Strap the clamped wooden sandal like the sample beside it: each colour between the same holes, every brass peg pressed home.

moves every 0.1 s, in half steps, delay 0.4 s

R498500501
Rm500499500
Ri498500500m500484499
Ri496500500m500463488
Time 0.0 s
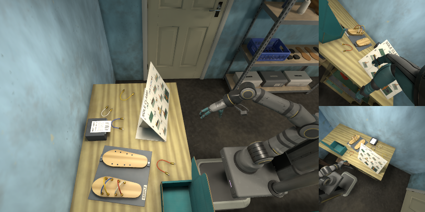C555 R578684365500600500400500494081t513490603i518589604m503590605e673655337

Ri496500500m501452468
Ri497500500m502463463
Rm502483472
hold
Rm500498494
Rm500500495
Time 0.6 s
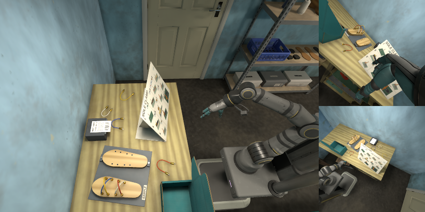C555 R578684365500600500400500494065t513490603i514589604m504546586e673655337

R499504480499498494500t500506501i500495501
R499508451496494484500t500509500i499490498m500500498
R501514416494488476500t500512495i500488494
R505518389493484470500t500513489i500487487
R512520372494480467500t500511487i500489488
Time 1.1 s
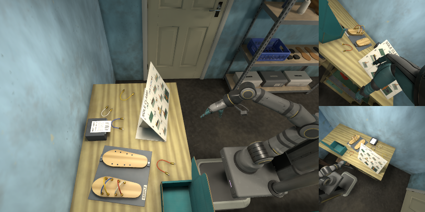C555 R578684365500600500400500494060t513490603i513589604m505537563e673655337

R517520365496480466500t500511491i500490493
R524518361497478468500t501511495i501490498
R529518361499476471500t501510498i501489500
R536516362498476474500t501505499i501495500
R539514364500474478500i501496500
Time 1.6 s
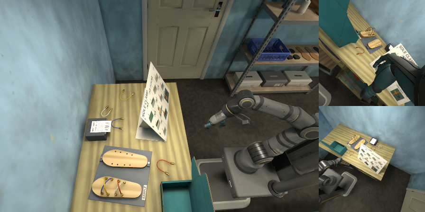C555 R580686347517599498402516485032t513508594i513569592m505536562e671654337

R544512364499474480500i500498500
R547512365500472482500
R552510367501472484500t500503500
R557508368501470488500t500501500
R560506374500470491500t500504499i501496498m500500499
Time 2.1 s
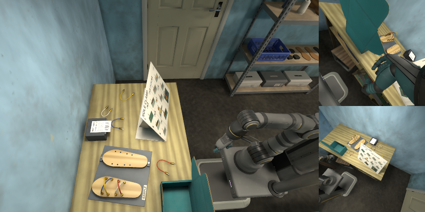C555 R587689320534594502410533470017t514518591i514558592m505536562e670654336

R563506379500470496500t500502500i500500499m500500501
R560504391501472497500t500503499i500497499m500501500
R557502407500474500500t500501501i500502501m500500501
R543500432498482501500
R525500462
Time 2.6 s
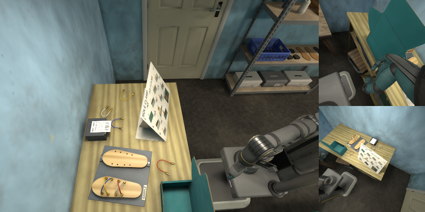C555 R598691294541590510421541454013t514520590i515555591m505536562e668653336

R510500484497496499500
hold
hold
hold
hold
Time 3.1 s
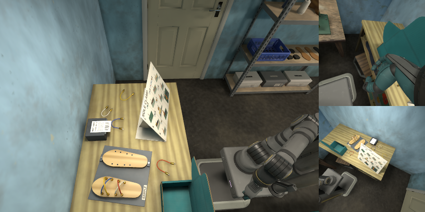C555 R607692279539591516428541444012t514522591i515557592m505536563e667653336

hold
R496498502
R495498503
hold
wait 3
B500499500
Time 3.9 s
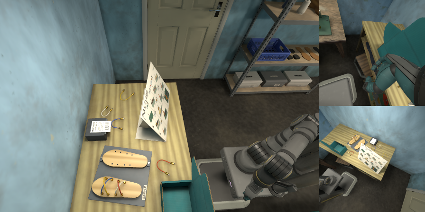C555 R607692279540590516429541443012t514522591i515557592m505536563e667653336

B501495500
B502490500
B503484499
B504479499
B506473499
B507468499
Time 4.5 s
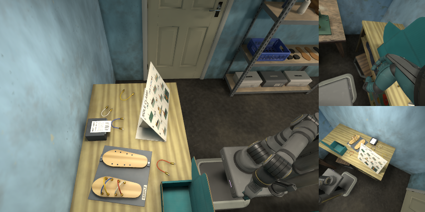C555 R607692280540590516429541444012t514522591i515557592m505536563e666653337

B507464498
B508460498
B509455498
B510450498
B511446497
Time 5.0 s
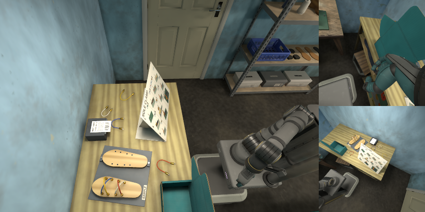C555 R603692293540590515428541444012t514522591i515557592m505536563e663653348

B512442497
B512439497
B512436498
B513433497
B514430497
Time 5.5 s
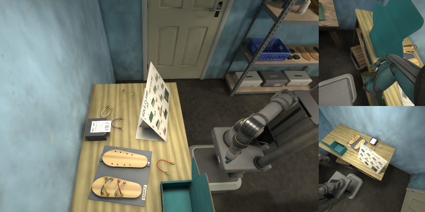C555 R597692318540590515428541444012t514522591i515557592m505536563e658653372

B515428497
B515427497
B515425497
B515424496
B515423496
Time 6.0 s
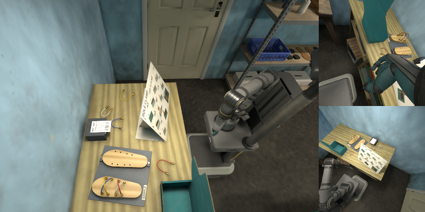C555 R588692353540590515427541445012t514522591i515557592m505536563e650653405

B516423496
B516422497
B516423497
B515423497
B515425497
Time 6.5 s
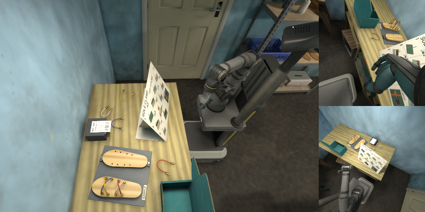C555 R578692392540590514427541446012t514522591i515557592m505536563e641653443

B514426497
B514428497
B514430497
B514433497
R498500501 B513436497
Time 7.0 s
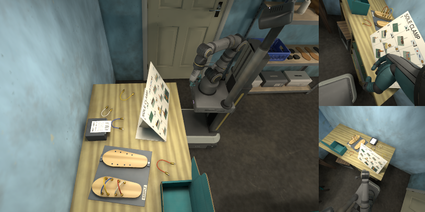C555 R569692432540590514426541447012t514522591i515557592m505536563e632653482

B512439497
B511442497
B511446497
B510451498
B509455498
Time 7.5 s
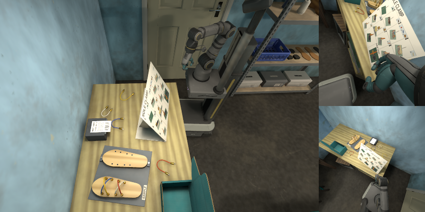C555 R561692468541590513425541448012t514522591i515557592m505536563e625653518

B508459498
B507463498
B507469499
B506474499
B504479499
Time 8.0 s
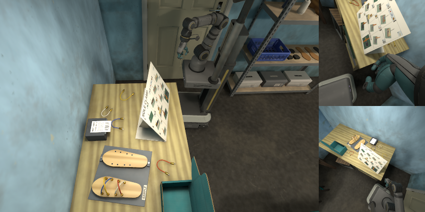C555 R556692494541590513425541448012t514522591i515557592m505536563e619653545

B503484499
B502489500
hold
B503499500
B508501500
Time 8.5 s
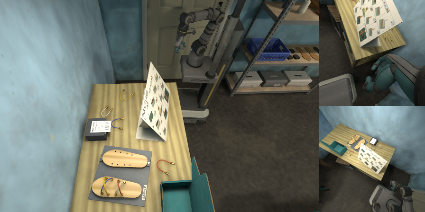C555 R553692509541590513425541449012t514522591i515557592m505536563e616653560

B517501501
B525501502
B534502502
B541502503
B547503503
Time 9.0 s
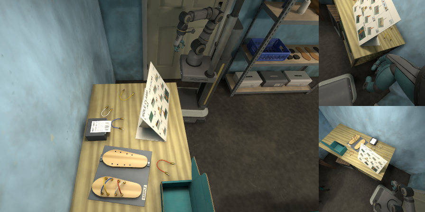C555 R551692511541590513425541449012t514522591i515557592m505536563e615653563

B553503504
B559504504
B565504504
B569505504
B571505505
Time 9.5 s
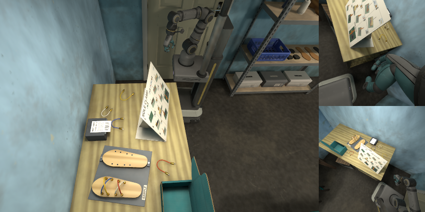C555 R531692509541590513425541448012t514522591i515557592m505536563e597653562

B573505505
B575505505
B576505505
B575505505
B574505505
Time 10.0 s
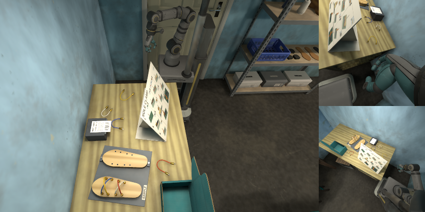C555 R498692506540590514426541447012t514522591i515557592m505536563e563653560

B571504504
B568504504
B564504504
B559504504
B553504504
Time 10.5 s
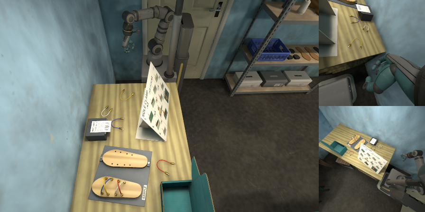C555 R460692502540590514427541445012t514522591i515557592m505536563e525653557

B547503503
B540502503
B532502502
B524502502
B517501501
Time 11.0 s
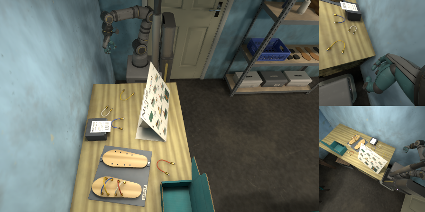C555 R430692498540590515428541444012t514522591i515557592m505536563e493653554

hold
hold
hold
hold
hold
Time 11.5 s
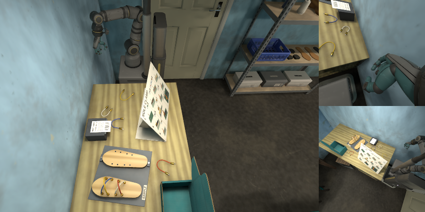C555 R416692496540590515428541444012t514522591i515557592m505536563e477653553

R506512472498490496500
R516524440498480492500
R525538406493468488500
R530546385493462486500
R533550374491460487500
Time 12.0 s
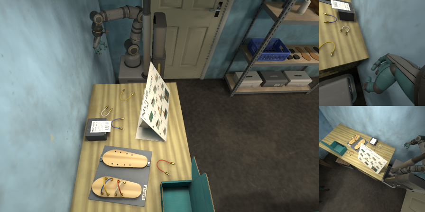C555 R417692496540590515428541444012t514522591i515557592m505536563e477653553

R538554370489458488500
R539554367486460487500
R539556367485460488500
R537556368483462489500
R537556368481462490500
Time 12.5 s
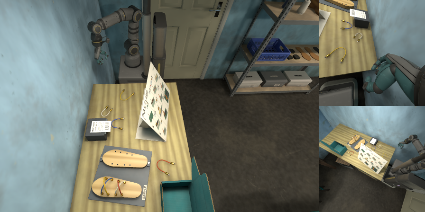C555 R422699477543588521445544429012t514522591i515557592m505536563e467651548

R537556368478462489500
R535558369476462488500
R535560369475464486500
R533560370473464487500
R533562370470466486500
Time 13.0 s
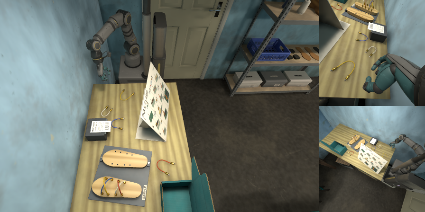C555 R430710452543587525470540413012t514522591i515557592m505536563e451651536

R532564372469466485500
R531566373467468484500
R530568376464468483500
R527572384463472481500
R523574393463474481500
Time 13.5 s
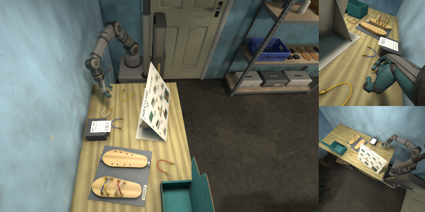C555 R437722426545587522496526404012t514522591i515557592m505536563e436661518

R516576415468480483500
R511572435475486486500
R507554462482492491500
hold
hold
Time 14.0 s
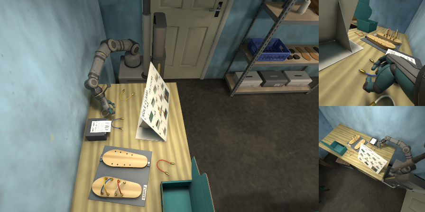C555 R443735402552584513518503402012t514522591i515557592m505536563e427682500

hold
hold
hold
R498498501
R503500492500508500500
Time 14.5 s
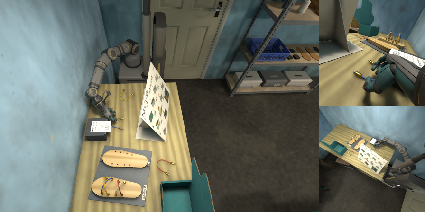C555 R444743396556583507523493403012t514522591i515557592m505536563e426696493

R510502477500520500500
R519504463500534500500
R523506454499542498500
R526508450501546497500
R528514447503546496500
R527514448504546498500
R526510450501546497500
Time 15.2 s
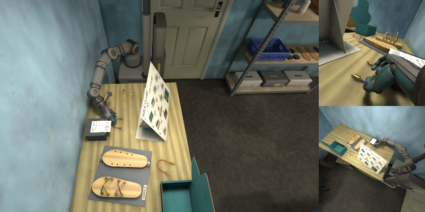C555 R446744393556583502515493401012t514522591i515557592m505536563e427694493

R522508459499538498500
R516512474
R507516487
R501520497500506500500
R500520500
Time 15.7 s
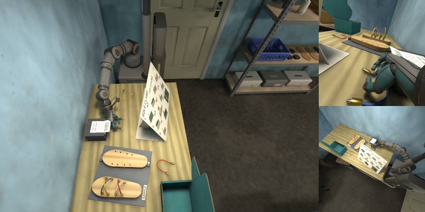C555 R451746382555583486484494401012t514522591i515557592m505536563e434691491

R499518503
R499514503
hold
hold
Rt499500500
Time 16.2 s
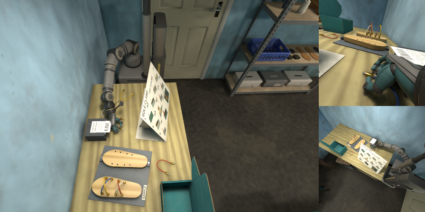C555 R453749378553582479473493404012t514522591i515557592m505536563e437692489

hold
hold
Rt499505500i500495500
hold
Ri500495500
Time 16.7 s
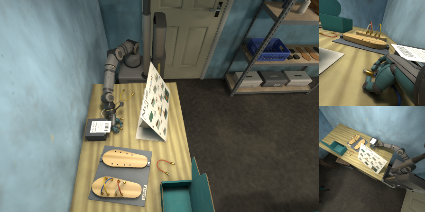C555 R453751378553582479473493404012t515522591i515557592m505536563e437692489

Ri501495500
Ri501495500
Ri501495500
Rt499498500i500499499
Rt500503498i501495497m500500499
Rt500508497i501491495m500500497
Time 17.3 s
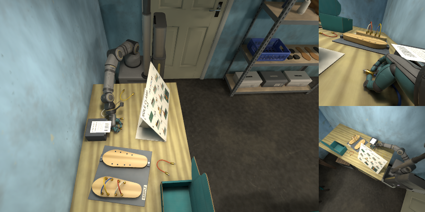C555 R453751378553582479473494404004t515527590i515551592m505536563e437692489

Rt501511495i502488494
Rm500500497
Rt501511495m500500497
hold
Rm500500497
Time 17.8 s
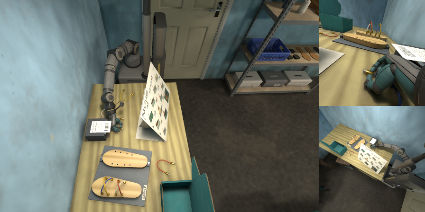C555 R453751378553582479473494404002t515527589i516547591m505536562e437692489

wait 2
R500494500m500500498
R500488500
R500478500
R498464505t500508497i501493496m500501498
R497442515498500501500t500505498i501495498
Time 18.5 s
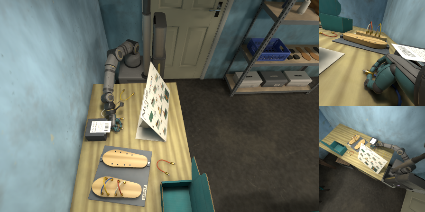C555 R453751378553582479473493404001t515528590i516547591m505536556e437692489

R495420530499500503500
R493398547500500504500m500501499
R488384563501502506500
R481376576501504511500
R477376585502506512500t501506497i501494496
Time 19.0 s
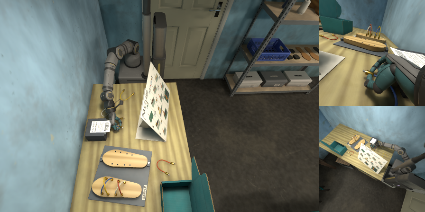C555 R453745379553582479473493404002t515527590i516547592m505537553e437690490

R473378591503506514500t501507497i501493496
R471380595503508514500t501508496i501492495
R468384598504508516500t501510496i500491495
R464386600504510516500t501511495i500490494
R461390602507510517500
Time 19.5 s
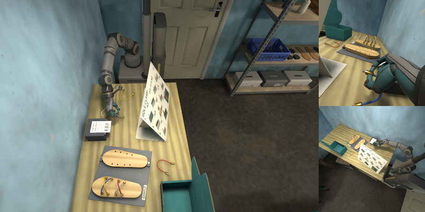C555 R450723391547585478471492405002t515527590i517547592m505538552e439671502

R457392604507512517500t502511494
R456394605507512517500
R453396604508514519500
R453396604509514518500
R451398605509516518500
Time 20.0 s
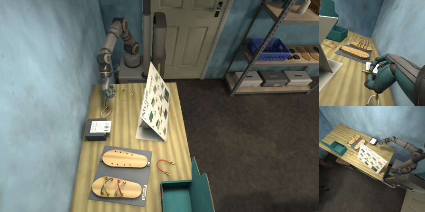C555 R443701410537590477466490406002t514528590i520546591m505538552e446656521

R449400606510516515500t504512494i497490494
R446400608510516515500
R443402607510516515500
R441402608513518516500
R440404606513518516500
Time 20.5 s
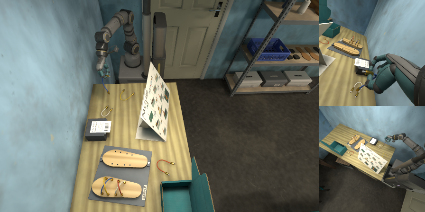C555 R434681430524595479458490410002t514528590i521546591m505538552e455651537

R440406606514520513500
R438410602514520513500
R440416597513520511500
R444426586512518510500
R450438573510516506500
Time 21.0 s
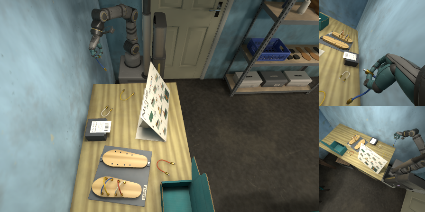C555 R423663450512598483449491414002t516528590i516546592m505538552e461650546

R466458552509510504500
R481476528t501509495i502492495
R490490512503502501500t501506497i501495497
R496496505t500505498i500496498
hold
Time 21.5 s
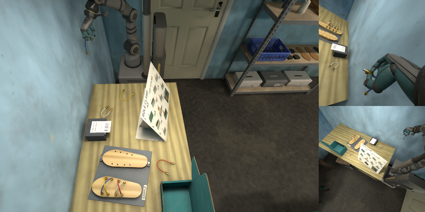C555 R412648467503599490439494421002t516528590i516546592m505538552e461650546

hold
hold
hold
hold
hold
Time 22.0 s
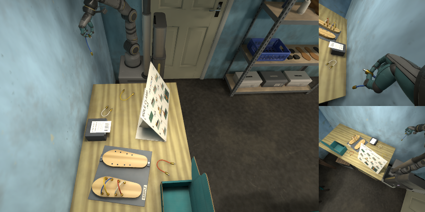C555 R410646470503600492438495422002t516528590i515547592m505538552e459650545

hold
hold
hold
hold
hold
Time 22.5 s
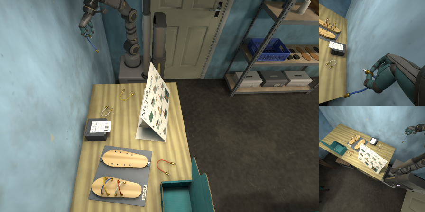C555 R410646470503600492438495422002t516528590i515547592m505538552e459650545

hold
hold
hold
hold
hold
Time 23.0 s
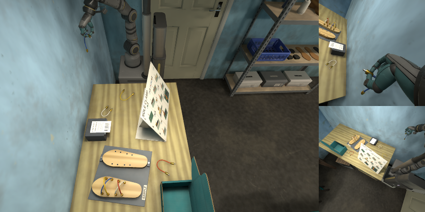C555 R410646470503600492438495422002t516528590i515547592m505538552e459650545

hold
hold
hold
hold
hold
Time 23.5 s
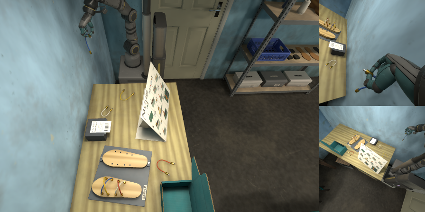C555 R410646470503600492438495422002t516528590i515547592m505538552e459650545

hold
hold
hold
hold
Rt500504498i501495497
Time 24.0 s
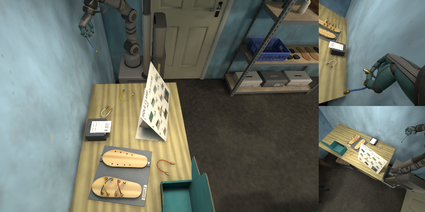C555 R410646470503600492438495422002t516528590i515547592m505538552e459650545

hold
hold
hold
hold
hold
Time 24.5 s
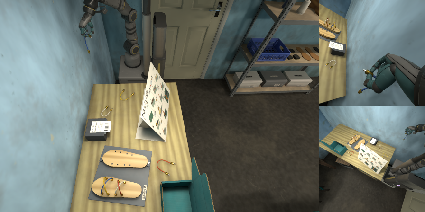C555 R410646470503600492438495422002t516528590i515547592m505538552e459650545

hold
hold
hold
hold
hold
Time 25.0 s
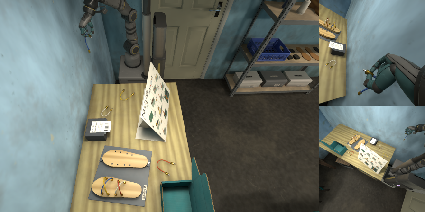C555 R410646470503600492438495422002t516527590i515547592m505538552e459650545

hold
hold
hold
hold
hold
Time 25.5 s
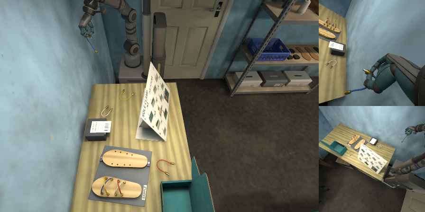C555 R410646470503600492438495422002t516527590i515547592m505538552e459650545

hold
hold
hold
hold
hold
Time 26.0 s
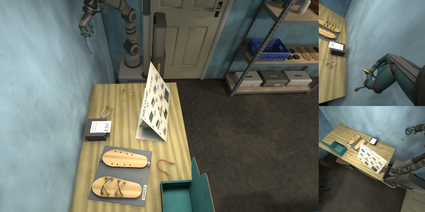C555 R410646470503600492438495422002t516527590i515547592m505538552e459650545

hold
Rt499504498i501495497
hold
hold
hold
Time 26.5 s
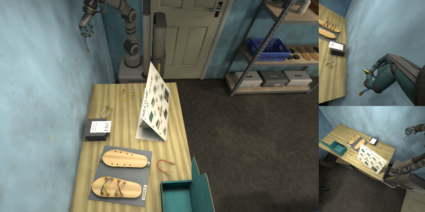C555 R410646470503600492438495422002t516527590i515547592m505538552e459650545

hold
hold
hold
hold
hold
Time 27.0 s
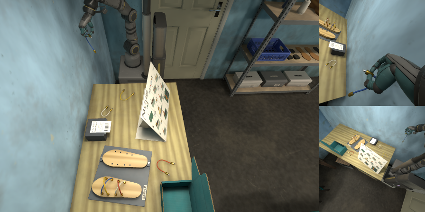C555 R410646470503600492438495422003t515527590i516547592m505538552e459650545

hold
hold
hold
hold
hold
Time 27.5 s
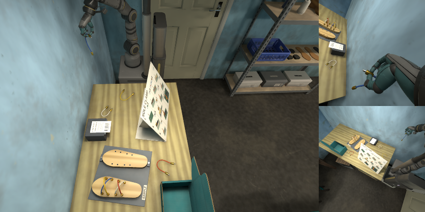C555 R410646470503600492438495422003t515527590i516547592m505538552e459650545

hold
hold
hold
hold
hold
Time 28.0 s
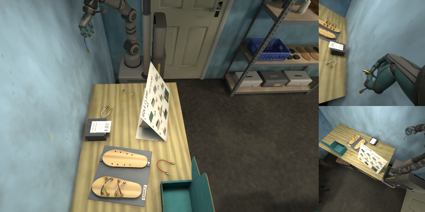C555 R410646470503600492438495422003t515527590i516547591m505538552e459650545

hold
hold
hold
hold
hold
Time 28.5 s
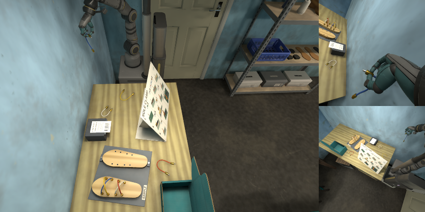C555 R410646470503600492438495422003t515527590i516547591m505538552e459650545

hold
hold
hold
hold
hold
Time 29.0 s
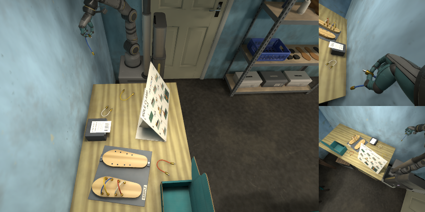C555 R410646470503600492438495422003t515527590i516547591m505538552e459650545

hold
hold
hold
B498500500
B493500500
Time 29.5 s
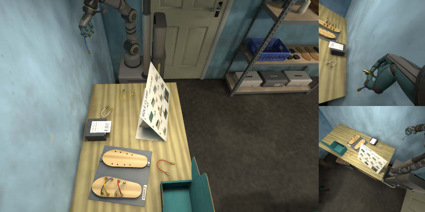C555 R410646470503600492438495422003t515527590i516547591m505538552e459650545

B485500501
B476500501
B468500501
B461500501
B455500501
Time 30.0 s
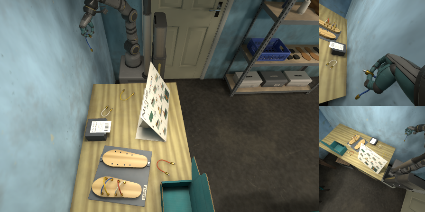C555 R412646470503600492438495422003t515527590i516547591m505538552e460650545

B449500502
B443500502
B438500502
B434500502
B430500502
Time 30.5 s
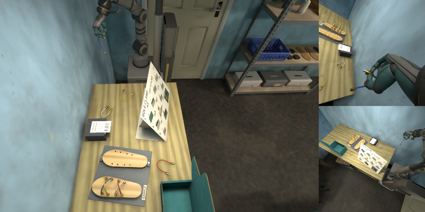C555 R431646470503600492439495421003t515527590i516547591m505538552e477650546

B427500503
B425500503
B424500503
B424500502
B425500502
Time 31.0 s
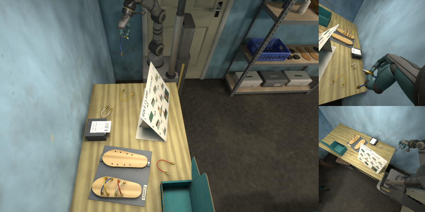C555 R465646472503600492439495421003t515527590i516547591m505538552e509650547

B426500502
B428500503
B431500503
B436500502
B441500502
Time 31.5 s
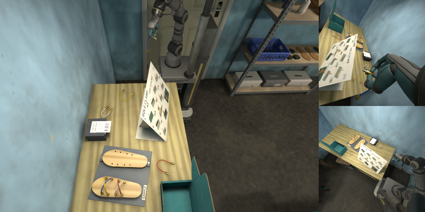C555 R505646474503600492440495420003t515527590i516547591m505538552e548650550

B446500502
B451500502
B458500501
R496500502 B465500501
B472500501
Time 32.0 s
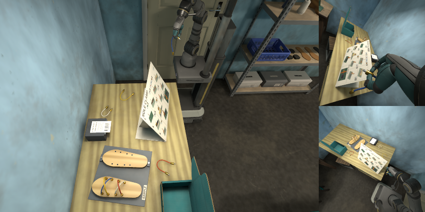C555 R539646476503600492441495420003t515527590i516547591m505538552e583650552

B480500501
B488500500
B496501500
B500505500
B501511500
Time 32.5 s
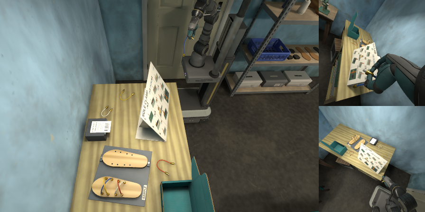C555 R558646477503600492441495420003t515527590i516547591m505538552e603650554

B501518500
B501524500
B502531500
B502538500
B502544500
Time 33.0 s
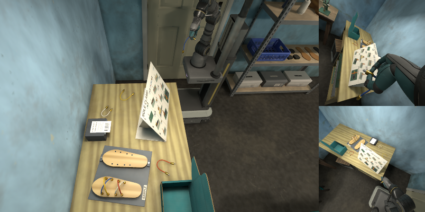C555 R560646474503600491441495420003t515527590i516547591m505538552e606650552

B502550500
B502555500
B503559500
B503563500
B503567500
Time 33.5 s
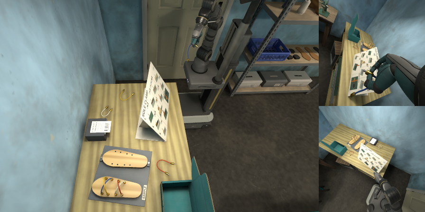C555 R561646456503600492441495419003t515527590i516547591m505538552e607650535

B503571500
B503574500
B504576500
B504576500
B504577500
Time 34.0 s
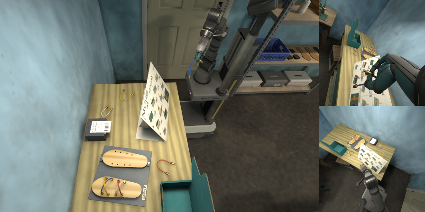C555 R562646424503600492441495419003t515527590i516547591m505538552e608650504

B503577500
B503576500
B503575500
B504573500
B504571500
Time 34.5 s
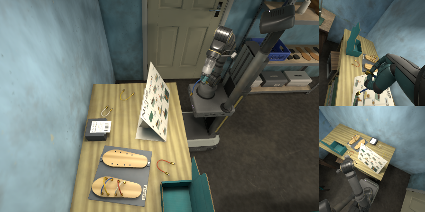C555 R563646385503600492441495419003t515527590i516547591m505538552e610650465

B503567500
B503563500
B503559500
B502555500
B502549500
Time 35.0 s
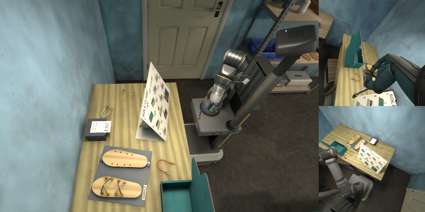C555 R565646346503600492441495419003t515527590i516547591m505538552e611650427

B502543500
B502537500
B501531500
B501525500
B501518500
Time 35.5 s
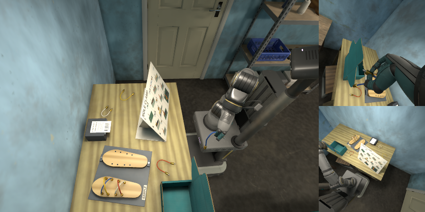C555 R566646318503600492441495419003t515527590i516547591m505538552e612650397

B501510500
hold
hold
hold
hold
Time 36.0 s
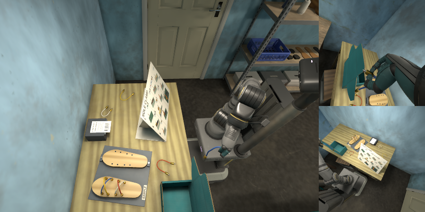C555 R566646304503600492441495419003t515527590i516547591m505538552e613650382

hold
hold
hold
hold
hold
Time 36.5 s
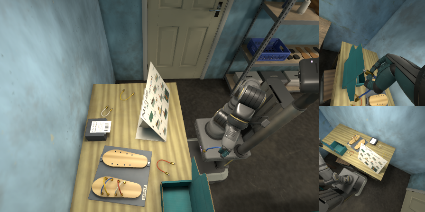C555 R566646304503600492441495419003t515527590i516547591m505538552e613650381

hold
hold
hold
hold
R496500502
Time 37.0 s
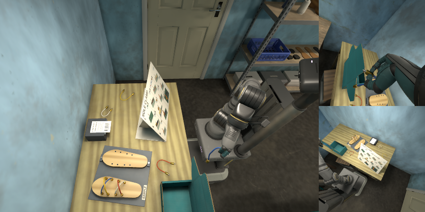C555 R566646304503600492441495419003t515527590i516547591m505538552e613650381

R482504500501504502500
R440516498501516506500
R374536496505532513500
R301560503509550525500
R237588520515564533500
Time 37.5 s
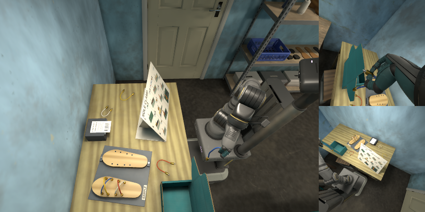C555 R566646304503600492441495419003t515527590i516547591m505538552e613650381

R193612548522570543500t501506498i501494497
R170634581531568547500t501507497i501493496
R165652615538558550500t501509496i501492495e381548433
R176672645546542553500t501510496i502491495
R213680655550522553500t501511495i502490494
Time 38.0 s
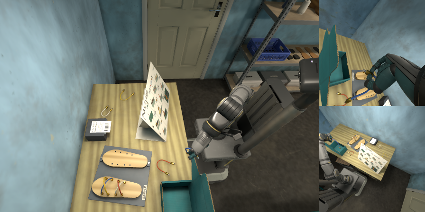C555 R535656305489599498422490438003t515527590i516547591m505538552e606651376

R269676649547504547500
R331660625539492540500t501512494i501488492e426548492
R386634596529486530500
R428604569520484521500
R458572545514486513500
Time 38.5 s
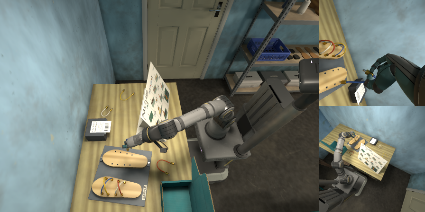C555 R472686329462587531411475461002t515528590i517547592m505538552e583660364

R479542525t502510495i501490494
Rt502507497i500493496
Rt501506498i500494497
Ri501494497
Rt500506498
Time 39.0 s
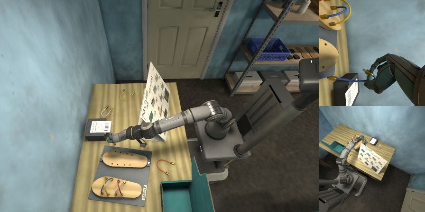C555 R452708345445573541420468449002t515528590i517546592m505538552e573667362

hold
hold
hold
hold
R503500501
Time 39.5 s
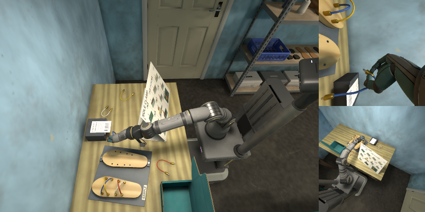C555 R451710346444572541421468448002t516528591i515547592m505538552e572668361

hold
hold
R501498502
hold
hold
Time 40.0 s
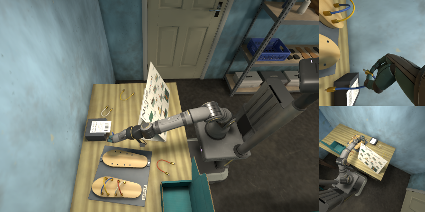C555 R451710346444572541421468448002t516528591i515547592m505538552e572668361

hold
hold
hold
hold
hold
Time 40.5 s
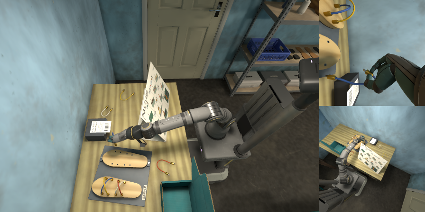C555 R452710346444572541421468448002t516528591i515547592m505538552e572668361

hold
R501502502501500502500
R500522500505500502500
R504544498511502503500
R503560492
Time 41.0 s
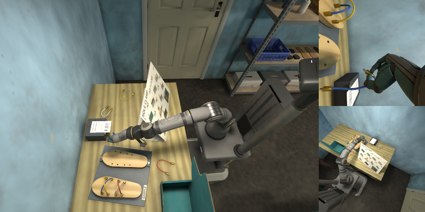C555 R452710346444572541421468448002t516528591i515547592m505538552e572668361

R501568484
R496566471504500503500
R493566456505500502500
R488558434512500501500
R487552419520500499500
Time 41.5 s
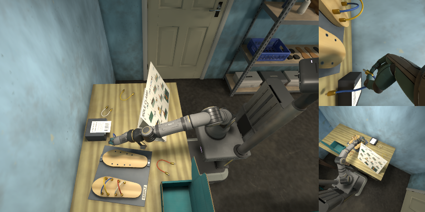C555 R452717345443569545421469447002t516528591i515547592m505538552e573670356

R486542422527500499500
R491532435533500498500
R492524450538500498500
R493520461539500497500
R494518467539500497500
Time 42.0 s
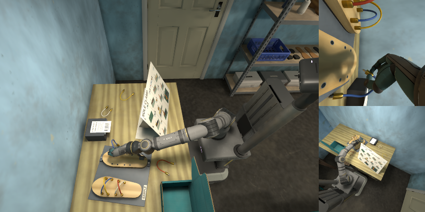C555 R450728334443566550421473445002t516528591i515547592m505538552e571680347

R496518471539500497500
R495518473540500499500
R497520477538500498500
R498516483527500499500
R501508493515500499500
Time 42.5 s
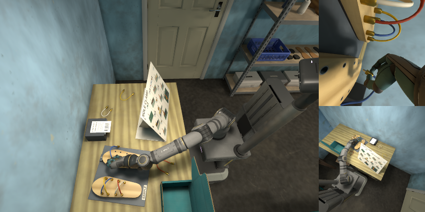C555 R448733325444552565421489440002t516528591i515547592m505538552e565691344

R499502498
hold
hold
hold
hold
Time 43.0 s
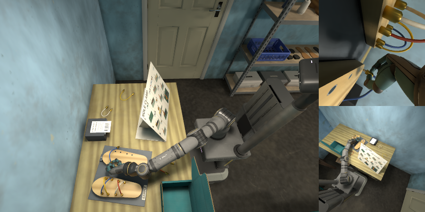C555 R448736321444538574421501439002t516528591i515547592m505538552e561703343

hold
hold
R501502502
R501504502
R501508502
R499510503
R499510503
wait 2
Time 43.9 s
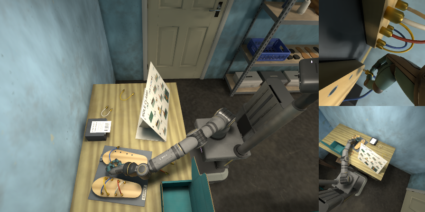C555 R448736321444538574421501439002t516528591i515547592m505538552e561703343

Rt500506497
Rt500508496i502492495
Rt500509496i502491495
Rt501510496i502490494
Rt501511495i501489493
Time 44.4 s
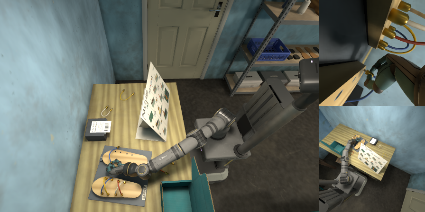C555 R448737321444538574421501439002t515528591i515547592m505538552e561704343

Rt501512494i501487492
Rt502512494
hold
R501500502499500498500t503514493i503485490
R501502502493500495500t503515492i503485489
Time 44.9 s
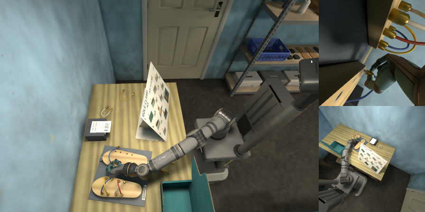C555 R448737321444538574421501439002t514528590i516547592m505538552e561704343

R501502502484500490500
R501504502477502487500
R503506501480502488500
R503508501486500491500
R502510499493500495500
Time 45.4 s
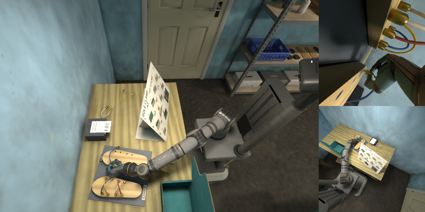C555 R448738321445540573421501439002t515528590i515547592m505538552e561704343

hold
hold
hold
hold
hold
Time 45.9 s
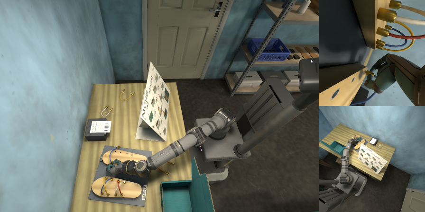C555 R448738321448551569420500440002t514528590i515547592m505538552e560702345

hold
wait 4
R501502502t502513493i503486491
R501498502t501506498i501494497
R501496502t500499500i500501500
R501492502
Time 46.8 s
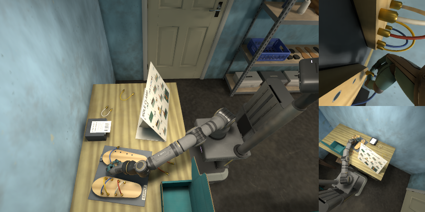C555 R448739321448551568420500440002t514528591i515547592m505538552e560702345

R500484504t500498500i500502500
R500474509t500497500i500502500
R500476509t499495500i499505499
Rt500495500i499508499m500499504
Rt500498500i499506499m500498506
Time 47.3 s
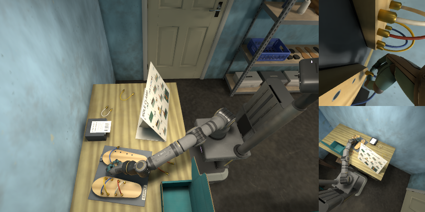C555 R448739321448551569420500440004t514527591i515548593m505538552e560702345

Rt501501500i500502500m500499507
Rm500500506
Rt500501500i500499500m500500504
Rt500503500i500497500m500500503
R503498501t500504500i501495500
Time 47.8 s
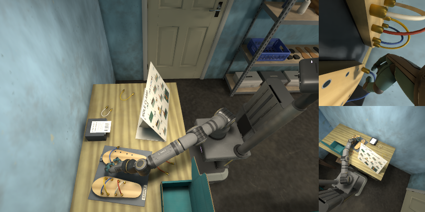C555 R448736322448551569420500440011t514522591i514556592m505536557e560700346

Ri501495500
R502496499t500503500i501495500
Ri500495500
Rt500502500i500495500
R499500503t500502500i500495500
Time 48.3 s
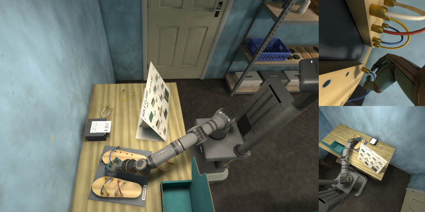C555 R448736322448551569420500440006t515526591i515552592m505536562e560700346

R499502503t500503500i501494499
R499504503t500504500i501494499
R499508503t500504499i500499499
R499510503t500505499
R499514503t500501499i500498499
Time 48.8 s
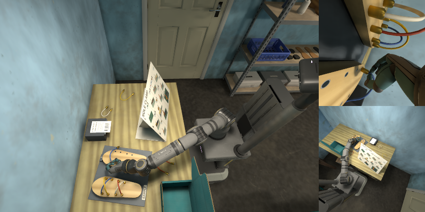C555 R449735322448551569420500440000t515529591i515546593m505536562e560699345

R499516503t502508496i502490495m500500499
R499520503t503515491i504483489m500500497
R499522503t504520486i505479483
R499522503m500500497
Rm500500497
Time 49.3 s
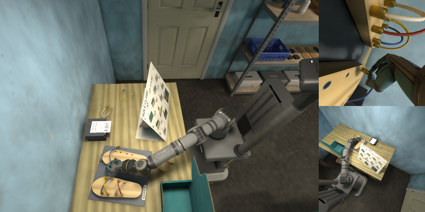C555 R448736322448551568420500440000t513531591i515547593m505537562e560700345

Rt505517488
Rm500500497
R503520501
Rm500500497
hold
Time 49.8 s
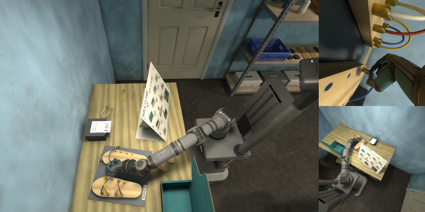C555 R448736322447551568420499440000t513534589i515546593m506537558e560701345

Rm500500498
R503518501
R501510502499500498500t504511493i504486489m500500501
R501500502500500500500t502499499i500500496m500500505
R502496499t502490502i499510499m500501507
R507494492t502487503i499511500m500500507
R519490476t502486503i498511500
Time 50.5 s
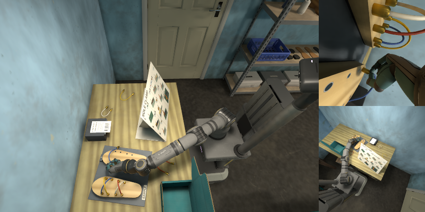C555 R448736322447551568420499440000t513534589i515546593m506537554e560701345

R532484463498500501500t500494500i499505500
R533476469491506500500t500499499i500501500
R528468490482512500500
R520468517472520499500i500499500
R515470533465524498500
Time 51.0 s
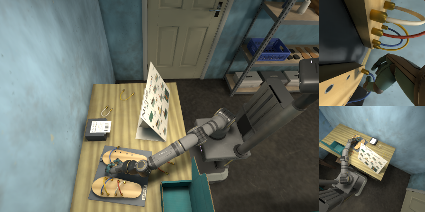C555 R450736320448551568420499440013t515521591i514557591m506537562e561699345

R512478544461526498500
R510482549459528499500
R506488551459530499500
R506490551459530499500
R505494552459532499500
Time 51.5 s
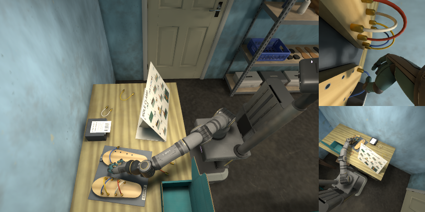C555 R455731320454561565415491449012t514522590i514557591m506537562e565693344

R505496552461530498500
R503498553461532498500
R503502553461532498500
R502502551461532498500
R501506549462532500500
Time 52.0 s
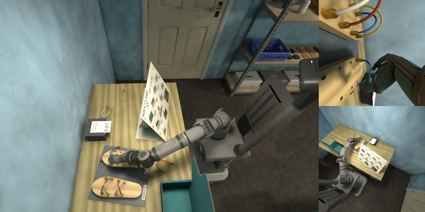C555 R456729329467578553406480471012t514522590i514557591m506537562e566685347

R499508550462532500500
R498512548462534500500
R497514547462534500500
R497516542463534499500
R496522540463534499500
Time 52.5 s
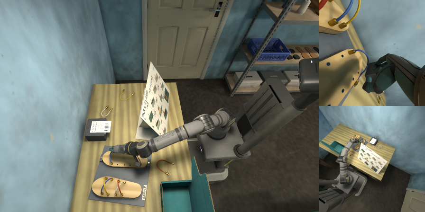C555 R457730338477590537403477497012t514522590i514557591m506537562e566681352

R496526536466532500500
R496534531470528500500
R497538524477524499500
R497530515
hold
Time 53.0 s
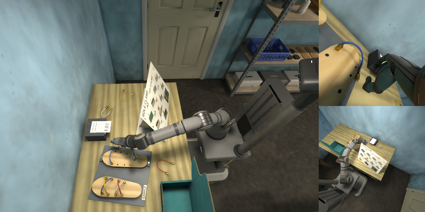C555 R457734345484597517405480525012t514522590i514557591m506537562e564680356

R499506503497502499500
R501502502
hold
hold
R493504495489504513500
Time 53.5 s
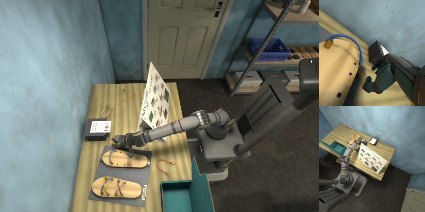C555 R456740349486599507409484539012t514522590i514557591m506537562e562681357

R487510489478506523500
R483516484469508532500
R483518484468508533500
R487522489475504526500
R493524495
R497524499
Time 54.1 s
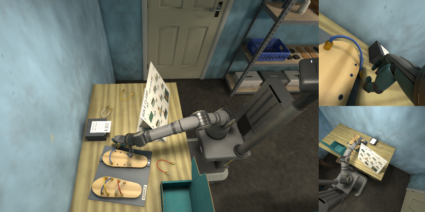C555 R455740348482598503410482541012t514522590i514557591m506537562e563681357

R498524501
R498520501
R498518501
hold
R501506502
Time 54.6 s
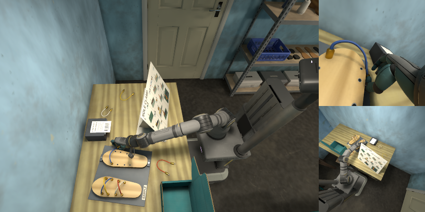C555 R452745345467594489415475547012t514522590i514557591m506537562e564682353

hold
hold
hold
Rt500502500i500497500
Rt500504500i500495500
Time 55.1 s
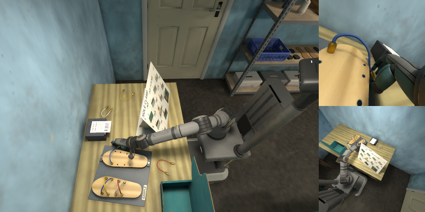C555 R452748345467594489415475547012t514522590i514557591m506537562e564683352

Rt500504500
Rt500503500i500495500
Rt500502500i500495500
Rt500502500i501495500
Rt500502500i501495500
Rt500498500i500499500
Rt501503498i501496497m500500499
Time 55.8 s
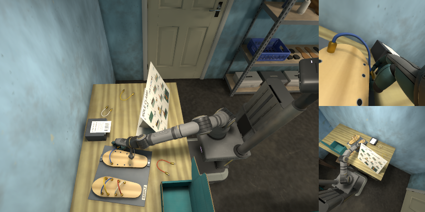C555 R452748345467594489415475547006t515525591i515552592m506537562e564683352

Rt501508496i501493495m500500497
Rt501511494i502491494
Rt501510495m500500497
Rt501511495i502490495m500500497
Rt501510496
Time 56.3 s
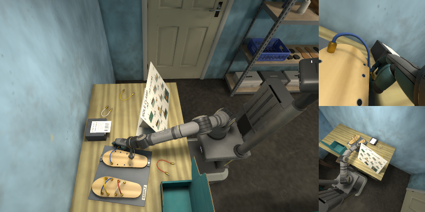C555 R452748345467594489415475547004t515526591i515548592m506537562e564683352

Rm500500497
Rt502510496
hold
Rm500500498
R500492500
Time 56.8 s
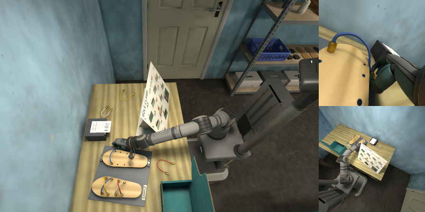C555 R452748345467594489415475547001t514528589i516547591m506537557e564683352

R500486500
R501476502m500501498
R500468500498500501500
R499456494490500503500
R496448484481500508500
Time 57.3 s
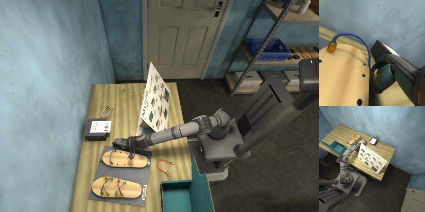C555 R452748345467594489415475547001t515528589i516547591m506537554e564683352

R495450473471500513500
R496460466464500517500
R498470462459502521500
R499478464457504522500
R500482466456506523500
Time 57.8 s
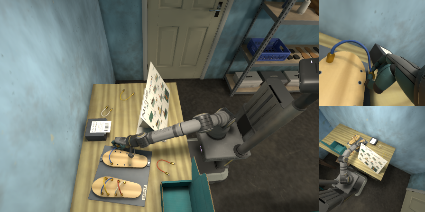C555 R452741344465593486415476548001t515528589i516547591m506538552e565680354

R502486470455508521500
R505490475455512521500
R507490478457514521500
R510492484459518521500
R512490489459520521500
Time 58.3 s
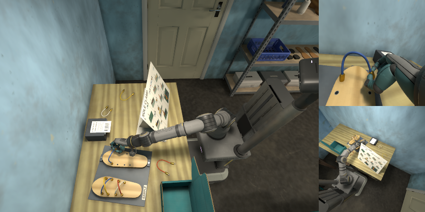C555 R451735336453581464419478555001t515528589i516547591m506538552e568678351

R517492498461524520500
R519494506462528518500
R522498516467530515500
R523502522470532511500
R523516526477530508500
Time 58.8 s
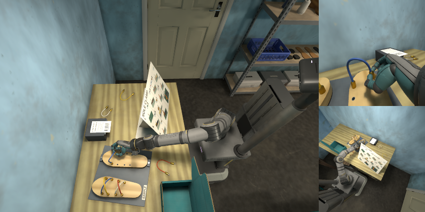C555 R452733331439560448428486568001t515528589i516547591m506538552e574682341

R521528527482526505500
R516528521488518502500
hold
hold
hold
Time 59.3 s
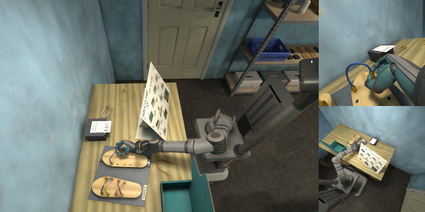C555 R456732334424542450444496582001t515528589i516547591m506538552e581691331

hold
R499500503
hold
hold
R499500503
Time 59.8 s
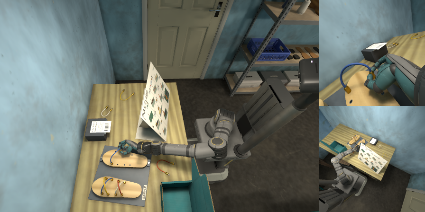C555 R458736336420539454450500587001t515528589i516547591m506538552e583696327

R499502503
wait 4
R498500501
R496504500
R496506500
R496506500
R498506501
R498508501
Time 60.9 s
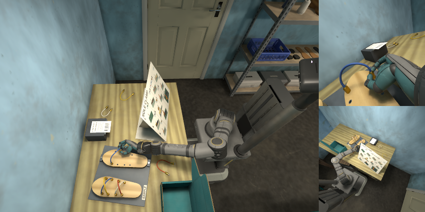C555 R458736336420539454450500587001t515528589i516547591m506538552e583696327

R499508503
R499510503
hold
hold
hold
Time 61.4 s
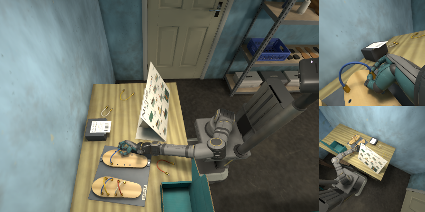C555 R457738336420539454450500587001t515528589i516547591m506538552e582697327

hold
R500502500505500493500t502513494i503488493
R498502501509500486500i503487492
R498504501512498480500t502514493i503486492
R498506501514498479500
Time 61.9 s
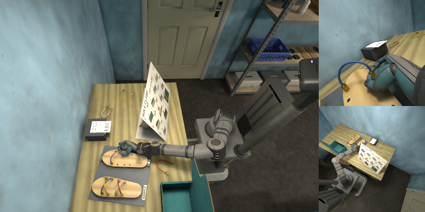C555 R457739336420539454450500587001t515528589i516547591m506538552e582698327

R500508500510500484500
R500510500506500490500
R501510502
R501510502
hold
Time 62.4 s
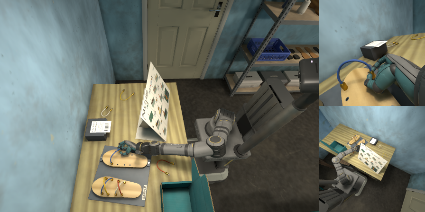C555 R457739336424547456450500586001t516529589i516547591m506538552e581694329

hold
hold
R500506500t500507497i501492496
R498502501t499500500i500499500
R498500501t500499500i500501500
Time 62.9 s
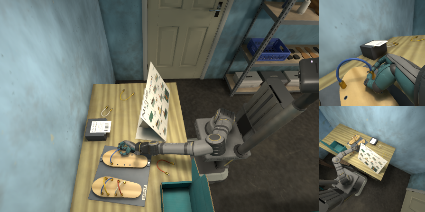C555 R457740336426551457450499586001t516529589i516547591m506538552e580692330

R498496501t500498500i500501500
R502484499t500498500i500502500
R504474500t500497500i500502500
R504474500t499495500i499507499m500499504
Rt498498501i499507499m500499505
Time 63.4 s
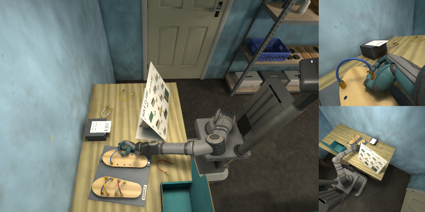C555 R457740337426552457450500586003t516527589i515548592m506538552e580692331

Ri499505500m500500506
Rt499501501i500501500m500500505
Rm499500505
Ri500499500
Rt500503500i500498500
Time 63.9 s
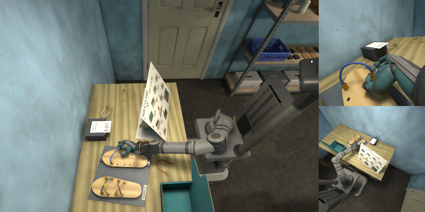C555 R457736336426552457450500586010t516523590i515554591m506537555e581690331

R499494503t500505500i501495500m500500501
R500492504t500504500
R500490504t500503500i501495500
Ri500495500
R501498502i500495500
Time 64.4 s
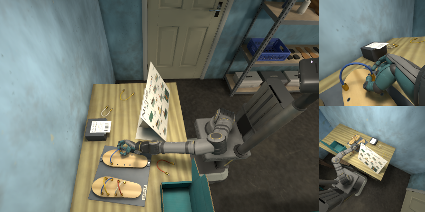C555 R457736336426552457450500586009t515524590i514555591m505537562e581690331

R500500500t500501500i500495500
R500502500t500503500i501495500
R500504500t500504500i501495500
R500508500t500504500i501495499
R500514500t500505500i501495499
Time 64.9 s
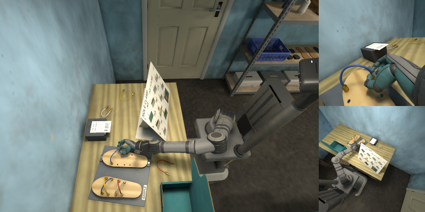C555 R457735337426552457450500586001t515528591i515548592m505536562e581689331

R498518501t500504498i500496498
R498522501t501512493i502489493m500500498
R499526503t502519487i503483486m500500497
R499528503t503521486i505481485
Rm500500497
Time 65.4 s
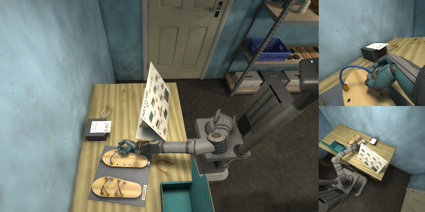C555 R458736336426551457450500586000t515530591i516544592m505537562e581690331

Ri504482486
Rm500500497
hold
Rm500500497
hold
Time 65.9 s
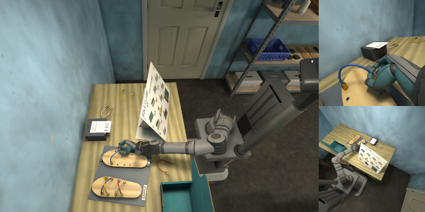C555 R458737336425551457450499586000t516531590i516543591m505537559e581691331

R498518501t502520488i504482487
R498510501t501514492i502489492m500500501
R499500503t500501498i500502498m500500505
R502498504500500500500t499492502i498512501m500499506
R508496507t499490502i498513501m500500505
R527492517t498489503i498513502m500500502
R545484526500498500500t499495500i499505500m500500502
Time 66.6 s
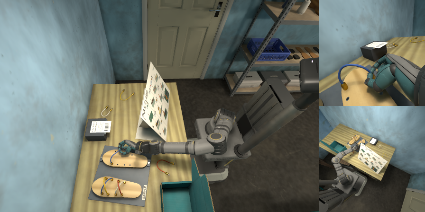C555 R458737336426551457450500586000t516531590i516544591m505537555e581691331

R552468522501494493500i500501500m500500502
R551452512502490483500t500501499
R547440495506484472500i500499500
R546436485507480467500
R548434479510476463500
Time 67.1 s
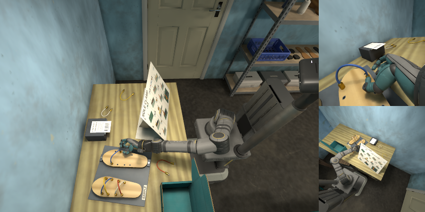C555 R462736339426551457449500586014t514521591i514558591m505536561e583688331

R549434477512474462500
R550434474514472461500
R551434473514472463500
R554434474517470464500
R559432474517470464500
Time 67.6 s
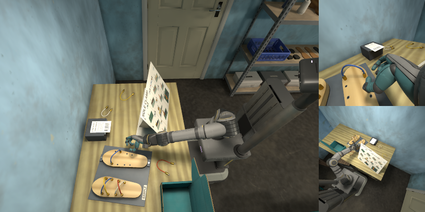C555 R472725337442566452440506580012t514522590i514557591m505536563e589669343

R561432475520470465500
R563432474521468466500
R567432474522468468500
R570430474523468470500
R576428473525468471500
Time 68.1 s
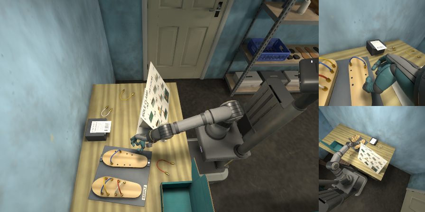C555 R483713332470582452429514569012t514522590i514557591m505536563e592659357

R582424475526468473500
R589420476527468474500
R594418478529468478500
R595418479528470481500
R595422484527474486500
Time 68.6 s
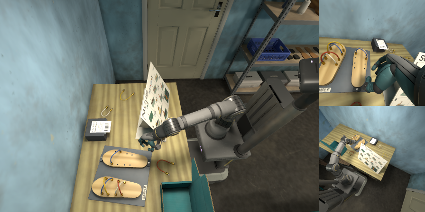C555 R498700327497592462419520555012t514522590i514557591m505536563e594656362

R587430488522480491500
R575440492517484493500
R550460496512490496500
R527478499
hold
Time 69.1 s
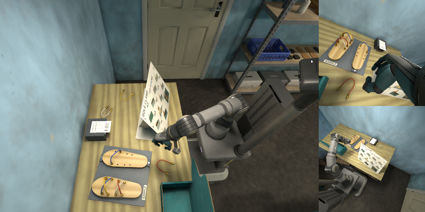C555 R517685323515597481412522542012t514522590i514557591m505536563e598655363

hold
hold
hold
B500498500
B500494500
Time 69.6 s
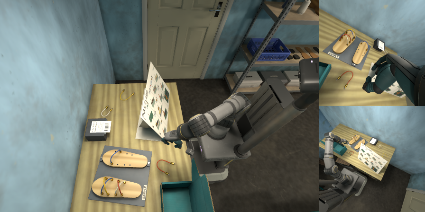C555 R525678322518598489410521538012t514522590i514557591m505536563e600654365

B499487500
B499480500
B499472501
B498465501
B498459501
B497453500
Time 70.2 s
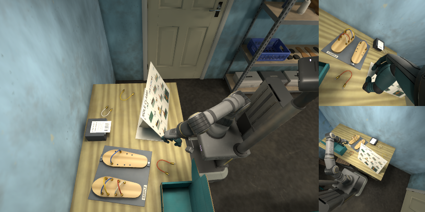C555 R525678325518598489410521538012t514522590i514557591m505536563e600654367

B497448500
B497443501
B497438501
B497434501
B497430501
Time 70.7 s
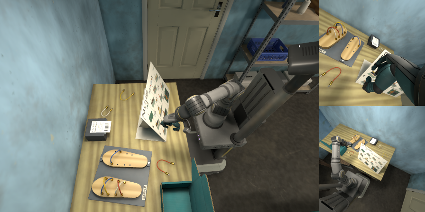C555 R524678346518598489410521538012t514522590i514557591m505536563e600654386

B497427501
B496425501
B496424501
B496423501
B496423501
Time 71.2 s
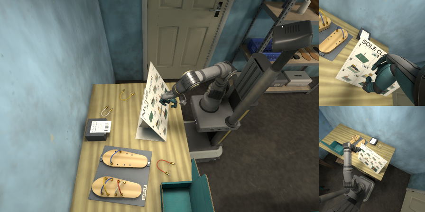C555 R523678379518598489410521538012t514522590i514557591m505536563e598654418

B496424502
B497425502
B497427501
B496430501
B496433501
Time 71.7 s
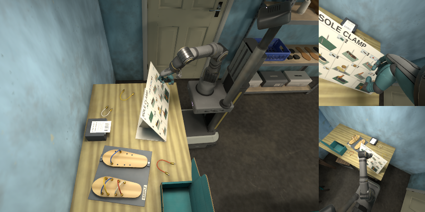C555 R522678418518598489410521537012t514522590i514557591m505536563e597654457

B497437501
B497441501
B497446501
B498452501
B498458500
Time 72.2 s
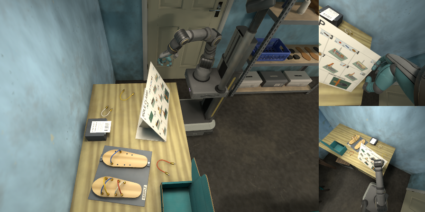C555 R521678454518598489409521537012t514522590i514557591m505536563e595654494

B498464500
B498471500
B499478501
B500485500
B500492500
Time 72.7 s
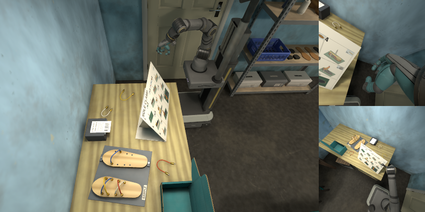C555 R519678479518598489409521537012t514522590i514557591m505536563e594654521

B502497501
B508497503
B517494505
B526491507
B534488509
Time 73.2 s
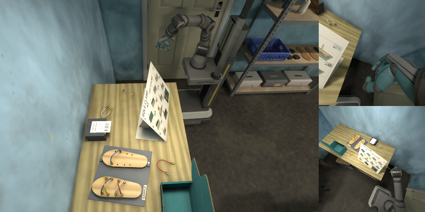C555 R519678488518598489409521537012t514522590i514557591m505536563e593654531

B542486511
B549483513
B555481515
B560480517
B564479518
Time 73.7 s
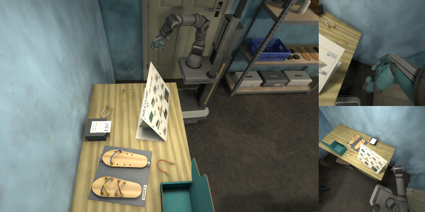C555 R509678488518598489408521535012t514522590i514557591m505536563e584654533

B567477519
B569476519
B570476520
B570477520
B569477519
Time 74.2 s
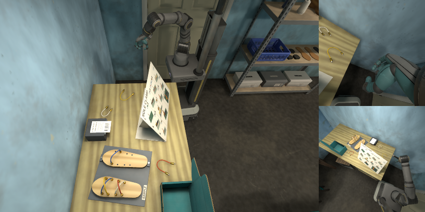C555 R481678488519598490407521529012t514522590i514557591m505536563e555654537

B566478518
B563479517
B558480516
B552482515
B545484513
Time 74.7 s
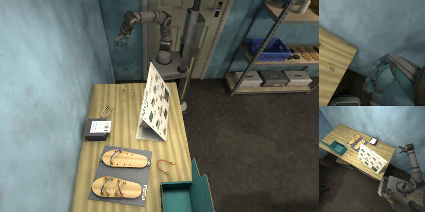C555 R449678486519598492405521523012t514522590i514557591m505536563e519654541

B538487511
B530490508
B522493506
B513495504
hold
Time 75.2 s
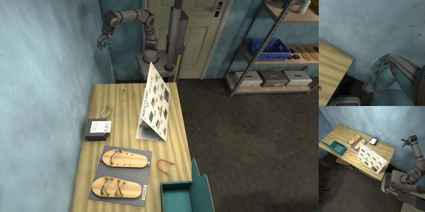C555 R424678484520598493404521517012t514522590i514557591m505536563e491654542

hold
hold
hold
hold
R510520497503500510500
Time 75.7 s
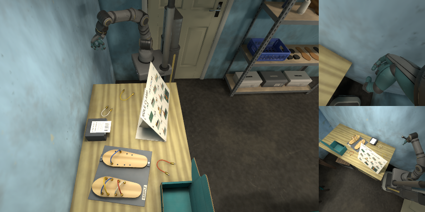C555 R417678483520598493404521516012t514522590i514557591m505536563e480654542

R524542490506502520500
R542572480510502531500
R553590472514502536500
R561604466518504534500
R565608459522506529500
R566610454525508523500
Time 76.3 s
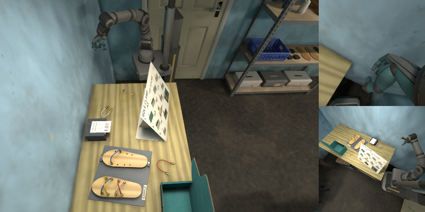C555 R419681482516598494403517516012t514522590i514557591m505536563e482653543

R564610450528510515500
R563610449531512507500
R561610448533514498500
R559610444533516490500
R553610443532516483500
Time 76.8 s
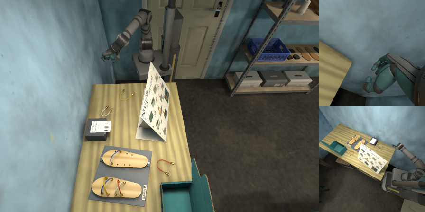C555 R429700476495600506402494520012t514522590i514557591m505536563e486653543

R548608445530516475500
R542604451526514473500
R530596462520512474500
R520584474514508479500
R510558485509504486500
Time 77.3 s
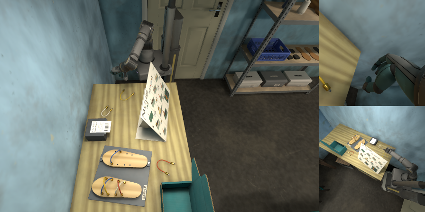C555 R442721465497596528404489527012t514522590i514557591m505536563e490663522

hold
hold
hold
hold
hold
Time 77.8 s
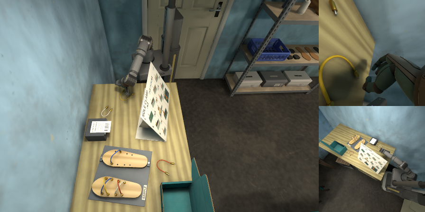C555 R448739458514590541406499534012t514522590i514557591m505536563e487679507

hold
R500498500
R500496500
hold
R498498501
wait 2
R496520502502504499500
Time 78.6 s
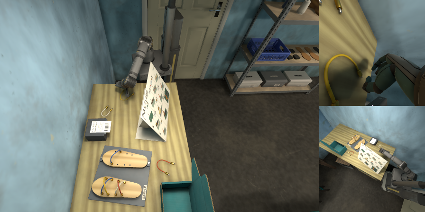C555 R449740458515590542406500534012t514522590i514557591m505536563e487680506

R496540502502508499500
R496552502502508499500
R496552502
R496540502
R498530501
R498518501
hold
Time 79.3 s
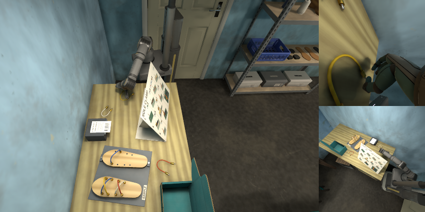C555 R449745458516589542407500536012t514522590i514557591m505536563e486683505

hold
hold
Rt500504500i500496500
hold
hold
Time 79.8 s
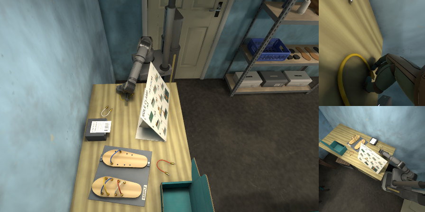C555 R448751458517589542407500537012t514522590i514557591m505536563e486685504

Rt501503500i501496500
Ri501496501
Ri500496501
Rt500502500i500496501
Rt500502500i500496500
Rt500502500i501495500
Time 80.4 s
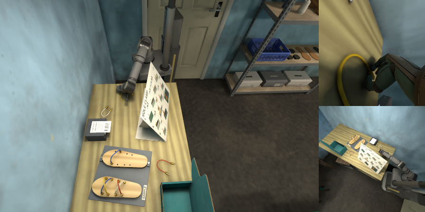C555 R448751458517589542407500537007t514526590i515554591m505536563e486685503

R501502502t500500499i500498499
Rt501504497i501495497m500500498
Rt501509495i501491495m500500497
Rt502510495i502491495
Rt501510496i502490496m500500497
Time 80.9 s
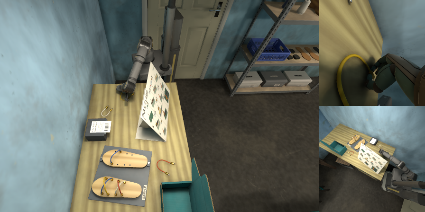C555 R448750458516589542407500537002t515528590i515550591m505536563e486685503

Rm500500497
hold
Ri501490495m500500497
Rt501510495i501489494
hold
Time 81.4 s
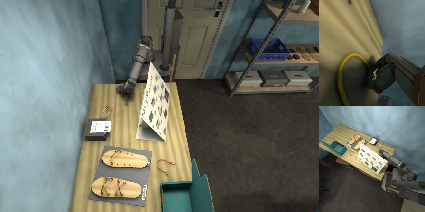C555 R448751458517589542407500537001t515529589i516549591m505536560e486685504

R499500503m500500498
R500494500
R500486500
R498474501m500501498
R501454502499498498500t501507498i499492496
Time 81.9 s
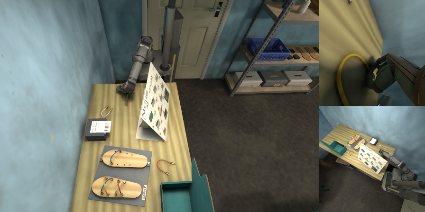C555 R448750458516589542407500537001t515529589i517548591m505536556e486685504

R504428500495496498500t501504499i498495497
R506402499486492498500m500501499
R498382501474486498500i501495497
R489376506464480496500
R481380510457476495500
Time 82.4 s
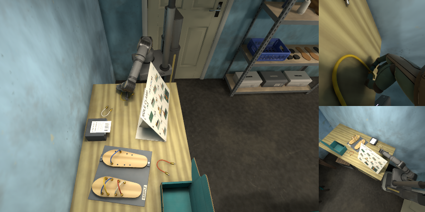C555 R448747458517589542407500537001t514529589i517548592m505537553e486684504

R474390516455476496500
R471398518452478496500
R467404519452478496500
R465408519452480496500
R466412520450480495500
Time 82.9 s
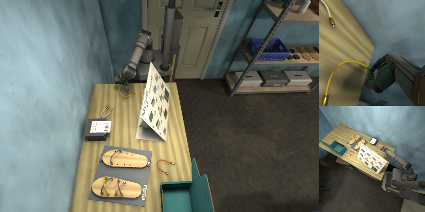C555 R448727457515595528404507527002t515528590i516548592m505538552e487669515

R464416521450482495500
R465418523450484495500
R464418526450484495500
R466420525449486493500
R466422525449486493500
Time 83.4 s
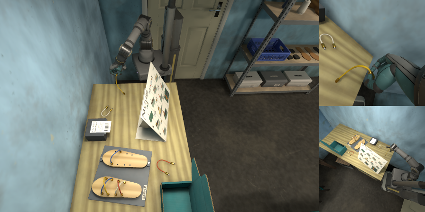C555 R442708460516599498402516509002t515528590i516548592m505538552e485656535

R467424527449488493500
R467426527449488493500
R467428528449488493500
R467430528448490491500e493502569
R469430527448490491500
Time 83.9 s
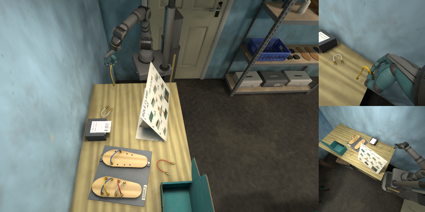C555 R436692463522592468403521492002t515528590i516548592m505538552e484651554

R471430527446492492500
R474434527449492493500
R476438528450492495500
R480444526454494495500
R484452522460494496500
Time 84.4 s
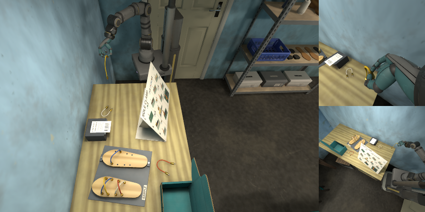C555 R430678467530574440405521477002t515528590i516548592m505538552e483650568

R489464517470496498500
R492480511481498499500
hold
R496496502
hold
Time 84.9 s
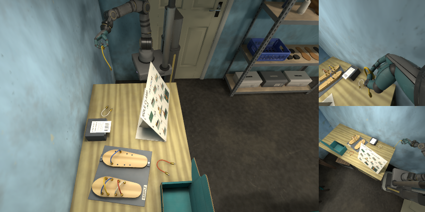C555 R426665471536550422407515466002t515528590i516548592m505538552e481653579

hold
hold
hold
hold
hold
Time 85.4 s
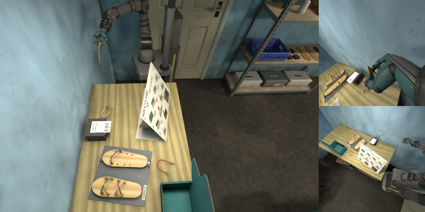C555 R425662472537543418407513464002t515528590i516548592m505538552e480654582

hold
hold
hold
hold
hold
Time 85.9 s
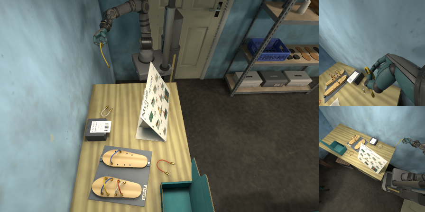C555 R425662472537543418407513464002t515528590i516548592m505538552e480654582

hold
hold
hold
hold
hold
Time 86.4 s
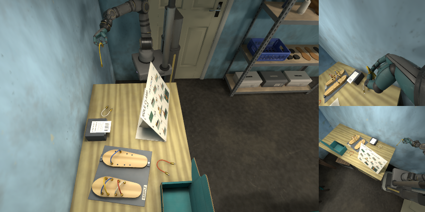C555 R425662472537543418407513464002t515528590i516548592m505538552e480654582

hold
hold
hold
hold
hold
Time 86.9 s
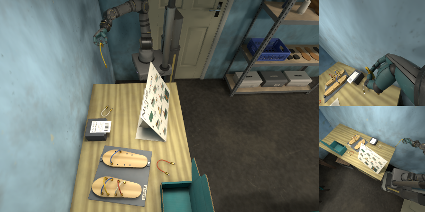C555 R425662472537543418407513464002t515528590i516548592m505538552e480654582

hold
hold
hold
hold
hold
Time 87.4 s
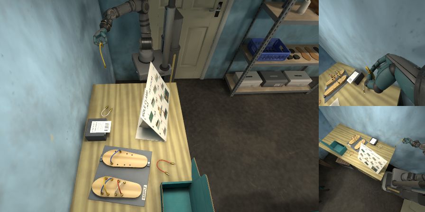C555 R425662472537543418407513464002t515528590i516548592m505538552e480654582

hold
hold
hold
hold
Rt502504499
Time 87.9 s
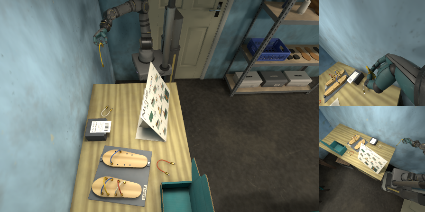C555 R425662472537543418407513464002t515528590i516548592m505538552e480654582

hold
hold
hold
hold
hold
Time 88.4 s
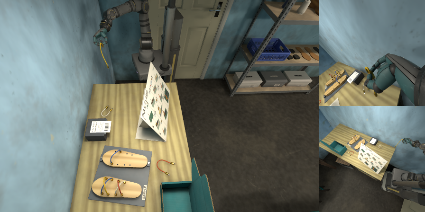C555 R425662472537543418407513464002t515528590i516548592m505538552e480654582

hold
hold
hold
hold
hold
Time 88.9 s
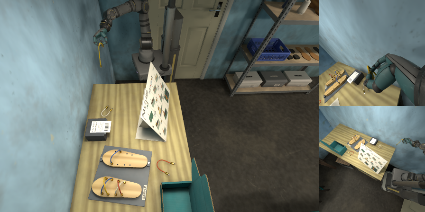C555 R425662472537543418407513464002t516528591i516548591m505538552e480654582

hold
hold
Rt499505498
hold
hold
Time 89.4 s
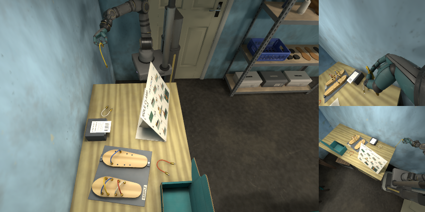C555 R425662472537543418407513464002t516528591i516548591m505538552e480654582

hold
hold
hold
hold
hold
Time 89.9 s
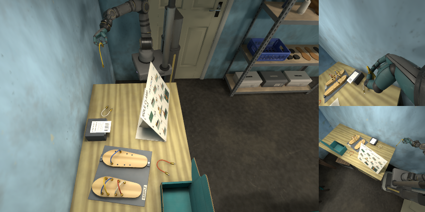C555 R425662472537543418407513464002t516528591i516548591m505538552e480654582

hold
hold
hold
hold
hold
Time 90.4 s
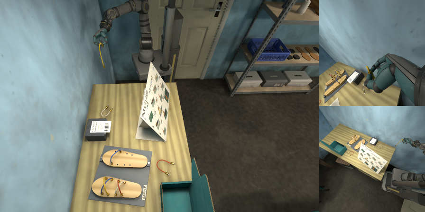C555 R425662472537543418407513464002t515528591i516548591m505538552e480654582

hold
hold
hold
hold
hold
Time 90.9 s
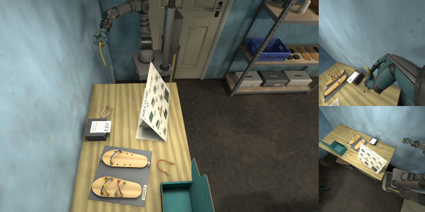C555 R425662472537543418407513464002t515528591i516548591m505538552e480654582

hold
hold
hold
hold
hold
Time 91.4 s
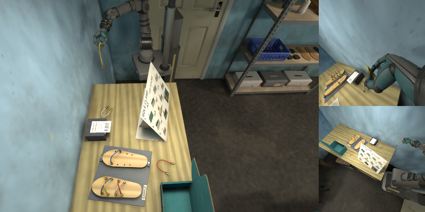C555 R425662472537543418407513464002t515528591i516548591m505538552e480654582

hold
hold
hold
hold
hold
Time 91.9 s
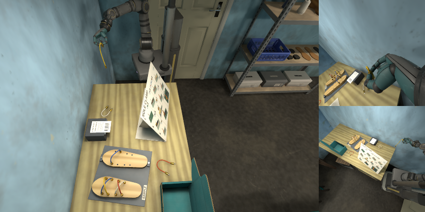C555 R425662472537543418407513464002t515528591i516548591m505538552e480654582

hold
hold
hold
B497501499
B491503497
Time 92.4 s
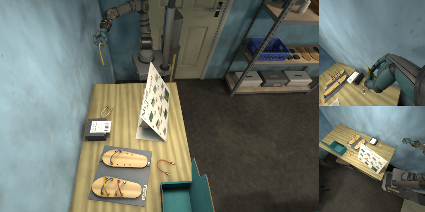C555 R425662472537543418407513464002t515528591i516548591m505538552e480654582

B482506495
B473510492
B465513489
B458515487
B451518485
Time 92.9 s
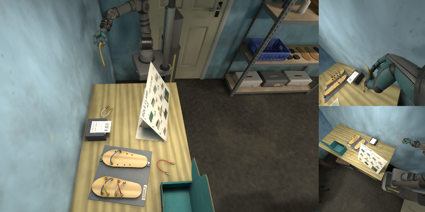C555 R426662472537543418407513465002t515528591i516548591m505538552e481654582

B445520483
B440522481
B436523480
B433525479
B431526479
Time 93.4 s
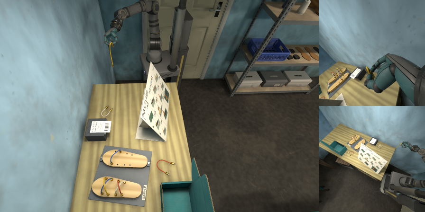C555 R442662475534543417406513468002t515528591i516548591m505538552e502654582

B430526479
B431525479
B433525479
B436524480
B439522481
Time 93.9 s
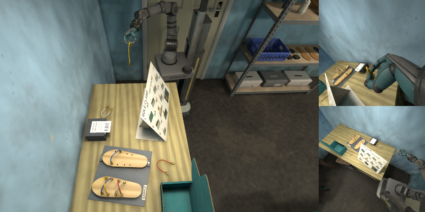C555 R471662478528543414404513475002t515528591i516548591m505538552e538654580

B444520483
B450518484
B457516487
B464513489
B472510491
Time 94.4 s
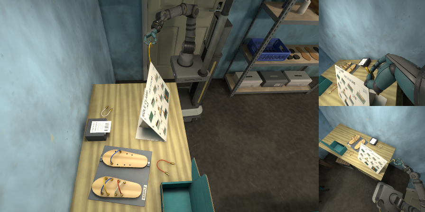C555 R501662478521544413402513482002t515528591i516548591m505538552e575654576

B481507494
R496500502 B490504497
B497503499
B500505500
B501512500
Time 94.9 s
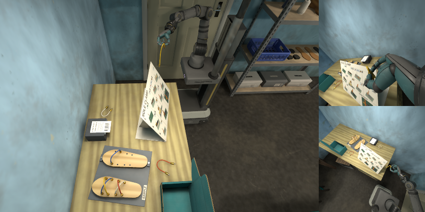C555 R520662477517544412402513487002t515528591i516548591m505538552e598654572

B501519500
B501526500
B502532500
B502539500
B503544500
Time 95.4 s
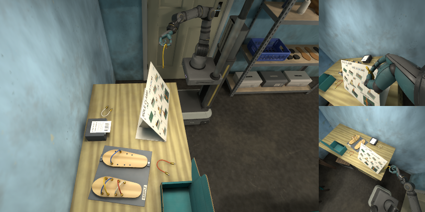C555 R522662476517543411402513487002t515528591i516548591m505538552e601654569

B503550500
B503555500
B503559500
B504563500
B504567500
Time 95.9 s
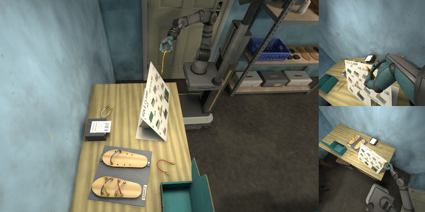C555 R522662458517543412402513487002t515528591i516548591m505538552e601654552

B504571500
B504573500
B504575500
B504576500
B505577500
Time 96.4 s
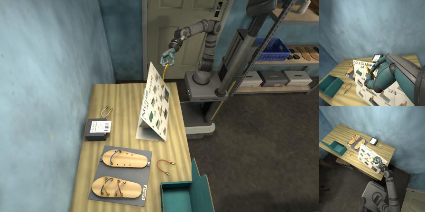C555 R523662427517543412402513487002t515528591i516548591m505538552e602654521

B505577500
B505577500
B504576500
B504575500
B504572500
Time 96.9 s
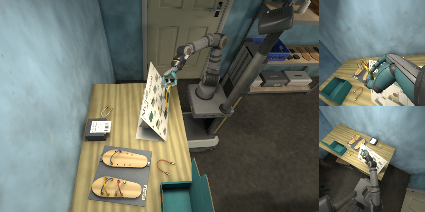C555 R524662388517543412402513487002t515528591i516548591m505538552e603654482

B504570500
B504566500
B504563500
B503558500
B503553500
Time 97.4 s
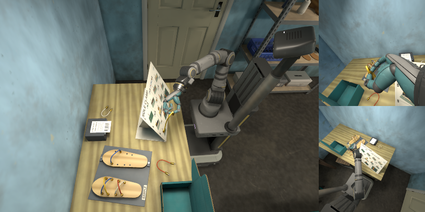C555 R525662349517544412402513487002t515528591i516548591m505538552e604654443

B503548500
B503543500
B502537500
B501530500
B501524500
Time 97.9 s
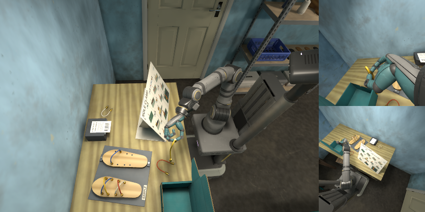C555 R526662317517544412402513487002t515528591i516548591m505538552e605654412

B501517500
B501511500
hold
hold
hold
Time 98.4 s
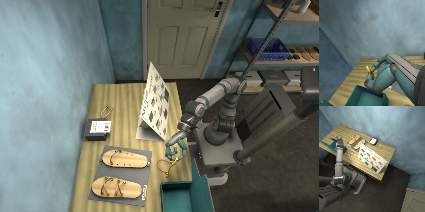C555 R527662300517544412402513487002t515528591i516548591m505538552e605654394

hold
hold
hold
hold
hold
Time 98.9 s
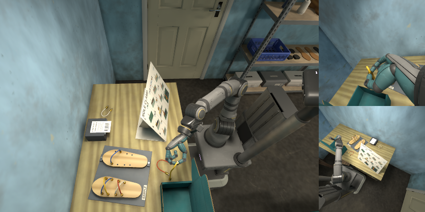C555 R526662297517543412402513487002t515528591i516548591m505538552e605654391

hold
hold
hold
hold
hold
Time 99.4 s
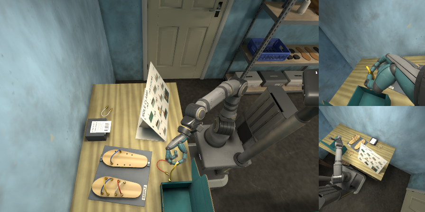C555 R526662297517543412402513487002t515528591i516548591m505538552e605654391

R490510498495508507500
R482520496491516514500
R471532497486528521500
R465538498486534525500
R459542503487540527500
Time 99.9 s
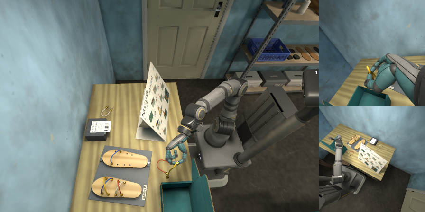C555 R526662297517543412402513487002t515528591i516548591m505538552e605654391

R454544506491542525500
R448544514494546523500
R445546520497548520500
R441548526500550513500
R438550533503550510500
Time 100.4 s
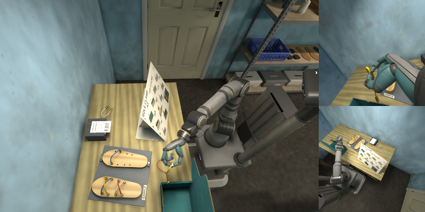C555 R521668296497538407400500504002t515528591i516548591m505538552e608653390

R435548539504552503500
R436546545506552499500e483498441
R436542550505552493500
R438540553507552487500
R439538557504550482500
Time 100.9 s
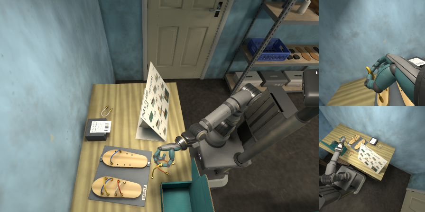C555 R510676299463533413407487535002t515528591i516548591m505538552e615651374

R441536560504550478500
R442534562502548474500
R444532566499546471500
R444530566498542470500
R446528569494540467500
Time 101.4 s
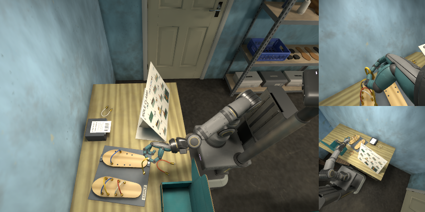C555 R496684309438538432424488564002t515528591i516548591m505538552e610650366

R445526572491538466500
R446526574488536464500
R447526575483534464500
R449526574481532465500
R451528575480528466500
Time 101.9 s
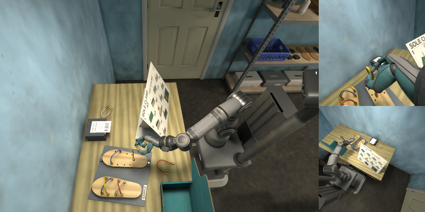C555 R485690322428551452445501584002t515528591i516548591m505538552e598651364

R455530573480524466500t499505497
R460536566480520470500
R468540555480514474500t500506497
R481532537487510484500
R489518522t501505498i501495498
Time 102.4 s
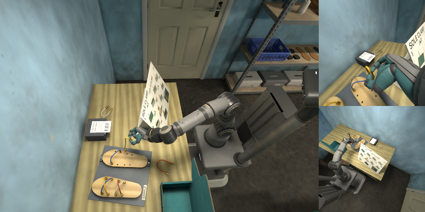C555 R475696336432563463468521593002t515528591i516548591m505538552e586654365

R496506509498502496500
hold
hold
hold
hold
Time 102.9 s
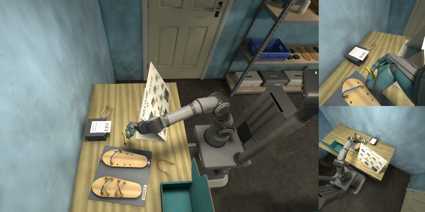C555 R469703346439570462482535592002t515528590i516548592m505538552e578657367

hold
hold
hold
hold
hold
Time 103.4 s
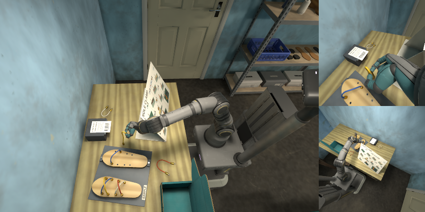C555 R469703346440570462482535592002t515528590i516548592m505538552e578658367

hold
hold
hold
hold
hold
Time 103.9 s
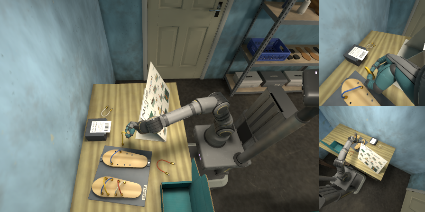C555 R469703346440570462482535592002t515528590i516548592m505538552e578658367

hold
R500520500494504505500
R501542497489506510500
R497562490489508510500
R492570481
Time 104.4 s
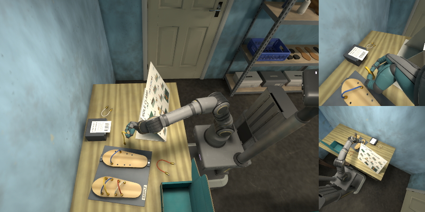C555 R469703346440570462482535592002t515528590i516548592m505538552e578658367

R489570465497502504500
R486570447502500504500
R484562427505500509500
R484556409508500516500
R488546412513500525500
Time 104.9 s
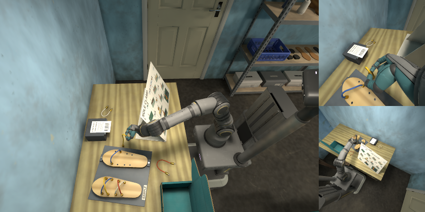C555 R469710345435565461484539591002t515528590i516548592m505538552e577658367

R489540422518500529500
R489532440520500534500
R487530450522500538500
R487528462520500537500
R483528468518500534500
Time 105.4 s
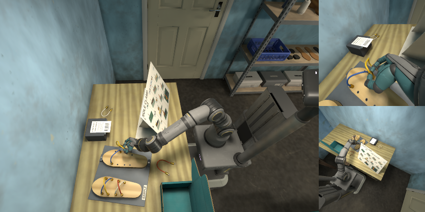C555 R466723332431562463481534592002t515528590i516548592m505538552e571663360

R478530475516500530500
R472532481513500525500
R465536489511500521500
R461536495509500518500
R470528498
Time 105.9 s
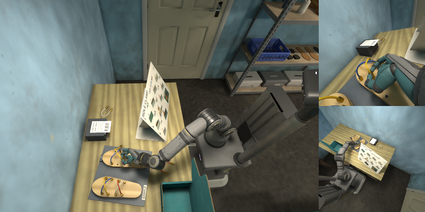C555 R463729322418549471476516596002t515528590i516548592m505538552e567669349

hold
hold
hold
hold
R499500503
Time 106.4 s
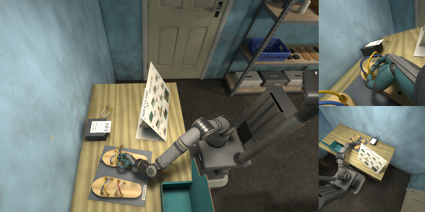C555 R456735319412539474474505597002t515528590i516548592m505538552e562678343

R500502504t501504499i500495497
R500504504
R500506504
R501506502
R501508502
R501508502
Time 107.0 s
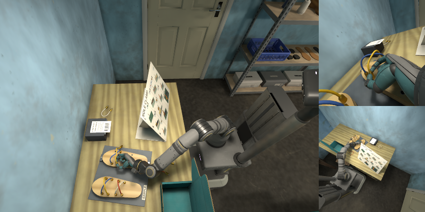C555 R455736319411538474474505596002t515528590i516548592m505538552e561679343

R499508503
R499506503
R498506501t501506498i501495497
Rt500507497i501494496
R500504500t500508497i501492496
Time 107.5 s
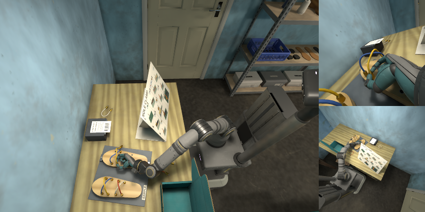C555 R455737319411538474474505596002t515528590i515548592m505538552e561679342

Rt500509496i502491495
Rt500510496i502490495
R500504500502498499500t501512494i503488493
R500504500505498493500t501514492i503486491
R500504500510496485500t500515492
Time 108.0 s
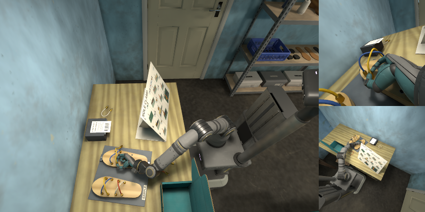C555 R455738320411538474474505597002t516529590i515548591m505538552e560680342

R500506500512496480500i503485490
R500508500513496477500
R500512500510498481500
R500514500
hold
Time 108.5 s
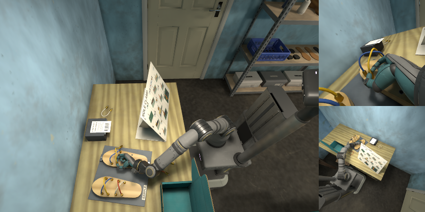C555 R455738320412541475473503596001t517529590i515548591m505538552e560679343

hold
hold
R502502499495500507500
R501494497490502515500
R503484496486502521500
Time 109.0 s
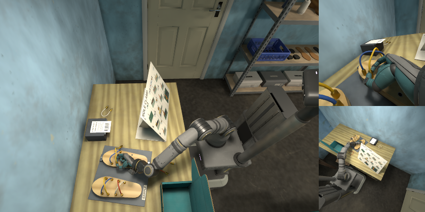C555 R455739320417551476472500596001t519530590i516548591m505538552e560679344

R501478497486504521500
R502480499489502517500
Rt500512493i502486491
Rt499507496i501490494
R499498503t499505497i501492495
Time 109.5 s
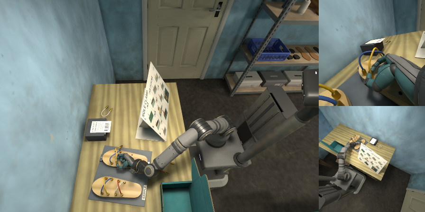C555 R455739320415546475473502596001t517530590i516548592m505538552e560679343

hold
Ri502492496
Rt500507497
hold
hold
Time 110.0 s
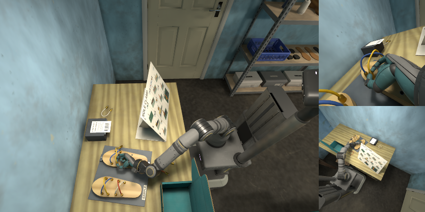C555 R456736319411538474474505596002t515529590i515548592m505538552e561679343

R498502501t501506498i500493496
hold
R496504502i500494496
R498506501
R499508503t501506498
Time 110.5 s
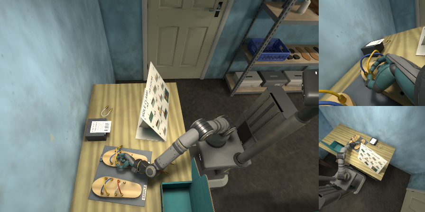C555 R455736319411538474474505596002t514529590i517548592m505538552e561679343

R501510502t501505498
R501510502i501494497
hold
hold
R498504501t500507497i501493496
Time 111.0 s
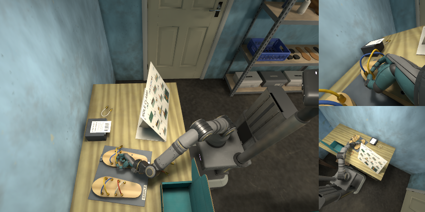C555 R455737319411538474474505596002t514528590i515548592m505538552e561679343

Rt500508497i501492496
Rt500509496i502491495
Rt500510496i502490494
Rt500511495i502489493
R501504502503500496500t501514493i503486491
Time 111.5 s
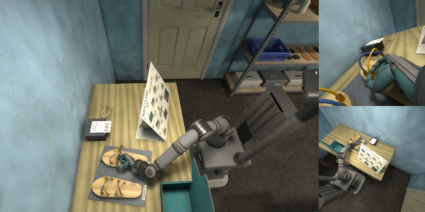C555 R455738319411538474474504596002t515528590i515548592m505538552e560680342

R501504502508498489500t501515492
R501504502511498483500i501486490
R501506502513496477500
R502508499512496480500
R503512501508498485500
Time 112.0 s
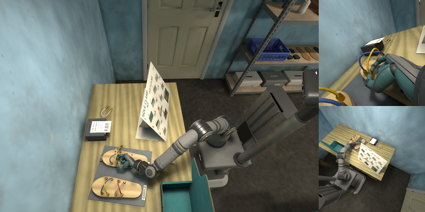C555 R455738319411538474473504596001t515529590i517547591m505538552e560680342

hold
hold
hold
R500508500
hold
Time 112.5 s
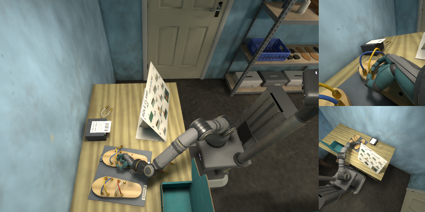C555 R455739320417550476472500596001t516529590i516548592m505538552e560679344

hold
hold
hold
hold
R500504500t499510495i501490494
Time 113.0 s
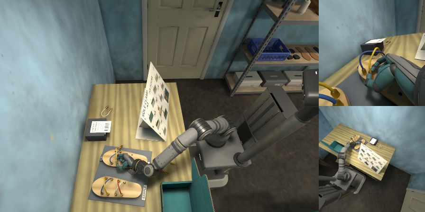C555 R455739320417551476472500596001t517529590i516548591m505538552e560680344

R500502500t500502499i500497499
R499500503t500499500i500501500
R499496503t500498500i499502500
R497486499t500498500i500502500
R498476496t500498500i500502500
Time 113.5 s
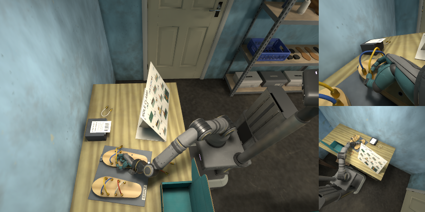C555 R455739320418551476472500596002t517529590i517547591m505538552e560680344

Rt499496500i499506500m500499502
R500484500t498497500m500498506
Rt498499500m500499507
Ri499501500m500499506
Rm500500505
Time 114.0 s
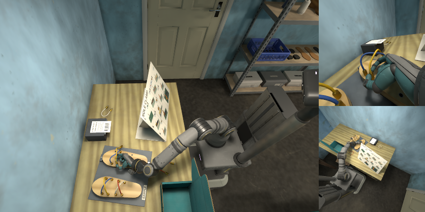C555 R455737319418552476472500596006t517526590i516551592m505538552e560679344

Rt499500500
Rt499503500i500497500
R501496502t500505500i501495500
R501492502
R501490502t500503500i500495500
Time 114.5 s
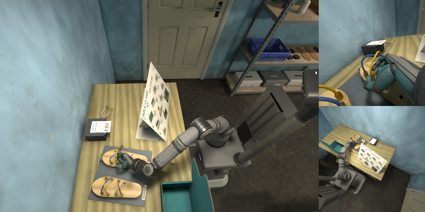C555 R455736319418552476472500596009t515524590i515555592m505536561e560678344

Ri500495500
Ri500495500
R498500501t500502500i501495500
R500502500t500503500i501495499
R500504500t500504500i501495499
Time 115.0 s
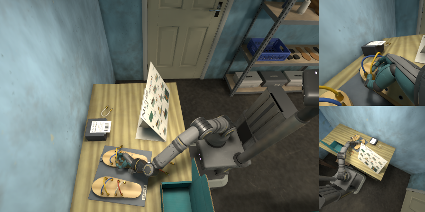C555 R455735319418552476472500596002t515529591i515550592m505536562e561678344

R501508502t500505500i501495499
R501514502t500502499i500499499
R499520503t500508496i501492495m500500499
R499524503t502515490i503485488m500500498
R498526501t502520486i504480484m500500497
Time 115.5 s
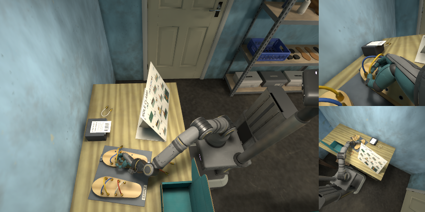C555 R455735319418551476472500596000t515530591i516545593m505536562e561678344

R500528500
R499528498t502520488i504481486m500500497
hold
Rt502519488m500500497
hold
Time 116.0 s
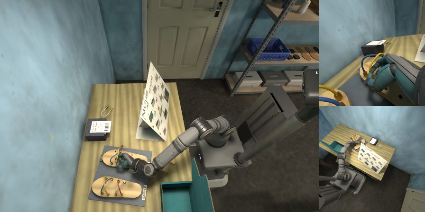C555 R455736320417551476472500596000t516532589i516544591m505536560e560679344

Rm500500497
hold
R500518500m500500498
R498508501500500500500t501513493i502488492m500500501
R501500502t499501499i500501498m500500505
R504498503t498491501i498511500
R509496504t499490501i498513500m500500505
R530490509t498489502i498512501m500500504
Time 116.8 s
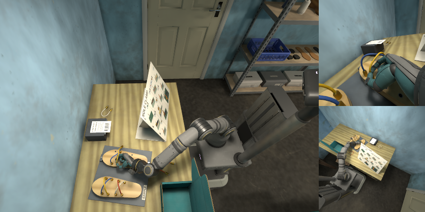C555 R455737320417551476472500596000t516532589i516544591m505536554e560679344

R549486515501500502500t499494501i499505501
R555476510504490503500t500499500
R550472501509480504500i500499500
R541470492514468506500i500499500
R534474487517460507500
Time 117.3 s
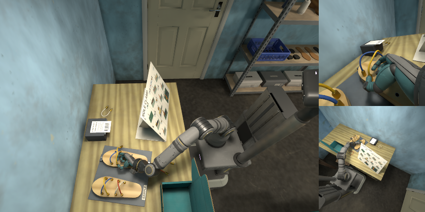C555 R458737320417551476472500596012t514522591i514557591m505536561e561677344

R531480486519456506500
R527484486519454506500
R526486489521452505500
R522488491520452503500
R520488496522452502500
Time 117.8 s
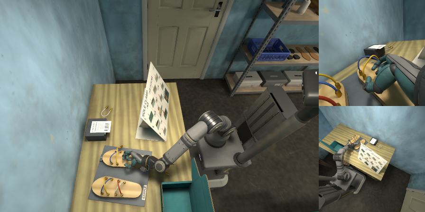C555 R467732319420550466457492590012t514522590i514557592m505536562e569668347

R518490500523454501500
R514492506525454500500
R511492512528456497500
R504496520530460493500
R500498530535464489500
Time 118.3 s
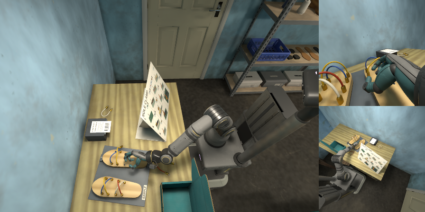C555 R472729316432554450432479570012t514522590i514557592m505536562e574662352

R493500542539470484500
R487502552542478480500
R480508560544488477500
R475512565545496474500
R471516565544502472500
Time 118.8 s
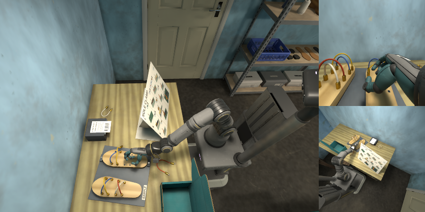C555 R474728319449566445415470543012t514522590i514557592m505536562e577659358

R467516567541506471500
R465516566540510472500
R465514566539514471500
R465516566539518471500
R466522565535518472500
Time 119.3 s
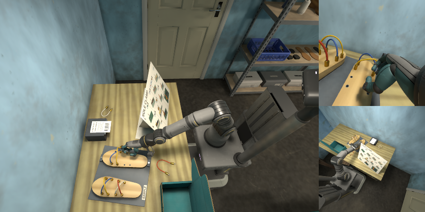C555 R470732332465587465408475529012t514522590i514557592m505536562e578659356

R469530557532518474500
R474538550525514478500
R484530533517510484500
hold
R496508509
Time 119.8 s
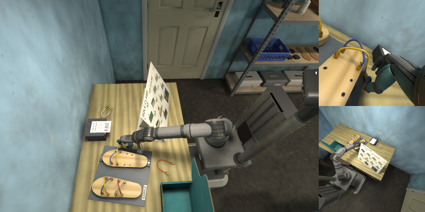C555 R464736345482598491407486533012t514522590i514557592m505536562e573669340

hold
R499500503
hold
R501500502498502501500
R497500499491508509500
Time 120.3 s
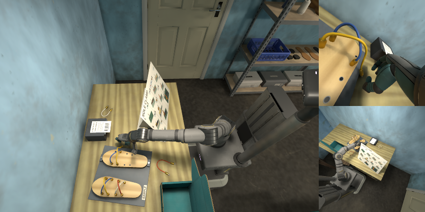C555 R461741350490599501407490537012t514522590i514557592m505536562e567677336

R494502497482514516500
R492504493475520525500
R492506493471522527500
R494506492470524529500
R494506492470524529500
R494506492470524529500
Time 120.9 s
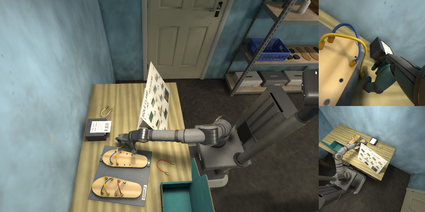C555 R461741350486599498409489540012t514522590i514557592m505536562e567677336

R492508493474522527500
R495514494481516519500
R496518497
R497522499
R498522501
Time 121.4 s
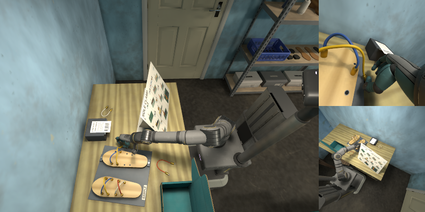C555 R459742348467593482419482556012t514522590i514557592m505536562e569676334

R498520501498500501500
R500518500
hold
hold
hold
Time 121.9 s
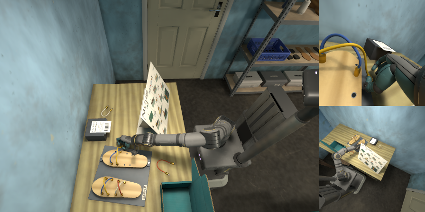C555 R458745347458588477425480563012t514522590i514557592m505536562e569678332

hold
hold
hold
Rt500504500i500495500
hold
Ri501495500
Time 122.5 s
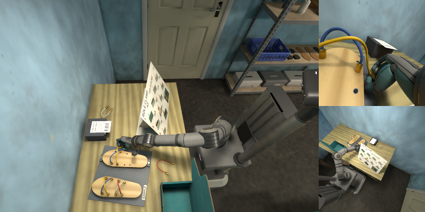C555 R458748346457587477425480563012t514522590i514557592m505536562e568679333

Rt500503500i501495500
Ri501495500
Rt500502500i500495500
Rt500502500
Rt500500499i500498498
Rt501505497i502494496m500500498
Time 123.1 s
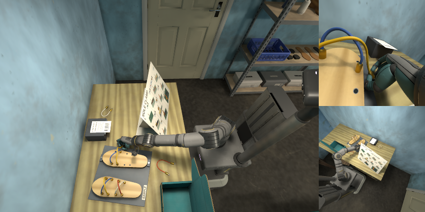C555 R458748346457587477425480563004t515526590i515551592m506536562e568679333

Rt501509495i502490494m500500497
Rt501510495i502490494
Rt501511495i502489494m500500497
Rm500500497
hold
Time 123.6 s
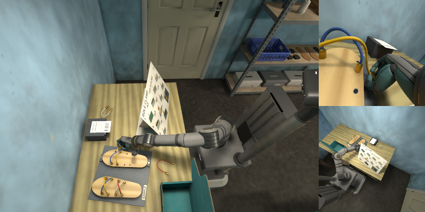C555 R458748346457587477425481563002t515527590i516548591m506536561e568679333

Rm500500497
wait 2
Rm500501498
hold
R501502502
hold
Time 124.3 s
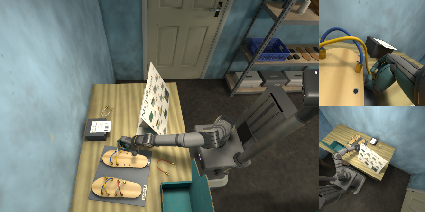C555 R458747346457587477425480563002t515527590i515547592m506536555e568679333

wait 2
R500496500
R500488500
R500478500
R500466500
R503454496493502508500
R503446489486502516500
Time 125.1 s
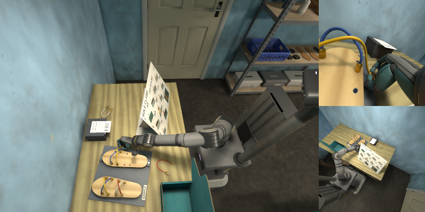C555 R458748347457587477425481563002t515528590i515548592m506537553e568678333

R506444481477504525500
R508450476474504532500
R507456471469506536500
R507462469469506539500
R504464469469506539500
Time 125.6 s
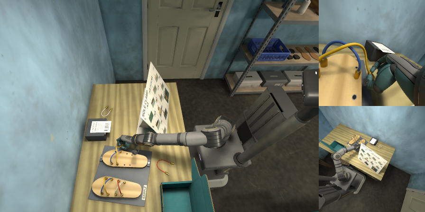C555 R458741346455585475426480564002t515527590i515547592m506537553e571676333

R501464468469508539500
R499466469469510539500
R495468469466512538500
R488468473467516536500
R477468478467520531500
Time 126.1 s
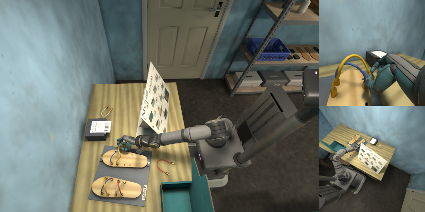C555 R458732340436566462434477571002t515527590i515547592m506537553e574668339

R465470494470526516500
R455474508474530498500
R450482522478528480500
R452488525484522470500
R461498525489514465500
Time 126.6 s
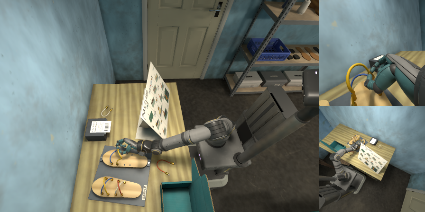C555 R456724333419539457446478582002t515527590i515547592m506537553e573670338

R469506523492508468500
R482522516496504475500
R494540510
R508554503499500494500e496518480
R518558500
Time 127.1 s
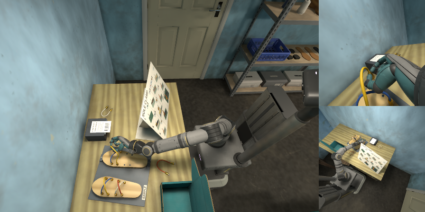C555 R448721337416542466461494592002t515527590i515547592m506537553e569673338

R523554497
R524546499t501512494i502488493m500501499
R520534499
R513524500
R507514501
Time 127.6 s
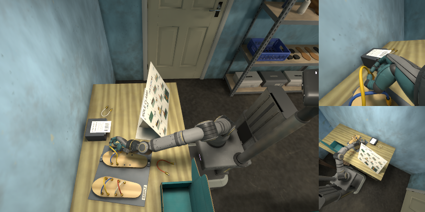C555 R446729338420550467462500592002t515527590i515547592m506537553e566675339

hold
hold
hold
hold
hold
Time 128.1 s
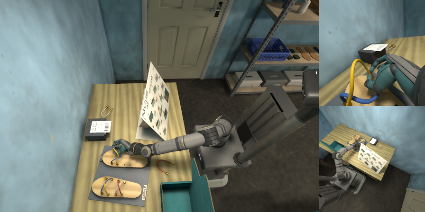C555 R450736338420550467462500592002t515528590i517547592m506538552e567677335

hold
hold
hold
hold
R500500500493500508500
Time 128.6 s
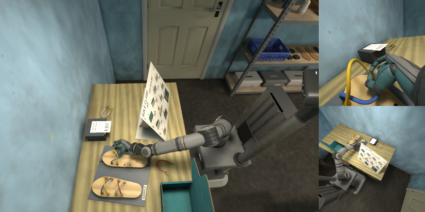C555 R450736338420550467462500592002t514528590i517547592m506538552e568678334

R499502498486500516500
R499504498480500522500
R498504496478500523500
R499502498482500518500
R499502498
R500502500
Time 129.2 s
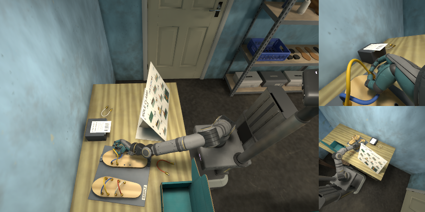C555 R450736338418546466462502592002t514528590i517547592m506538552e568678333

R498504501
R499508503
R498508501e500510491
R500510500e500510491
R500510500
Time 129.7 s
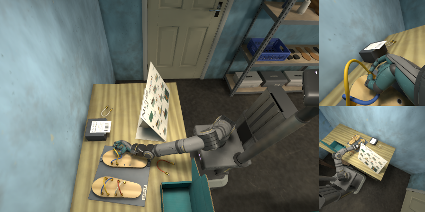C555 R450736337414534461461507592002t514528590i517547592m506538552e568680331

hold
hold
hold
hold
hold
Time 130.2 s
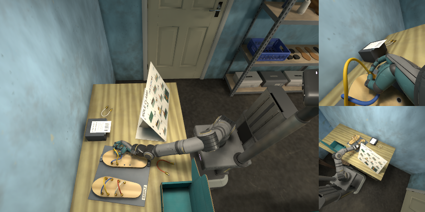C555 R450738337414533461461507592002t514528590i517547592m506538552e567682330

R502504504509500491500t502513494i501486491
R503504505516498483500t502515493i501485490
R503506505523496475500
R503508505524494472500t502516492i503484489
R503510505518494479500
R502512504
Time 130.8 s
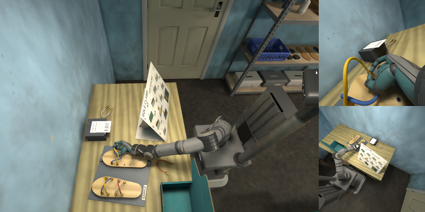C555 R450738337414534462462506592002t515528590i517547592m506538552e567682330

R501512502
hold
hold
hold
R500506500
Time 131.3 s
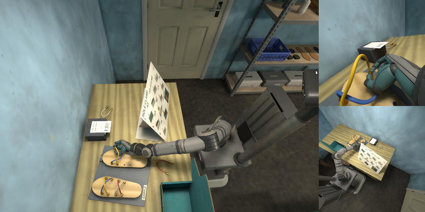C555 R450739338421550465459500591002t516528590i515547593m506538552e568681330

R499504503t499511494i502489492m500499502
R499502503499500498500t498502499i501499497m500499505
R498498501t497496501i499507499m500499508
R498486501t497495501i498508500m500500506
R498476496i498508500m500500505
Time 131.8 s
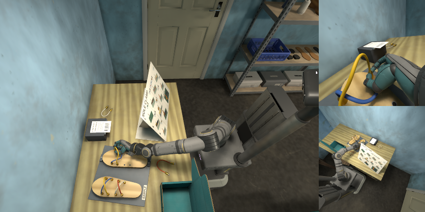C555 R450739338421551465459499591002t517528590i515547593m506538552e568681330

R498476496t498496500i498504500
Ri499501500
Rt500500499i500499500
hold
hold
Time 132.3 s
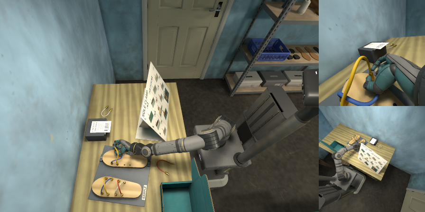C555 R450737338422551465459500591010t515524591i515555592m506537561e568680332

Rt500501500
Rt500502500i500497500
R501496502t500505500i500495500
R502494504
R502492504i500495500
Ri500495500
R498498501t500501500i500495500
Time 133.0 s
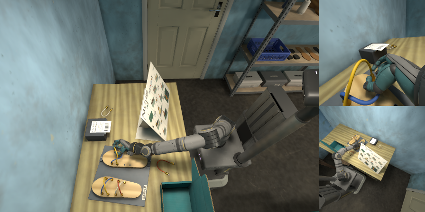C555 R450736338422551465459500591009t514524590i515554592m506537562e568679333

R498500501t500502500i501495500
R500502500t500503500i501495499
R500504500t500504500i501495499
R500508500t500504500i501495499
R500512500t500504500
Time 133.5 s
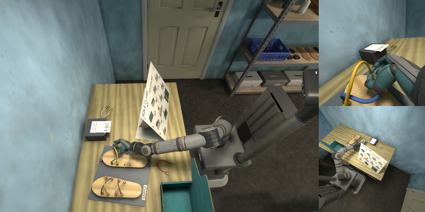C555 R450735338422551465459500591001t514528590i515547592m506537562e568678333

R500518500t500504498i500496497
R498522501t501512493i502489492m500500498
R498526501t502519488i504483486m500500497
R498528501t503520487i505481485
Rm500500497
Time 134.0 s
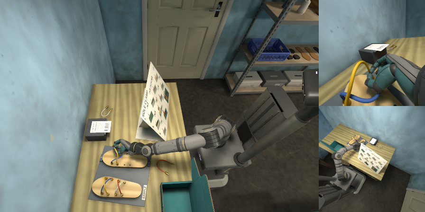C555 R450736338421551465459500591000t515530591i516544593m506537562e568678333

Rt502519488i504482486
Rm500500497
hold
Rm500500497
hold
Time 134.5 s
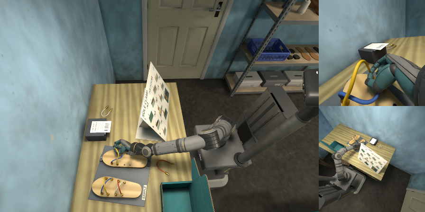C555 R450737338421551465459500591000t515531589i516543591m506537558e568680332

Rt502519489i504482487m500500498
R498510501t501513493i502489492m500500501e503508492
R498502501500500500500t500501499i500502498m500500505e505504493
R498498501t499492501i498512501m499501506
R501492502t499490502i498513501m499500505
R505478502t498489502i498513501m500499504
R515462499t498492501i499505500m500500502
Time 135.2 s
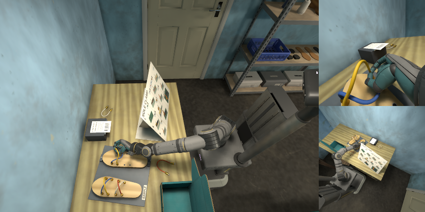C555 R450737338421551465459500591000t516531589i516544591m506537555e568680332

R531454495t499496500m500500502
R546450494t500501500i500499500m500500501
R548436493
R543418496
R531404495500496504500
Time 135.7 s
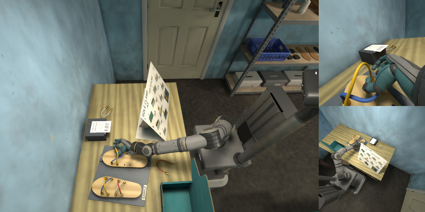C555 R451734338421551465459500591015t514520591i514558591m505537562e570678332

R525396496500492513500e549452529
R522386495500484522500e554458521
R521374498500480530500
R522364502498476535500
R523362509499474537500
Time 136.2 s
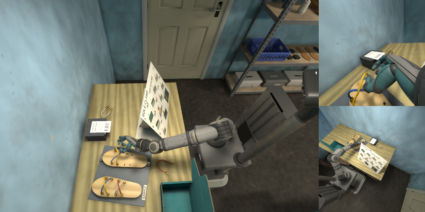C555 R460720336421550465459499591013t514521591i514557591m505537563e578667337

R525360514499472537500
R526360520500472534500
R529358525499472532500
R531358533500474530500
R534360539502476526500
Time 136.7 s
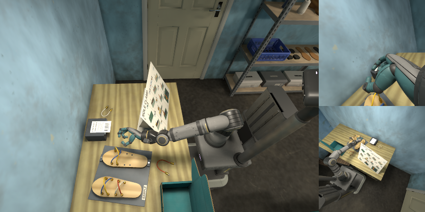C555 R464694336418533453448490585013t514521591i514557591m505537563e588658345

R536364547503478523500
R536372551506482520500
R534380557506484515500
R532396556507490510500
R528414553507492505500
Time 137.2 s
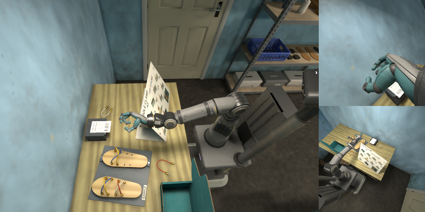C555 R470666341423517439437478574013t514521591i514557591m505537563e597651363

R520442537
hold
hold
hold
hold
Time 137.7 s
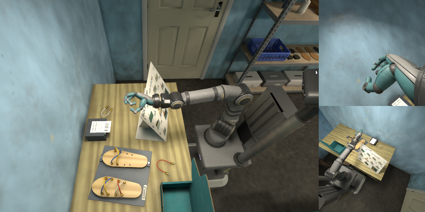C555 R476645351427513433433470567013t514521591i514557591m505537563e605650375

hold
B499497502
B496492506
B493485511
B491479515
B488473519
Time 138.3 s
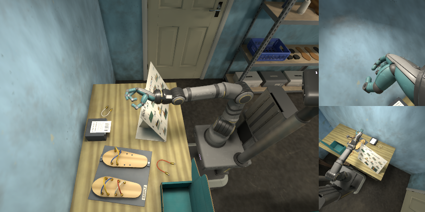C555 R477643353427514433432469567013t514521591i514557591m505537563e606651378

B486467524
B483461528
B481456532
B479451535
B478447538
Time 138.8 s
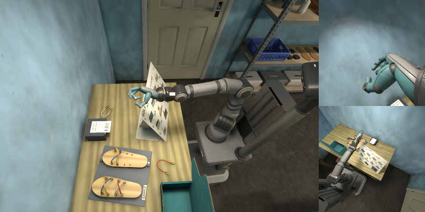C555 R481643355431514429429469563013t514521591i514557591m505537563e609651386

B477442541
B475439544
B474435546
B473433548
B472431550
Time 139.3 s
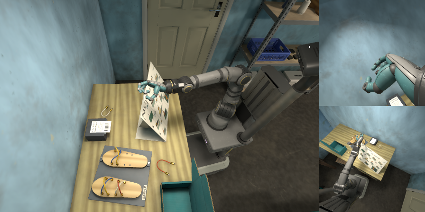C555 R492643364440514421422469554013t514521591i514557591m505537563e614651408

B471430551
B471428551
B471428551
B471428551
B472429551
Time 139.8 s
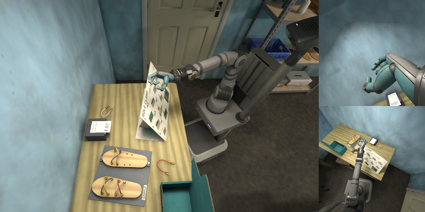C555 R505643377454514412414469540013t514521591i514557591m505537563e617651441

B472430550
B473433548
B473436546
B475439544
B476442542
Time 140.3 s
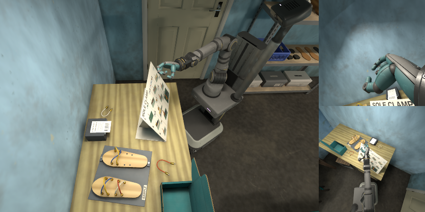C555 R515642394471513405408469524013t514521591i514557591m505537563e614651477

B478445539
B479450536
B481455532
B483461529
B486466525
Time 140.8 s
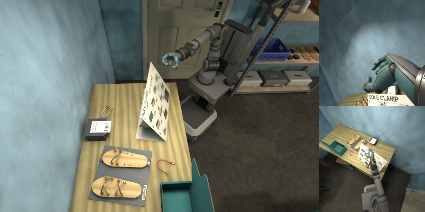C555 R522643410487514402405469509013t514521591i514557591m505537563e606651508

B488472520
B490478515
B493485511
B496491507
B499496504
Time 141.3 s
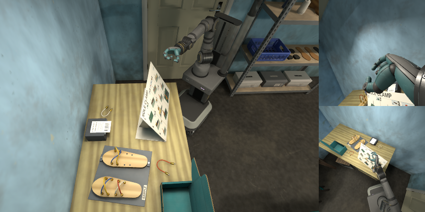C555 R525642421497513401405469499013t514521591i514557591m505537563e598651529

B501495504
B504489508
B506481514
B509473520
B511466525
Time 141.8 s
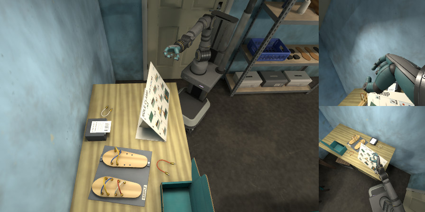C555 R526643424500514401405469496013t514521591i514557591m505537563e595651535

B514460530
B516454535
B518448540
B520443543
B522439546
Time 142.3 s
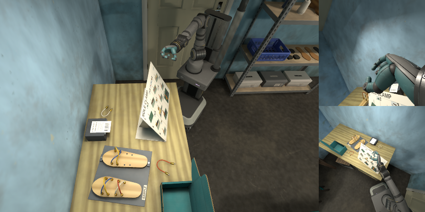C555 R521643422507514401406469489013t514521591i514557591m505537563e584651538

B523435549
B524433552
B525431553
B526429554
B527428555
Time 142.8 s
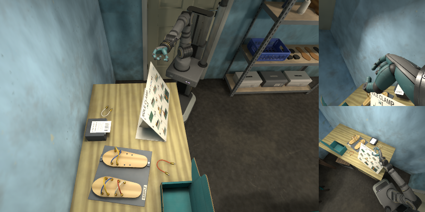C555 R511643419521514403408469475013t514521591i514557591m505537563e558651542

B526429555
B526430553
B525432552
B524434550
B522438548
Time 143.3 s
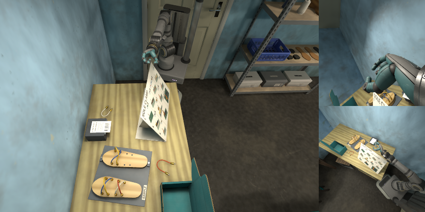C555 R500642412539513409415469458013t514521591i514557591m505537563e522651542

B520442544
B519447541
B517452536
B515458532
B512464527
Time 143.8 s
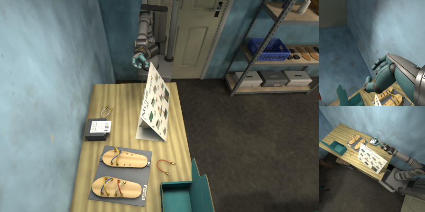C555 R490643404555513418423469444013t514521591i514557591m505537563e488651536

B509471522
B507478517
B505486511
B502493505
hold
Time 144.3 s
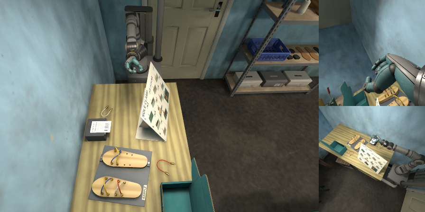C555 R485643397565514425431469435013t514521591i514557591m505537563e466651528

hold
hold
hold
hold
hold
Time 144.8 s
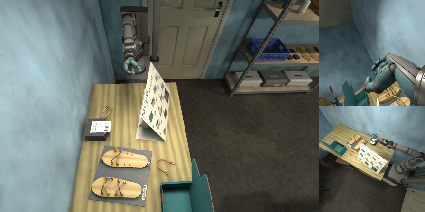C555 R484643396567514427432469433013t514521591i514557591m505537563e460651525

hold
R496508493505502502500
R492522484514504506500
R485544472526510511500
R474572459541516514500
R458604450557524518500
R438636447573534518500
R414668452586544518500e570516414
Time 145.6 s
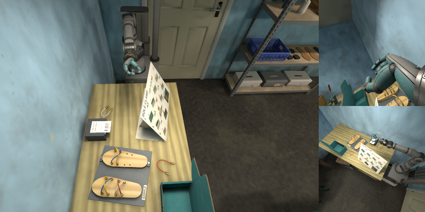C555 R484644395565517426432471433013t514521591i514557591m505537563e461651525

R388694466599554516500e562528395
R362716491608564511500e545542379
R347728522612572507500e528556368
R341728554614578501500e508570365
R346718585611582496500e488580369
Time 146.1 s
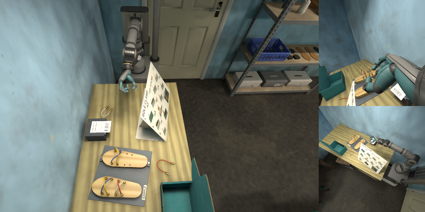C555 R473669386547555431422490438013t514521591i514557591m505537563e472651516

R360698607606582492500e468586379
R378670620599578491500e453588394
R401640622587572490500e446584411
R423610612576562490500e446576431
R446582596561552491500e451564449
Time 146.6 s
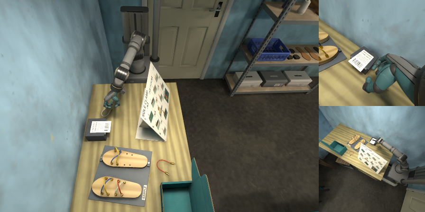C555 R443713394521594473402518487013t514521591i514557591m505537563e478661491

R465554570544538493500
R480530544527522495500
R489514522
R496504509506504499500
hold
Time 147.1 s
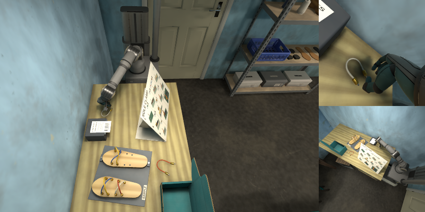C555 R426738417525596516410517540013t514521591i514557591m505537563e469677474

hold
hold
R501514493500504500500
R501528488498506501500
R501540488
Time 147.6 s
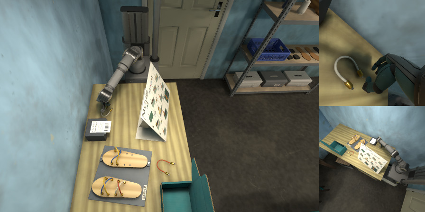C555 R424741421527594522413514548013t514521591i514557591m505537563e466681472

R501542493
R501538497500502500500
R500530500
R500524500
R500518500
hold
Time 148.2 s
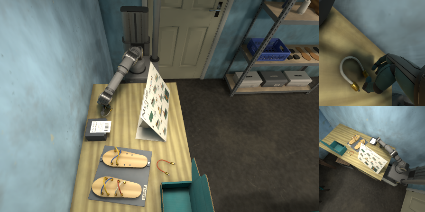C555 R424746419528594521415514550013t514521591i514557591m505537563e465684470

R500506500
Ri500500501
hold
Ri500500502
hold
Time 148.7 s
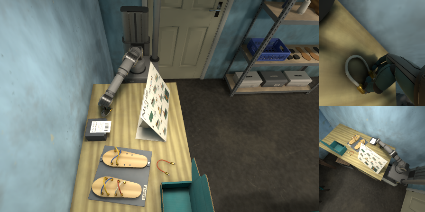C555 R424750419528594521415514551013t514521591i514557591m505537563e465685469

Rt500503500i500499502
Rt500505500i500496501
hold
Ri500495501
Rt500502500i500496501
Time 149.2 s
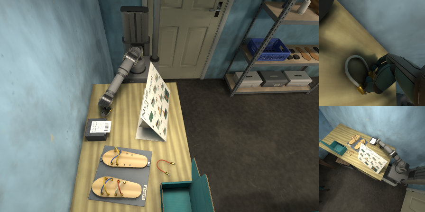C555 R424750420527594521415513551012t514522591i514556591m505537563e465685469

Ri500495501
Rt500502500i500495500
Rt500502500i500495500
Rt500497500i500497500
Rt501502498i501497499m500500499
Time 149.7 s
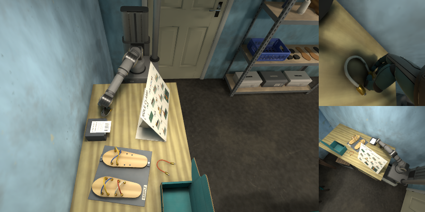C555 R424750420527594521415513551005t514527591i515552591m505537563e465685469

Rt501507496i501493497m500500497
Rt502512494i502491495
Rt501510495m500500497
Rt501511495i502490495m500500497
hold
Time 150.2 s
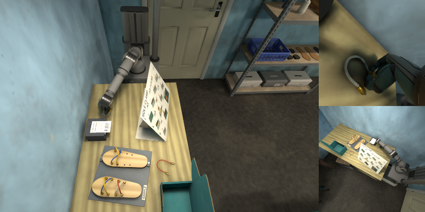C555 R424750420527594521415513551004t514526591i515548591m505537562e465685469

Rm500500497
hold
hold
Rm500500498
R501502497
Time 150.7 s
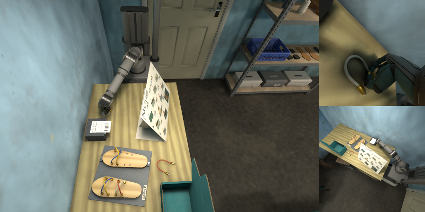C555 R424750420527594521415513551001t515528590i517548591m505537558e465685469

R501496497
R501488497m500501498
R500476500
R503456501t501509496i500492496
R507432501497498499500t501505498i499495498
R518408504496496500500t501504498i499496498
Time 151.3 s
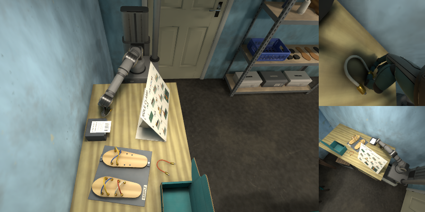C555 R424750419527594521415513551001t515528590i517548591m505537554e465685469

R530386514490492503500
R541376531484488504500
R550376548478482505500
R556384568472478503500t501506498i501495497
R562396585469474501500t501507497i501493496
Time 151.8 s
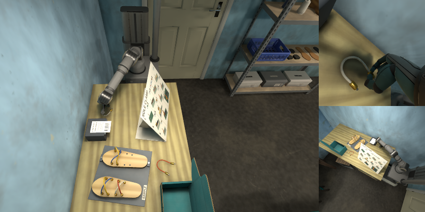C555 R425741419527594520414514550002t515528590i515548592m505538553e466682471

R565408597467474497500t501508496
R565420606465474494500t502509496i502491495
R562430610466474491500t501510495i502490494
R558436610468476487500t501511495
R551442602474480484500t501512494i502489493
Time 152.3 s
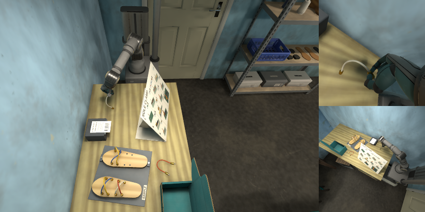C555 R435718428523597509409518537002t515528590i515548592m505538553e473661491

R545448589478484484500
R533460566485490488500
R520476542492494493500
R508488519
Rt501510495i502490494
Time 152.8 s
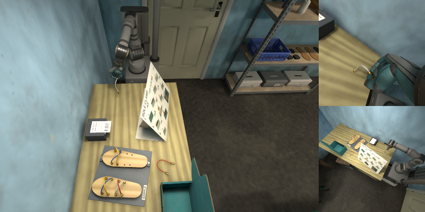C555 R447704448529595491406530516002t515528590i515548592m505538553e463650529

Rt501507498i501493497
Rt501505498i501494497
hold
hold
hold
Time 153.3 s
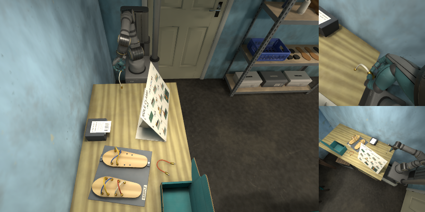C555 R451699457534593486407536509002t515528590i515548592m505538553e458653542

hold
hold
hold
hold
hold
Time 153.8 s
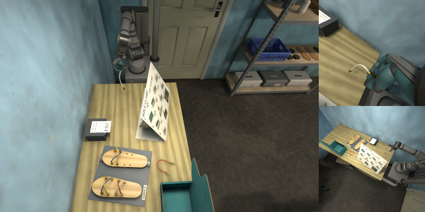C555 R451699457535593486407536509002t515528591i515547592m505538553e458653542

hold
hold
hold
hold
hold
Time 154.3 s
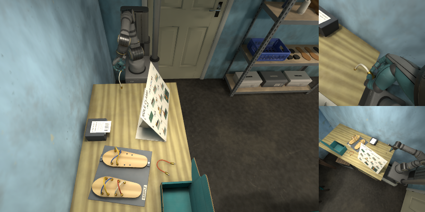C555 R451699457535593486407536509002t515528591i515547592m505538553e458653542

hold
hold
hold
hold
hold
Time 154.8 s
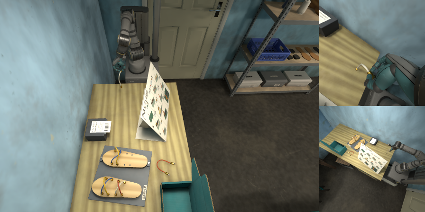C555 R451699457535593486407536509002t515528591i515547592m505538553e458653542

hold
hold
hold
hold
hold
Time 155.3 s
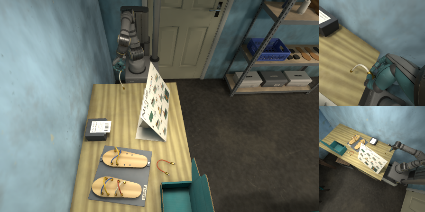C555 R451699457535593486407536509002t515528591i515547592m505538553e458653542

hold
Rt499505498
hold
hold
hold
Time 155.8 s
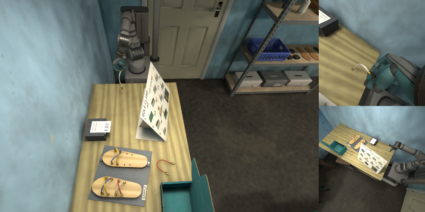C555 R451699457535593486407536509002t515528591i515547592m505538553e458653542

hold
hold
hold
hold
hold
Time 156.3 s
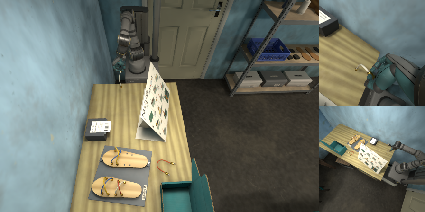C555 R451699457535593486407536509002t514528591i515547592m505538553e458653542

hold
hold
hold
hold
hold
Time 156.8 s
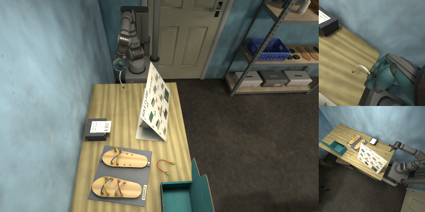C555 R451699457535593486407536509002t514528591i515548592m505538553e458653542

hold
hold
hold
R499496498
R499486498e503486501
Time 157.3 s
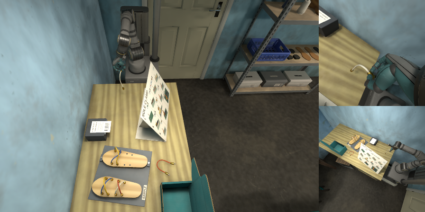C555 R451699457535593486407536509002t514528591i515548592m505538553e458653542

R499472498e503472501
R499454498e503456501
R499440498e502448499
R499432498e502444499
R499434498e500442500
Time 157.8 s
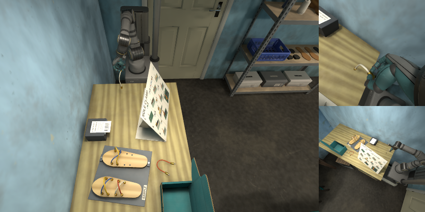C555 R451698457535593486407536509002t514528591i515548592m505538553e458652542

R499438498e500442500
R499442498e500442500
R499442498e500442500
R499442498e500442500
R499444498e500442500
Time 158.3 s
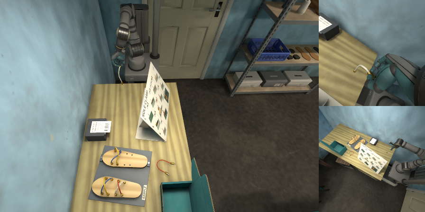C555 R451687457535593486407536509002t514528591i515548592m505538553e458643542

R499442498e500442500
R500444500e500442500
R500442500e500442500
R499442498e500442500
R499448498e500442500
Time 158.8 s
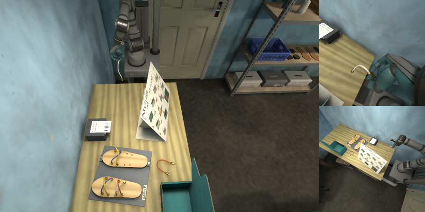C555 R451676457535593486407536509002t514528591i515548592m505538553e458632542

R499460498e498446501
R499476498
hold
hold
hold
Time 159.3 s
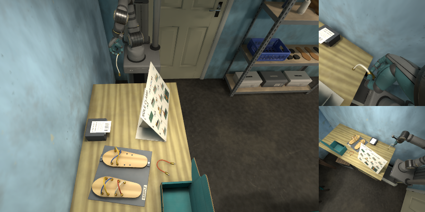C555 R451665457535593486407536509002t514528591i515548592m505538553e458620542

hold
hold
B499504497
B496511491
B493519485
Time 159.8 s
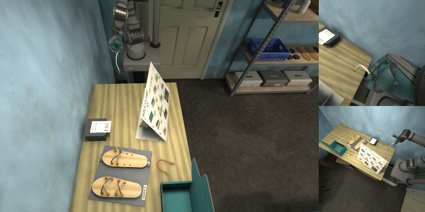C555 R451662457535593486407536509002t514528591i515548592m505538553e458616542

B491526479
B489533474
B487540468
B485547464
B484552459
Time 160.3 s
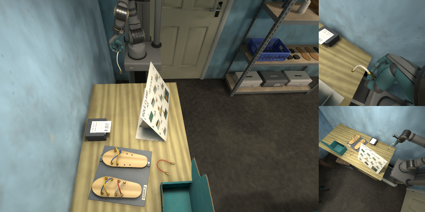C555 R453662459534593485407536511002t514528591i515548592m505538553e462616544

R504498498 B482557455
B481562451
B480566448
B479569445
Rt501505498i501494496 B478571444
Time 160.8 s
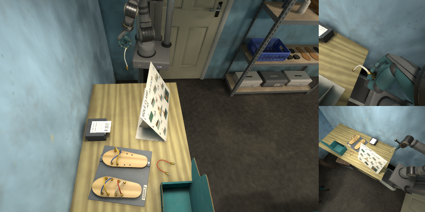C555 R464662469532593481409536522002t514528591i515548592m505538553e483616552

B478572443
B479573443
B479572442
B479571443
B479569445
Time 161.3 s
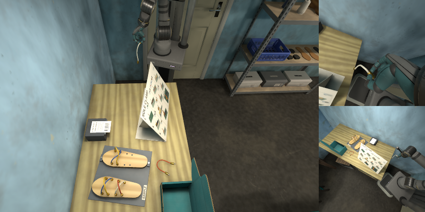C555 R485662483528593476415536538002t514528591i515548592m505538553e518616561

B479567448
B480563450
B482559453
B483554457
B485549462
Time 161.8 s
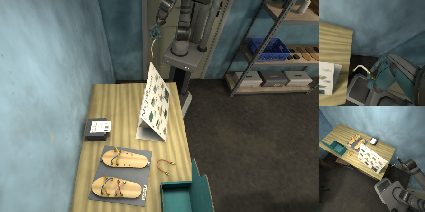C555 R509662492523593470425536555002t515528591i515547592m505538553e558616562

B486542467
B488535472
B490528477
B493521483
B496514489
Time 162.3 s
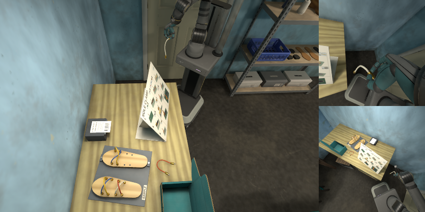C555 R530662496518593467434536566002t515528591i515547592m505538553e589616557

B498507495
B501504497
B503507495
B506513490
B508520486
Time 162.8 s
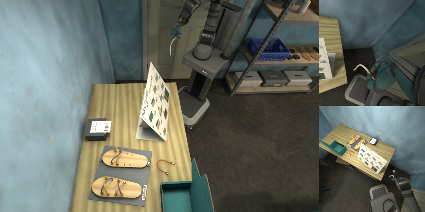C555 R540662497515593466440536571002t515528591i515547592m505538553e603616553

B511527482
B514533478
B517538474
B519542471
B521547467
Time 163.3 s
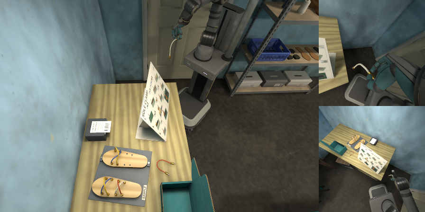C555 R541662494514593465442536573002t515528591i515547592m505538553e606616549

B523552464
B525556461
B527559458
B529562456
B530565455
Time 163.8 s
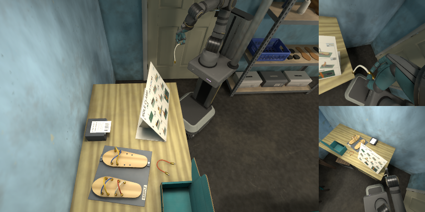C555 R545662482511593464449536578002t515528591i515547592m505538553e615616529

B531568453
B532569452
B533570451
B533570451
B532570451
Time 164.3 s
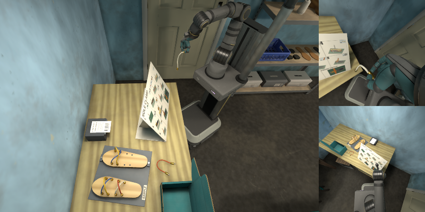C555 R549662461505593463461536585002t515528591i515547592m505538553e626616498

B532569451
B532568452
B531567453
B529565455
B528562457
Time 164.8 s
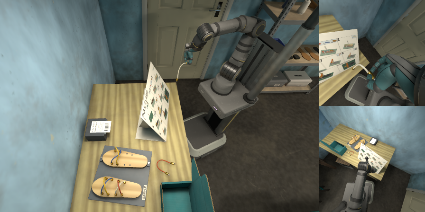C555 R551662436499593463476536590002t515528591i515547592m505538553e632616459

B527558459
B525554461
B523551464
B520546468
B518541472
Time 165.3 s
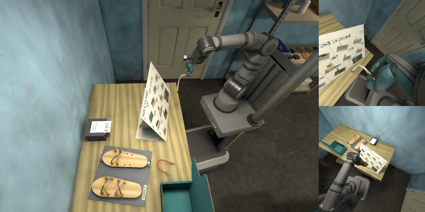C555 R548662413493593464492536593002t515528591i515547592m505538553e632616422

B516536475
B513531479
B510525483
B508518487
B506512491
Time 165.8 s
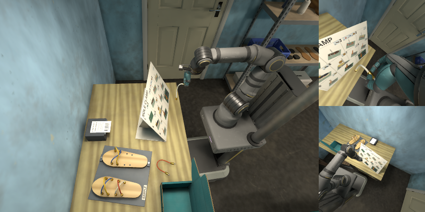C555 R543662396488593465503536593002t515528591i515547592m505538553e628616395

B503506496
hold
hold
R499500503
hold
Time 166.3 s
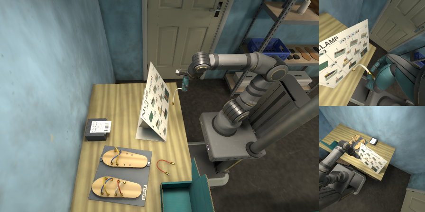C555 R540662389486593466509536593002t515528591i515547592m505538553e625616383

hold
hold
hold
hold
hold
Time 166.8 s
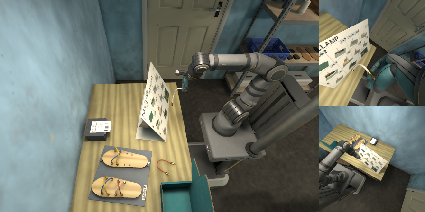C555 R540662389486593465509536593002t515528591i515547592m505538553e625616382

hold
hold
hold
hold
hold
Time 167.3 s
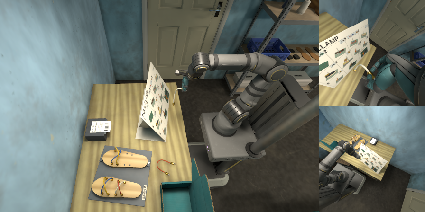C555 R540662389486593465509536593002t515528591i515547592m505538553e625616382

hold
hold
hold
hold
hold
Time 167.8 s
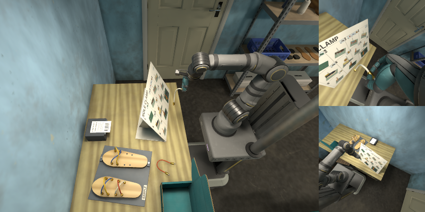C555 R540662389486593465509536593002t515528591i515547592m505538553e625616382

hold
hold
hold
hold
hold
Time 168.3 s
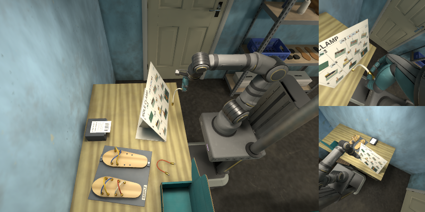C555 R540662389486593465509536593002t515528591i515547592m505538553e625616382

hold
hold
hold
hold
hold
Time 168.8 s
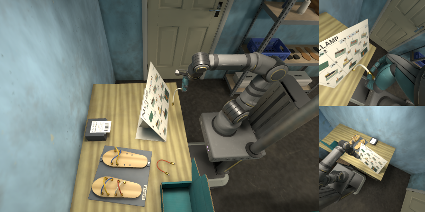C555 R540662389486593465509536593002t515528591i515547592m505538553e625616382

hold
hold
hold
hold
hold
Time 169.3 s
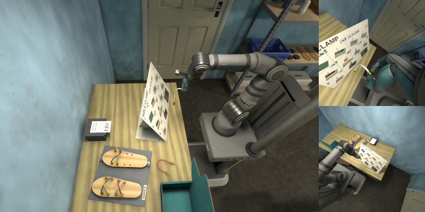C555 R540662389486593465509536593002t515528591i515547592m505538553e625616382

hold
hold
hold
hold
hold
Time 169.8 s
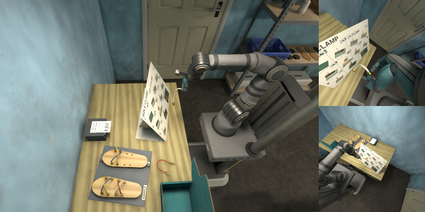C555 R540662389486593465509536593002t515528591i515547592m505538553e625616382

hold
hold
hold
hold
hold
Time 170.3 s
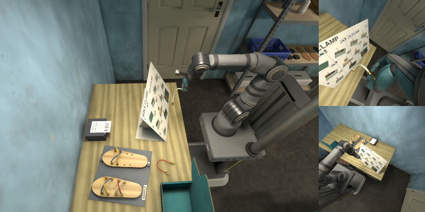C555 R540662389486593465509536593002t515528591i515547592m505538553e625616382

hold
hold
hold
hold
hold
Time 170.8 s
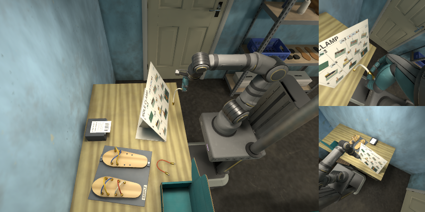C555 R540662389486593465509536593002t515528591i515547592m505538553e625616382

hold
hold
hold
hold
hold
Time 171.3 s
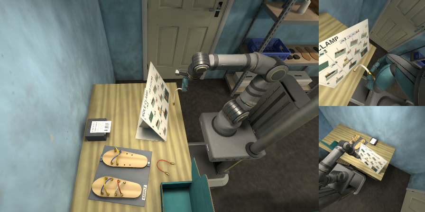C555 R540662389486593465509536593002t515528591i515547592m505538553e625616382

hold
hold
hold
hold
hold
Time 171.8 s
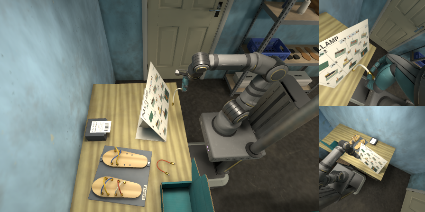C555 R540662389486593465509536593002t515528591i515547592m505538553e625616382

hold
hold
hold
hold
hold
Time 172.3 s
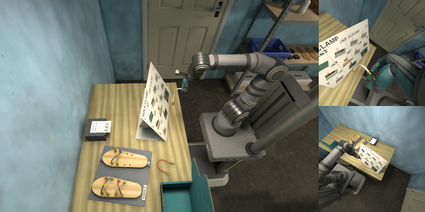C555 R540662389486593465509536593002t515528591i515547592m505538553e625616382

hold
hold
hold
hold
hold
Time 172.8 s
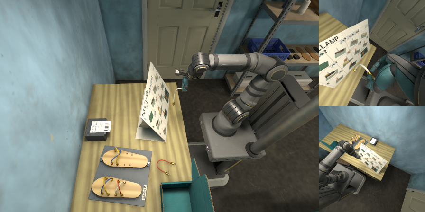C555 R540662389486593465509536593002t515528591i515547592m505538553e625616382

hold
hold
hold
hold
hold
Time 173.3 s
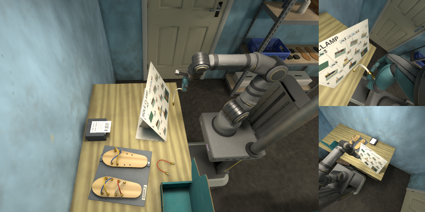C555 R540662389486593465509536593002t515528591i515547592m505538553e625616382

R496500497
R484506482497492504500
R465512460492484506500
R445520434488476511500
R431526412482470514500
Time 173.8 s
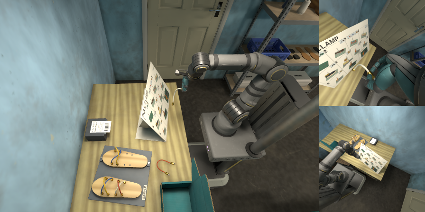C555 R540662389486593465509536593002t515528591i515547592m505538553e625616382

R422532399480466517500t500506498i501493496
R421536392478464518500t501508497i502492495
R422540390477464521500t501509496i502491494
R422542390477464521500t501510495i502490493
R422546390478466523500t501511495i502488493
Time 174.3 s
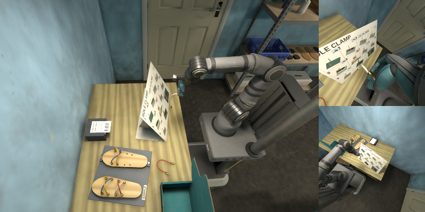C555 R533664380486590459497541591002t515528591i515547592m505538553e621615381

R423548391476466524500i502488492
R422552394477468525500t501511495
R421556397477468530500
R419560402479470534500
R418562408479472538500
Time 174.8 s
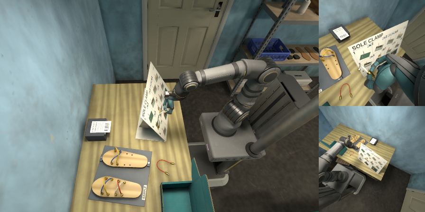C555 R518672358487582444471551581002t515528591i517547592m505538553e612613377

R416562418481478542500
R414562430483486545500
R411560452489496549500
R412556470492506549500
R418550494497518542500
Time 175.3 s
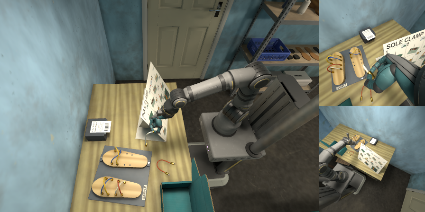C555 R503682337487570430445554564002t515528591i515547592m505538553e600614368

R427546511500528534500
R439538525501536524500e438526537
R447536537502542517500e446524522
R459536542504546507500t501510495i502490493e459522499
R472540546504548500500t500506498i501493496e467520481
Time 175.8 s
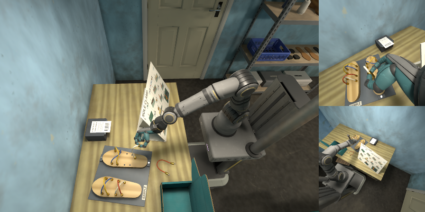C555 R486693326471557424428539557002t515528591i515547592m505538553e586618363

R487546545504548491500t500505498i501494496
R500550543504546482500
R510550536502540478500
R516546526501532477500
R514534518500522479500
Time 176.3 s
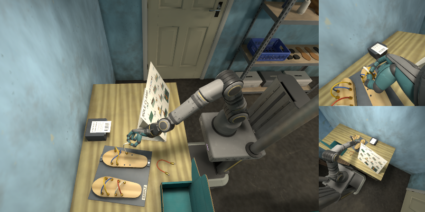C555 R475701333446555436442530576002t515528591i517547592m505538553e576623365

R510520511
R505508506499506494500
hold
hold
hold
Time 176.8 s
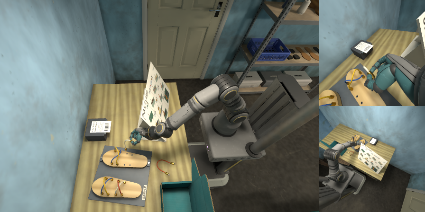C555 R476711340439563452467534588002t515528591i515547592m505538553e572625363

hold
hold
hold
hold
hold
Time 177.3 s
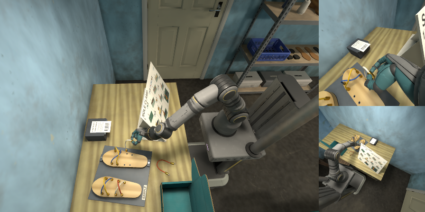C555 R477712340439564454470535589002t515528591i515547592m505538553e572626363

hold
hold
hold
hold
hold
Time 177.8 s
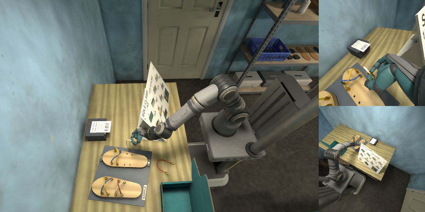C555 R477712340439564454470535589002t515528591i515547592m505538553e572626363

hold
hold
hold
R501520506497504508500
R505542509495508516500
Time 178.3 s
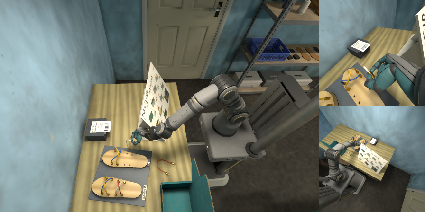C555 R477712340439564454470535589002t515528591i515547592m505538553e572626363

R503562505495506516500
R498568492
R488568477498502505500
R477564460501500506500
R467558441504500512500
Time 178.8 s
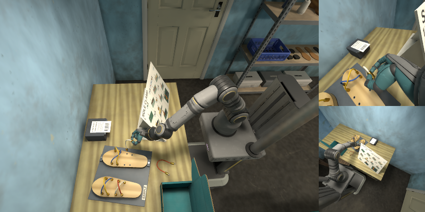C555 R477714341436562454471535589002t515528591i515547592m505538553e571626362

R458550425508500519500
R459538427510500524500
R465530437513500529500t501506497i502493495
R473522453513500534500t501508497i502492495
R480520463515500537500t501505498i501494496
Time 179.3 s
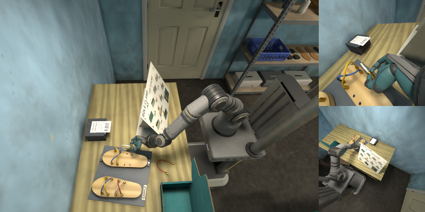C555 R474727336432558455470534589002t515528591i515547592m505538553e564635356

R483518468516500539500
R485518472516500539500t501506498
R486520473516500539500t500505498
R489520479514500536500i501494497
R493514486509500527500
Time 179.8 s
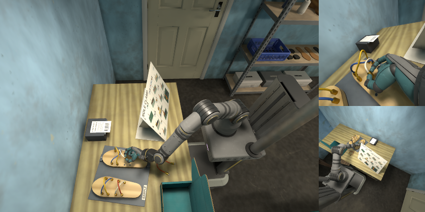C555 R467733324422547459465520591002t515528591i517547591m505538553e558648346

R496508493
hold
hold
hold
hold
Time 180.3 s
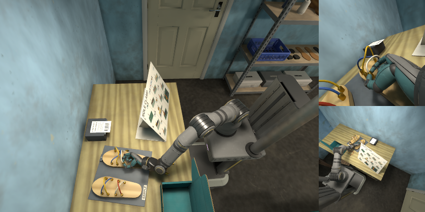C555 R464736319412531463462502593002t515528591i516547592m505538553e556662338

hold
hold
hold
hold
hold
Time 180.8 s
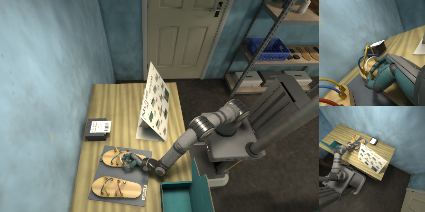C555 R464736319411528464462500592002t515528591i516547592m505538553e556663338

R501500502
hold
R501504502
R501506502
R501508502
R501508502
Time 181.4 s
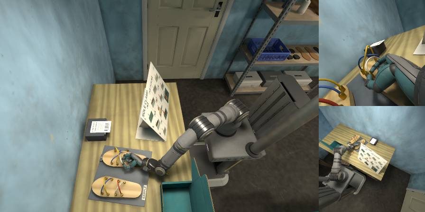C555 R464736319411528464462500592002t515528591i516547592m505538553e556663338

R501508502
hold
hold
Rt500507497i501493496
Rt500508496i501492495
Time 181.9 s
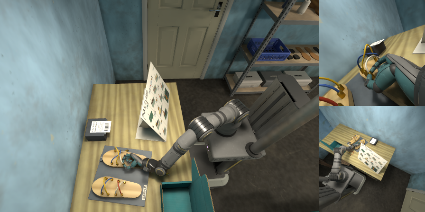C555 R464738319411528464462500592002t515528591i516547592m505538553e556664337

Rt501509496i502491495
Rt500510495i502490494
R501504502501500497500t501513494i503488492
R500502504505500488500t501514493i501487491
R503502505509500475500t501516492i501486490
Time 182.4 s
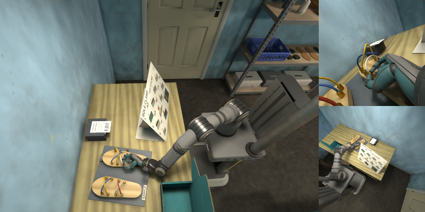C555 R464738319411528464462500593002t515528591i515547592m505538553e555665337

R505504504515500465500
R507504501515500460500
R505508502511500469500
R504510500
hold
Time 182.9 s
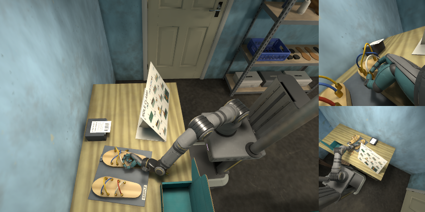C555 R464739319413535465462500593002t516528591i515547592m505538553e555663338

hold
R504508498501498497500
hold
hold
hold
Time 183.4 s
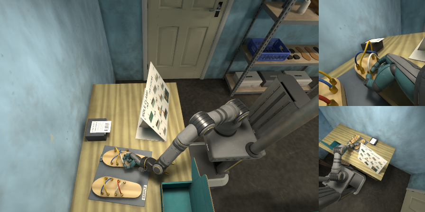C555 R465739320420550468462500593002t517528591i515547592m505538553e556659340

hold
hold
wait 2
Rt497515491
R502504499t498510495i502490494
R500502500t500502499i501498499
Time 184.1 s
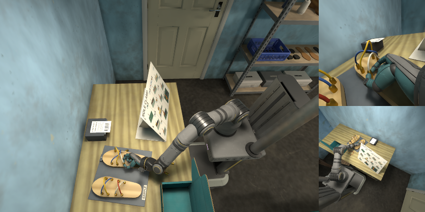C555 R465740320420551467462500592002t518528591i515547592m505538553e555659340

R499500503t500499500i500501500
R499498503t500498500i499502500
R498492501t500498500i500502500
R498480496t500497500i499503500
R497472495t499495500i499506500m500499503
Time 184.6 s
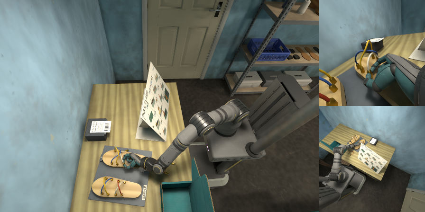C555 R465740320420551467462500592002t518528591i516547592m505538553e555659340

R497476495t498497500m500500505
R499486498t497499499m500500505
Rm500500505
Rt498501499m500500504
Rm500499504
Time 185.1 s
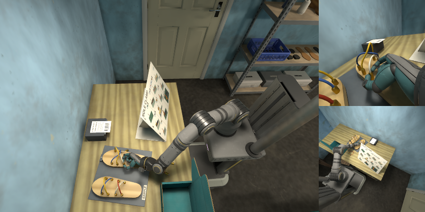C555 R465737319421551467462500592009t518523591i515553592m505537554e556658340

hold
Rt500504500i500495500
R497494504t500505500
R497490504i501494500
Ri501494500
Ri501494500
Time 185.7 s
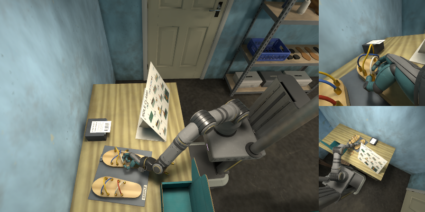C555 R465736319421551467462500592010t515524590i515555592m505536562e556657341

Rt500501500i501494499
R501500502t500503500i501494499
R503502501t500504500i501494498
R504506498t500504500
R504510498t500502500i500499499
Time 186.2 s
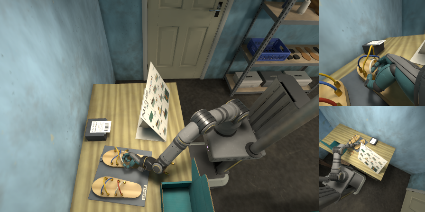C555 R464735319421551467462500592001t515528590i516547593m505536562e556656341

R502516499t500507496i501493495m500500499
R501520502t502514491i503486489m500500498
R501524502t502520487i504480484m500500497
R501526502m500500497
R500526500m500500497
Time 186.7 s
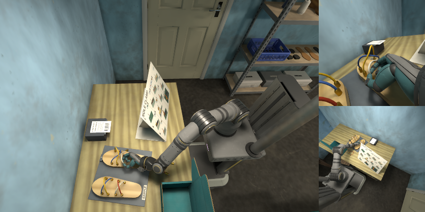C555 R465735319420551467462500592000t515530591i516544593m505536562e556656341

R500520500m500500497
hold
Ri504481486m500500497
hold
Rm500500498
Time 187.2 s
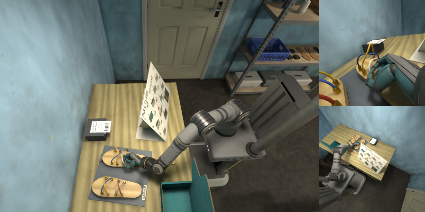C555 R465737319420550467462500592000t515531589i516543591m505536559e556658340

Rm500501498
R500516500t502518490i504483487
R500506500500500500500t501510495i502492494m500500502
R501500502t499498500i499506499m500500505
R504498503t499491501i498513500m500499507
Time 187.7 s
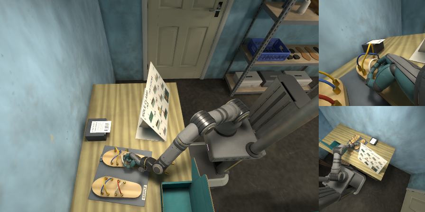C555 R465737319420550467462500592000t515531589i516544591m506536555e556658340

R515494508t499490502i498514501m500500504
R536490517t499490502
R550484521500496500500t499496501i499503501m500500503
R546480519505488497500t500499500
R532478515510478493500t500501500i500499500
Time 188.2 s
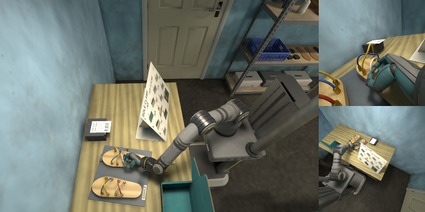C555 R465737319420550467462500592001t515529589i515549590m506537558e556657340

R516480510514468488500
R507486510518462484500
R504490512521458480500
R502494512523458479500
R499496516525458478500
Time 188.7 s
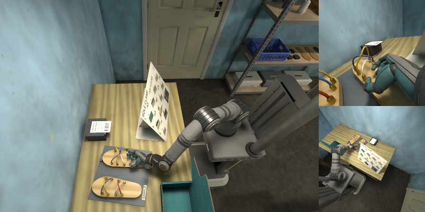C555 R472735322422552464457498590013t514521591i514557592m506536562e559650342

R496496518525460478500
R494498523526462477500
R492498527528464476500
R491498530531466477500
R488498533533466476500
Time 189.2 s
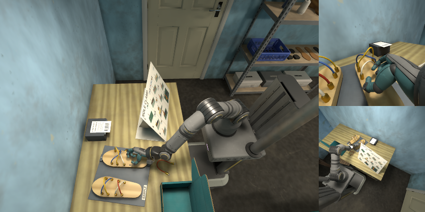C555 R474733323441566454434494575012t514522591i514557592m506536563e561642347

R486500539534468475500
R485502544535470472500
R482504548535474472500
R481504550536478474500
R480508553536480474500
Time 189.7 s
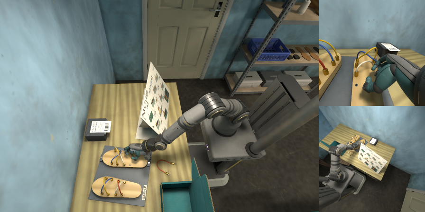C555 R473733328463582457417492555012t514522591i514557592m506536563e562639350

R480512553534484475500
R483524550531490477500
R487530541525494483500
R492524527517496489500
hold
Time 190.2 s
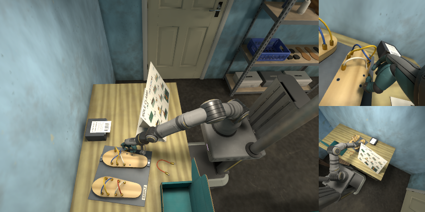C555 R470735338486595474408497538012t514522591i514557592m506536563e563642343

hold
hold
hold
R495506494493500504500
R490510485484500508500
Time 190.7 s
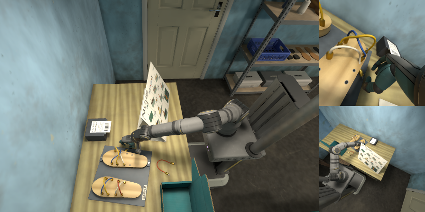C555 R468739345498599489406502533012t514522591i514557592m506536563e561650338

R485514476479500511500
R484514474477502512500
R488516481
R493518490489500506500
R498522496
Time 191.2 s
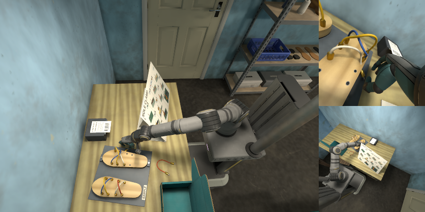C555 R467741344496599485406501533012t514522591i514557592m506536563e560651339

R500522500
R500520500
R501516502
R499512503
hold
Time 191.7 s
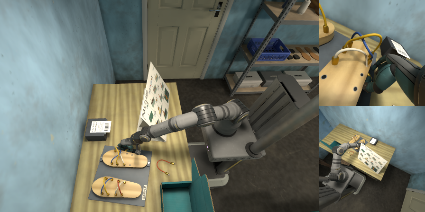C555 R465744340492597476406500533012t514522591i514557592m506536563e557651345

hold
R500500500
hold
hold
Rt501504500i501495500
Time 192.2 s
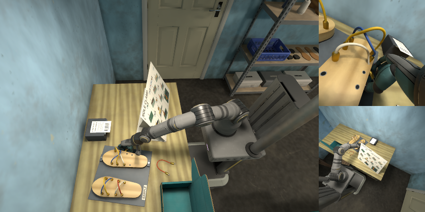C555 R465747340492597476406500533012t514522591i514557592m506536563e555652347

hold
Rt500504500i500495500
Ri500495500
Rt500502500i501495500
Rt500502500i501495500
Rt500503500i501495500
Rt500500499i500498499
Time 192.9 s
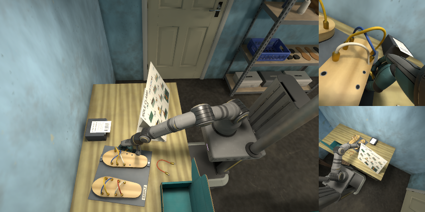C555 R465747340492597476406500533006t515525591i515552592m506536563e555652346

Rt501505496i501494496m500500498
Rt501509494i501491493m500500497
Rt502511494i502491494
Rt501512495i502489495m500500497
Rm500500497
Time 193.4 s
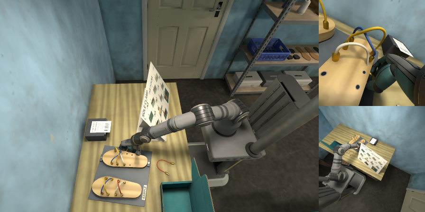C555 R465747340492597476406500533003t514526591i516548592m506536563e555652346

Ri501489494
Rt502511495m500500497
hold
hold
Rm500500498
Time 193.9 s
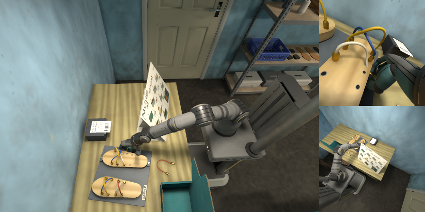C555 R465747340492597476406500533001t514528590i517546592m506536558e555652346

hold
R501496502
R501492502m500501498
R501484502
R501474502
R501466497498504501500
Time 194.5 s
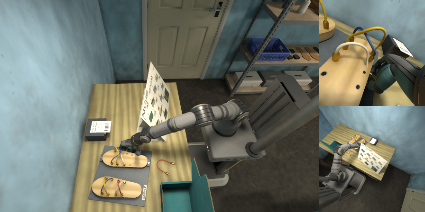C555 R465747340492597476406500533001t514528590i515546592m506537554e555652346

R504456486494510505500
R506452477486516512500
R510458468479524516500
R512466467474528518500
R515474468470530520500
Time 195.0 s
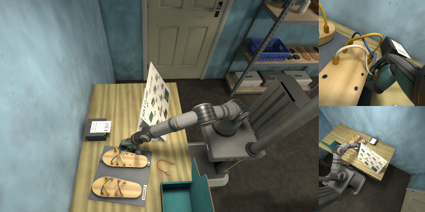C555 R466743340491597476406500534002t514528590i515546592m506537553e556650346

R515480472469530523500
R515482476467530524500
R515484481468528526500
R515486485468528526500
R514488488467526527500
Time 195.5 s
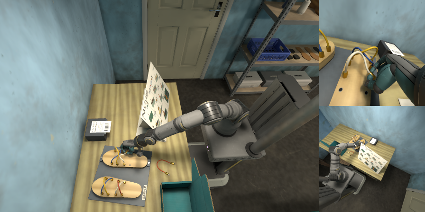C555 R467736334476590464413496549002t514528590i515546592m506537553e561644345

R514492493467526527500
R514494497467526528500
R515496499467526528500
R515498503468524530500
R514500506469524532500
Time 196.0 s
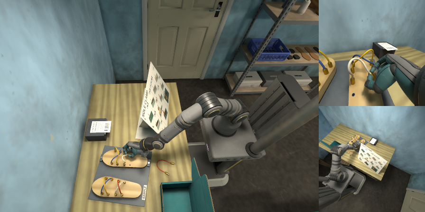C555 R469733330454575453425495566002t514528590i515546592m506537553e560641352

R515504510471524531500
R513508511471522531500
R512514514475520529500t503511495
R509524513477518525500
R508528511483514520500
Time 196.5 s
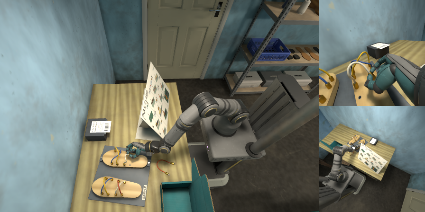C555 R471732330432553449438497579002t514528590i515546592m506537553e557643354

R506522508489510513500
R503512505
hold
hold
hold
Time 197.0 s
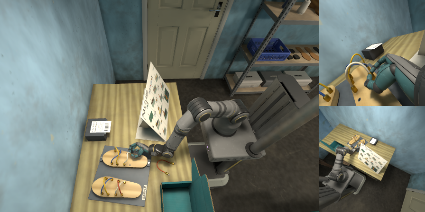C555 R473735332419532452449500586002t515528590i516546592m506537553e553651353

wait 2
R498500501
R496502502
R496504502
R497504504
R499506503
R499508503
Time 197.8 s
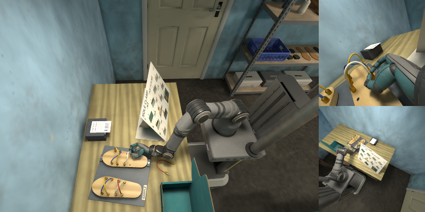C555 R473736332417530453450500587002t515528590i516546592m506537553e552654352

R498510501
R500510500
hold
hold
hold
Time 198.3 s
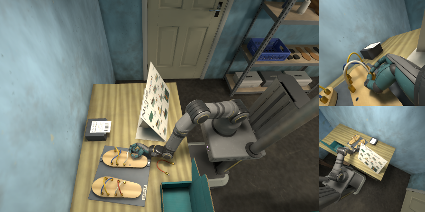C555 R473737333417530453450500587002t515528590i516546592m506537553e552655352

R503502501507500487500t501513494i503488491
R504504503513500477500t501514493i503486490
R506504503519500467500
R506506503520500465500
R506508503515500472500
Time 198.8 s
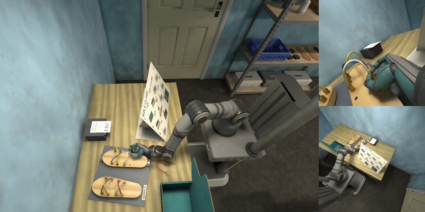C555 R473738333417530453450500587002t516528590i516546592m506537553e551656352

R505510502
R505510502
hold
hold
hold
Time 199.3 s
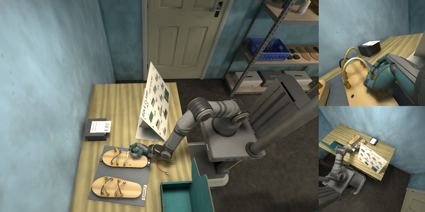C555 R473739333424548457451500587002t517528591i516546592m506537553e554650353

hold
hold
hold
R501504502t499512494i502488492
Rt500505498i501495497
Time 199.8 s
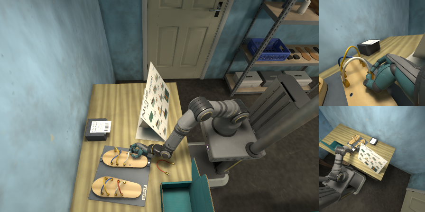C555 R474739333425551458451500587002t517528590i516546592m506537553e554650353

R499500503t500499500i500501500
R498496501
R499486498t500498500i500502500
R502478495t500498500i500502500
R503478496t499495500i499506500m500500501
Rt498496500i498508500m500499505
Rt498499500i499506500m500498506
Rt498502500i499502500m500499506
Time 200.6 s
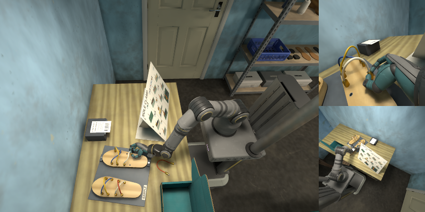C555 R474739333426552458451500587004t517526591i516548592m506537553e554649353

Rm500500505
hold
R498498501t500503500i501497500m499501503
R498494501t500504500i501495500
R497492499i501495500m500500501
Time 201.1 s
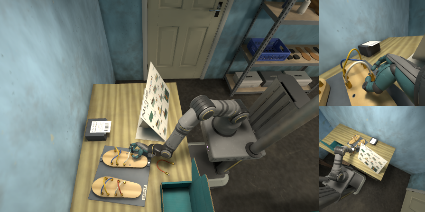C555 R474737333426552458451500587011t515522591i515556592m506536558e555647353

R498492501t500503500i500495500
Ri500495500
Rt500502500i500495500
R501500502t500502500i501495500
R501502502t500503500i501494499
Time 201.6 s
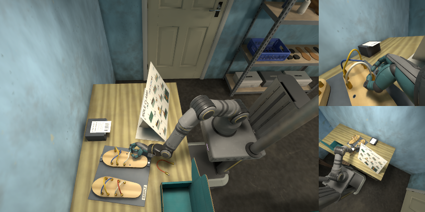C555 R474736332426552458451500587005t515527591i515551592m505537562e555647353

R503504501t500504500i501494499
R503508501t500505500i501494498
R501512502i500499499
R501518502t500508495i501492494m500500499
R501522502t501515490i503485488m500500497
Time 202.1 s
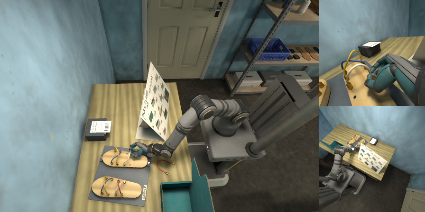C555 R474735333425551458451500587000t515529591i516545593m506536562e556647353

R498524501t502520486i504480483
R498522501i502480485m500500497
Rt502519488m500500497
hold
Ri504481486m500500497
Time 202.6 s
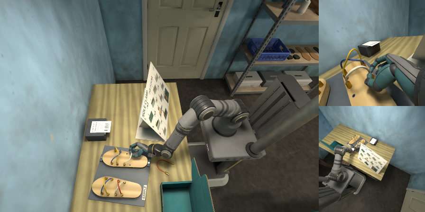C555 R474737333425551458451500587000t516531590i519544592m506536561e555648353

hold
Rm500500497
hold
R500518500m500500498
R500510500t501513493i503488491m500500501
R501502502500500500500t499501499i500502498m500500505
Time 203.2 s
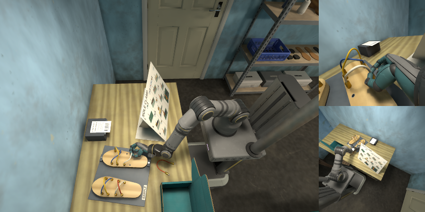C555 R474737333425551458451500587000t516532589i516544591m506536556e555649353

R502498504t498492501i498512500m500501507
R508496507t498490502i498513501m500500506
R527492517t498489502i498512501m500500504
R545486526502498499500t499494501i499505501
R550478521505494493500t500499500i500501500
R543472509508488485500
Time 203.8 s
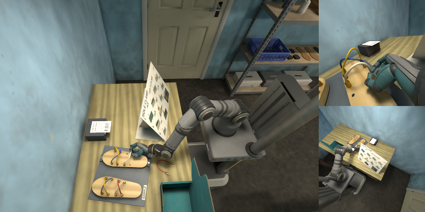C555 R474737333425551458451500587002t515529589i515550590m506537559e555648353

R535470493512480476500i500499500
R530474484515474469500
R527480479517468468500
R526486477517466468500
R524488476518462470500
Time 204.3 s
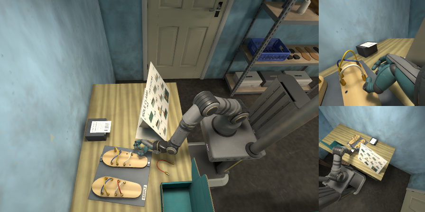C555 R482734336429555456448500585012t514522590i514557591m506536562e558642355

R525490475519462472500
R525492474518460475500
R525494474518458475500
R524496476517456477500
R524496476517456480500
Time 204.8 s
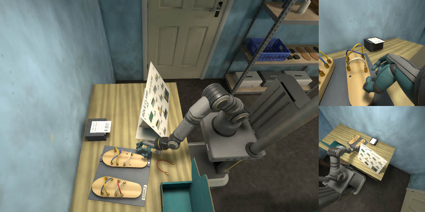C555 R488731331452573451431503572012t514522590i514557591m506536562e565633357

R525498478516454483500
R525498478514454484500
R526500480515452485500
R526502480513452486500
R526504480511452487500
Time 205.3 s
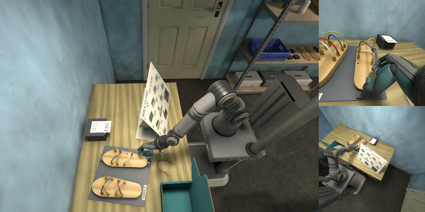C555 R494731326478585451414507550012t514522590i514557591m506536562e570628358

R524504481511452490500
R526504480509450491500
R526506482507450492500
R526506484504450491500
R526506484504450491500
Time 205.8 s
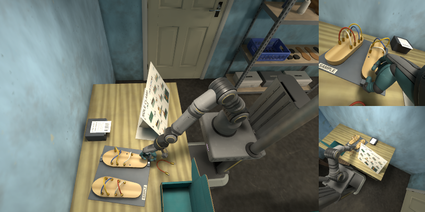C555 R499731322502590456403512521012t514522590i514557591m506536562e571627360

R526508484503450492500
R526510484502450490500
R525510487500450491500
R526512489499450489500
R526514489497450490500
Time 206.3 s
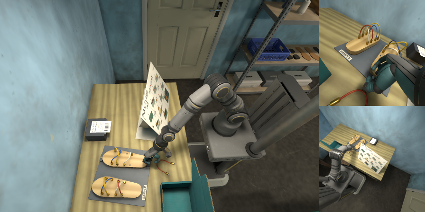C555 R505733319521591465402518489012t514522590i514557591m506536562e567629368

R524516490496450488500
R525518491495450487500
R525522491494450485500
R526526493494452485500
R522532495494456485500
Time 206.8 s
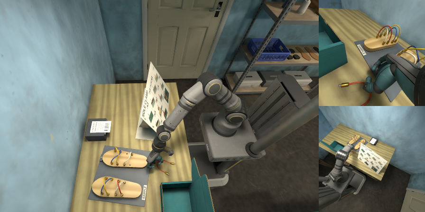C555 R511735316537589475413524457012t514522590i514557591m506536562e562634375

R520540496494464485500
R517546498495470487500
R511536499
R505522502497490495500
R503508501499496498500
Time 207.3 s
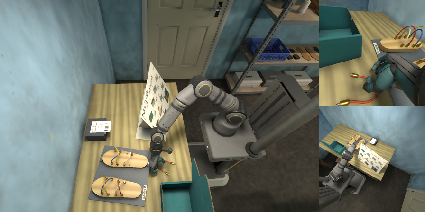C555 R516740315552585486434529431012t514522590i514557591m506536562e556643379

hold
hold
R513502491491494505500
R529502482482486509500
R541504474475480513500
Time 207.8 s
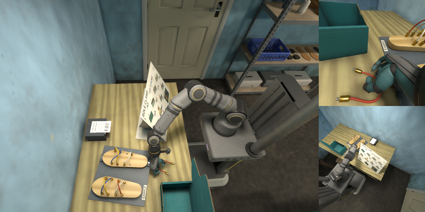C555 R518745315557582491443531424012t514522590i514557591m506536562e551650379

R542504473473480514500
R530508480481486510500
R517514489488492507500
R507520496
R502522499
R501520502
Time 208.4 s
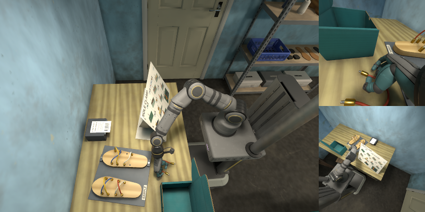C555 R523746311554583487449520417012t514522590i514557591m506536562e551652384

R501516502
R500510500
R500506500
hold
hold
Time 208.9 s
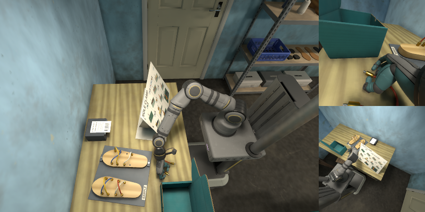C555 R525750310552584484451514414012t514522590i514557591m506536562e550656386

Rt501502500i500499501
Rt501504500i500497501
hold
R502504504t500504500i500496501
Ri500497501
Ri500496501
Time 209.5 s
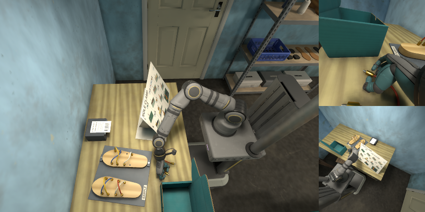C555 R525751309551584484451513414011t514523590i515555590m506536562e550657386

Rt500502500i500496501
Rt500502500i500496501
Rt500500499i500499500
Rt501504497i501497498m500500498
Rt501509495i502493496m500500497
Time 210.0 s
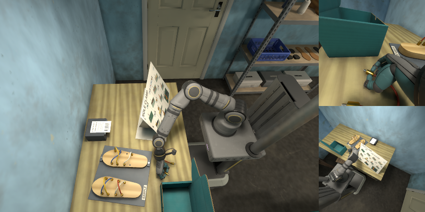C555 R525751310551584484451514414003t515527591i515550591m506536562e550657386

Rt501510495i502492496
Rt501511496i501491496m500500497
Ri501490495m500500497
hold
Rt501510495m500500497
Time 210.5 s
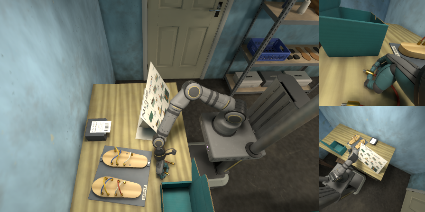C555 R525751310552584484451514414001t515528589i516548590m506536560e550657386

Rt501510495i498491495
Rt503511494i497490494m500500497
hold
Rm500501498
hold
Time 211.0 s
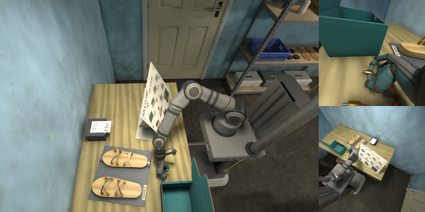C555 R525751310552584484451514414001t514528590i521547591m506536556e550657386

R498500501
R498494501
R498486501
R501476502t501509495i501491495
R500460504501502502500t501506498i500494497
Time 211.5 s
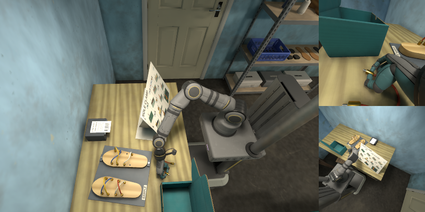C555 R525751310552584484451514414001t515529590i516548591m506537553e550657386

R498438513505504509500t501504499i501496498
R492420520510508515500
R483414527516512526500
R475418529522516534500t501506497i501494497
R467428531525516539500t501507496i501493496
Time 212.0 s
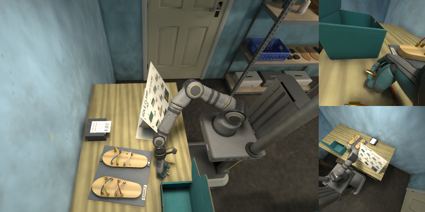C555 R525747310551584484451514414001t515529590i515548591m506537553e551655386

R462436531527514542500t501509496i501492496
R459442530526512545500t501508497
R459446529526510545500t501504499i501496498
R458448531526508545500
R458450531527504547500
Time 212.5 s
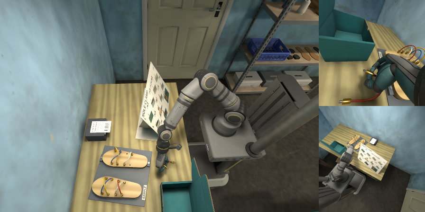C555 R520732315533594491441513421001t516528590i516548591m506537553e561637384

R456452532525502548500t500504498
R457452534523500549500
R455452535522496550500
R456452537519494549500
R457452538517490550500
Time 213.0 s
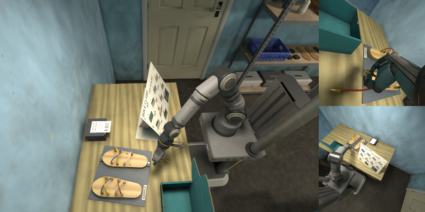C555 R511722322503600508433507426002t516528591i516548591m506537553e574624375

R458454540514488549500
R460456544510484549500
R459458546505482549500
R460460548501478549500
R462464549497474547500
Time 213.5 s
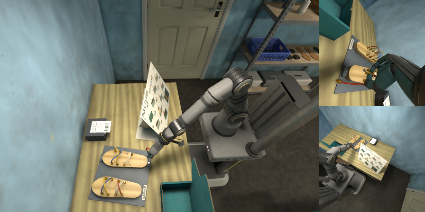C555 R502713329470593520435495424002t516528590i516548591m506537553e584619366

R468468546492472540500
R475480543489470535500
R481494537487472527500
R486508530488476520500
hold
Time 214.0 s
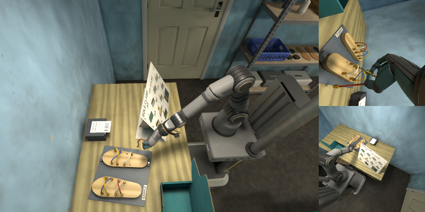C555 R493705337439577516451478416002t516528590i516548591m506537553e586617368

hold
hold
hold
hold
hold
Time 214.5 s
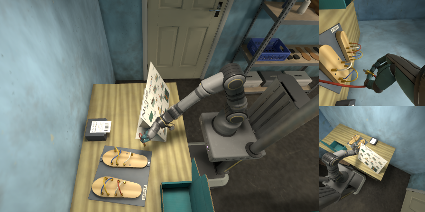C555 R489704343426567500469465412002t516528590i516548591m506537553e581620373

hold
hold
Ri500495497
hold
hold
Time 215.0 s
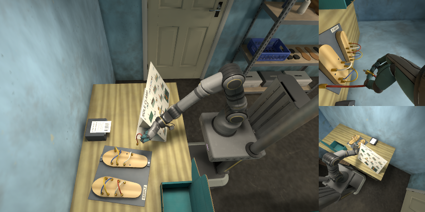C555 R489704343426567499469465412002t516528590i516548591m506537553e580620373

hold
hold
hold
hold
hold
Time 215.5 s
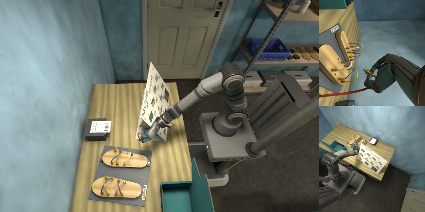C555 R489704343426567499469465412002t516528590i515548591m506537553e580620373

hold
hold
hold
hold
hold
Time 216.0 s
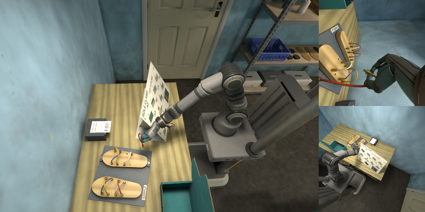C555 R489704343426567499469465412002t516528590i515548591m506537553e580620373

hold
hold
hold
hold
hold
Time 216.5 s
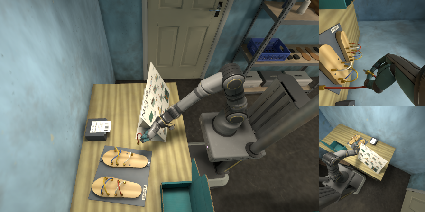C555 R489704343426567499469465412002t516528590i515548591m506537553e580620373

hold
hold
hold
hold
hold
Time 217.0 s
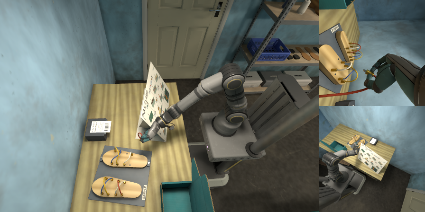C555 R489704343426567499469465412002t516528590i515548591m506537553e580620373

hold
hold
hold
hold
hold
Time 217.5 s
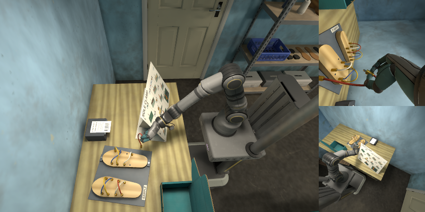C555 R489704343426567499469465412002t516528590i515548591m506537553e580620373

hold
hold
Rt500504499i501495497
hold
hold
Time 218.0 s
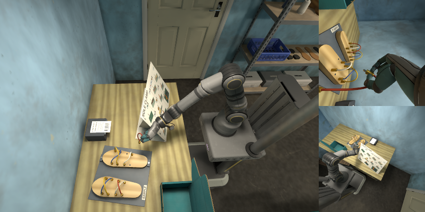C555 R489704343426567499469465412002t516528590i515548591m506537553e580620373

hold
hold
hold
hold
hold
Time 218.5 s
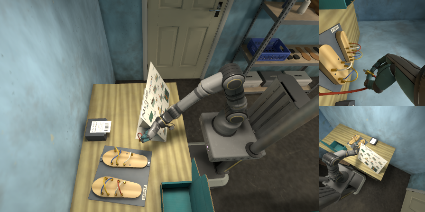C555 R489704343426567499469465412002t515528591i516547591m506537553e580620373

hold
hold
hold
hold
hold
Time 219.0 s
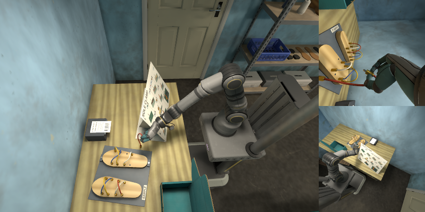C555 R489704343426567499469465412002t515528591i516547591m506537553e580620373

hold
R501522493500510491500
R502544486498518483500
R499564480497518481500
R492570477498512488500e453528479
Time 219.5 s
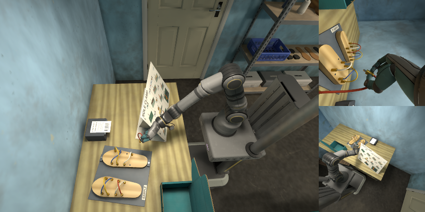C555 R489704343426567499469465412002t515528591i516547591m506537553e580620373

R481568469
R471564457504502500500
R460556449511500503500
R456548442517500507500
R464540440525500509500t499505498i501494496
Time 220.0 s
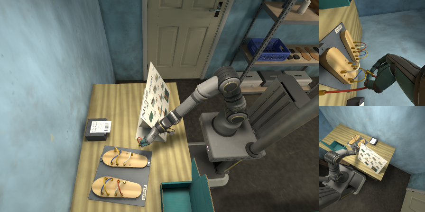C555 R489713340432573504459467415002t515528591i516547591m506537553e576622372

R476534441532500513500t500507497i502493495
R485528445535500515500t500508497i502492495
R488526452538500516500t501509496i502491495
R488526459538500516500t501505498i500494497
R485528467537500514500t501504499i499495497
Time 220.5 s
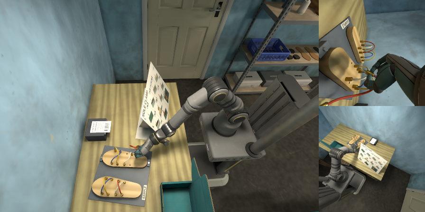C555 R482724330430570511460474412002t515528591i516547591m506537553e566631364

R483530475532500513500
R475532482526500511500
R468536487521500509500
R464538492518500509500t501505498i501496497
R472528494
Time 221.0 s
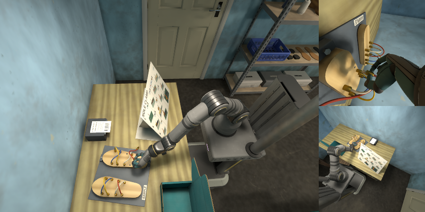C555 R478729321423558527462492408002t514527591i516547591m506537553e564636351

R484516499508500503500
hold
R498500501
hold
hold
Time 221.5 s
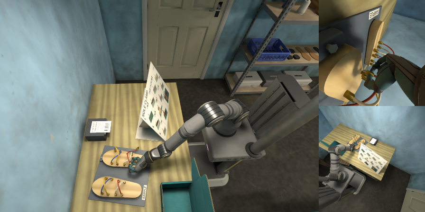C555 R473735319420549534462502408002t515527591i516547590m506537553e561644343

R496498502493500513500
R496498502489500522500
R496500502489500522500
R498502501
R498502501
R501504502
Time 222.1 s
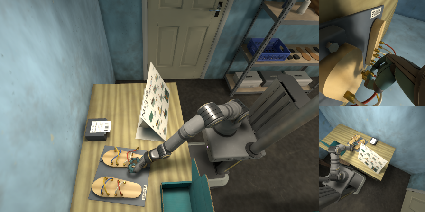C555 R472736319419548534462502408002t515527591i516547590m506537553e561646343

R501506502
R501508502
R499510503
R499510503
hold
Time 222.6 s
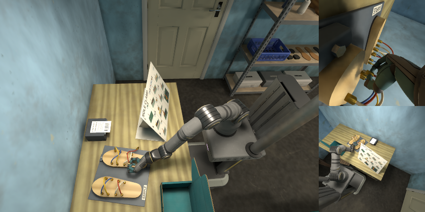C555 R471736319415542532462494408002t515527591i516547590m506537553e559648342

Rt502505498
Rt502507497i501494497
Rt502508497i501493497
Rt502509496i501492496
Ri502491495
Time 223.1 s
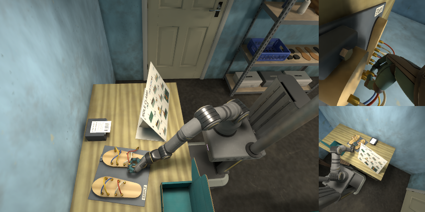C555 R472737319415541532462494408002t514528591i516548590m506537553e559650342

Rt503510495i502490494
R499494503
R499488503i500489493
R500486504
R501488502t502507497i498492495
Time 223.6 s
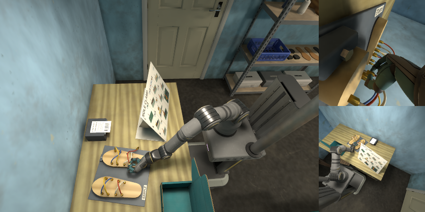C555 R472737319415542532462494408001t514529590i516548591m506537553e559650342

Rt502503499i500495497
Rt501503499i501496498
hold
hold
hold
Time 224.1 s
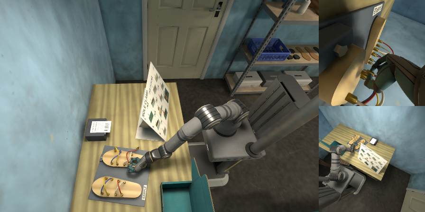C555 R472736319415542532462494408001t515529590i516547591m506537553e559648342

R501498502509500491500
R501498502517500484500
R501498502517500484500
R501500502
R499504503
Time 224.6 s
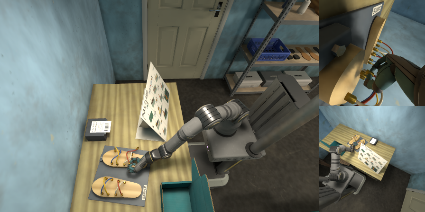C555 R472735319415542532462494408002t516528590i516548591m506537553e560648342

R499506503
R501508502
R501508502
R500508500
R498508501
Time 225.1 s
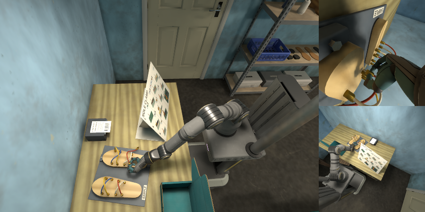C555 R472736319418545536462504408002t516528590i516548591m506537553e561646342

hold
hold
Rt501505498i501494496
Rt501507498i501493496
Rt501508497i501492495
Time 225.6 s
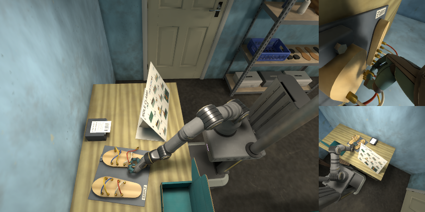C555 R472737319418545536462504408002t516528590i516548591m506537553e561647341

R501502502t501509497
R501502502499500498500t502512495i502489493
R501502502496502497500t502514494i503487492
R501502502493502495500t502514493i503486491
R502504504489504492500
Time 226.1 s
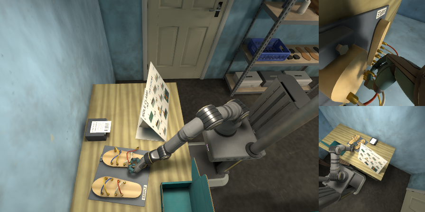C555 R472738319418545536462504408002t515528590i516547591m506537553e560648341

R502506504489504492500t503514493
R501510502490504494500
R501512502
R501512502
hold
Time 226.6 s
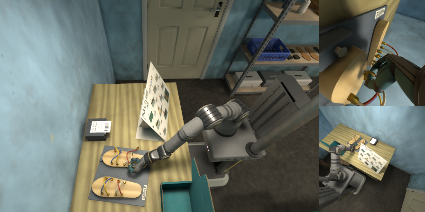C555 R472738319420548535461503408001t514529590i516548591m506537553e560647342

hold
hold
hold
R501504502t503510496i502489494
R501502502t501503499i501497498
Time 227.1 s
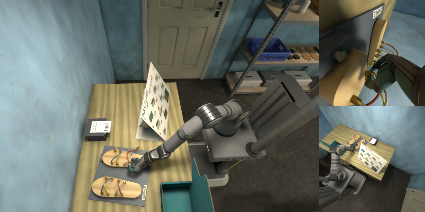C555 R472739319421551534460499408001t514529590i515548591m506537553e560648343

R501500502t500499500i499500500
R499496503t500498500i499501500
R497486504t500498500i499502500
R497476506t500497500i500503500
R497476506t500496500i500504500
Rt500497500i500504500
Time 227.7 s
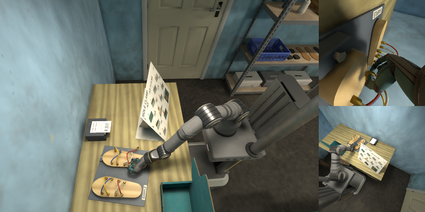C555 R472739319421551534460499408002t514528590i516548591m506537553e560648343

R499492503t500499500i499503500m500500502
Rm500500505
Rt501500500m500498506
Rm500499506
Rt501503500i500497500m499500505
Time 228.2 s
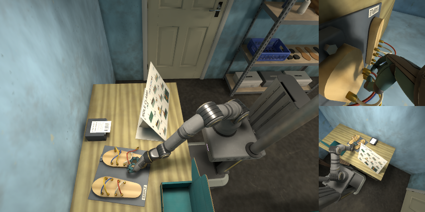C555 R472736320421551534460500409009t513524590i515553592m506537553e561645344

R502496499t501505500i501495500
R503494496
Rt500503500i501495500m500500501
R502496499i501495500
Ri500495500
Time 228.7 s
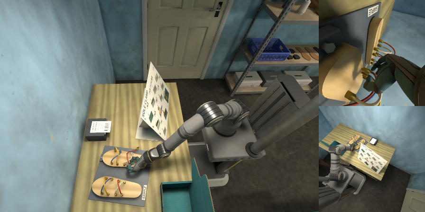C555 R472736320421551535460500409008t514524590i515554592m506536560e561645344

R499500503t500502500i500495500
R498502505t500503500i500495499
R498504505t500504500i501495499
R498508505t500499499i501495498
R499512503t500500499i500498499
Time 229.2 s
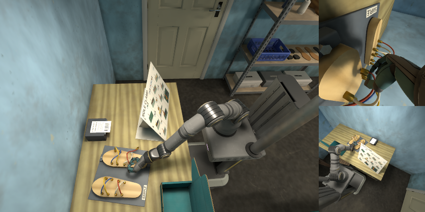C555 R472735319421551534460500408000t515529591i516547592m505536562e561645343

R499518503t501509495i501491494m500500499
R499522503t503517491i503485489m500500497
R499522503t505522486i504480483
R502526504t505520488i502481484m500500497
Rm500500497
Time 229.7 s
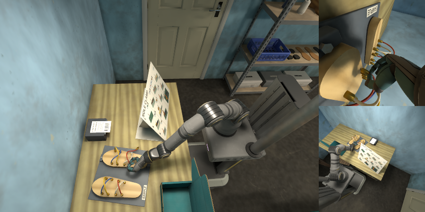C555 R472735319421551534460499409000t514529591i516544593m505536562e561645344

hold
Rt506517490m500500497
hold
hold
R501506502t506515492i504484488
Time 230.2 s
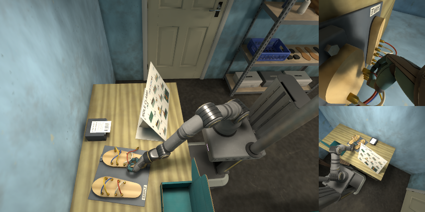C555 R471737319421551534460499409000t512533588i516544591m505537558e560647343

R501500502500500500500t504505498i501495495m500500502
R503496501t503494502i499508499m500500504
R510496497t503489502i499513500m500500503
R529492487t503488503i498513501m500500502
R546486480498500501500t502491501i499508501m500500502
R548478484491508500500t500497500i499502500m500500504
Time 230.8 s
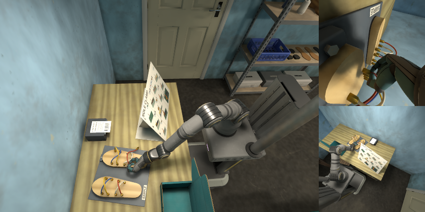C555 R471737319421551534459499409000t512533588i516545591m505536556e560647343

R537472494482516500500
R524470503474524498500i500499500
R515474512470530498500t500501500
R511478517465534498500
R510482519465536498500
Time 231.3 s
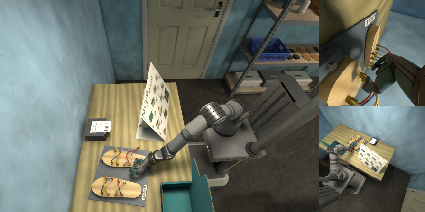C555 R478735317422552534458497409013t515521591i514558591m505536561e563644342

R507484521463538499500
R506488524465538498500
R505490527465538498500
R505490527465538498500
R506492529465540498500
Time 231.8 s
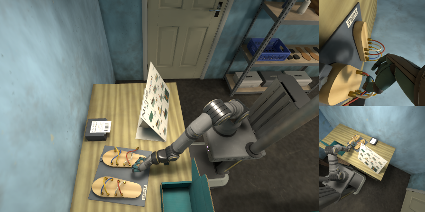C555 R481730319430560538440479422012t514522590i514557592m505536563e566639343

R505494531467540497500
R506498533466540495500
R504498534468540494500
R505500536468542494500
R503500537468542494500
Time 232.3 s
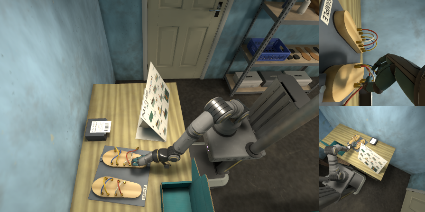C555 R483729324441571539423465447012t514522590i514557592m505536563e567638344

R503504537468540494500
R503506537467540493500
R503508539467540493500e491496523
R503510539466540491500
R503512539466538491500
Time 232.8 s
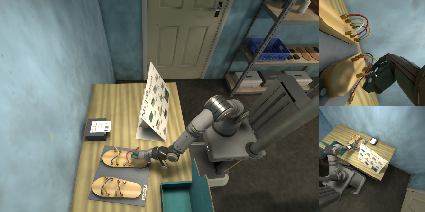C555 R484729330454581537411459479012t514522590i514557592m505536563e567637345

R503512539465538489500
R503514539465536489500
R503516539465536489500
R500518538463536490500
R501520536463534490500
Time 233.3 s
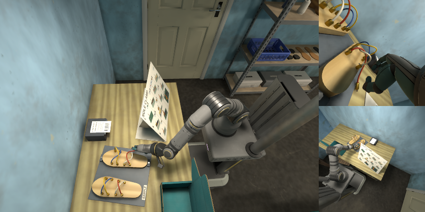C555 R485732337468591527408464512012t514522590i514557592m505536563e565636349

R501522536463534490500
R502524533466530491500
R500528530469528492500
R500530525474522493500
R500524518482516496500
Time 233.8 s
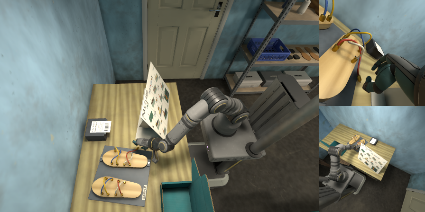C555 R486735344479597511412477542012t514522590i514557592m505536563e564635354

hold
R500506504
hold
hold
hold
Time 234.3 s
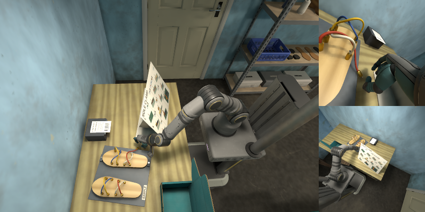C555 R486741348485599495420490559012t514522590i514557592m505536563e561636358

R492506493500496500500
R482510487500494500500
R474516480498492501500
R473518478498492501500
R480522483
R489524492
R496524497
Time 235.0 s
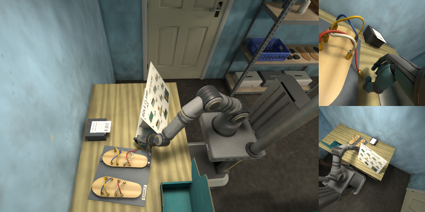C555 R485742348485599495419491558012t514522590i514557592m505536563e560638358

R498524501
R498520501
R499518503
hold
R501506502
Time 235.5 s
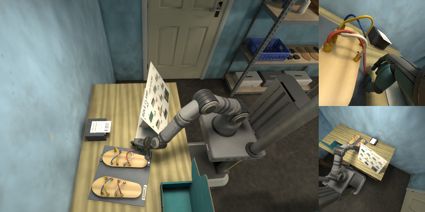C555 R482746345485599493417491556012t514522590i514557592m505536563e557642357

hold
hold
hold
Rt500504500i501495500
hold
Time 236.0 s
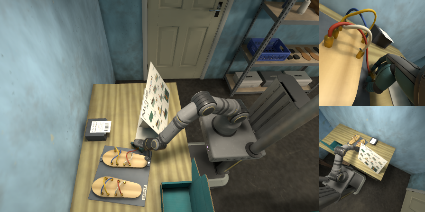C555 R481749345485599493417491556012t514522590i514557592m505536563e556644356

Rt500504500i501495500
Ri500495500
Rt500502500i500495500
Rt500502500i500495500
Rt500502500
Rt500500499i500498499
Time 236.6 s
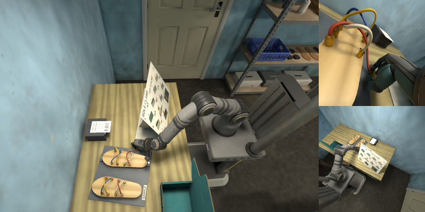C555 R482749345485599493417491556006t515526590i515552592m505536563e556644356

Rt500505497i501494496m500500498
Rt501509494i502490493m500500497
Rt501510495
Rt501511495i502489494m500500497
Rm500500497
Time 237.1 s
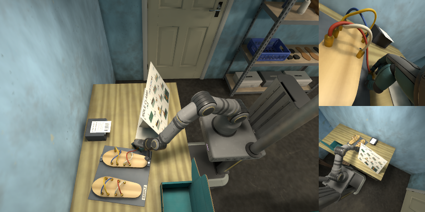C555 R481749345485599493417491556003t514527591i515548592m505536562e556644356

Rt501510496
Rt502510496m500500497
hold
hold
R500494500m500500498
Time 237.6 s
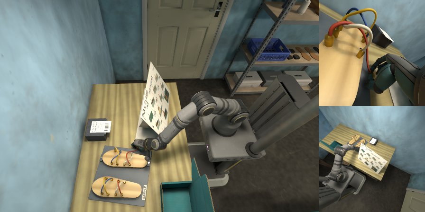C555 R482749345485599493417491556001t514528589i517547591m505536558e556644356

R500486500
R500476500
R499466503t503510496m500501498
R494448501495504507500
R489434497489510513500
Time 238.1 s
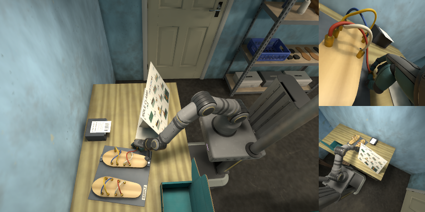C555 R481749345485599493417491556001t514528589i518547591m505537555e556644356

R481426494483516523500
R477428491476522528500
R474436489472524533500
R472446490470524534500
R471452488468522535500
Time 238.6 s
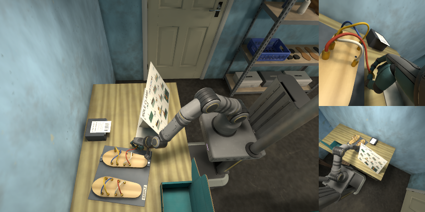C555 R480741344481598491419490558001t515528589i518547591m505537553e559640357

R471458488468522535500
R471464488467522536500
R471468488467522536500
R471474488467520536500
R471476488467520536500
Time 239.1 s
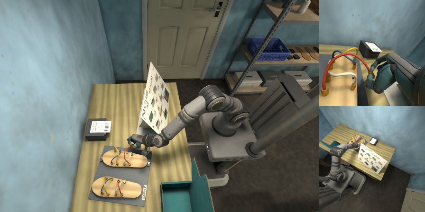C555 R475729342458588478432486572001t515528589i518547591m505537553e562636358

R473482487467520536500
R473486487465520536500
R476492488467518536500
R477496490468518535500
R479504491470516529500
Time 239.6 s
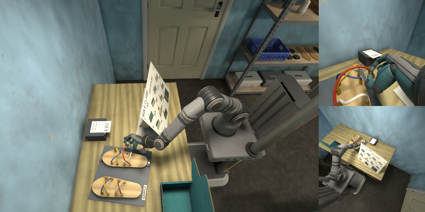C555 R468723339436569468446489584001t515528589i518547591m505538553e561637357

R482514491475512525500t503510496i500489493
R490530494483508516500
R499546498491504509500
R511556499
R520558499
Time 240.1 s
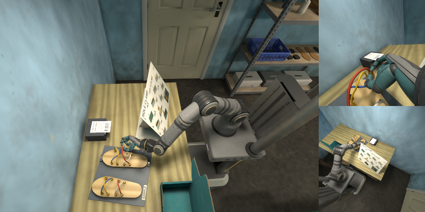C555 R463721336418546465459497591001t515528589i518547591m505537553e557643356

R523554497
R523546497t500511495
R517534498
R512524498
R506514499
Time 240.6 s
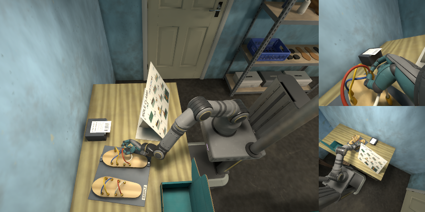C555 R464730335415539464461500592001t516528590i517547591m505538553e553650354

hold
hold
hold
R498504501
R496508500
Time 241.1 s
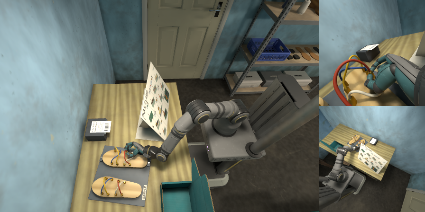C555 R467736334415539464461500592001t515528590i517547591m505537553e552654352

hold
R498508501
R498508501
R499510503
R498510501
R499508503
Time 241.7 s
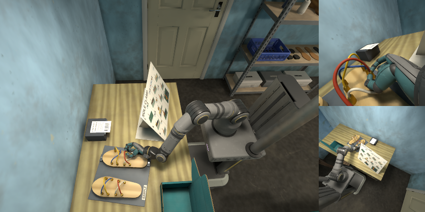C555 R466737334415539464461500592001t515528590i517547591m505537553e552655352

R499508503
hold
hold
hold
R499504503503500492500t502514493i502486491
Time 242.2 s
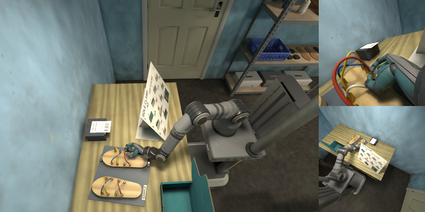C555 R466738334415539464461500592001t515528589i517547591m505538553e551657352

R499504503506500486500
R499506503508500480500i502485491
R501508502509500477500
R503512501
R503512501503500489500
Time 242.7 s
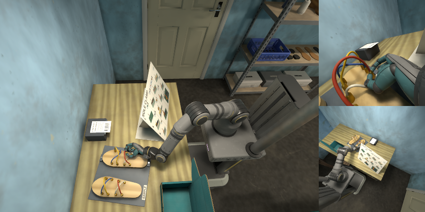C555 R466739334416540465461500592001t515528589i516547591m505537553e551657352

R503512501
hold
hold
R501506502t500514494i503487492m500500501
R499504503t499507497i501495496m500499504
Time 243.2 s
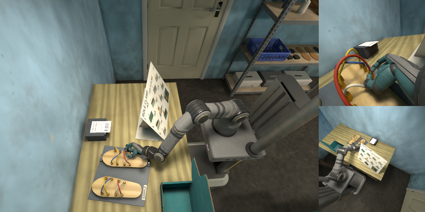C555 R466739335420550467462500592001t517528589i516546592m505537553e552655352

R499502503t498499500i499505499m500498507
R500498500t498495501i499508499m500499506
R500486500i499508500m500500505
R502476499t498496501m500501503
R502476499t499497501m500501503
Ri500500501
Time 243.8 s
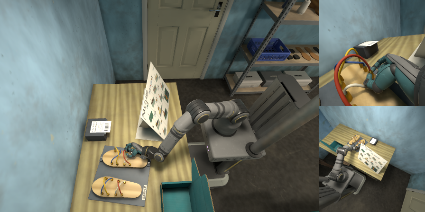C555 R466740335421551467462500592001t516528589i516548591m505536556e552654352

Ri500499500
hold
Rt500501500
Rt501502499
Rt501503499i500497500
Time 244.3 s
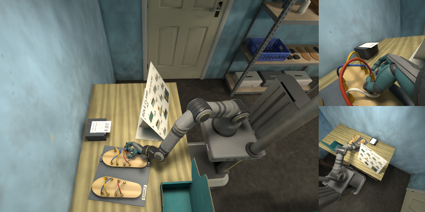C555 R467737334421551467462500592012t514522591i515556592m505537562e553652353

R499494503t501505499i501495500
R500490504
Ri501495500
R499494503t500502500i500495500
Rt500502500i500495500
R500500500t499502500i500495500
Rt500503500i501495499
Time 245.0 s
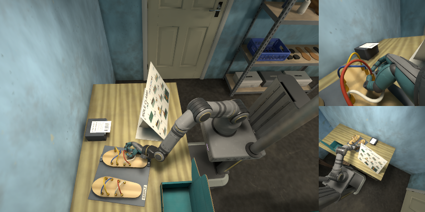C555 R467736334421551467462500592005t515526590i515551592m505537562e553651353

R502504499t500504500i501495499
R502508499t500504500i501495499
R500514500t500504500
R500520500t500503498i501496497
R501524502t501512494i502489492m500500498
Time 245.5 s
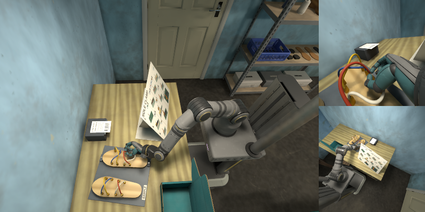C555 R466735335421551467462500592000t515529590i516545592m505537562e553651353

R501526502t502518488i504483486m500500497
R501528502t502520487i504481485
Rt502520488m500500497
Ri504482486m500500497
hold
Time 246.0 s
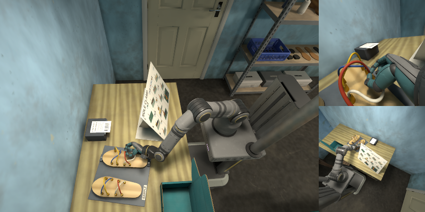C555 R467736334420550467462500592000t516530590i517543592m505537562e553652353

Rm500500497
hold
Rm500500498
Rt502519489m500500498
R500510500t500512494i502490492m500500501
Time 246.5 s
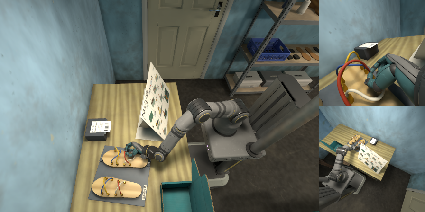C555 R467737335420550467462500592000t516531589i516543591m506537557e552653352

R501502502500500500500t499499500i499506499m500499505
R499498503t498487501i498517500m500499507
R499492503t497484502i497519501m500500506
R504478500t497483502i498516501m500500502
R515462499t499493500i499506500m500501502
R533454494t500499500i500501500
R545450492
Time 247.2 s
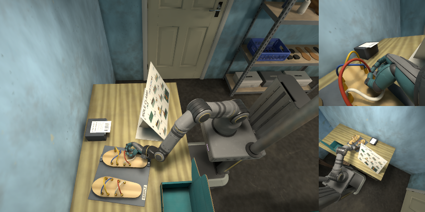C555 R467737335420551467462500592000t516530589i516549590m506536559e553653353

R547436491
R541418492
R529402494504504495500
R517394498510506488500
R506386499514506479500
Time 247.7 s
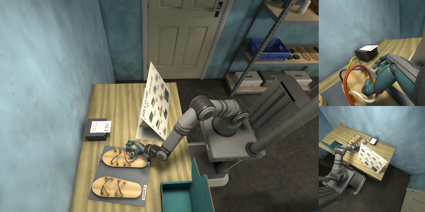C555 R470731334420550467462500592021t514516591i514563591m506537563e556647353

R500382500516504474500
R496384500510500472500
R495398498503494476500
R496430500
R498460501
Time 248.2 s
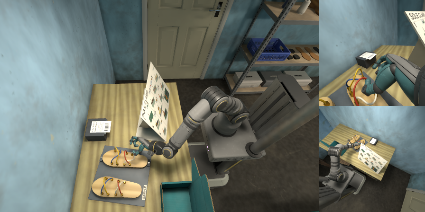C555 R476713333422555471464498593021t514517591i514563591m506537563e565633355

R498484501498498496500
hold
hold
hold
R524510503503496494500t500497500i500503500
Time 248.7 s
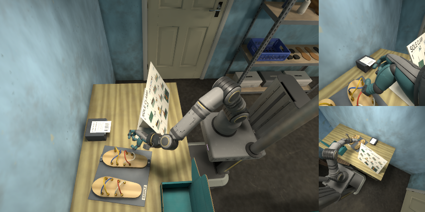C555 R476696333431566472462499592021t514517591i514563591m506537563e574625360

R552520504504494486500t499492501i499508501
R581532507507490478500t499488505i499511505
R599538507508486476500i499509505
R607542507510484472500
R613544509512482471500
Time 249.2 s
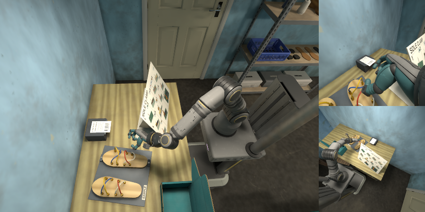C555 R477696333432568471461500592023t514515591i514564591m506537563e575624360

R615544508515482472500
R615544508516480474500
R609542506517482476500
R602538505516482478500
R590534504515484481500
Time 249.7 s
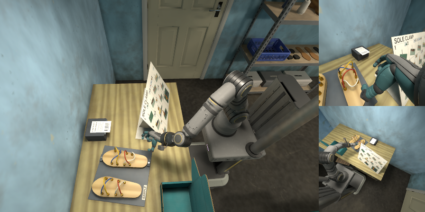C555 R497704334447580470452502588039t513504596i512575596m506537563e583619362

R577530505514484484500
R552520504
R529512503505494493500
R510504502
hold
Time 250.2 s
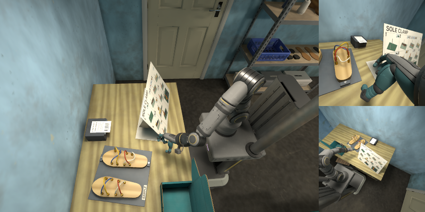C555 R518712335463589474442500582039t513504596i512575596m506537563e593616364

hold
hold
hold
hold
hold
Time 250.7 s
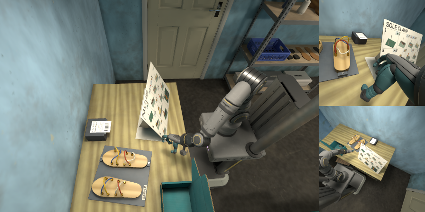C555 R523714335468591475439500579039t513504596i512575596m506537563e595615364

hold
hold
hold
hold
hold
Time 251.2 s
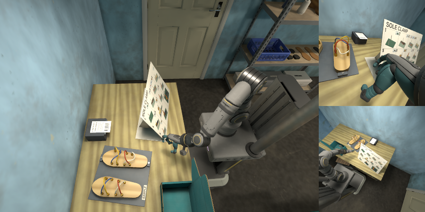C555 R523714335468591475439500579039t513504596i512575596m506537563e595615364

hold
hold
hold
hold
hold
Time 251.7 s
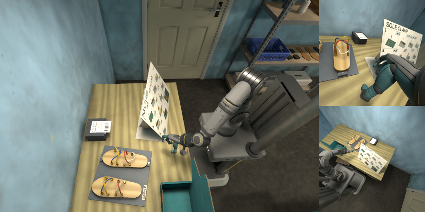C555 R523714335468591475439500579039t513504596i512575596m506537563e595615364

done
